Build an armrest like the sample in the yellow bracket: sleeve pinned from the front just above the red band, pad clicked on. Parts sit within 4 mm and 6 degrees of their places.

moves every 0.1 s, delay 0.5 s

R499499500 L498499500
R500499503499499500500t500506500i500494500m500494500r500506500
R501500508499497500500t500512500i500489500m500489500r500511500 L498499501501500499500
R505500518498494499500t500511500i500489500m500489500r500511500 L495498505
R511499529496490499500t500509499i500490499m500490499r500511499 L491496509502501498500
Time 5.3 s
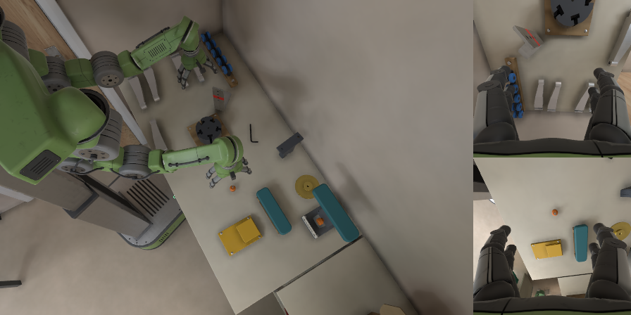C570 R497771331501600501593499536126t518426647i518574647m482574647r482426647e424733329 L464771438504600499413503451126t518574647i518426647m482426647r482574647e391727412

R514498541495488499500t500506500i500489500m500489500r500511500 L486494513503501498500
R514497549494487498500t500505500i500489500m500489500r500511500 L482493517503500497500
R512496553495487497500t500506500i500488500m500488500r500512500 L479492520503500497500
R509496555495487497500t500507500i500489500m500489500r500511500 L476492522503501497500
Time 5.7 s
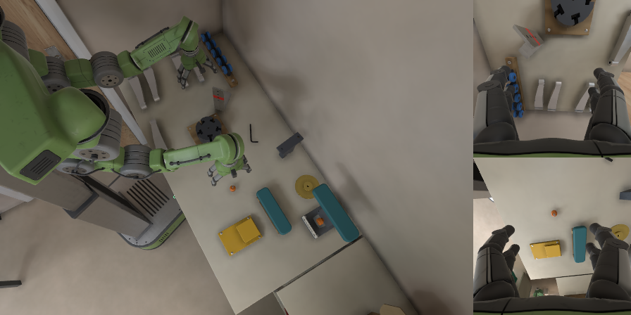C570 R498771334500600500592500538114t518435647i518565647m482565647r482435647e424733329 L463771438504600500413504451126t518574647i518426647m482426647r482574647e391727412

R504496555496488497500t500508500i500489500m500489500r500511500 L473491522504501497500
R499496555497489497500t500508500i500488500m500488500r500512500 L471491522504501497500
R493496555497489496500t500508500i500488500m500488500r500512500 L470491521504501497500
R488498555497488496500t500509500i500488500m500488500r500511500e504497524 L469492520504501497500
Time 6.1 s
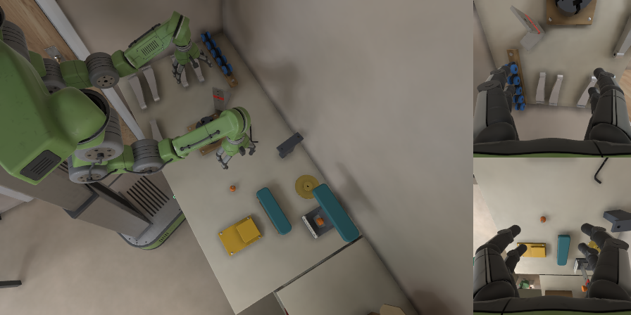C570 R504771352503600492584502554093t518443647i518552647m482552647r482448647e432732333 L457769444508600503413509452126t518574647i518426647m482426647r482574647e386729412

R484499554498489496500t500509500i500495500m500495500r500505500e501497523 L469493518505501497500
R481500553498489496500t500511500i500495500m500495500r500504500e498498523 L470493517505501497500
R477501551498489496500t500504500i500498500m500498500 L471494515505501496500
R473502549498489496500t500510498i500481495m500481495r500519495 L472495514506501496500
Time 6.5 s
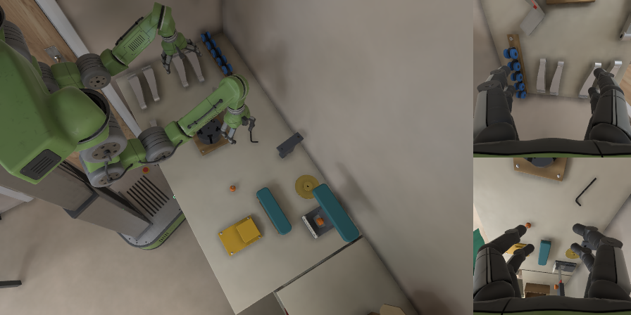C570 R506769376509599486573503568070t518453647i518539647m482539647r482461647e439731343 L446765454514599509413516454126t518574647i518426647m482426647r482574647e377732413

R470504547499489495500t500503500i500499500m500499500r500501500 L473496511506501496500
R468505546499489495500t500503500i500501500m500501500r500501500 L475496509506501496500
R467507543499488495500t500501501i500508502m500508502r500492502 L479496507506501496500
R468509540500488496500 L483497505507501495500
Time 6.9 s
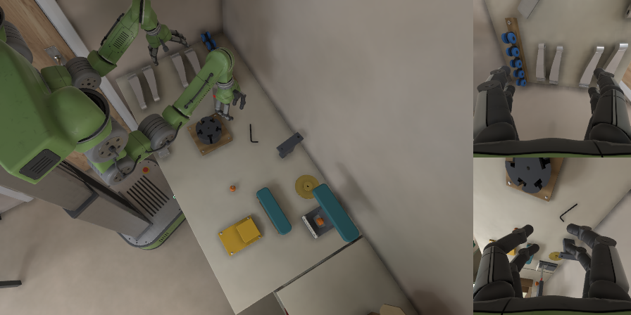C570 R499769400517597483561503579049t518465647i518531647m482531647r482469647e439730353 L433762462519597516413524457126t518574647i518426647m482426647r482574647e367735411

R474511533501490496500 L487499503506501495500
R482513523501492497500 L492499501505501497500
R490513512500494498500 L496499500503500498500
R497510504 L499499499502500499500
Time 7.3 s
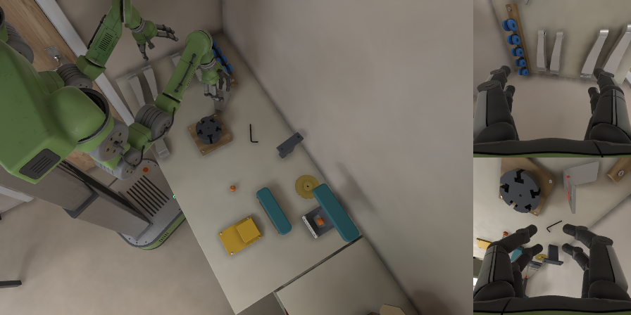C570 R484772422528595484545502589041t518470646i518527646m482527646r482474646e434731365 L422760468527593525415535461126t518574647i518426647m482426647r482574647e356740406

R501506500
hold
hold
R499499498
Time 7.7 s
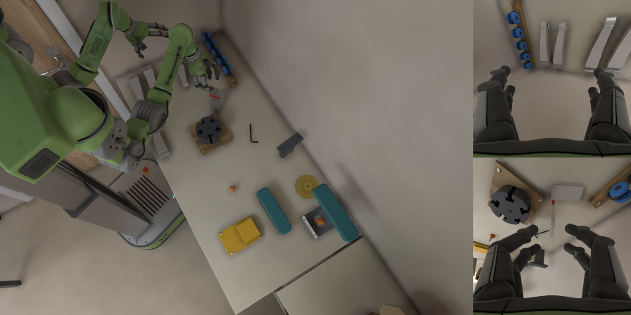C570 R476777433534593487534501594041t518471647i518528647m482528647r482471647e430733369 L418759469532590531416542465126t518574647i518426647m482426647r482574647e351743403

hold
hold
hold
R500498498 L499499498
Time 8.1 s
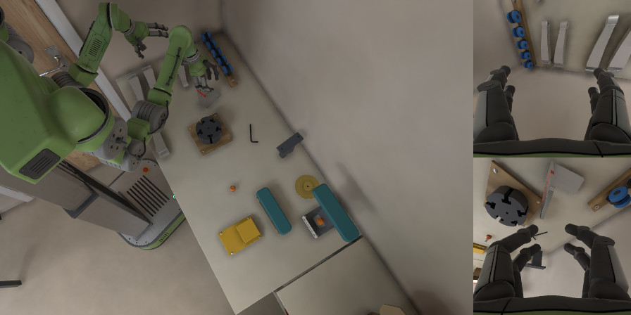C570 R476779434535593487533500594041t518471647i518528647m482528647r482471647e430734370 L418760469532589532416543466126t518574647i518426647m482426647r482574647e350743402

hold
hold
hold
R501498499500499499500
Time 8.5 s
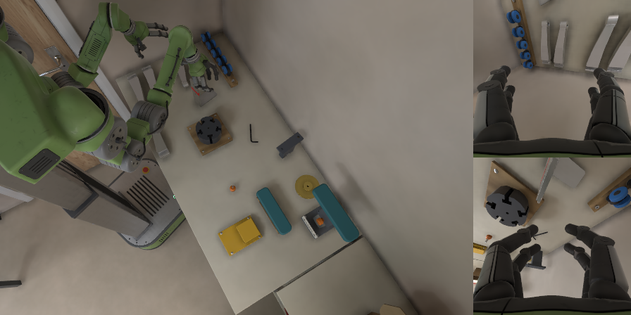C570 R476779434535593488533500594041t518471647i518528647m482528647r482471647e430734370 L418759469532589532416543466126t518574647i518426647m482426647r482574647e350743402

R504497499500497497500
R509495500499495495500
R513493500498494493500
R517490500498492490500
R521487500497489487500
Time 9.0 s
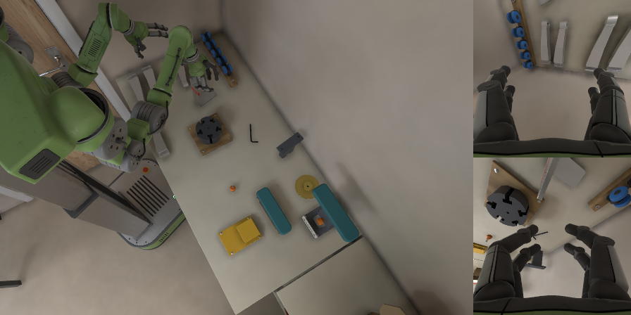C570 R476779434535593488533500594041t518471647i518528647m482528647r482471647e430734369 L418759469532589532416543466126t518574647i518426647m482426647r482574647e350743402

R523486501496488486500
R523485502496488485500e498501497
R522484502496488485500e498501496
R521483502495488485500
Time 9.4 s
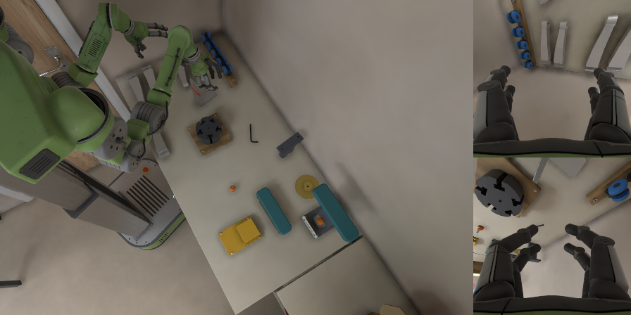C570 R481776434544589489525500597041t518471647i518528647m482528647r482471647e430735369 L418759469532589532416543466126t518574647i518426647m482426647r482574647e350743402

R520482503494488485500
R519481504495488485500
R517481504494488485500
R515481504494489486500
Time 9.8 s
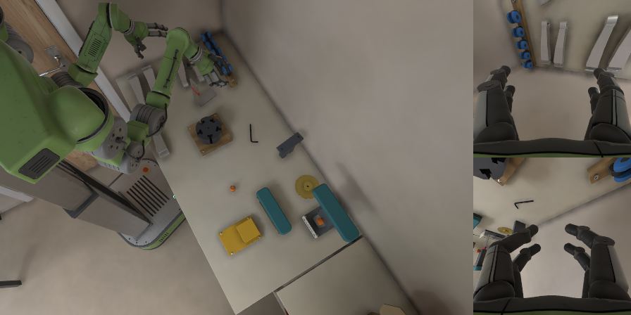C570 R492770435563578494508502600041t518471647i518528647m482528647r482471647e429736367 L418759469532589532416543466126t518574647i518426647m482426647r482574647e350743402

R514480505494489486500
R513479506493489485500
R512479506493489485500
R510480506493489485500
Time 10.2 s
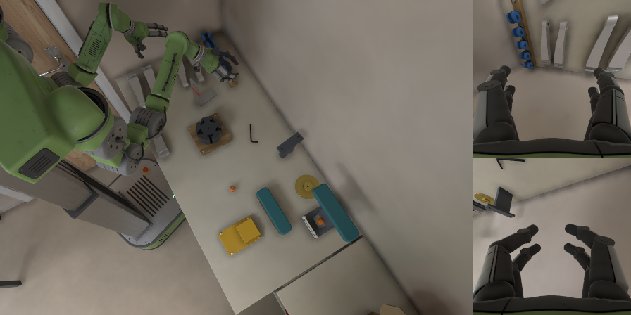C570 R502760438580560502489512599041t518471647i518528647m482528647r482471647e428738365 L418759469532589532416543466126t518574647i518426647m482426647r482574647e350743402

R508480506492489485500
R507479507492489485500
R505479508492490486500
R504479508492490485500
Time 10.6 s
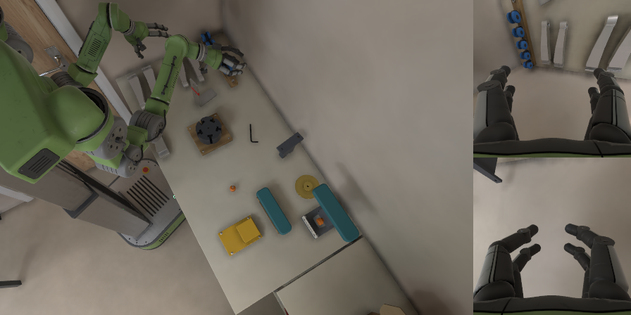C570 R507752441589544509478523595041t518471647i518528647m482528647r482471647e427739363 L418759469532589532416543466126t518574647i518426647m482426647r482574647e350743402

R502480508492490485500
R501481508492490485500
R499481509492490486500
R498482509491491486500
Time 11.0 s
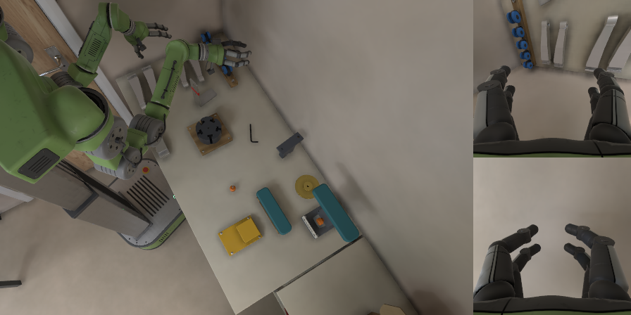C570 R511743445594526520470540587041t518471647i518528647m482528647r482471647e427741360 L418759469532589532416543466126t518574647i518426647m482426647r482574647e350743402

R497482509491491485500
R496483509491491485500
R495484509491491485500
R493485509491491485500
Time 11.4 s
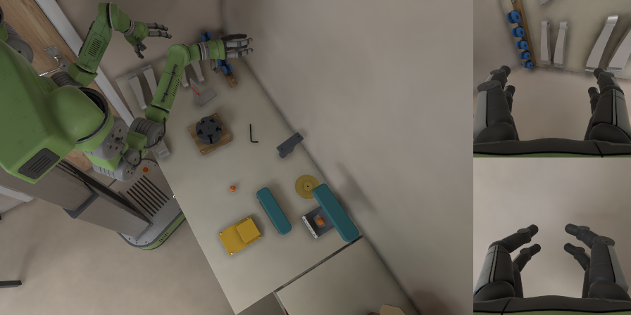C570 R512734449594508532469557576041t518471647i518528647m482528647r482471647e427742358 L418759469532589532416543466126t518574647i518426647m482426647r482574647e350743402

R492486509491491485500
R492487509491491485500
R490488509490491485500
R489489509490491486500
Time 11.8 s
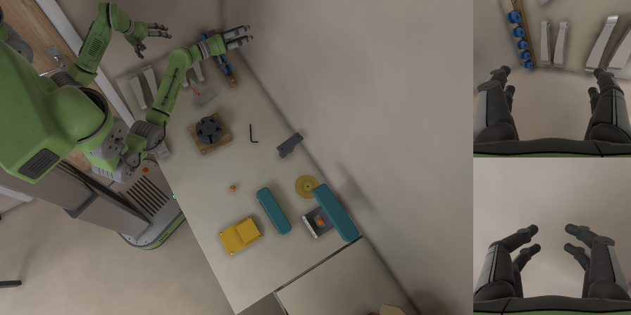C570 R511726455588492546475575561041t518471647i518528647m482528647r482471647e426744355 L418759469532589532416543466126t518574647i518426647m482426647r482574647e350743402

R489490509491491486500
R488492508491492485500
R487494508491492485500
R487495508490492485500
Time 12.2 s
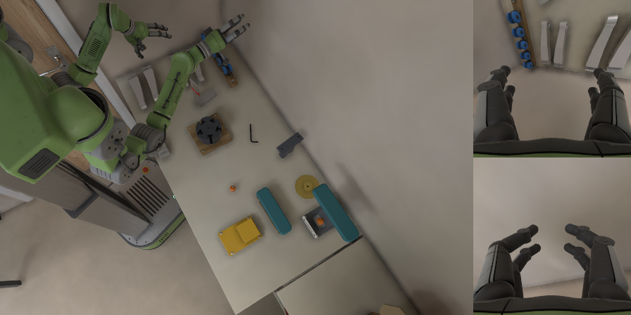C570 R507721459580482557484586549041t518471647i518528647m482528647r482471647e427744353 L418759469532589532416543466126t518574647i518426647m482426647r482574647e350743402

R486496508490491485500
R485497507491491486500
R486498506491492486500
R487499506491493486500
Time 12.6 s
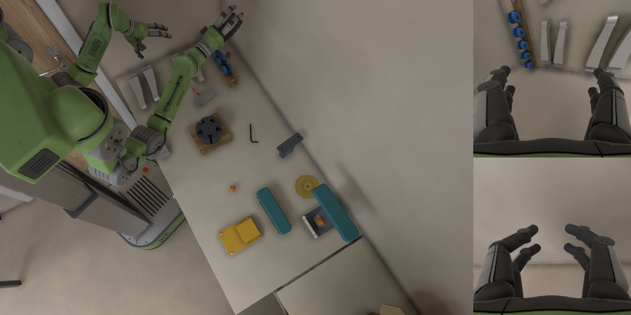C570 R502717463567475570499594535041t518471647i518528647m482528647r482471647e427745351 L418759469532589532416543466126t518574647i518426647m482426647r482574647e350743402

R488500505493494489500
R490500503494495491500
R493499502496496494500
R496499501498497497500
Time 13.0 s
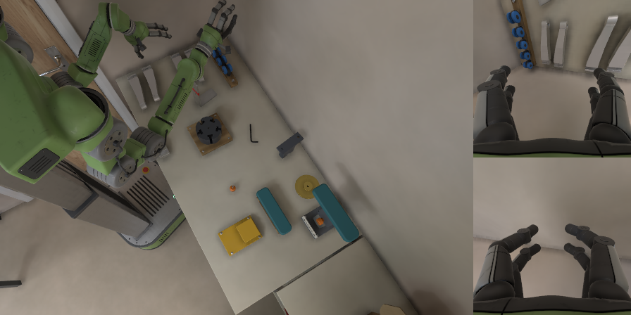C570 R496716468552472581516596522041t518471647i518528647m482528647r482471647e427745350 L418759469532589532416543466126t518574647i518426647m482426647r482574647e350743402

R498499499499499498500
R499499499
hold
hold
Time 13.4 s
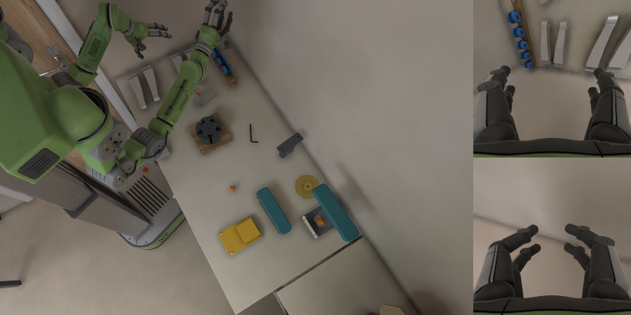C570 R491716470540474588531594514041t518471647i518528647m482528647r482471647e427745349 L418759469532589532416543466126t518574647i518426647m482426647r482574647e350743402

R498500499499499499500
R496500500498498497500
R493502501496496494500
R490504501494495491500
R487506502492493488500
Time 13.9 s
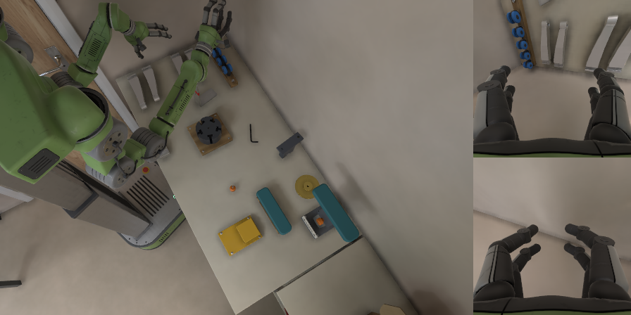C570 R490716470539474589533594513041t518471647i518528647m482528647r482471647e428744349 L418759469532589532416543466126t518574647i518426647m482426647r482574647e350743402

R485507502491492486500
R485508502491492485500
R484509501490491486500
R485510500490491486500
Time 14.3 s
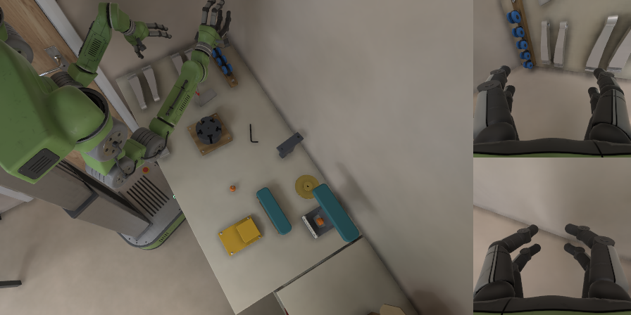C570 R488717471535475591537592511041t518471647i518528647m482528647r482471647e428744348 L418759469532589532416543466126t518574647i518426647m482426647r482574647e350743402

R486512499490491486500
R486513498490491486500
R487513497490491486500
R487514496490490486500
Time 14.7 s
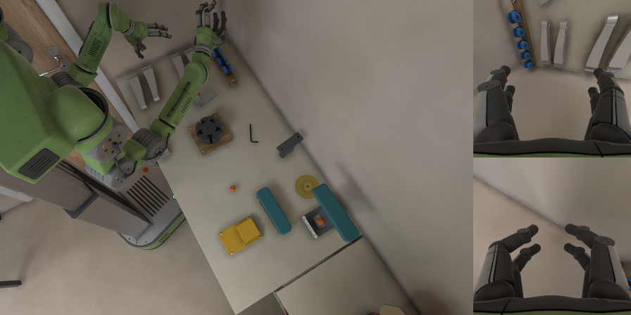C570 R482720472520482596554584505041t518471647i518528647m482528647r482471647e428745348 L418759469532589532416543466126t518574647i518426647m482426647r482574647e350743402

R487515495490490486500
R488516494491490486500
R489517492491490486500
R490518491490490486500
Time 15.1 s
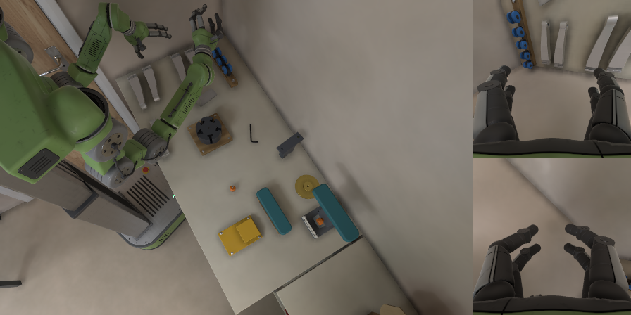C570 R476726472505494600570571501041t518471647i518528647m482528647r482471647e429744347 L418759469532589532416543466126t518574647i518426647m482426647r482574647e350743402

R491518490489490487500
R491518489490490487500
R492519488490489487500
R493519487490489487500
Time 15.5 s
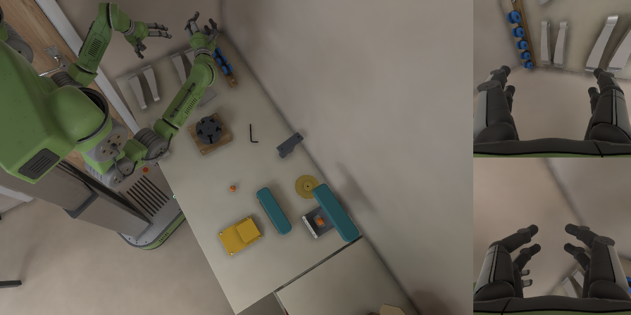C570 R470733470491509599583555503041t518471647i518528647m482528647r482471647e430744348 L418759469532589532416543466126t518574647i518426647m482426647r482574647e350743402

R494519486489489488500
R495520484489489488500
R496519483489488488500
R497518482489488488500
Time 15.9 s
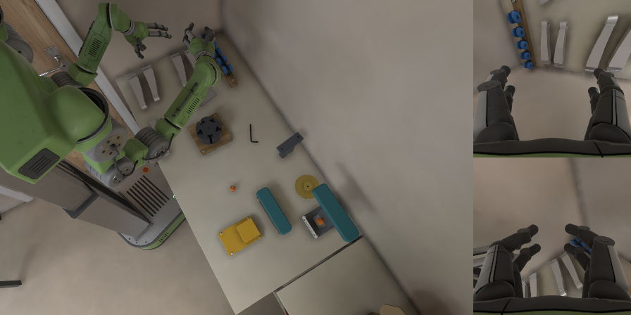C570 R465743466479528594593535511041t518471647i518528647m482528647r482471647e432743348 L418759469532589532416543466126t518574647i518426647m482426647r482574647e350743402

R498518481490488488500
R499518479489488489500
R499518478489488489500
R500517478489488489500
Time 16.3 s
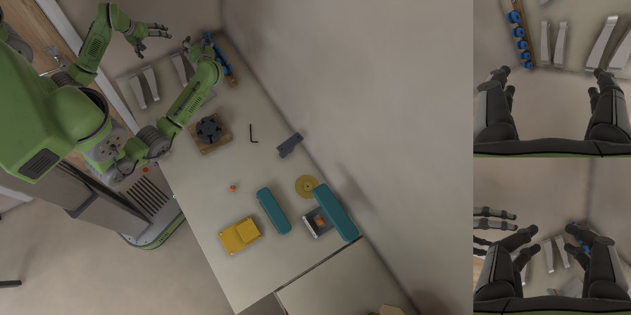C570 R463751460472544585595522520041t518471647i518528647m482528647r482471647e433742349 L418759469532589532416543466126t518574647i518426647m482426647r482574647e350743402

R501516477489488490500
R502515476489488490500
R503514476488488490500
R503514477488488491500
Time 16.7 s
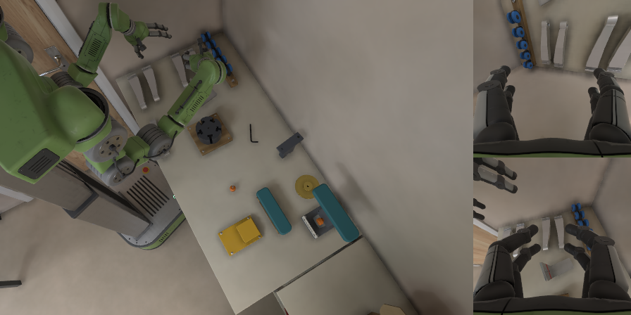C570 R463761450467564569593508537041t518471647i518528647m482528647r482471647e434740350 L418759469532589532416543466126t518574647i518426647m482426647r482574647e350743402

R503515479490489492500e503501504
R501515484492491494500 Le501499500
R499514490494494496500
R497511496497497498500
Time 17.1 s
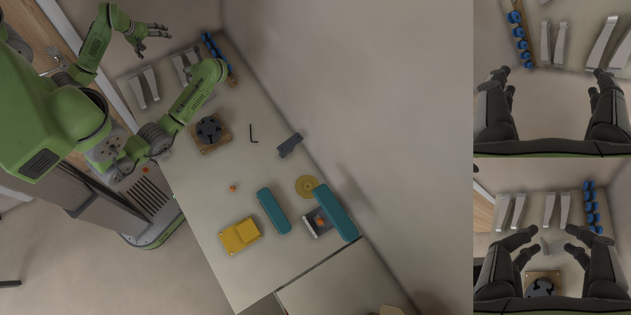C570 R464768441467577554586501550041t518471647i518528647m482528647r482471647e435739350 L418759469532589532416543466126t518574647i518426647m482426647r482574647e350743402

R497509499498499499500
hold
hold
hold
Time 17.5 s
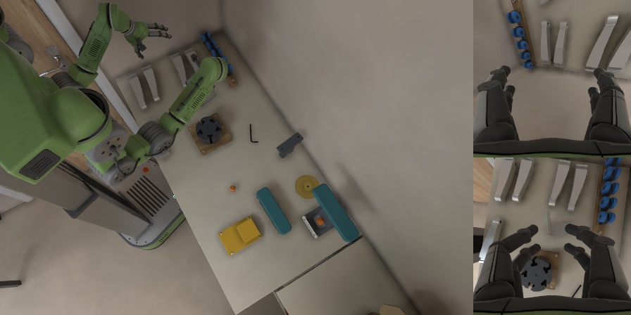C570 R465776432470588536577500564041t518471647i518528647m482528647r482471647e435738352 L418759469532589532416543466126t518574647i518426647m482426647r482574647e350743402

R498504500t500505500i500495500m500495500r500505500
R496509502
R494516505t500505500i500495500m500495500r500505500
R492523508t500505500i500495500m500495500r500505500
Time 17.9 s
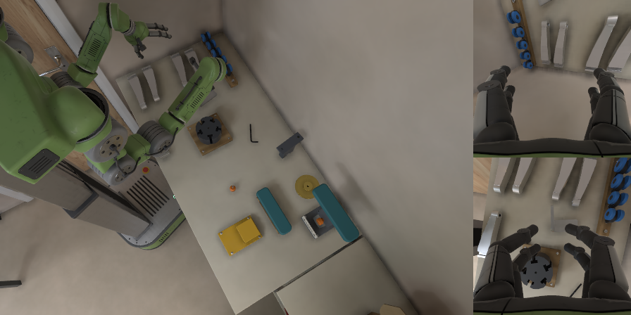C570 R464779431471590533575500566041t518471647i518528647m482528647r482471647e435739352 L418759469532589532416543466126t518574647i518426647m482426647r482574647e350743402

R490529509t500505500i500495500m500495500r500505500
R490529510t500505500i500495500m500495500r500505500
R491525509t500505500i500495500m500495500r500505500
R492521507t500505500i500495500m500495500r500505500
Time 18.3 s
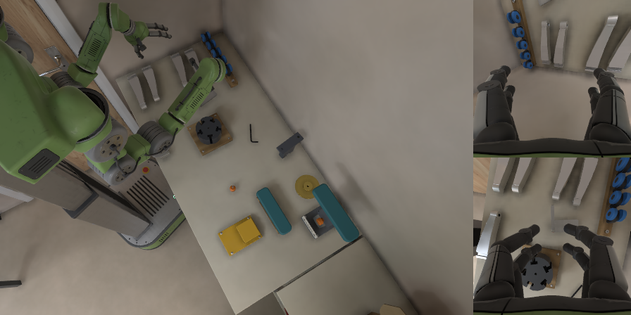C570 R464781432471590533575501566035t518475647i518525647m482525647r482474647e434740352 L418759469532589532416543466126t518574647i518426647m482426647r482574647e350743402

R495514504t500505500i500495500m500495500r500505500
R497507502t500505500i500495500m500495500r500505500
Rt500505500i500495500m500495500r500505500
Rt500505500i500495500m500495500r500505500
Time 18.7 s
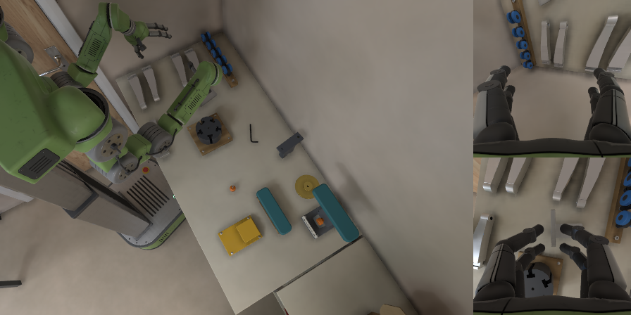C570 R460793436470590533575501566023t518480647i518520647m482520647r482480647e433743353 L418759469532589532416543466126t518574647i518426647m482426647r482574647e350743402

Rt500505500i500495500m500495500r500505500
Rt500505500i500499500m500499500r500505500
Rt500501500r500506500
Rt500507497i500488495m500488495r500509496
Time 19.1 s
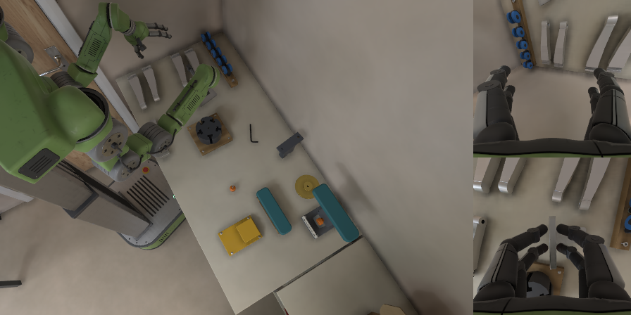C570 R458800438471590533575501566010t518487647i518514647m482514647r482486647e433745354 L418759469532589532416543466126t518574647i518426647m482426647r482574647e350743402

R499499499t500520489i500468482m500468482r500527484
R500495499t500531478i500454465m500454465r500540467
R500488499t500534475i500452460m500452460r500544462
R500475500i500453461e501498501
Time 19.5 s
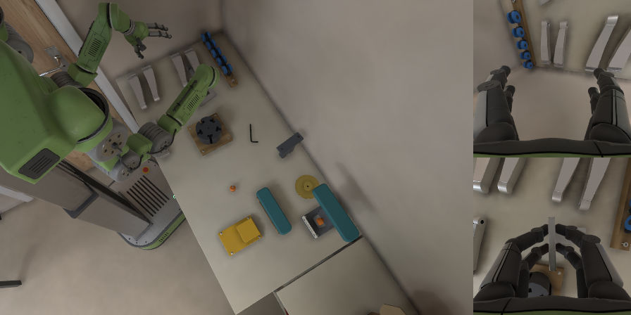C570 R458800438471590533575500566003t518492647i518511647m482511647r482491647e433745353 L418759469532589532416543466126t518574647i518426647m482426647r482574647e350743402

R499464500t500532476
R500450500t500532477i500453460
R500442500
R500442499501500500500
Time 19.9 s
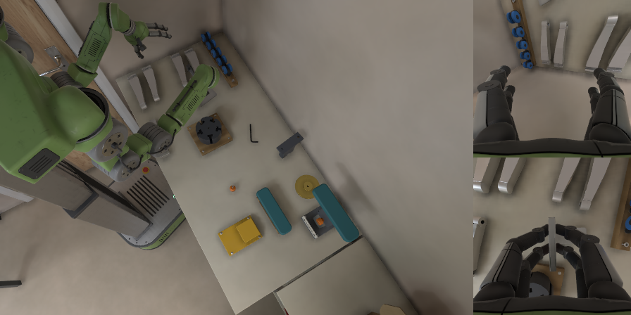C570 R458799438471590533575501566000t518494646i518509646m482509646r482494646e433744353 L418760469532589532416543466126t518574647i518426647m482426647r482574647e350743402

R500443500
R500449500
R500458500
R500471499
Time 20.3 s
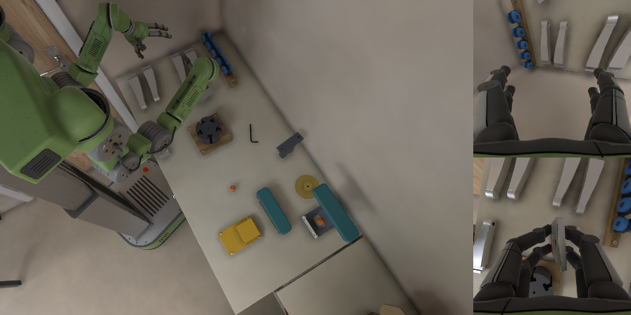C570 R458783438471590533576500566000t518495645i518510647m482509646r482494645e433740355 L418759469532589532416543466126t518574647i518426647m482426647r482574647e350743402

R500481499
R499490499
R499495499
hold
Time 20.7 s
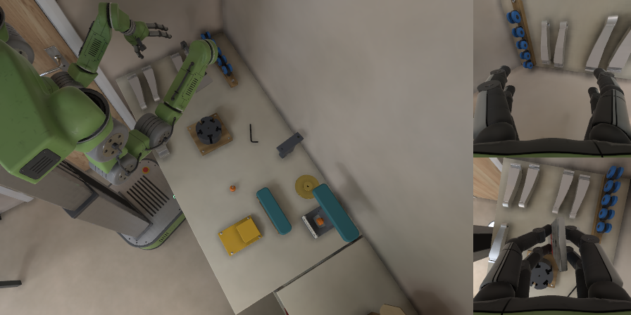C570 R458763438471590534576500565000t518495645i518510647m482509646r482494645e435732357 L418759469532589532416543466126t518574647i518426647m482426647r482574647e350743402

hold
B499498498
B495492492
B490483484
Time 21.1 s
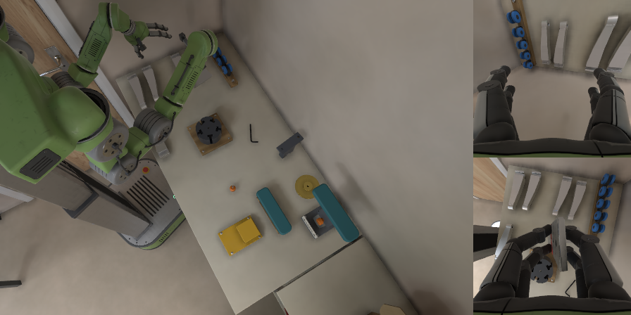C570 R458755438471589534576500566000t518495645i518510647m482509646r482494645e436728358 L418759469532589532416543466126t518574647i518426647m482426647r482574647e350743402

B485474476
Rt500531478r500542464 B480466468
B476460460
B472454454
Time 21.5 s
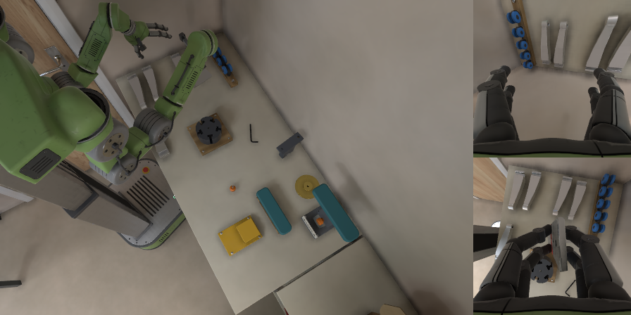C570 R458755438471590533576500565000t518495645i518510647m482509646r482494645e436728357 L418760469532589532416543466126t518574647i518426647m482426647r482574647e350743402

B468449450
B465445446
B464444444
B464443443
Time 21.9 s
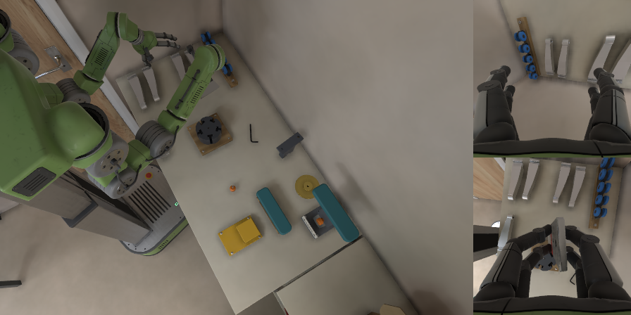C570 R470756417474590536581500559000t518495645i518509647m482509646r482494645e442728333 L432760450535589529414543473126t518574647i518426647m482426647r482574647e361743386

B464443443
R499498499500500499500 B465445445
Ri500452459m500453460r500542465 B467448448
B470451452
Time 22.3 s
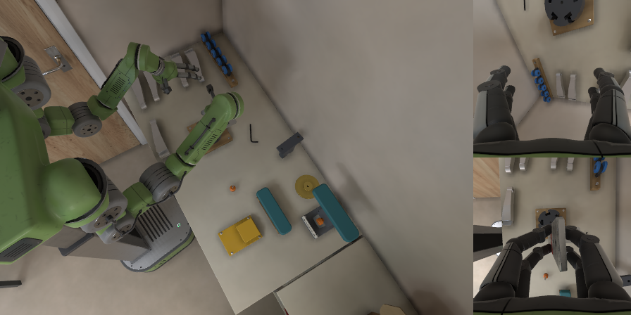C570 R485756380478590539588500547000t518495645i518509647m482509646r482494645e445728305 L452760418538589524411542485126t518574647i518426647m482426647r482574647e371743367

B473456457
B478463463
B483470471
B487478478
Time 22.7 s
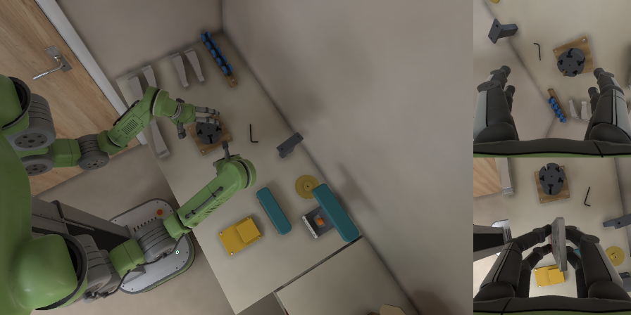C570 R497756329486589542595500532000t518495645i518509647m482509646r482494645e445728264 L471759373542589517409542500126t518574647i518426647m482426647r482574647e383743338

B492487487
hold
hold
R499497503
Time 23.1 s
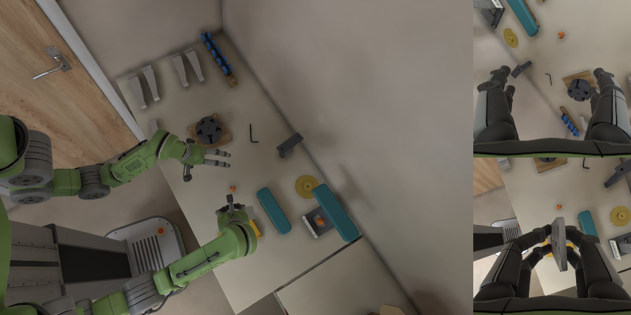C570 R499756290492589544598500519000t518495645i518509647m482509646r482494645e440728233 L480759337544589512410542512126t518574647i518426647m482426647r482574647e388743314

hold
hold
hold
hold
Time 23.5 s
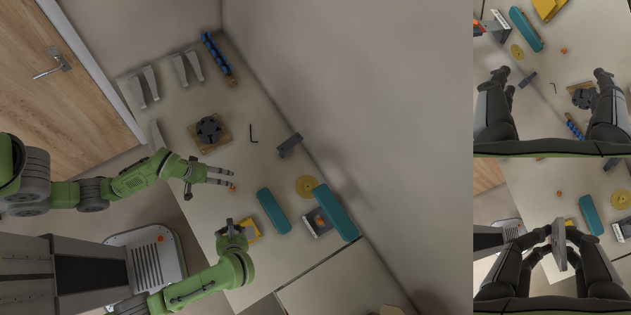C570 R499756277494590544599500514000t518495645i518509647m482509646r482494645e437728223 L482759325544589510411543516126t518574647i518426647m482426647r482574647e389743306

L499499499
hold
hold
R498499499500498500500
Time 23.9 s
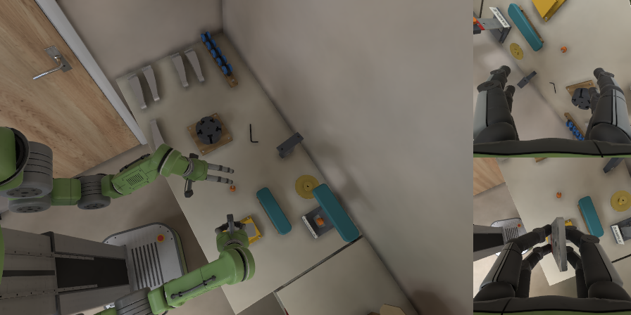C570 R499756279494590544599500515000t518495645i518509647m482509646r482494645e437728223 L482760326544589509411543516126t518574647i518426647m482426647r482574647e389743306

R495502497500496500500
R490508493500494499500
R485514490500490499500
R479521486500487500500
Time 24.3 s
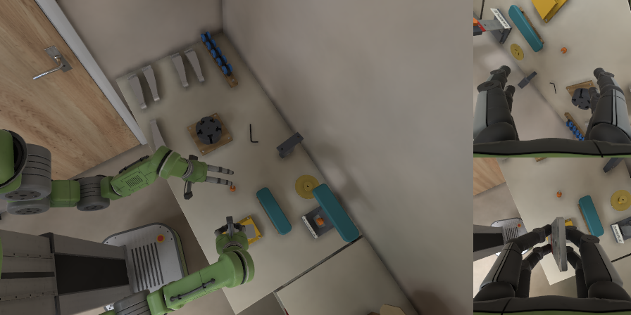C570 R499755278494590544599500515000t518495645i518509647m482509646r482494645e437728222 L482759325544589510411543516126t518574647i518426647m482426647r482574647e389743306

R476527484500485500500
R476533483500485500500
R479534485500487500500
R484535489500490500500
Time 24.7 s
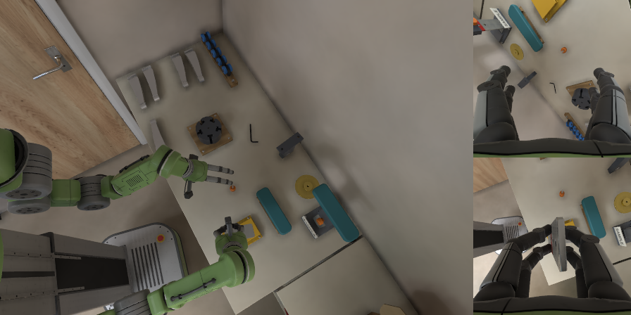C570 R497758277491590543598500520000t518495645i518509647m482509646r482494645e436729222 L482760326544589509411543516126t518574647i518426647m482426647r482574647e389743306

R490533493500493500500t500530479i500452458m500453459r500542466
R495528496
R498521498500499499500
R499513499e500510500 Le501499500
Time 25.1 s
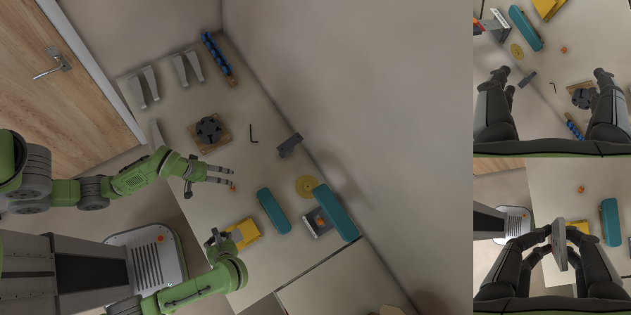C570 R488770271482590540592500540000t518495645i518509647m482509646r482494645e429734218 L482759326544589509411543516126t518574647i518426647m482426647r482574647e389743306

R499506500
R499501500
hold
hold
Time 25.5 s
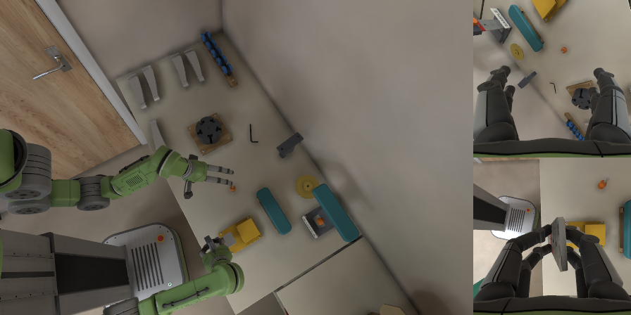C570 R483785267478590538587501550000t518495645i518509647m482509646r482494645e426741217 L482759326544589509411543516126t518574647i518426647m482426647r482574647e389743306

R499500499501501499500
R498503499502502498500
R497508499502503497500
R496512500502503496500
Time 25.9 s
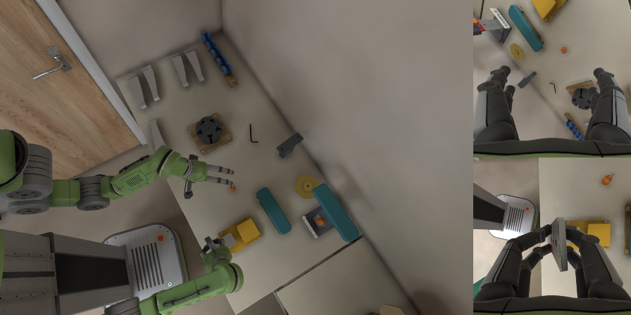C570 R483790267478590538587500550000t518495645i518509647m482509646r482494645e425744216 L482759326544589509411543516126t518574647i518426647m482426647r482574647e389743306

R498512500502502497500
R502509502501502498500
R507506504
R511505506
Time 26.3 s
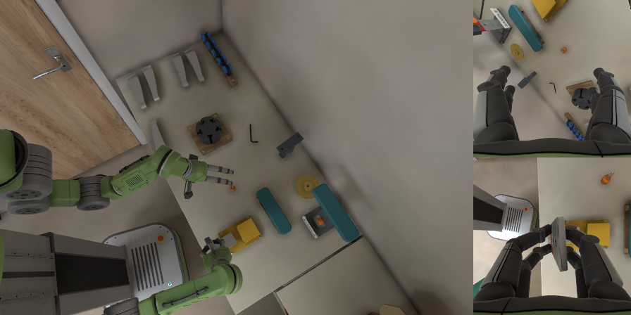C570 R483792267480590540588498548000t518495645i518509647m482509646r482494645e423746215 L482759326544589509411543516126t518574647i518426647m482426647r482574647e389743306

R515503508
R517504510500500500500
R519504511
R521504511t500533476i500454462m500455462r500544463
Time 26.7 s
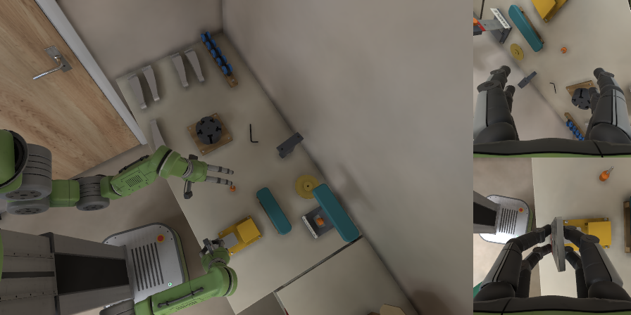C570 R483796268485589542589494545000t518494645i518509646m482509646r482494645e421748215 L481759325544589509411543516126t518574647i518426647m482426647r482574647e389743306

R520504510
R516504508
R513504507
R510504505
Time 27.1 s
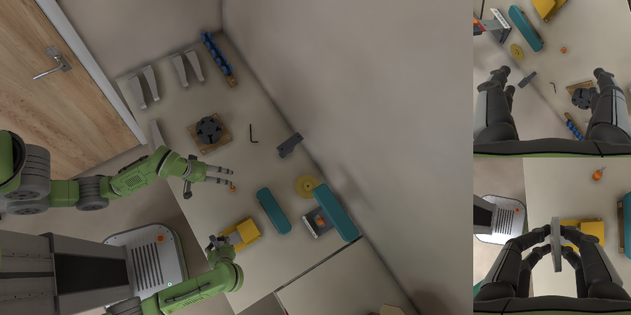C570 R489797271485589542589493545000t519494646i518508646m482508646r482493645e427747217 L481759325545589510411543516126t518574647i518426647m482426647r482574647e389743306

R508504504
R505504502
R503504501
hold
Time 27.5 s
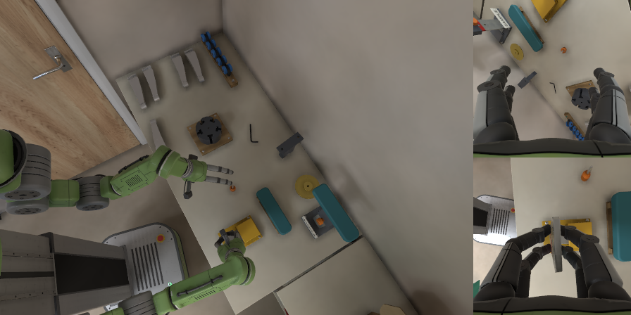C570 R497797276485589542589493546000t519494645i518508646m482508646r482494645e435745221 L481759326544589510411543516126t518574647i518426647m482426647r482574647e389743306

hold
hold
R500506501t500526484i500462474m500462474r500535475
Rt500509496i500485494m500485494r500514494
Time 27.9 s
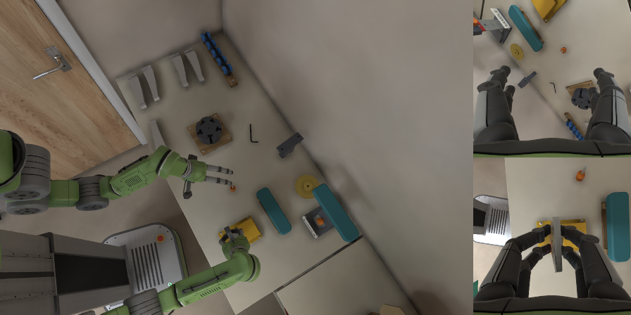C570 R501797278485589543589493546000t519494645i518508646m482508646r482494645e439743222 L481759325545589510411543516126t518574647i518426647m482426647r482574647e389743306

Rt500499500i500500501m500500501r500501500
Rt500499500i500501500m500501500r500499500
Rt500499500i500502500m500502500
Rt500499499i500502499m500502499r500500499
Rt500496499i500506499m500506499r500496499
Rt500489499i500511500m500511500r500489499
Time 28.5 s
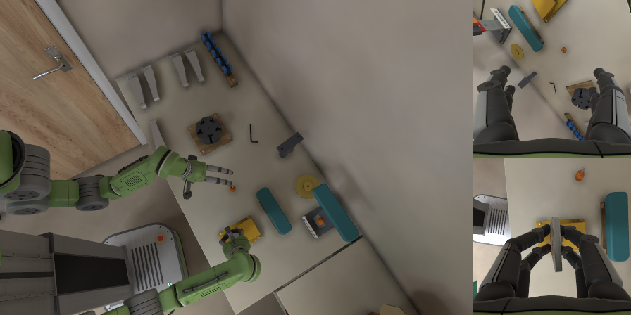C570 R501797278485589543589493546000t519492646i518509646m482508646r482492646e439743222 L481759325545589510411543516126t518574647i518426647m482426647r482574647e389743306

Rt500486500i500511501m500511501r500486500
Rt500491501i500508501r500490501
Rt500498501m500504500r500496501
Ri500502500
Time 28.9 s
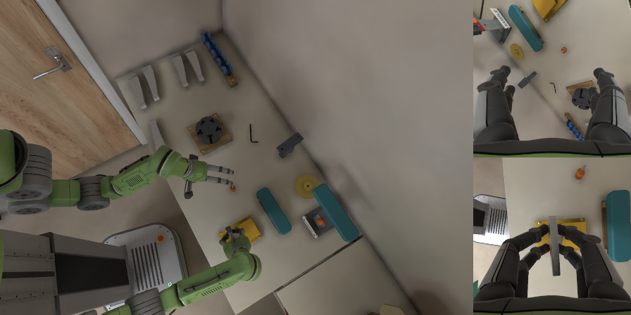C570 R501799278485589542589493545007t519488646i518511646m482511646r482488646e439744222 L482760326544589509411543516126t518574647i518426647m482426647r482574647e389743306

hold
hold
R500495497
R501489494 Lt500497500i500503500m500503500r500497500
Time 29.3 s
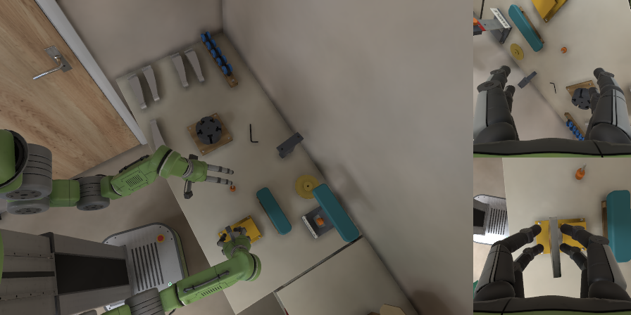C570 R501799278485589542589494545029t519476647i518522647m482522647r482476646e439744222 L482759326544589509411543516126t518574647i518426647m482426647r482574647e389743306

R502479490 Lt500492500i500509500m500509500r500491500
R504469486 Lt500488500i500512500m500512500r500488500
R505462482 Lt500489500i500511500m500511500r500489500
R506459480 L499499500501501500500t500492500i500511500m500511500r500489500
R506464482 L499500501503503500500t500494500i500511500m500511500r500489500
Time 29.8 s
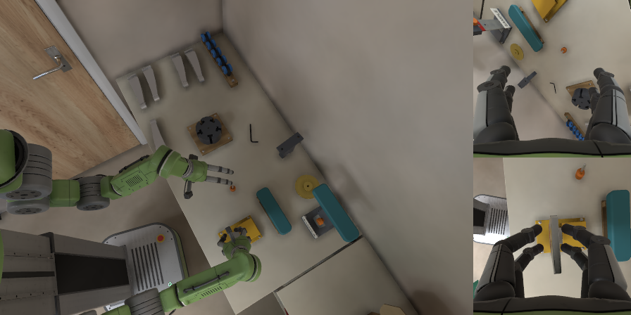C570 R501798277485589542589494545029t519477647i518523647m482523646r482477647e439744222 L482759326544589509411543516126t518574647i518426647m482426647r482574647e389743306

R504472487 L499500502504505501500t500495500i500511500m500511500r500489500
R502482492 L499501503506508502500t500495500i500511500m500511500r500489500
R500491496e504498500 L499501505509511502500t500493500i500511500m500511500r500489500e501498500
L499503506510513503500t500492500i500511500m500511500r500489500
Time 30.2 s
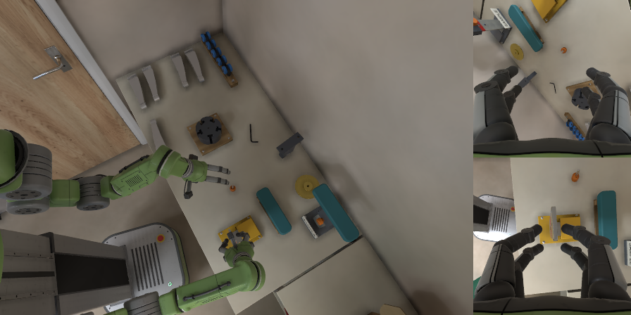C570 R503784271486589542589493545029t519477647i518523647m482523646r482477647e439740220 L482759326544589509411543516105t518561647i518439647m482439647r482561647e389743306

L500505506510514503500t500491500i500512500m500512500r500488500
R499499500 L502508505511514503500t500491500i500512500m500512500r500488500
L503515504511514503500t500491500i500512500m500512500r500488500
L505522502510514502500t500492500i500512500m500512500r500488500
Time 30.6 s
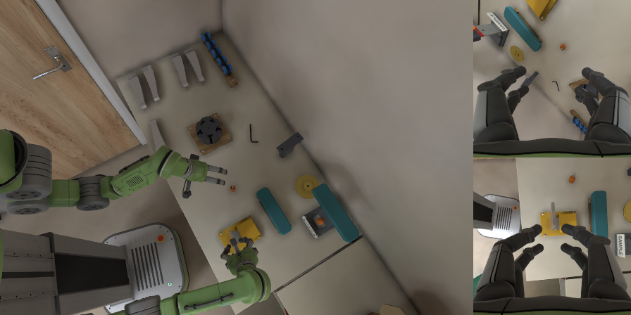C570 R505774266485589542589493545029t519477647i518523647m482523646r482477647e442734219 L482760327544589512412539528085t518554647i518453647m482453647r482547647e389743306

L506529500509514502500t500489500i500513500m500513500r500487500
L508535498509514503500t500488500i500506500m500506500r500494500
L511540497510514503500t500487500i500506500m500506500r500494500
L513544496510514502500t500487500
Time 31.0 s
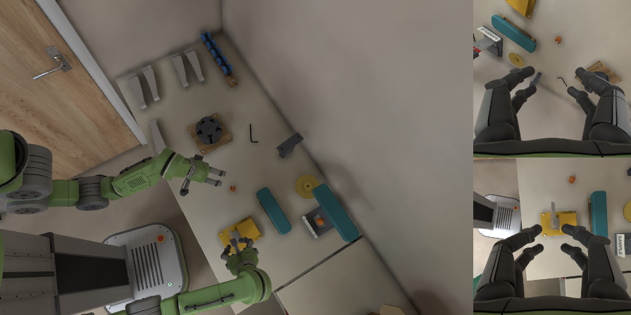C570 R505773266485589542589494545029t519477647i518523647m482523646r482477647e442734219 L482763329542589517419528551061t518543647i518466647m482466647r482534647e389742306

L513546497509514502500t500491497i500516495m500516495r500484495
L514545498507513502500t500498500i500502500m500502500r500498500
L514541500506512501500t500498500
L513534503505509500500t500499501i500494502m500494502r500506502
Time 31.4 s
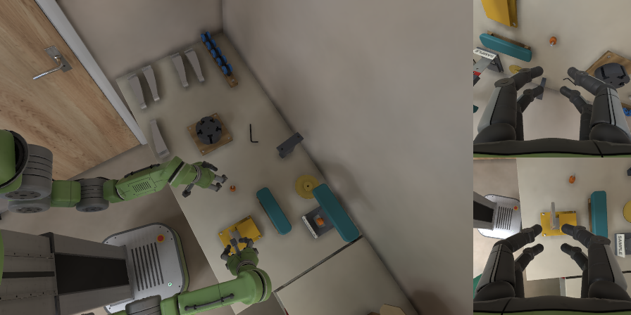C570 R505773266485589542589494545029t519477647i518523647m482523646r482477647e442734219 L487779329542588521433514573033t518528647i518478647m482478647r482522647e388747305

L510526504503505500500
L507517503
L504510502
hold
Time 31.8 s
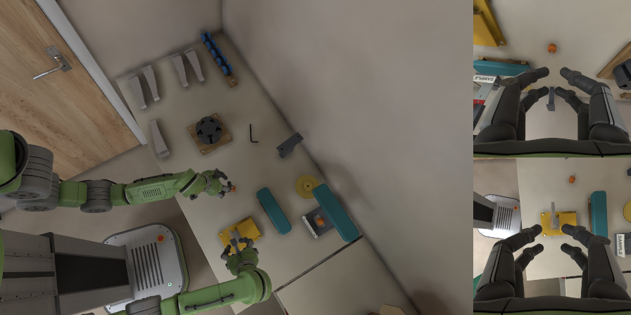C570 R505773266485589542589494545029t519477647i518523647m482523646r482477647e442734219 L493799329543587523448503586019t518520646i518485646m482485646r482515646e390751305

L499501500
hold
hold
L501503501
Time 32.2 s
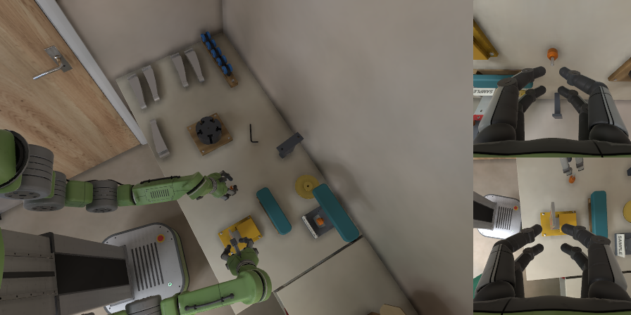C570 R505773266485589542589494545029t519477647i518523647m482523646r482477647e442734219 L497807330544587524452500588021t518518646i518482647m482482647r482518647e393752305

L504507503
L507513505
L510518506501501500500
L510520506
L509518505
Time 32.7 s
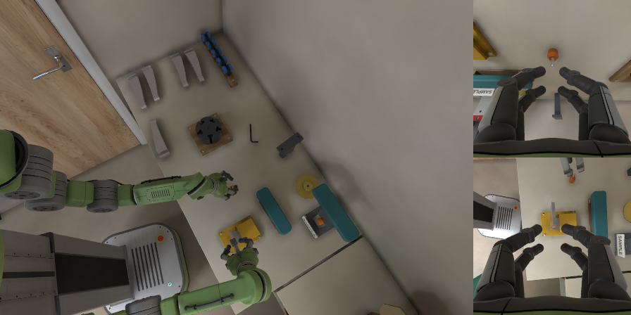C570 R505773266485589542589494545029t519477647i518523647m482523646r482477647e442734219 L498808331544587523452500588021t518518646i518482647m482482647r482518647e393752306

L505512503
L502505502
L500502501
hold
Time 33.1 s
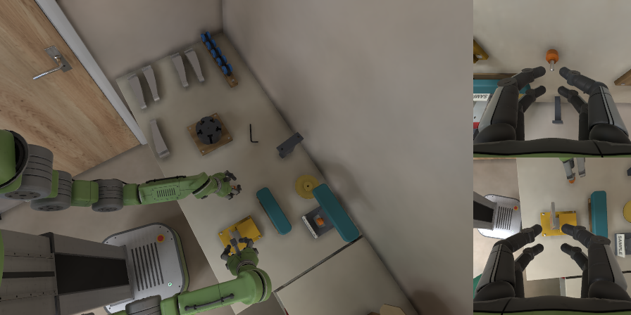C570 R505773266485589542589494545029t519477647i518523647m482523646r482477647e442734219 L501815333544587524453500588021t518518646i518482647m482482647r482518647e397753306

hold
hold
L499498499t500495500i500505500m500505500r500495500
L499497499499499499500
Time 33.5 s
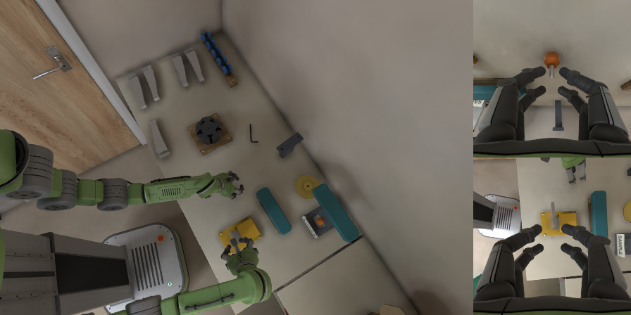C570 R505773266485589542589494545029t519477647i518523647m482523646r482477647e442734219 L504819334544587524453500588021t518518646i518482647m482482647r482518647e400753307

L499498499t500495500i500505500m500505500r500495500
L499499499500500500500t500495500i500506500m500506500r500494500
Lt500495500i500506500m500506500r500494500
L499499500t500495500i500506500m500506500r500494500
Lt500501500i500501500m500506500r500494500
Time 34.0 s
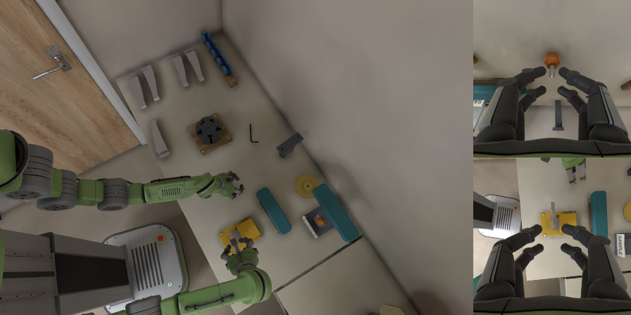C570 R505773266485589542589494545029t519477647i518523647m482523646r482477647e442734219 L504819334544587524453500588016t518516646i518484647m482484647r482516647e401753307

Lt500497498i500505497m500504498r500496498
Lt500492496i500513494m500510495r500490495
Lt500486494i500519491m500516491r500484491
Lt500486493i500520490m500518490r500482490
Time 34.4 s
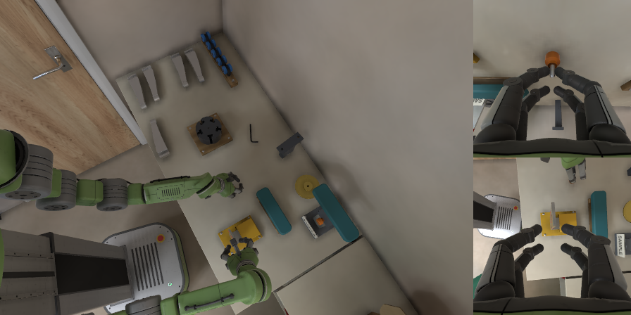C570 R505773266485589542589494545029t519477647i518523647m482523646r482477647e442734219 L504819334544587524452500588005t518511647i518489647m482490647r482510647e400753307

Lt500486494m500517491r500483491
L499498500
L499494500t500487494
Rt500497500i500503500m500503500r500498500 L499487500
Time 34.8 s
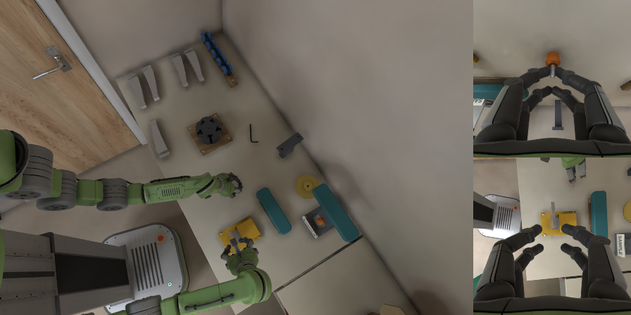C570 R505773266485589542589494545029t519477647i518523647m482523646r482477647e442734219 L504819334544587524452500588003t518510646i518491646m482494646r482506646e400753307

Rt500493500i500507500m500507500r500493500 L499475500e499493500
L499464500
Rm500505500 L501455501501500499500
L502454503503501499500
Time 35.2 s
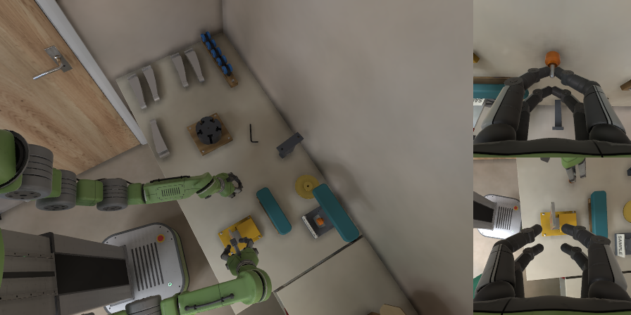C570 R505773266485589542589494545029t519477647i518523647m482523646r482477647e442734219 L504819334544587524452500588002t518509646i518491646m482495645r482505645e400753307

R499499500501499499500 L506459507506503498500
R500499500502498498500 L508468510509504496500
R500499499503497498500 L511475513513505494500
R499498499503497498500 L513481515516507493500
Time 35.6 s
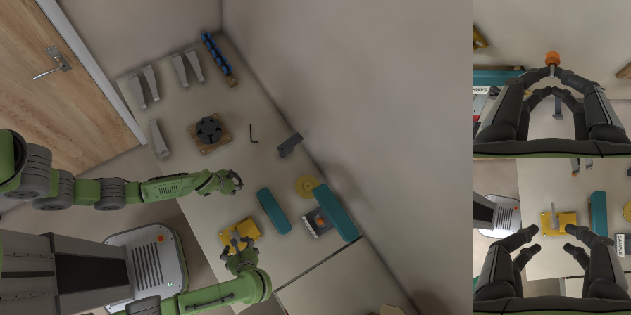C570 R505773266485589542589494545042t519471647i518529647m482529646r482470647e442734219 L504804334545586524452500588002t518509646i518491646m482495645r482505645e399750307

R499498499503497498500 L514483516517507493500
R500498499503498498500 L514483515517507493500
R501498499503498498500 L514482513517508493500
R501498499503497497500 L513481511517508493500
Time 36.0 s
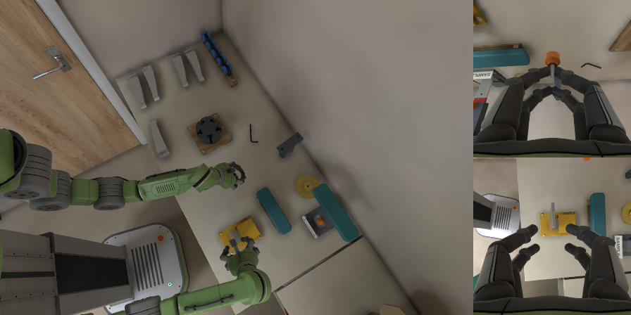C570 R506773266486589544588491547043t519470647i518530647m482530646r482470647e442734219 L507790338550581530457493590002t518509646i518491646m482495645r482505645e400748307

R501497499503497497500 L512481509517507494500
R501496499503497498500 L512481508517507494500
R501496499503498498500 L512480506517508494500
R501496498503498498500 L511480505517508494500
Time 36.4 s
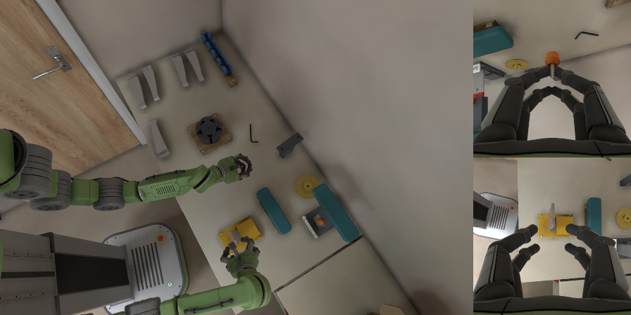C570 R506773266486587547586487550043t519470647i518530647m482530646r482470647e441735218 L513783345561567543465474590002t518509646i518491646m482495645r482505645e399749307

R502495498503497497500 L511480504517508495500
R503495499503497497500 L511480502517508495500
R503495499502498498500 L510480500517508495500
R502495498502498498500 L510480499517508495500
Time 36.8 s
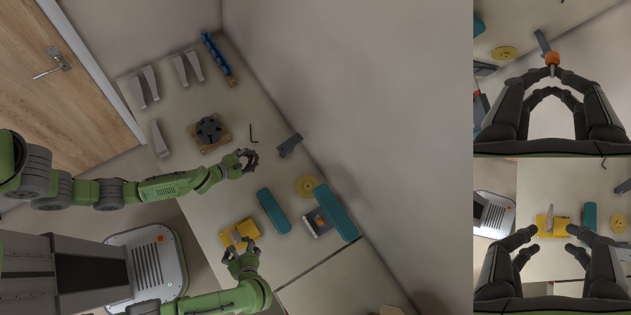C570 R507771265487585551583481553043t519470647i518530647m482530646r482470647e441736217 L520773350572547551473452583002t518509646i518491646m482495645r482505645e399751307

R502494498503498498500 L509481497517508495500
R503493499503497497500 L509481496517508495500
R504493499503497497500 L508481494517508495500
R504493499503498498500 L508482493518508496500
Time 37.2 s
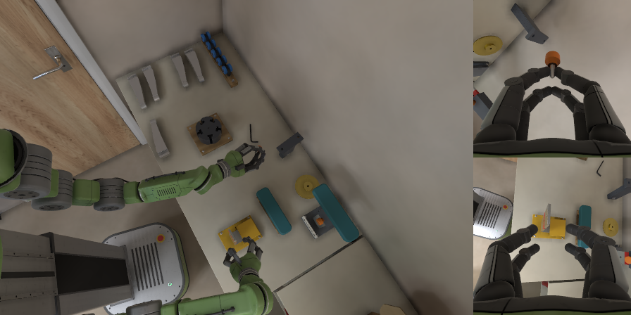C570 R508770265488583554580476555043t519470647i518530647m482530646r482470647e442736216 L525765351580531551478435573002t518509646i518491646m482495645r482505645e399751307

R504492499502498498500 L507482491518508496500
R504492499502498497500 L507484490517509496500
R504492499503498497500 L506484489517509496500
R504492499503498498500e507500499 L505485489517508496500
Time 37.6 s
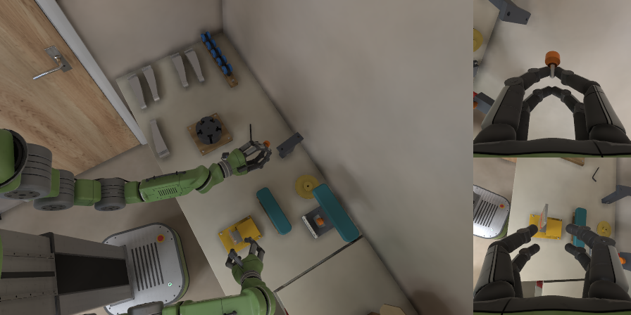C570 R510767264489582557577471557043t519470647i518530647m482530646r482470647e443735216 L530756349587513547481420557002t518509646i518491646m482495645r482505645e399752307

R505491499502498498500 L505486487517509496500
R505491499502498497500 L505487486517509497500
R505490500503498497500 L504487485517509497500
R505491500503498497500 L502489484517509497500
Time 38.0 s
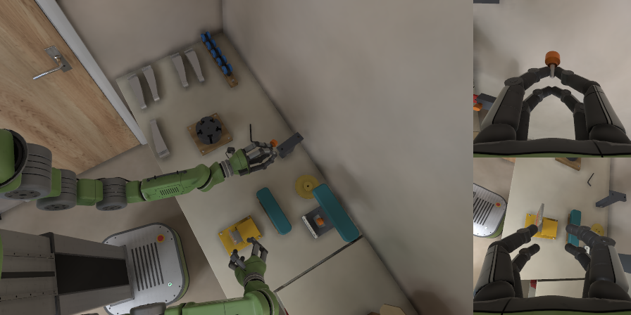C570 R513764264490580560574465558043t519470647i518530647m482530646r482470647e445734215 L534748344594495535483407534002t518509646i518491646m482495645r482505645e400753308

R506491500502498497500 L502490484517509496500
R505491500502498498500 L502492483517509496500
R505490500502498498500 L501493482517509497500
R505490500502498497500 L500495482517510497500
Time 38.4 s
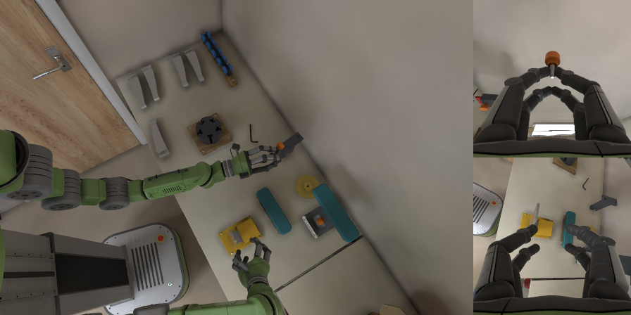C570 R515761264491578562571461559043t519470647i518530647m482530646r482470647e447734215 L537743339596485522482403514002t518509646i518491646m482495645r482505645e401755308

R505491500503498497500 L499496482517510497500
R506491501503498497500 L498498482516510498500
R506491501502498497500 L498499481516510498500
R505490501502499498500 L497500481517510497500
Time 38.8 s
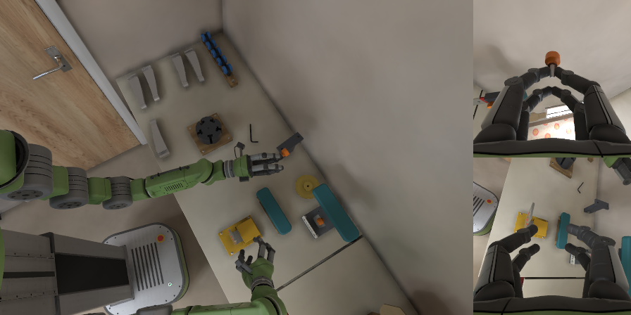C570 R518757264492576565568457560043t519470647i518530647m482530646r482470647e449732214 L539739331597477504478403491002t518509646i518491646m482495645r482505645e402757310

R505491501502499498500 L496502482517510497500
R505492502502498497500 L495503482516510497500
R505492502502498497500 L495504482516511498500
R505492502503498497500 L494506483516511498500
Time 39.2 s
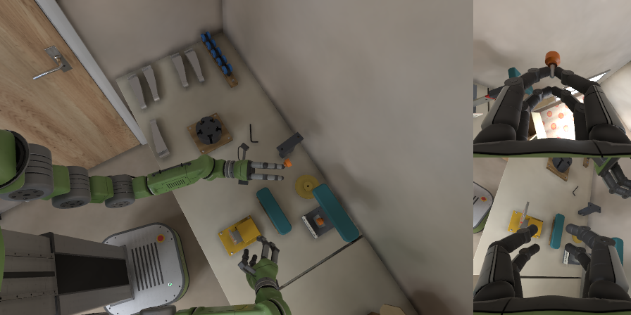C570 R521753265493574567564452560043t519470647i518530647m482530646r482470647e452730214 L539738322596475484472409471002t518509646i518491646m482495645r482505645e404757311

R505493503503499497500 L493507484516511497500
R504494503502499498500 L492508485516511498500
R504494504502498498500 L491509485516512498500
R504494504502498497500 L490510486515512498500
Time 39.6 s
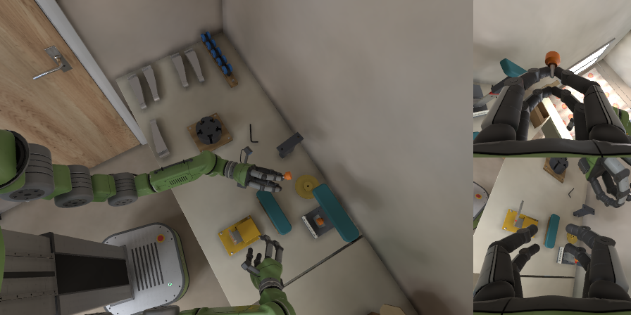C570 R524749266494572569560447560043t519470647i518530647m482530646r482470647e455728214 L537740312590479462462421453002t518509646i518491646m482495645r482505645e407755313

R503496505502499497500 L489512487515512498500
R503497505502499497500 L488513488515512498500
R502497505502498497500 L487513490515512498500
R502498505502498497500 L487514491515513499500
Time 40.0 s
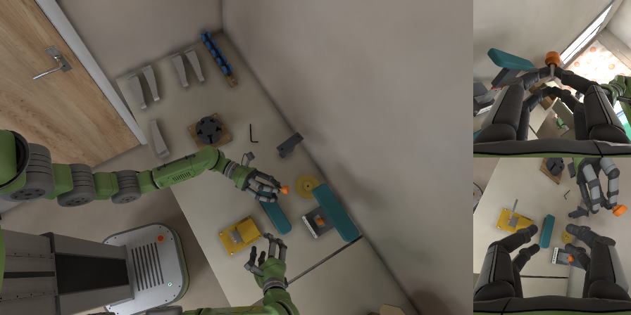C570 R526747267494570571557444559043t519470647i518530647m482530646r482470647e456728214 L535744306583487446452433443002t518509646i518491646m482495645r482505645e409755314

R501500506502499497500 L486515492515513499500
R501501507502499497500 L485515493515513498500
R500504508502499498500 L485515495514513499500
R500505509502499498500 L486513497512512499500
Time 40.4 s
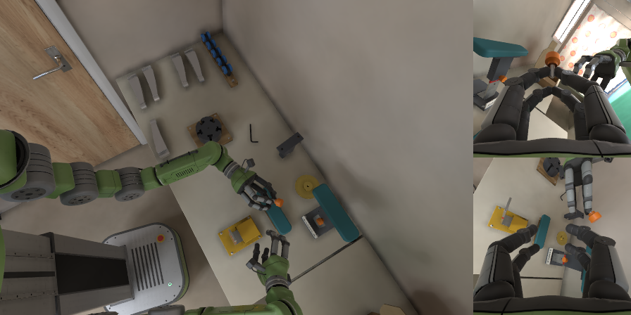C570 R529745269495568574553439559043t519470647i518530647m482530646r482470647e458727214 L530749300572499430440448439002t518509646i518491646m482495645r482505645e412753316

R499507511502499498500 L489510498510509499500
R499508511 L491508498507507500500
R498506509 L495503499504504500500
R498504506500500499500 L497500499
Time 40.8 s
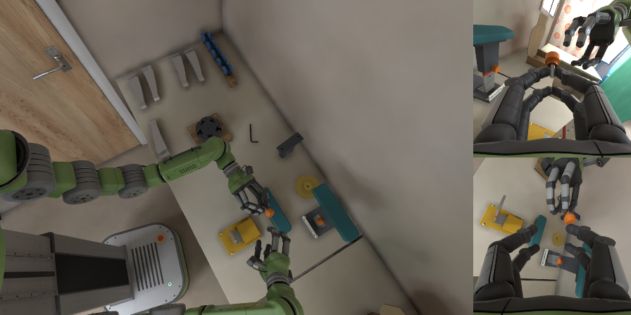C570 R530746272496566575550436558043t519470647i518530647m482530646r482470647e458728215 L524757296557514419428463442002t518509646i518491646m482495645r482505645e415751318

R498503503
hold
L499499500
hold
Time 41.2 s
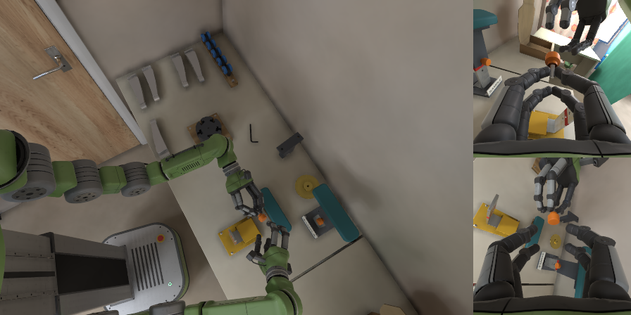C570 R530749277497564577548434558043t519470647i518530647m482530646r482470647e458730217 L519762295547525415420471447002t518509646i518491646m482495645r482505645e417749320

R499499500
R499501503
R498503506
R498507511
R498511514t500503500i500497500m500497500r500503500
R498512516501500501500t500505500i500495500m500495500r500505500
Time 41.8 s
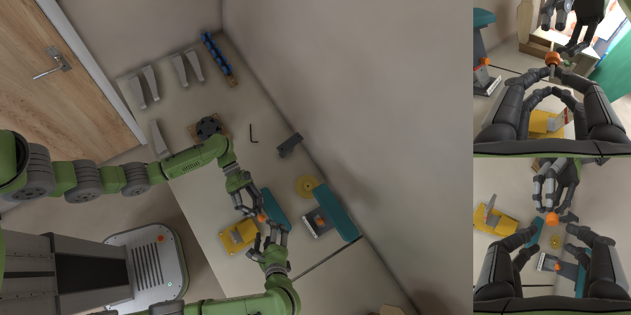C570 R530750278497564577547433558043t519470647i518530647m482530646r482470647e458731217 L519762295547525415420471447002t518509646i518491646m482495645r482505645e417749320

R498511514t500505500i500495500r500505500
R499507509t500505500i500495500m500495500r500505500
R499503505t500505500i500495500m500495500r500505500
Rt500505500i500495500r500505500
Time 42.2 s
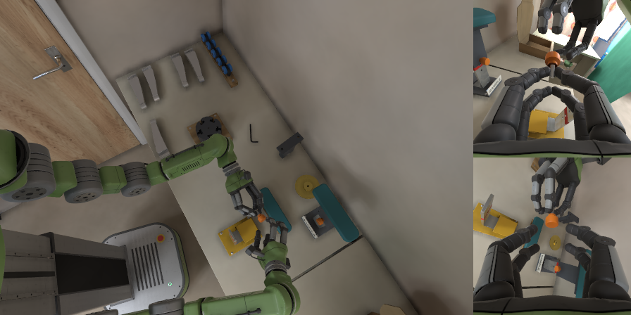C570 R529752281497564577547433558043t519470647i518530647m482530646r482470647e457731218 L519762295547525415420471447002t518509646i518491646m482495645r482505645e417749320

Rt500505500i500495500m500495500r500505500
Rt500505500i500495500m500495500r500505500
Rt500501500i500495500r500505500
Ri500499500m500495500r500505500
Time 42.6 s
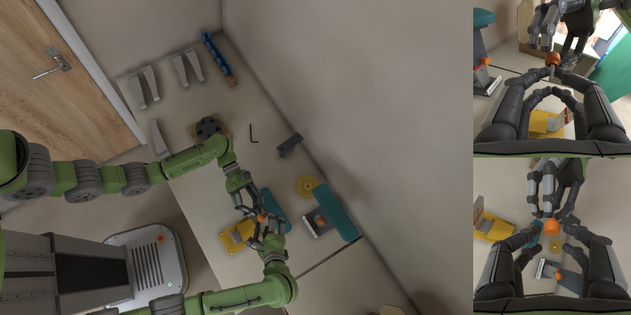C570 R529757286496564577548433557033t519476647i518525647m482525646r482475647e457732221 L519762295547525415420471447002t518509646i518491646m482495645r482505645e417749320

Rt500500499m500495500r500505500
Ri500500499r500505500
Rm500495500r500505500
Rm500495500r500505500
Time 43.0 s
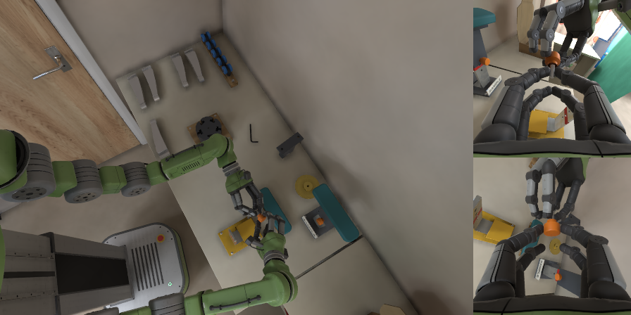C570 R529757287496563577548433557022t519481647i518520647m482519646r482481647e457733221 L519762295547525415420471447002t518509646i518491646m482495645r482505645e417749320

Rm500495500r500505500
Rm500495500r500505500
Rm500495500r500505500
Rm500495500r500504500
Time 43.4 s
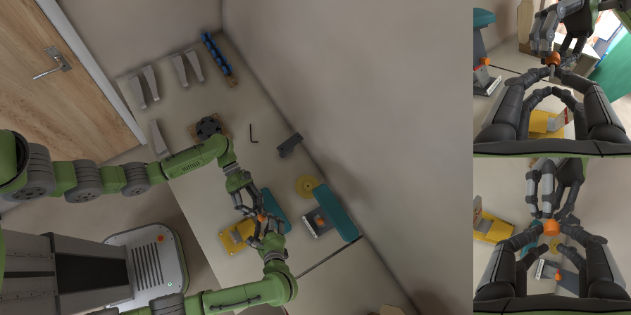C570 R529757287496563577548433557024t519480647i518520647m482514646r482486647e457733221 L519762295547525415420471447002t518509646i518491646m482495645r482505645e417749320

Rt500510497i500485495m500487494r500513493
Rt500520492i500471487m500475484r500526483
Rt500527487i500463479m500466475r500535474
Rr500534476 Lt500490495i500514494m500513494r500487494
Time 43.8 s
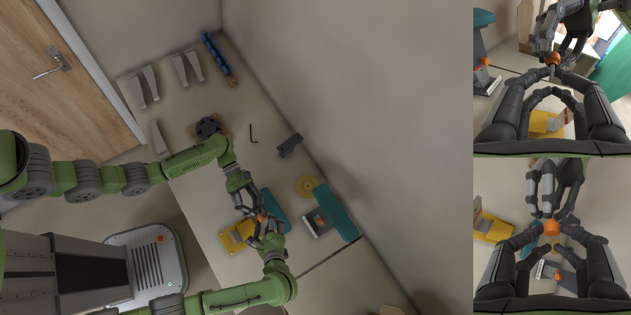C570 R529757287496563577548433557024t519480646i518520647m482509647r482492647e457733221 L519762295547525415420471447002t518509646i518491646m482495645r482505645e417749320

Ri500463479r500534476 Lt500496498i500505498m500504498r500496498
Rt500526487m500467477 Lt500501500i500499500m500499500r500501500
Lt500501500i500499500m500499500r500501500
Lt500502500i500499500m500498500r500502500
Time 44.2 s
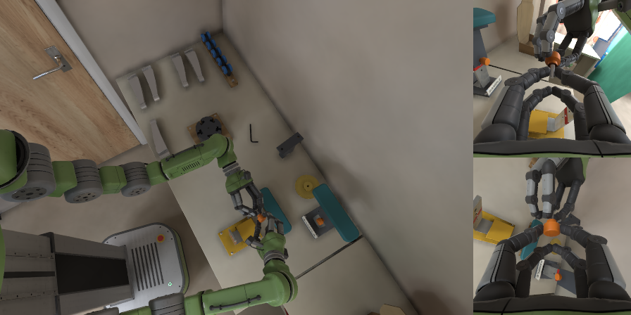C570 R529757287496563577548433557019t519482646i518518646m482505646r482495646e457733221 L519762295547525415420471447002t518509646i518491646m482495645r482505645e417749320

Lt500502500i500498500m500498500r500502500
Lt500506500i500495500m500493500r500507500
Lt500508500i500492499m500489500r500511500
Li500493500m500490501r500510501
Li500495500
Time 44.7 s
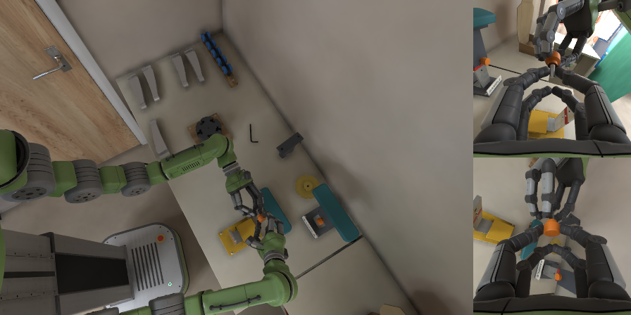C570 R529757287496563577548433557018t519483646i518517646m482505645r482496645e457733221 L519762295547525415420471447006t518511646i518489647m482493646r482507646e417749320

hold
hold
L499499500m500499500r500501500
L497498504
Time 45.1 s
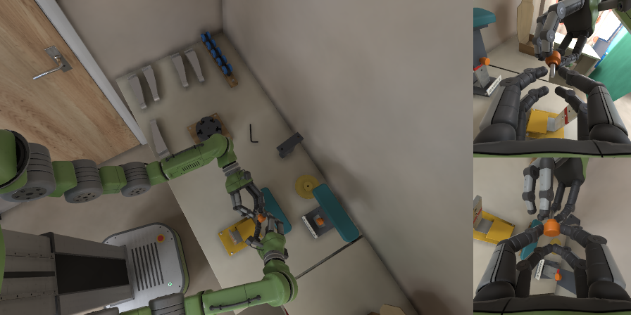C570 R529757287496563577548433557018t519483646i518517646m482505645r482496645e457733221 L519762295547525415420471447020t518519646i518482646m482483646r482517646e417749320

L493496510
L488493520
L484491528t500503500i500497500m500497500r500503500
L482490532t500509500i500492500m500491500r500509500
L482491531t500512500i500488500m500488500r500512500
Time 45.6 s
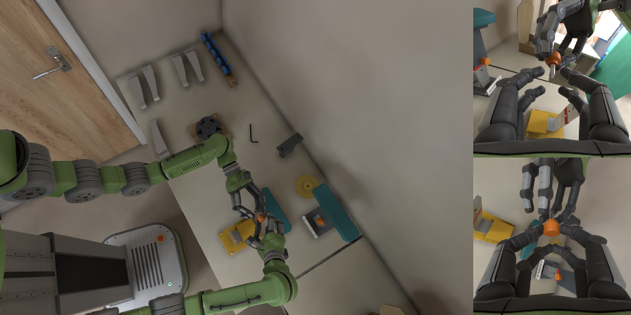C570 R529757287496563577548433557018t519483646i518517646m482505645r482496645e457733221 L519762295547525415420471447023t518520646i518480647m482481647r482519647e417749320

L486492523m500490500r500510500
L491495513500501500500
L496497506
hold
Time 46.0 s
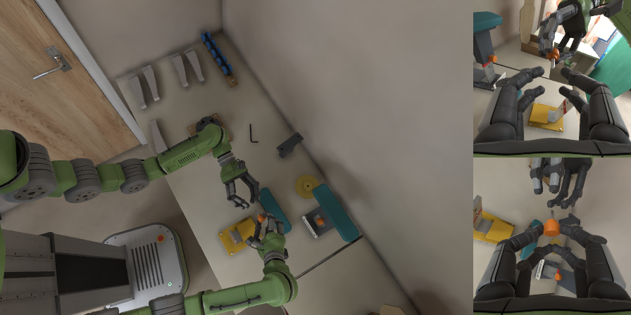C570 R529757287496563577548433557018t519483646i518517646m482505645r482496645e457733221 L513759307547525416420471447029t518523646i518477647m482478647r482522647e415749324

hold
hold
hold
B499504494
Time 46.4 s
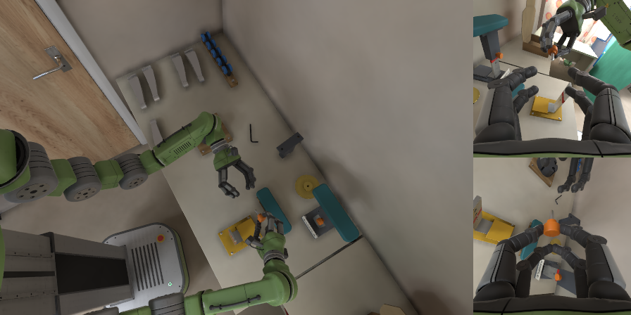C570 R529757287496563577548433557018t519483646i518517646m482505645r482496645e457733221 L509757314547525415420471447048t518532646i518468647m482468647r482532647e414749326

B499511484
B498520472
B497528462
B497535452
B497541443
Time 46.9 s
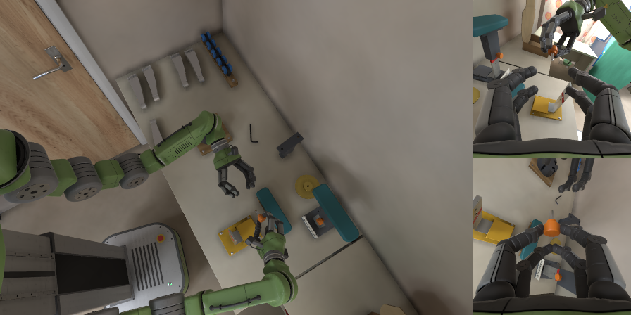C570 R529757287496563577548433557018t519483646i518517646m482505645r482496645e457733221 L509756314547525415420471447048t518532646i518468647m482468647r482532647e414749327

B497546436
B497550430
B497552425
B497554422
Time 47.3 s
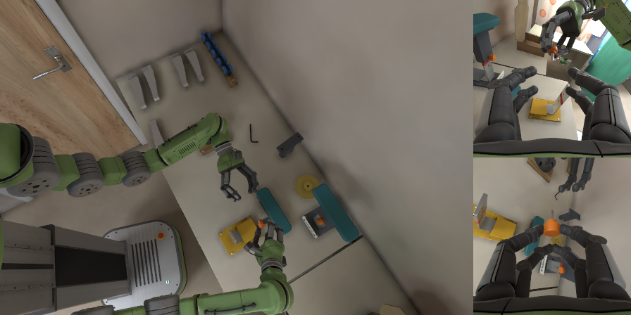C570 R529757281502563577552433553018t519483646i518517646m482505645r482496645e452733222 L511756310540526412416471454048t518532646i518468647m482468647r482532647e417749330

B497556421
B497556422
B497554425
Ri500464480 B497550430
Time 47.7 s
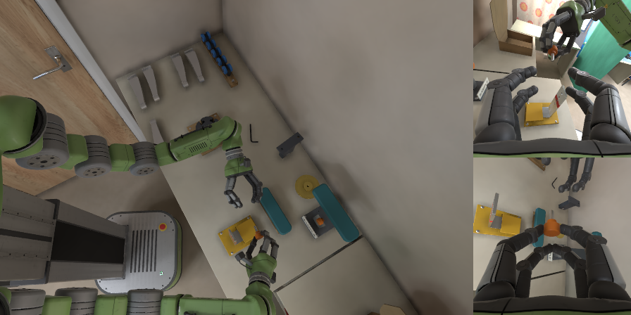C570 R526757270517563576561433542018t519483646i518517646m482505645r482496645e439732225 L513756302523525406409471470048t518532646i518468647m482468647r482532647e425749339

B497545435
B497540443
B497535451
B498528461
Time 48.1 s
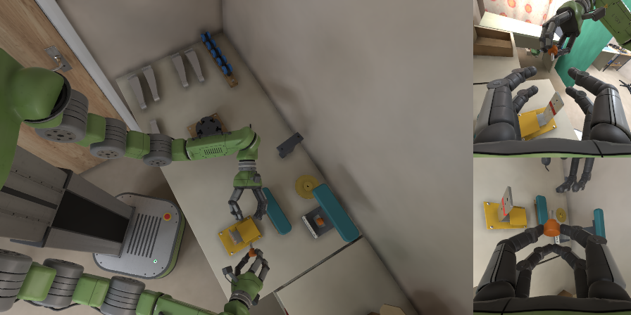C570 R518757255536563568570433525018t519483646i518517646m482505645r482496645e421732236 L514756288497525403404471495048t518532646i518468647m482468647r482532647e440748348

B498520471
B499512482
hold
hold
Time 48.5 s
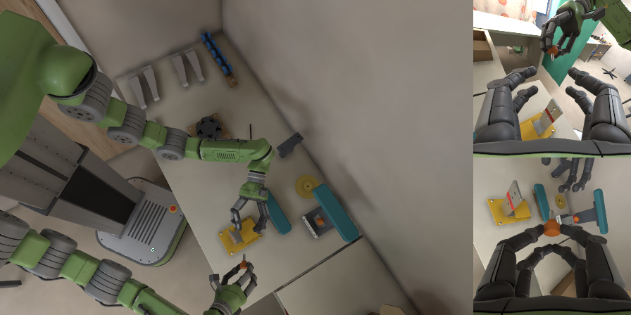C570 R511757247547564561573433513018t519483646i518518646m482505645r482496645e414732242 L513756281481525405405471512048t518532646i518468647m482468647r482532647e449748351

hold
hold
hold
hold
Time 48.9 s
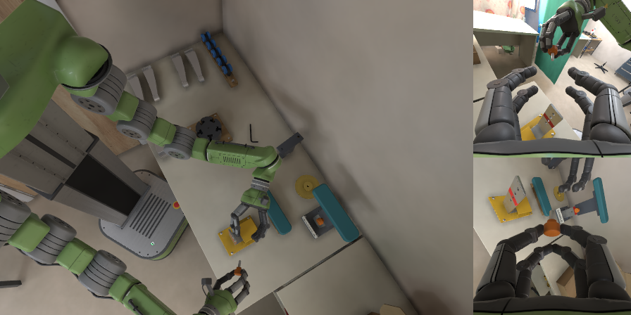C570 R507757243553564556574433506018t519483646i518518646m482505645r482496645e409733247 L512756276472525407407471521048t518532646i518468647m482468647r482532647e454749352

L500501503501500498500t500503500i500497500m500497500r500503500
L502503503502500496500t500506500i500494500m500494500r500506500
L504505505504499493500
L506508507507499489500
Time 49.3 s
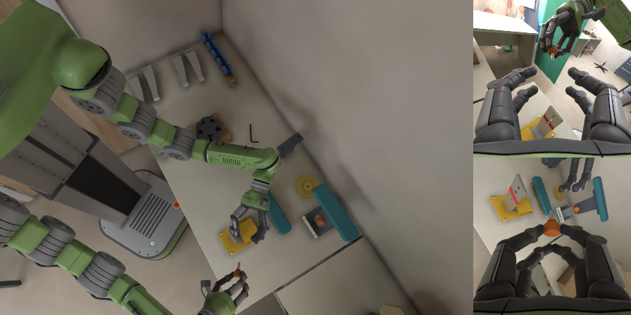C570 R507757241553563557574433506018t519483646i518518646m482505645r482496645e409733247 L512756275472525407406471520048t518532646i518468647m482468647r482532647e454749352

L508512511509499486500
L510513514510499485500
L512514517511500484500
L513514519512500484500
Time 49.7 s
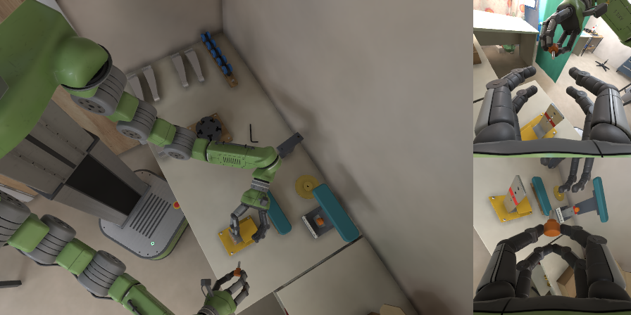C570 R507757242553564557574433506018t519483646i518518646m482505645r482496645e409733247 L512757276473527408406473520053t518535646i518466647m482465647r482535647e454749352

L513514522513501485500
L513514524513501485500
L514513526513502485500
L515513527513502486500
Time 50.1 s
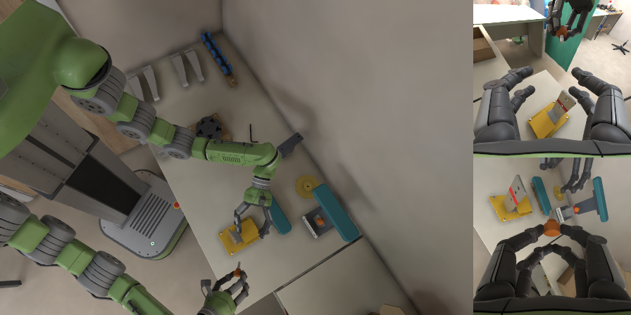C570 R507757242553563557574433506018t519483646i518518646m482505645r482496645e409733247 L517764282482545413402492516060t518538646i518462647m482462647r482538647e454749353

L515511529513503486500
L515512531514503487500
L515511532515503487500
L515510533515504488500
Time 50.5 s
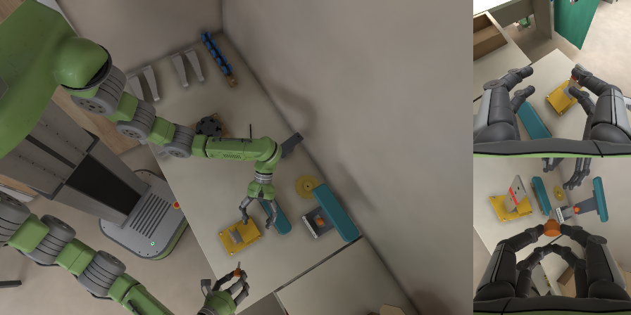C570 R507757242553563557574433506018t519483646i518518646m482505645r482496645e409733247 L523770290492562422402509517060t518538646i518462647m482462647r482538647e454749354

L515510534516505489500
L514510535516505489500
L514509535516505489500
L513508535516505490500
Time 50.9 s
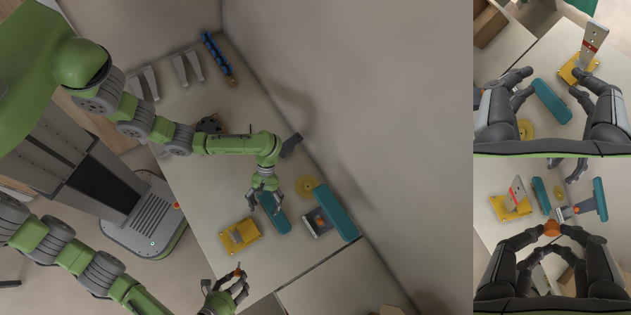C570 R507757242553563557574433506018t519483646i518518646m482505645r482496645e409733247 L530776303503577436406525525060t518538646i518462647m482462647r482538647e454749356

L513506535517505491500
L513506536517505492500
L512505535517505492500
L510505535518506493500
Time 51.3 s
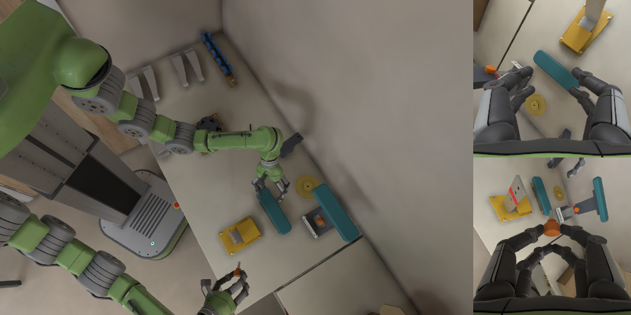C570 R507757242553563557574433506018t519483646i518518646m482505645r482496645e409733247 L537781319513588454414533538060t518538646i518462647m482462647r482538647e455748357

L510503534518506494500
L509502533518506495500
L508502532518506495500
L507501531518506496500
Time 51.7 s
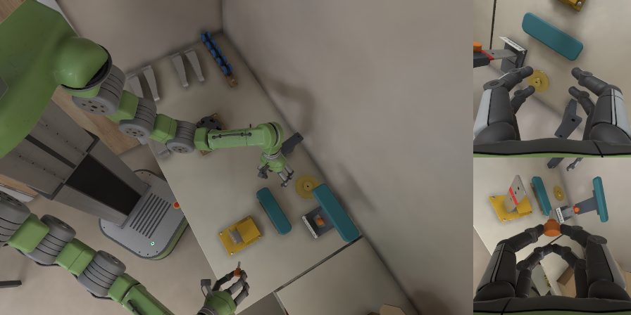C570 R507757242553563557574433506018t519483646i518518646m482505645r482496645e409733247 L544785335522594475422532553060t518538646i518462647m482462647r482538647e456748358

L507500529518505497500
L506502526517504497500
L505505521513504498500
L504507515509503499500
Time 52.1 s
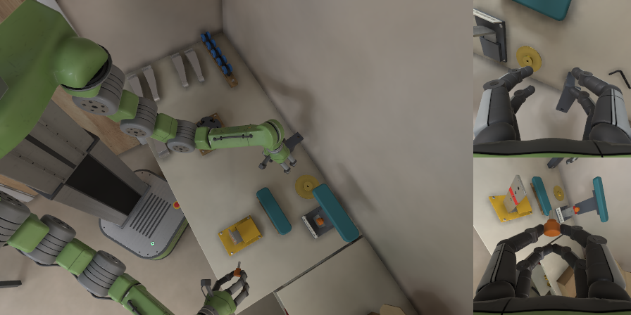C570 R507757242553563557574433506018t519483646i518518646m482505645r482496645e409733247 L549787353530595501431521569060t518538646i518462647m482462647r482538647e456749359

L503507509506501499500
L502506504
L501502501
hold
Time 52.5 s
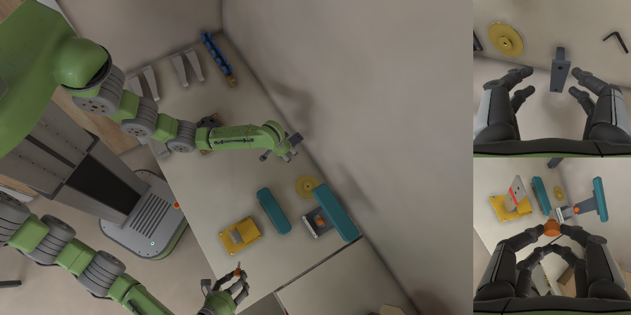C570 R507757242553563557574433506018t519483646i518518646m482505645r482496645e409733247 L552788366534591522437505578060t518538646i518462647m482462647r482538647e456749359

hold
hold
hold
hold
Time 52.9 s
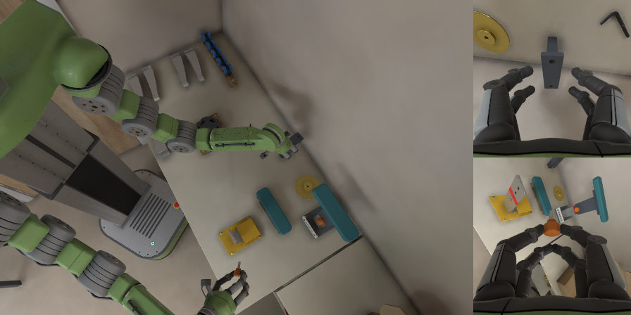C570 R507757242553563557574433506018t519483646i518518646m482505645r482496645e409733247 L554791370535589528438500579060t518538646i518462647m482462647r482538647e456749359

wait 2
L500503500
L502508502t500497500i500503500m500503500r500497500
L504515505t500495500i500505500m500505500r500495500
L507522507i500505500m500505500r500495500
L510527508t500495500i500505500m500505500r500495500
Rt499527486i501464481 L510528508t500495500i500505500m500505500r500495500
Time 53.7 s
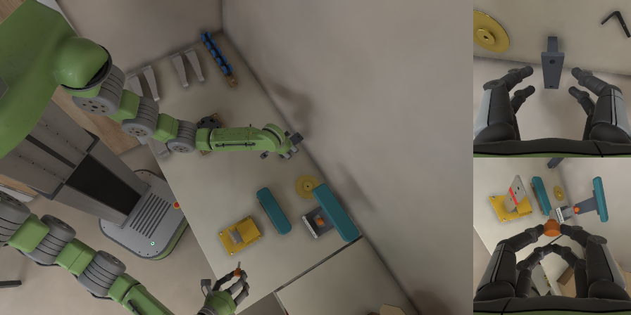C570 R507757242553563557574433506018t519483646i518518646m482505645r482496645e409733247 L554791370535589528438500579060t518538646i518462647m482462647r482538647e456749359

L509524507t500495500i500505500m500505500r500495500
L507519506t500495500i500505500m500505500r500495500
L503512505t500495500i500506500m500506500r500494500
L501506502t500495500i500506500m500506500r500495500
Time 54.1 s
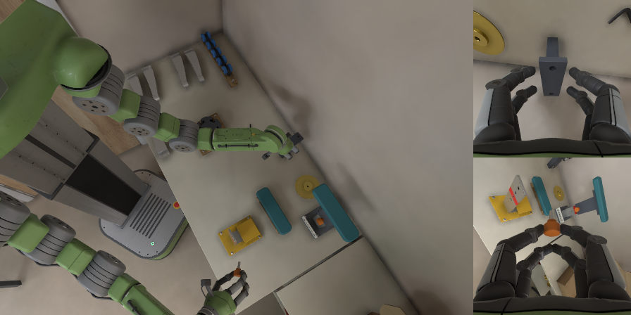C570 R507757242553563557574433506018t519483646i518518646m482505645r482496645e409733247 L558801372535590528438500579050t518533646i518467647m482467647r482533647e458748360

Lt500495500i500505500m500506500r500495500
L499499500t500495500i500506500m500506500r500494500
Lt500495500i500506500m500506500r500494500
Lt500495500i500506500m500506500r500494500
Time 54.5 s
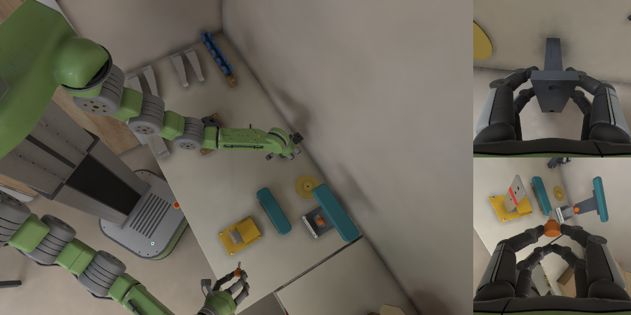C570 R507757242553564557574433506018t518483646i518518646m482505645r482496645e409733247 L561810375535590528438500579039t518527646i518472647m482472647r482528647e462746361

Lt500501500i500506500m500506500r500494500
Lt500495498i500509497m500509497r500491497
Lt500484493i500523489m500523489r500477489
Lt500473487i500535480m500535480r500464479
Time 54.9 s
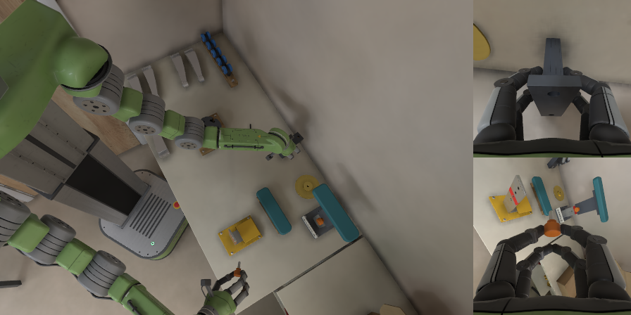C570 R507757242553563557574433506018t518483646i518518646m482505645r482496645e409733247 L561811375535589528438500579026t518521646i518479647m482479647r482522647e462746361

L499498500t500472486i500537478m500538478r500461477
L499494500r500462478
L499488500
L499479500
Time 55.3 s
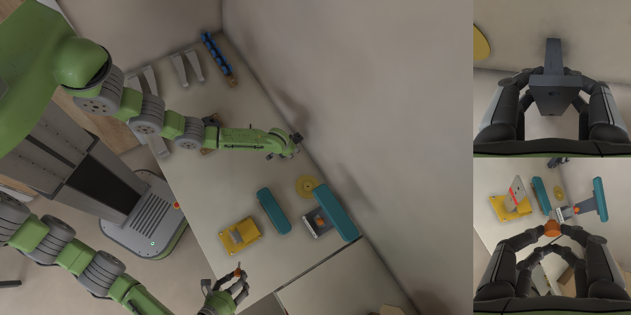C570 R507757242553563557574433506018t518483646i518518646m482505645r482496645e409733247 L561811375535589528438500579022t518520646i518482647m482482647r482519647e462746361

L498471499500501500500
R498499500500501500500 L498463499500502500500
R498499500500502500500 L498459499500504500500
R498499501500504499500 L497458498500507500500
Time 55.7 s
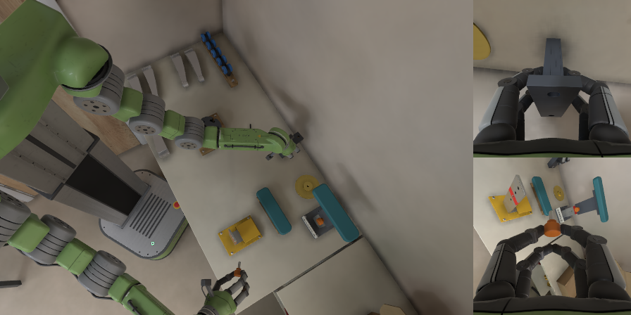C570 R507757242553564557574433506018t518483646i518518646m482505645r482496645e409733247 L561810375535589528438500579019t518518646i518483646m482483646r482518646e462746361

R497500502500505499500 L495461496500511500500
R496501504500507499500 L493466493500514500500
R496500505500509498500 L491471490500517500500
R495501506500510498500 L487476486500518501500
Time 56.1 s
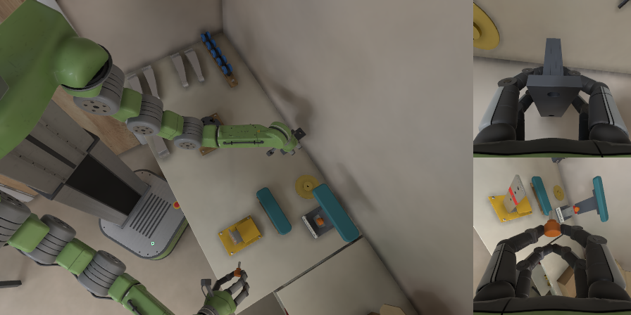C570 R507757242553564556575433505018t518483646i518518646m482505645r482496645e409733247 L561797375536589527440500580019t518518646i518483646m482483646r482518646e461746361

R494502507501509498500t501526487i499463480 L485478482500519500500
R493504509501509498500e493505506 L482481477500520500500e491508498
R492506510501510498500i499463480e482513516 L479483473500520500500e490508496
R491508511501511497500i499463480e479517517 L477484469500519500500e489506495
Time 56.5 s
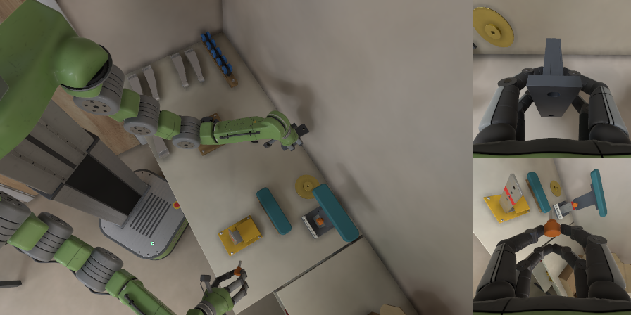C570 R506758243559563551574432498018t518483646i518518646m482505645r482496645e406736250 L559782373540589520455500589019t518518646i518483646m482483646r482518646e460746362

R490508511501510497500i499463480e478515517 L474484465500519501500e488504493
R488510512501510498500i499463480e477513517 L472486460500520501500e488504492
R487512512501510498500i499463480e475513517 L471487457500520500500e487504491
R487514512501509497500i499463480 L470488456500519500500e488503490
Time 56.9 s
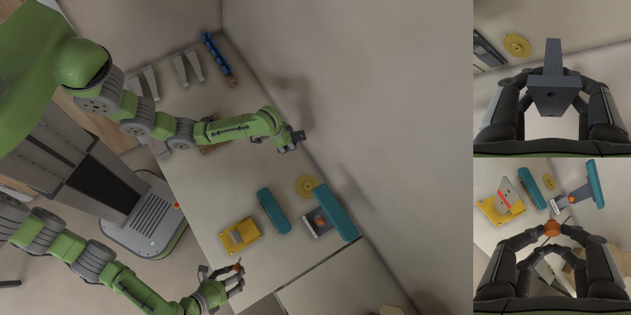C570 R505759246567561543571431488018t518483646i518518646m482505645r482496645e399741256 L553774364544589508483500598019t518518646i518483646m482483646r482518646e455749361

R486516511501509497500i499463480 L469488455500518501500e489502490
R485517511501509497500i499463480 L469489453499517501500e491501489
R484517511501508497500i499463480 L469490453499517501500e492500488
R484519511501508497500i499463480 L470489453500517501500e494499488
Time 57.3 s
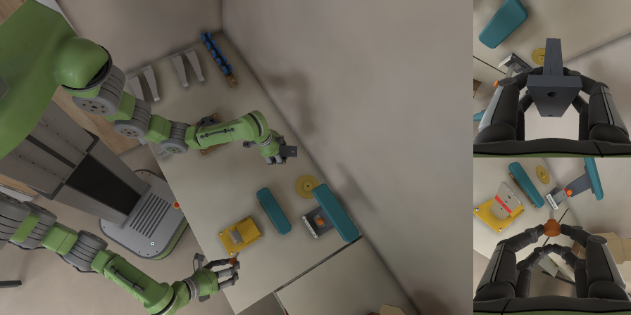C570 R501763251575558532566429476018t519483646i518518646m482505645r482496645e389747263 L542767348545589495511499599019t518518646i518483646m482483646r482518646e450752359

R484520510501508497500i499463480 L470489452500516501500e495498487
R484521509502508497500i499463480 L471489452499516500500e496497486
R483522508502508496500i499463480 L471490452499516500500e497497485
R483523509501508496500i499463480 L471491453500516501500e499495484
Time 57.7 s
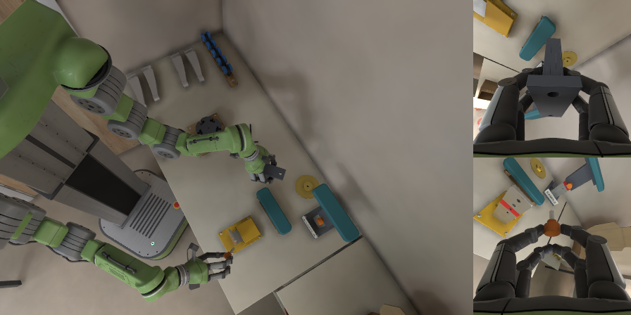C570 R495770255581555522559427466018t519483646i518518646m482505645r482496645e376752270 L530763328542589484537499593019t518518646i518483646m482483646r482518646e444753354

R484524509501509496500i499463480 L473490453500517501500e501494483
R487523508502509496500i499463480 L475492457499518501500e501494484
R490521508502509496500i499463480 L478495462499517500500e501496486
R495517509501508496500i499463480 L483499470500515500500e500497489
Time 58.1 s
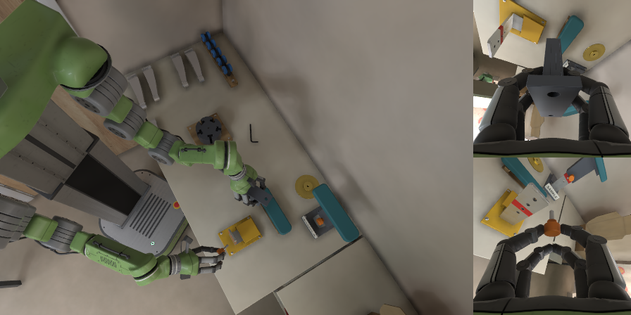C570 R489779259585551514551425458018t519483646i518518646m482505645r482496645e364755276 L518758307537589475558499582019t518518646i518483646m482483646r482518646e441752349

R500514509501507497500i499463480 L487503478500513500500e500499493
R503509508501505497500i498463480 L492506486499510501500e499501497
R505504507501504498500i498463480 L495508493499507501500e499503500
R504501505i498463480 L498507498e499504501
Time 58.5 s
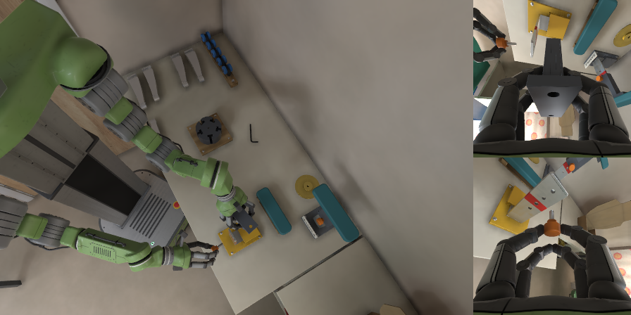C570 R483789262589546503541424450018t519483646i518518646m482505645r482496645e353756279 L507755287529590467576499565019t518518646i518483646m482483646r482518646e441750342

R503499503i498463480 L499505500
R501500502i498463480
R500499501i498463480
Ri498463480
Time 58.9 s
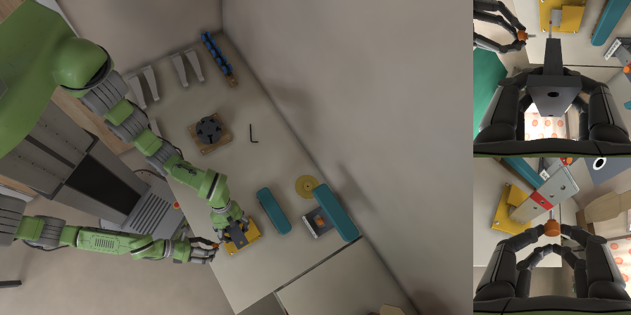C570 R483795266591541495532423445018t519483646i518518646m482505645r482496645e351756278 L502758278522590462587500550019t518518646i518483646m482483646r482518646e441750339

Ri498463480
Ri498463480
Ri498463480
Ri498463480 L499499501
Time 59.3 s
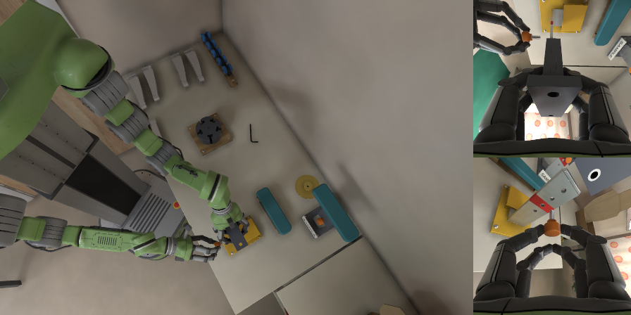C570 R485795266591541495532423445018t519483646i518518646m482505645r482496645e351757277 L502759277522590461587500549019t518518646i518483646m482483646r482518646e441751339

Ri498463480 L499500502
Ri498463480
Ri498463480 L499499501
Ri498463480
Ri498463480
Ri498463480
Ri498463480 L498499501
Ri498463480 L498501501
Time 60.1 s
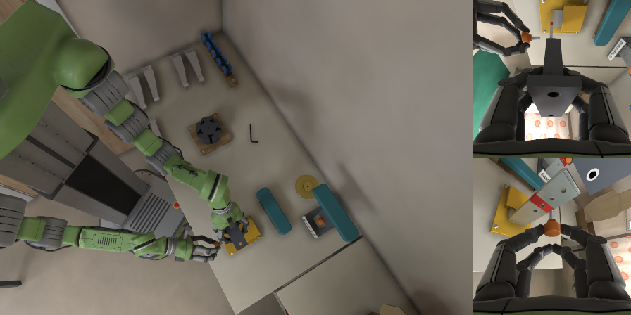C570 R485795266591541495532423445018t519483646i518518646m482505645r482496645e351757277 L502759278522590461587500549019t518518646i518483646m482483646r482518646e441751340

R499500501500500499500i498463480 L497503501
R500500501i498463480 L497505501500499499500
R500499501i498463480 L497507501
R500499501i498463480 L498511501
R501499502501499499500i498463480 L499516501
Ri498463480 L499522501
R502499502i498463480 L500522501
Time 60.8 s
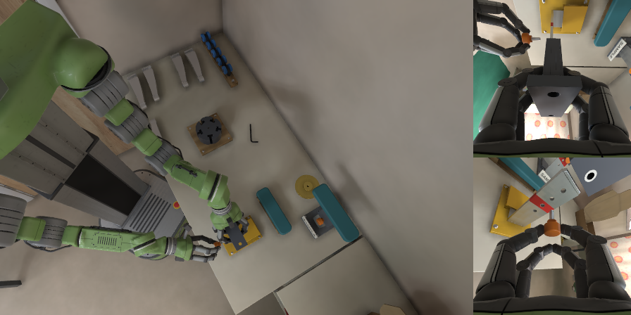C570 R485795266591541495531423445018t519483646i518518646m482505645r482496645e351757277 L501761278522590461587500549019t518518646i518483646m482483646r482518646e439752340

R501499502500500499500i498463480 L500520501
R501498502i498463480 L499517502
R500499501500499499500i498463480 L499512502
R500499501i498463480 L500507501
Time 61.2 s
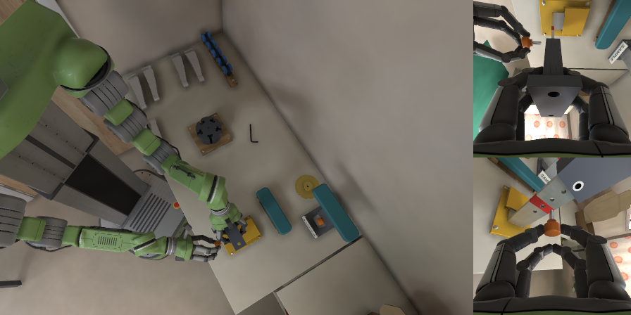C570 R485795267592540496531423444018t519483646i518518646m482505645r482496645e352757277 L501767278523589461587500550019t518518645i518483646m482483646r482518646e437755342

Ri498463480 L500503501
Ri498463480
Ri498463480
Ri498463480
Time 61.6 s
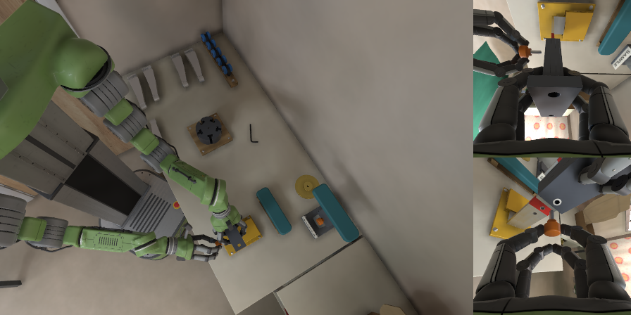C570 R486795267592539496530423444018t519483646i518518646m482505645r482496645e352757277 L501775278523589461587500550019t518518645i518483646m482483646r482518646e434756344

Ri498463480
Ri498463480
R500499501i498463480
R501499502500501500500i498463480
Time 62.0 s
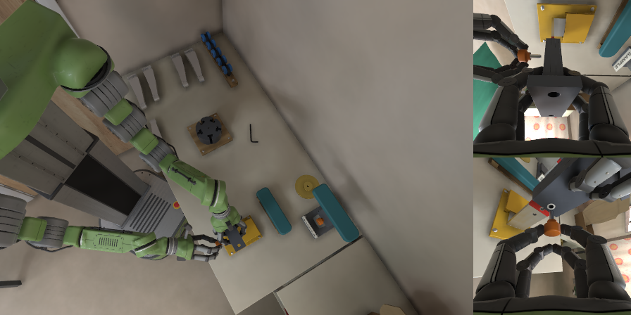C570 R486795267592539497531423444018t519483646i518518646m482505645r482496645e352757277 L501777278523589461587500550019t518518645i518483646m482483646r482518646e434757345

R502499502500501501500i498463480
R503499503i498463480
R504499503i498463480
R505500504i498463480
R506500504i498463480
R507499505i498463480
R507499506i498463480
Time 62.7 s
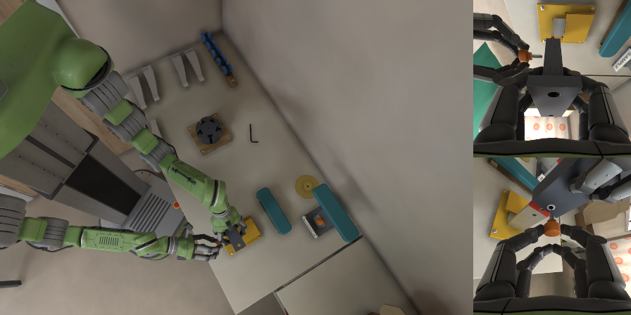C570 R487795268592540496531423444018t519483646i518518646m482505645r482496645e353757277 L501777278523589461587500550019t518518645i518483646m482483646r482518646e434757345

R507499505i498463480
R507499505i498463480
R505499504i498463480
R503499503i498463480 L499499501
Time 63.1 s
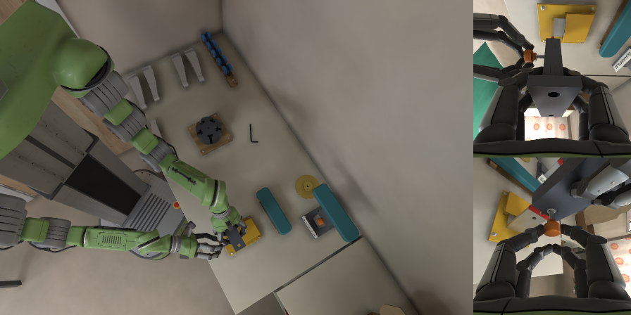C570 R489795269592540496531423444018t519483646i518518646m482505645r482496645e355757277 L501777278523589461587500550019t518518645i518483646m482483646r482518646e434757345

R502499502i498463480
Ri498463480
Ri498463480
Ri498463480
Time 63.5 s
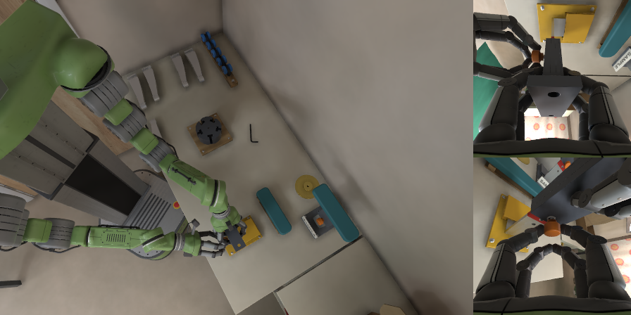C570 R492795271592540496531423444018t519483646i518518646m482505645r482496645e358757276 L501777278523589461587500550019t518518645i518483646m482483646r482518646e434757345

Ri498463480
Rt500514495i499480492m500482490r500519490 Lt500486495i500520491m500521491r500479491
Rt500499500i500499500m500499500r500501500 Lt500499500i500501500m500501500r500499500
Ri500501500m500501500r500499500 Lt500501500i500499500m500499500r500501500
Rt500499500i500501500m500501500r500499500 Lt500501500i500499500m500499500r500501500
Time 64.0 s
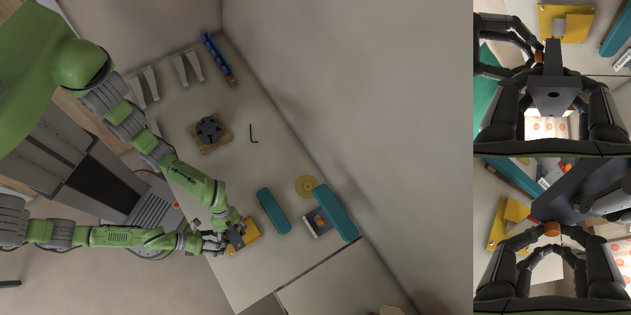C570 R493795271592540496531423444019t519483646i518518646m482505646r482495646e359757276 L501777278523589462587499550020t518519646i518482646m482482646r482519646e434757345

Rt500499499i500502499m500501499r500499499 L500500501t500502500i500499500m500499500r500501500
Rt500498500i500502500m500502500r500498500 Lt500502500i500498500m500498500r500502500
Rt500491500i500508500m500512500r500487500 Lt500509500i500490500m500490500r500509500
R499500501t500490501m500516501r500483501 Lt500510500i500486499m500485499r500511500
Rt500494500i500504500 Li500489500m500489500
Rt500500501i500499500 Li500495500m500495500
Rt500503500m500504500r500496500
Rt500503500 Lm500501500
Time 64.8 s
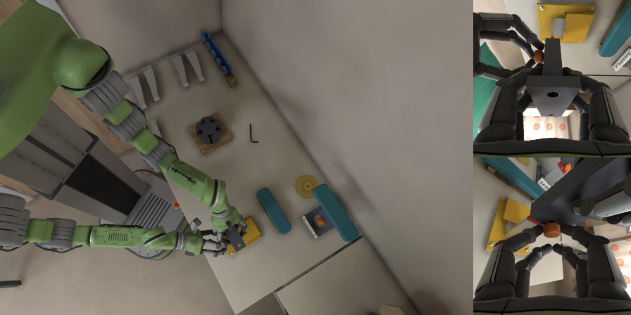C570 R493794271592540496531423444025t518480646i518521646m482508646r482493646e359757276 L501777278523589461587499550026t518522646i518479647m482479647r482521647e434757345

Rt500502500
hold
hold
R496498500e499493500 L498494503e499493501
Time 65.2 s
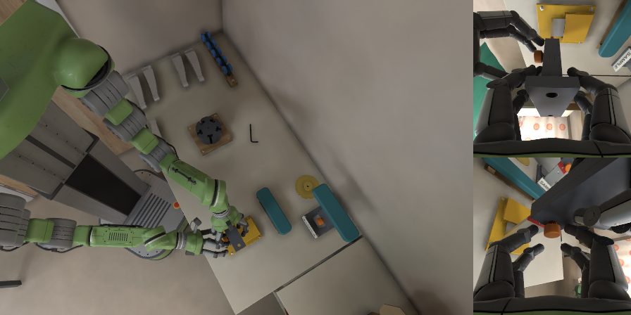C570 R493795272592540496531423444039t518472646i518527646m482523647r482477647e359757276 L501777278523589462587499550048t518531646i518467647m482467647r482531647e434757345

R493496501 L496488505t500503500i500498500m500497500r500503500
R487494502 L493478510t500509500i500492500m500492500r500509500
R480492502 L491470514t500514500i500487500m500486500r500514500
R473487502 L491464515t500513500i500487500m500487500r500513500
R466485502 L491465515i500491500
R462483502499500501500 L494473511
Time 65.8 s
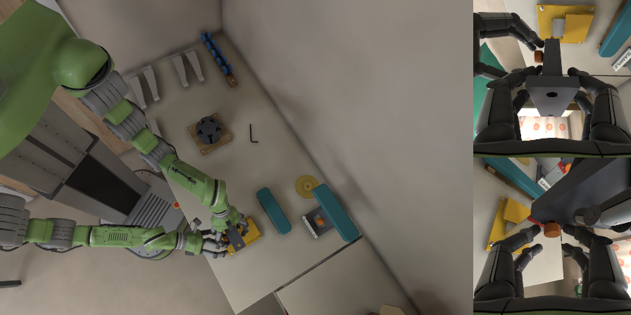C570 R493794271592540496531423444034t518475647i518525646m482525647r482475647e359757276 L501776278523590462587499550048t518531646i518467647m482468647r482532647e433756345

R460483502498500502500 L498481507501500501500
R464484501497500504500 L507486503
R470487498496499508500 L517490500501500501500
R479491496495498511500 L529494498502500501500
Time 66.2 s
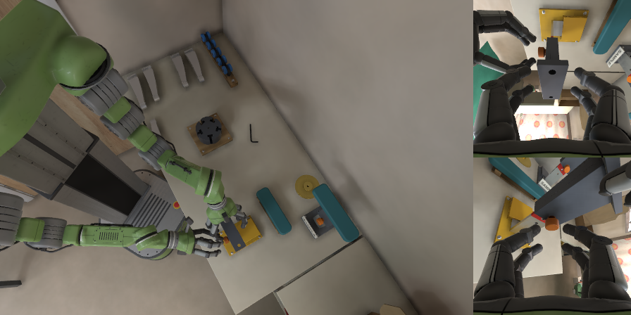C570 R485791272592540496531423444034t518475647i518525646m482525647r482475647e351754277 L498764283523589461587499550072t518544646i518457647m482456647r482544647e434754346

R486494495494497513500 L540497498502500501500
R490495494493496514500 L548503499502500501500
R490495494493495514500 L551510502
R491493494494495513500 L548518508501500500500
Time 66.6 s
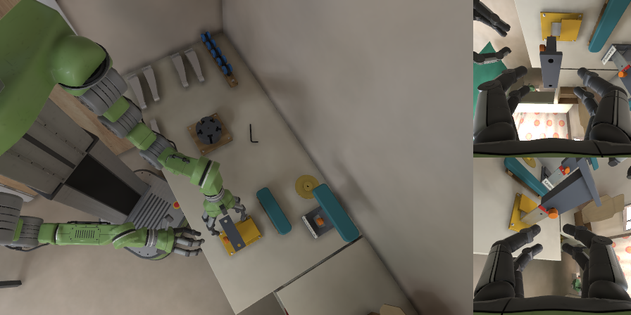C570 R468784272590543495534423446034t518475647i518525646m482525647r482475647e335749277 L497755287522590462587500550079t518547646i518452647m482453647r482547647e437750344

R490492495494494512500e512504503 L544523515502500500500e512497502
R490492494493493512500 L538528522502499500500
R491492493493492512500 L530532527
R491491493493492512500 L522537531501500500500
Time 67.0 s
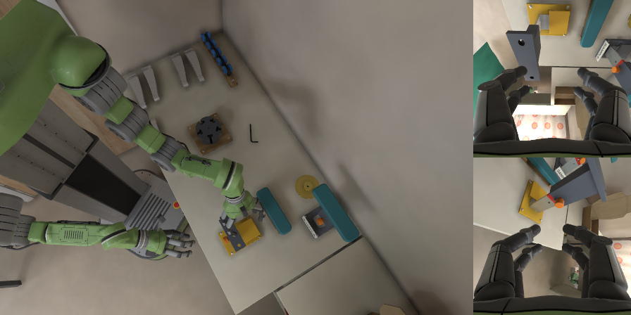C570 R461781270581558494550426455034t518475647i518525646m482525647r482475647e333745278 L514755286520591465587500550079t518547646i518452647m482453647r482547647e449744340

R492490493493491512500 L515541534502500500500
R492490493493491511500 L508544533502500500500
R492490493493491511500 L503546530502500500500
R492491494493491510500 L500547523502500500500
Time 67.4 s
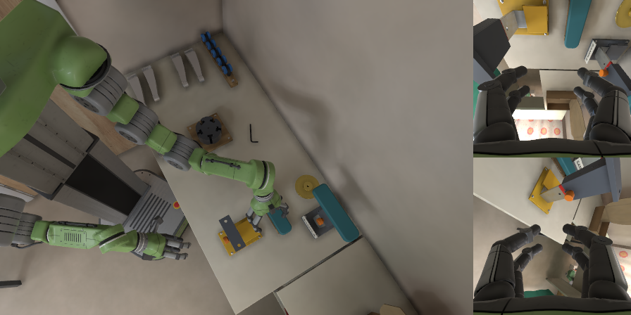C570 R456778266568573495568434469034t518475647i518525646m482525647r482475647e339745280 L535766293518593467587501550079t518548646i518452647m482453647r482547647e460741342

R493491494493492509500 L500547515502499500500
R494493495495494507500 L501541506
R496495496497495505500 L501533501501500500500
R497497498498497503500 L500521498
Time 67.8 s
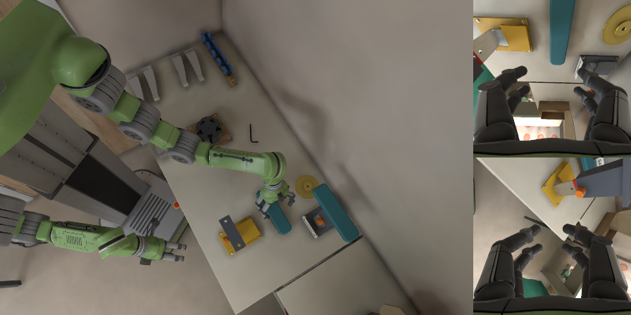C570 R453775264557582495580443484034t518475647i518525646m482525647r482475647e344744280 L541782305517594469587501549079t518548646i518452647m482453647r482547647e459744347

L500511497
L500504499
hold
hold
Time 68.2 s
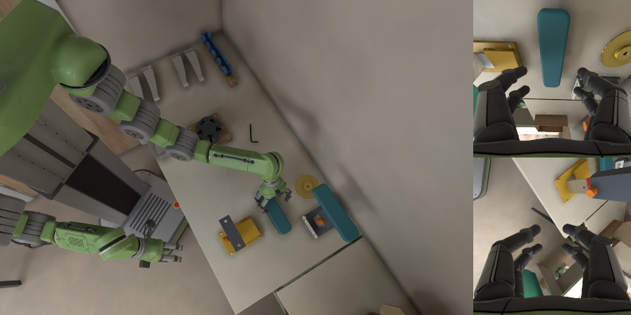C570 R450772261547588493588453499034t518475647i518525646m482525647r482475647e349743279 L541802312516594471587501550079t518548646i518452647m482453647r482547647e457747350

hold
hold
hold
L499499499
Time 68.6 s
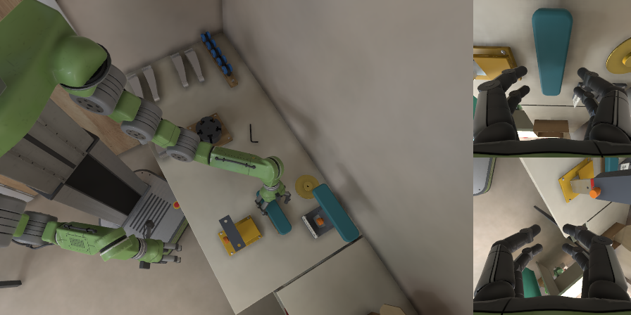C570 R449771260545589492590455502034t518475647i518525646m482525647r482475647e350742279 L542809312516595472587501549079t518548646i518452647m482453647r482547647e458747350

hold
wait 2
L499503498
L500508497
L501516494
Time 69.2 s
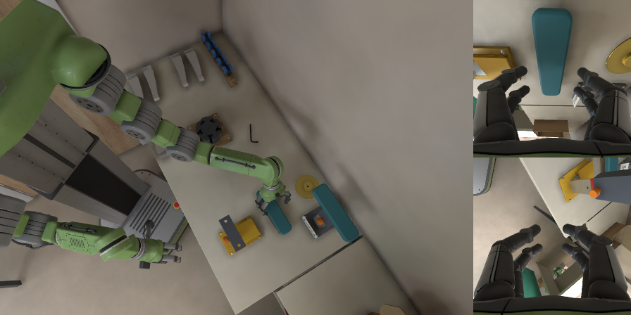C570 R450771261545589492589455502034t518475647i518525646m482525647r482475647e350742279 L542808311516595472587500550079t518548646i518452647m482453647r482547647e458747350

L503522492500500499500t500496500i500503500m500503500r500498500
L502524492t500494500i500505500m500505500r500495500
L502520494
L501513496t500495500i500505500m500505500r500495500
L500507498t500495500i500505500m500505500r500495500
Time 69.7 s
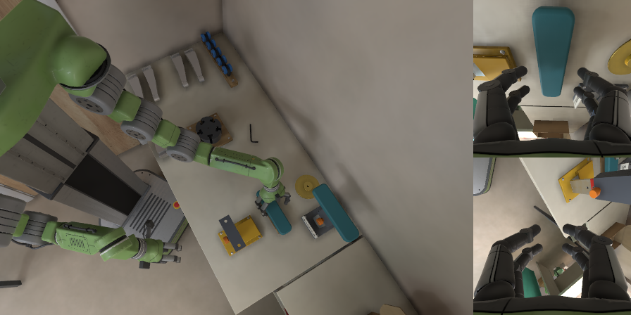C570 R449771261545589492589455502034t518475647i518525646m482525647r482475647e350742279 L542811310516595472587501550079t518548646i518452647m482453647r482547647e459746349

Li500505500m500505500r500495500
L500499500t500495500i500505500m500505500r500495500
Lt500495500i500505500m500505500r500495500
L499499500i500505500m500505500r500495500
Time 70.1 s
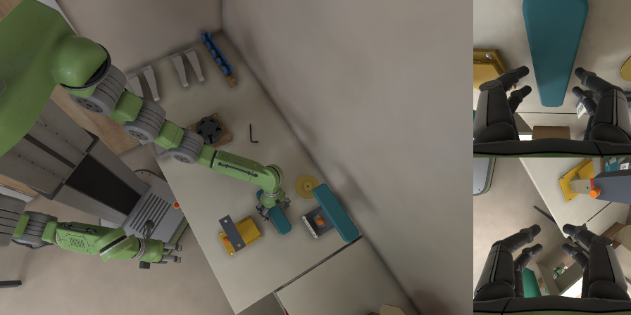C570 R450771260545589492589455502034t518475647i518525646m482525647r482475647e350742279 L544820307516595472587500549070t518543646i518456647m482456647r482544647e461744347

Lt500501500i500505500m500505500r500495500
Lt500500501i500501500m500501500r500499500
Lt500484497i500522495m500522495r500478495
Lt500467490i500542484m500542484r500457483
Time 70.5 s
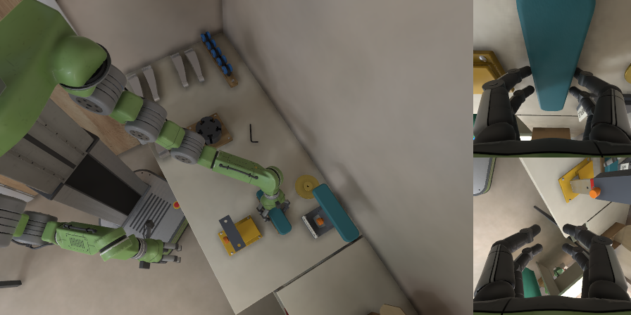C570 R449771261545589492589455502034t518475647i518525646m482525647r482475647e350742279 L544822307516595472587500550060t518537646i518461647m482462647r482539647e462744347

L499498500t500458481i500555470m500555470r500444469
L499494500r500446470
L500487500r500447471
L499477500t500461483
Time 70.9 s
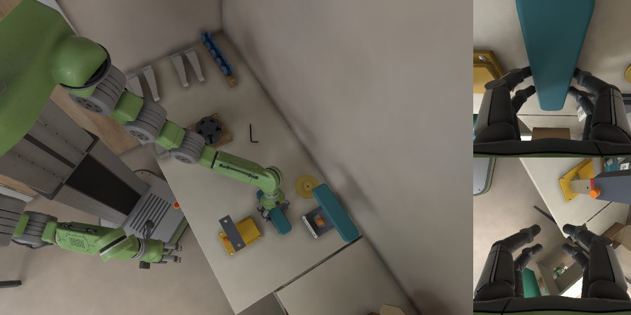C570 R449771260545589492589455502034t518475647i518525646m482525647r482475647e350742279 L544822307516594472587500550056t518536647i518464647m482464647r482536647e462744347

L499467500
L499455500
L499447500
L500444499
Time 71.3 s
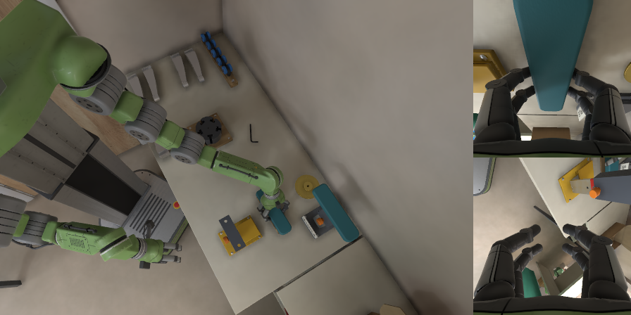C570 R450771261545589492589455502034t518475647i518525646m482525647r482475647e350742279 L544821307516595472587500550051t519532646i518466646m482466646r482532646e462744347

L501442498
L501442495
L500443493
L497445489
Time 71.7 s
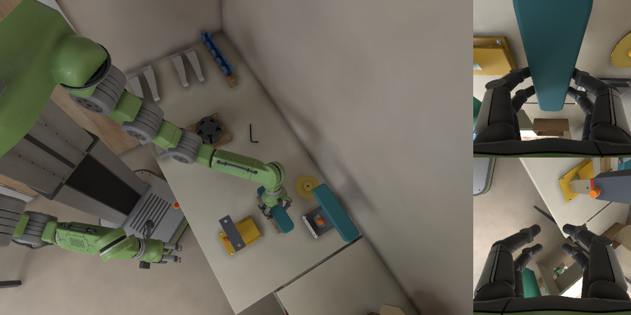C570 R450771261545589492589455502034t518475647i518525646m482525647r482475647e350742279 L544806307517594472587500550051t519532646i518466646m482466646r482532646e460745348

L492448486
L483456483
L474465481
L464477478500501501500
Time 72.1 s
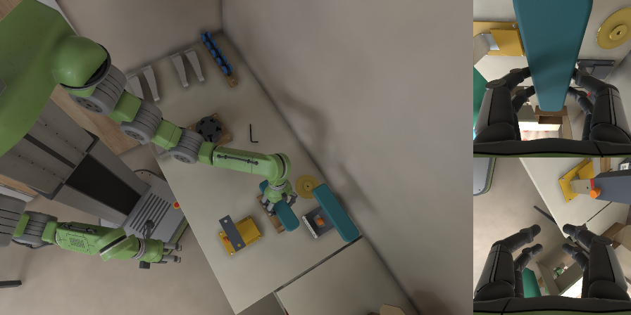C570 R450771261545589492589455502034t518475647i518525646m482525647r482475647e350742279 L544782306517594472587499550051t519532646i518466646m482466646r482532646e462742347

L458486478
L459493481
L465496485
L476497490
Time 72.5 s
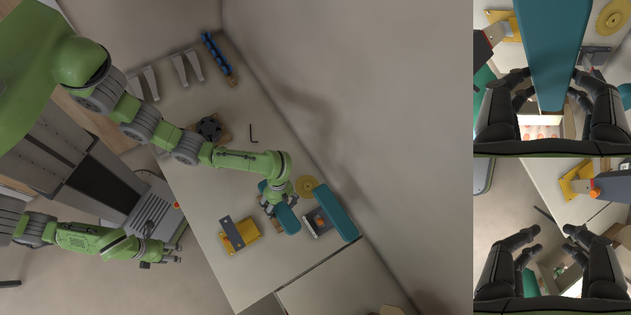C570 R450771261545589492589455502034t518475647i518525646m482525647r482475647e350742279 L540762299517594472587499550051t519532646i518466646m482466646r482532646e464736343

L486497494
L493498497
hold
hold
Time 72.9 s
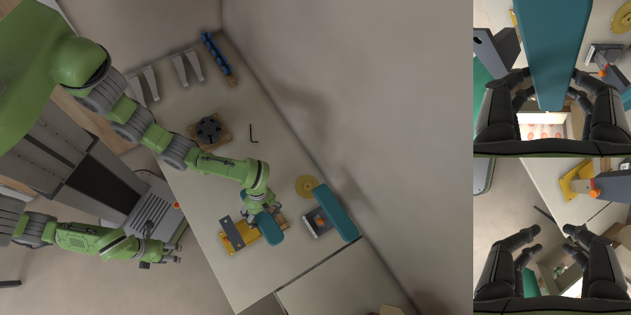C570 R449771260545589492589455502034t518475647i518525646m482525647r482475647e350742279 L524757291517594472587499549051t519532646i518466646m482466646r482532646e456737340

hold
L495499498
L491499496
L484500492501500500500
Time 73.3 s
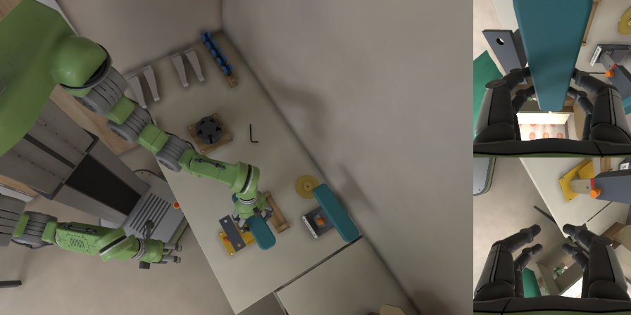C570 R450771260545589492589455502034t518475647i518525646m482525647r482475647e350742279 L518756288516595472587500549051t519532646i518466646m482466646r482532646e452738339

L478500488
L474501486
L475501486
L478502488
L481502491500501501500
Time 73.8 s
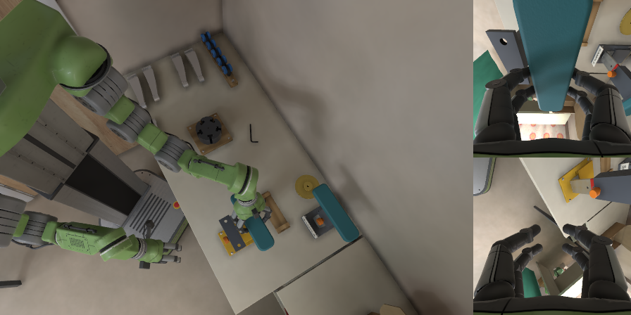C570 R450771260545589492589455502034t518475647i518525646m482525647r482475647e350742279 L517756287516595472587500549051t519532646i518466646m482466646r482532646e451738338

L487504494
L492507497
L496508499500500500500
L498508500
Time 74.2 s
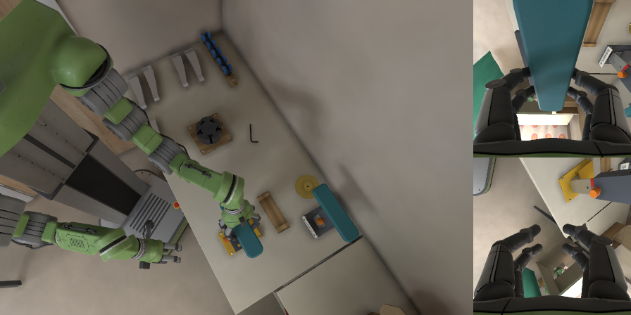C570 R449771260545589492589455502034t518475647i518525646m482525647r482475647e350742279 L507757281516595473587500549051t519532646i518466646m482466646r482532646e446740337

L499507501
L499506501
L499505501
L499503501
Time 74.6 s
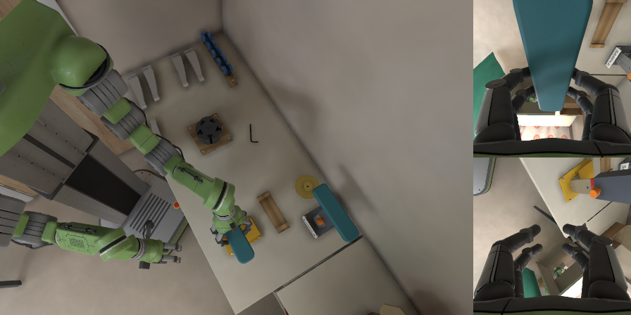C570 R449771260545589492589455502034t518475647i518525646m482525647r482475647e350742279 L501760278515595473587500548051t519532646i518466646m482466646r482532646e442742337

Lr500448473
hold
hold
L500506501
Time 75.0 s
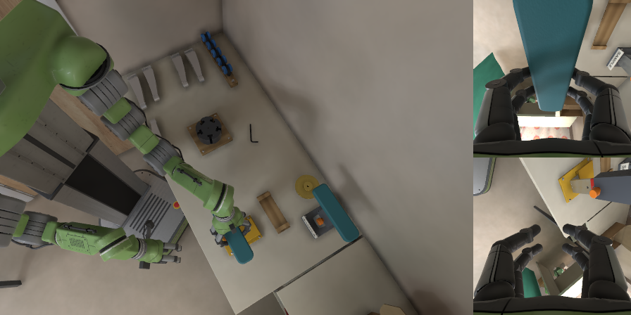C570 R449771260545589492589455502034t518475647i518525646m482525647r482475647e350742279 L501763278515595473587500549051t519532646i518466646m482466646r482532646e441743337

L499510501
L499514501
L499518502i500554471r500447471
L499519502
L499521501
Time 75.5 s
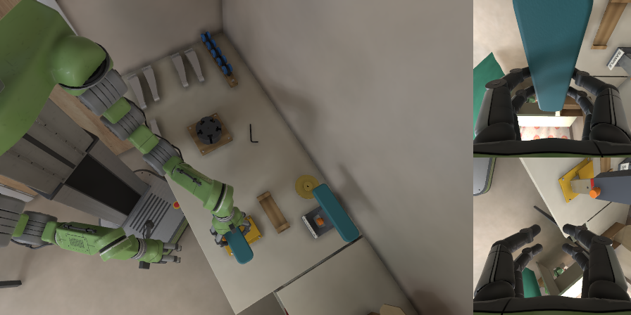C570 R449771260545589492589455502034t518475647i518525646m482525647r482475647e350742279 L501763278515595472587500549051t519532646i518466646m482466646r482532646e441744337

L500521501
L500520501
L500517501
L500513501
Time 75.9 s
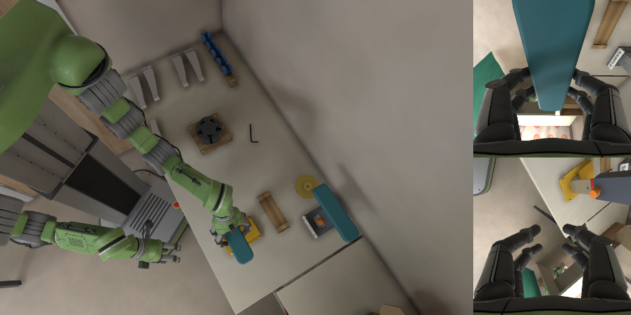C570 R449771261545589492589455502034t518475647i518525646m482525647r482475647e350742279 L501764277516594472587500549050t519532646i518466646m482466646r482533646e441744338

L500508501
L500503501
L500499501
L499496501
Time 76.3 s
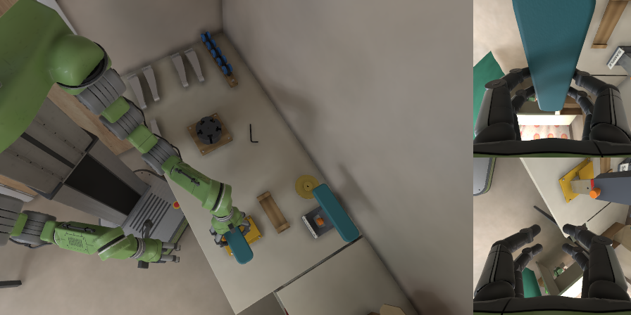C570 R449771261545589492589455502034t518475647i518525646m482525647r482475647e350742279 L501764278517594471587499549050t518533646i518466645m482466646r482533646e441744338

L499495502
L499494502
hold
L499495501
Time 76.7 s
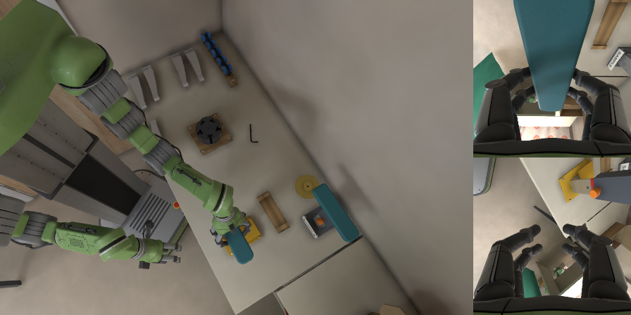C570 R449771260545589492589455502034t518475647i518525646m482525647r482475647e350742279 L501763277515595473587500549050t519533646i518466646m482466646r482533646e441744337

hold
hold
hold
hold
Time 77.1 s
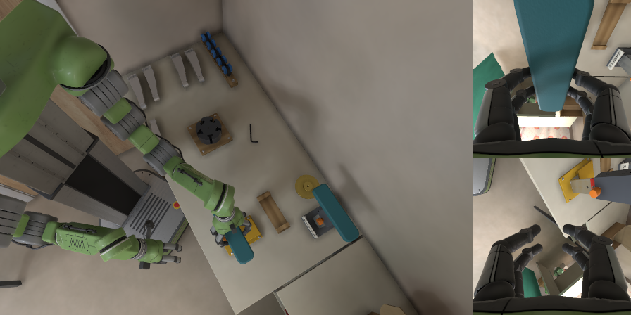C570 R449771260545589492589455502034t518475647i518525646m482525647r482475647e350742279 L501763278515595473587500549050t519533646i518466646m482466646r482533646e441743337

L498500501
L498503501t500469489i500543482m500544482r500457482
Lt500489498i500516497m500516497r500484497
Lt500501500i500500501m500500501r500500501
Lt500501500i500499500m500499500r500501500
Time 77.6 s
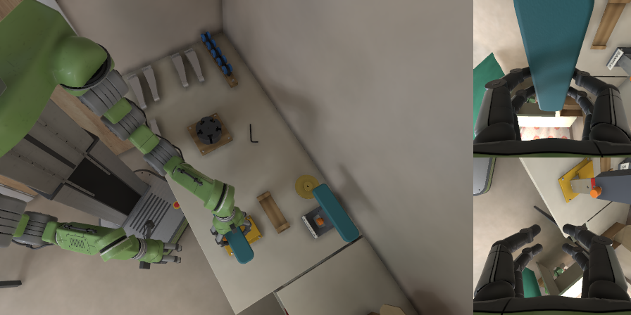C570 R450771260545589492589455502034t518475647i518525646m482525647r482475647e350742279 L501762278515595473587500549050t519533646i518466646m482466646r482533646e441743337

Lt500502500i500499500m500499500r500501500
Lt500502499i500499499m500499499r500501499
Lt500505500i500496500m500496500r500506500
Lt500509501i500491500m500491500r500511500
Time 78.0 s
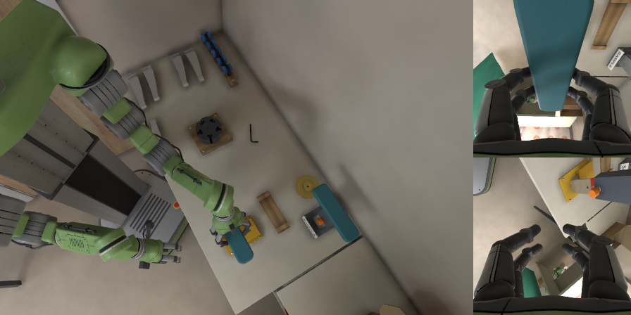C570 R449771260545589492589455502034t518475647i518525646m482525647r482475647e350742279 L501763278515595472587500549052t519533646i518465646m482465646r482533646e441743338

Li500492500m500492500r500509500
Li500495500m500495500r500505500
Li500499500
hold
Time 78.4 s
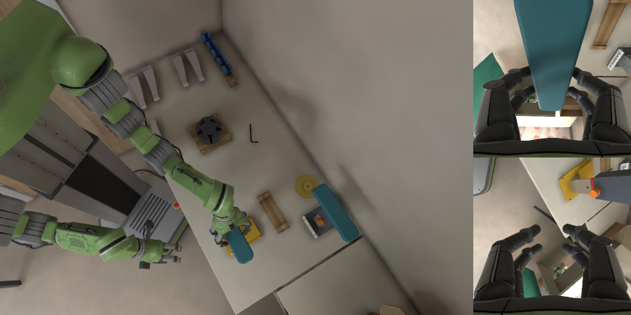C570 R449771260545589492589455502034t518475647i518525646m482525647r482475647e350742279 L501763278515595473587500549058t519536646i518463646m482463646r482536646e441743338

hold
L499497501
L498493503
L497485505
L496476507
L494467510
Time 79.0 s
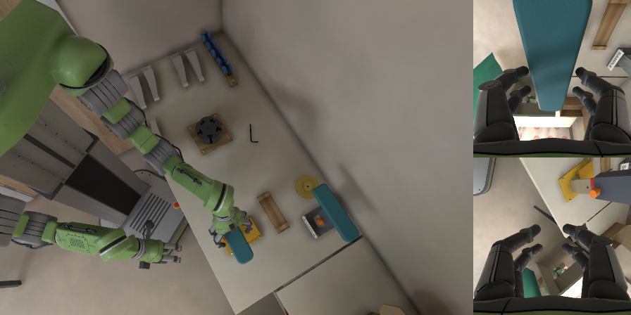C570 R449771260545589492589455502034t518475647i518525646m482525647r482475647e350742279 L501763278515595473587500549074t519545647i518455646m482455647r482545647e441743338

L493461512
L493460512
L494465511
L495475508
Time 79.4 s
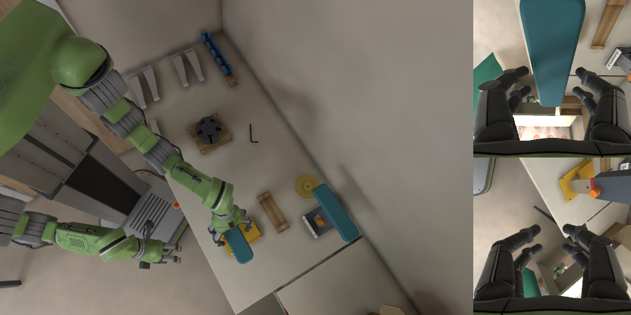C570 R449771260545589492589455502034t518475647i518525646m482525647r482475647e350742279 L500759279515595473587500549074t519545647i518455646m482455647r482545647e441742338

L497485505
L498493502
hold
hold
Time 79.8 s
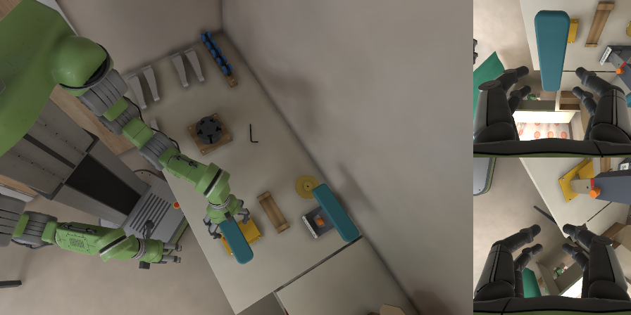C570 R449771260545589492589455502034t518475647i518525646m482525647r482475647e350742279 L498743284515595472587500549074t519545647i518455646m482455647r482545647e441732339

L499499501
hold
hold
hold
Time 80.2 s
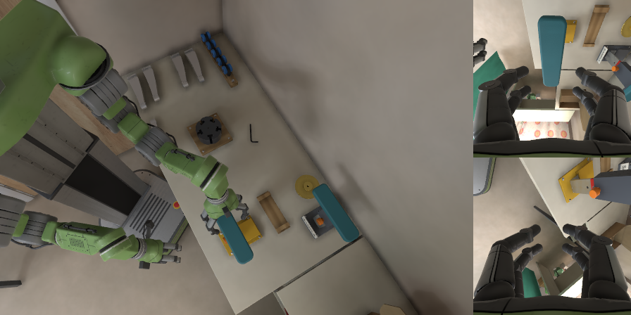C570 R449771260545589492589455502034t518475647i518525646m482525647r482475647e350742279 L497737285515595473587500549074t519545647i518455646m482455647r482545647e440725340

hold
hold
hold
hold
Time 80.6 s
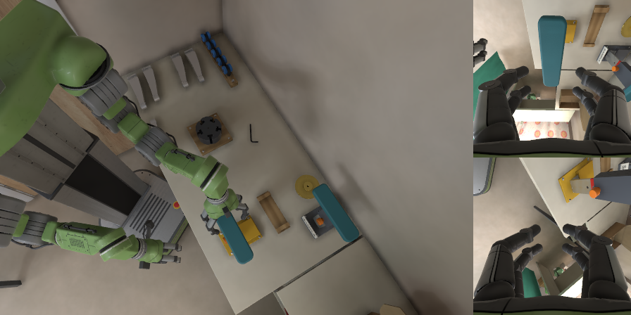C570 R449771260545589492589455502034t518475647i518525646m482525647r482475647e350742279 L497737285515595473587500549074t519545647i518455646m482455647r482545647e440725340

hold
hold
hold
hold
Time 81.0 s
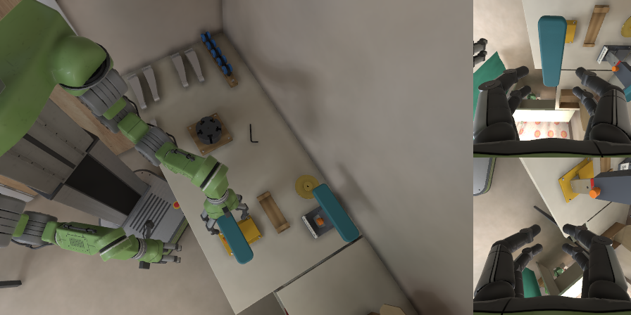C570 R449771260545589492589455502034t518475647i518525646m482525647r482475647e350742279 L497737285515595473587500549074t519545647i518455646m482455647r482545647e440725340

done
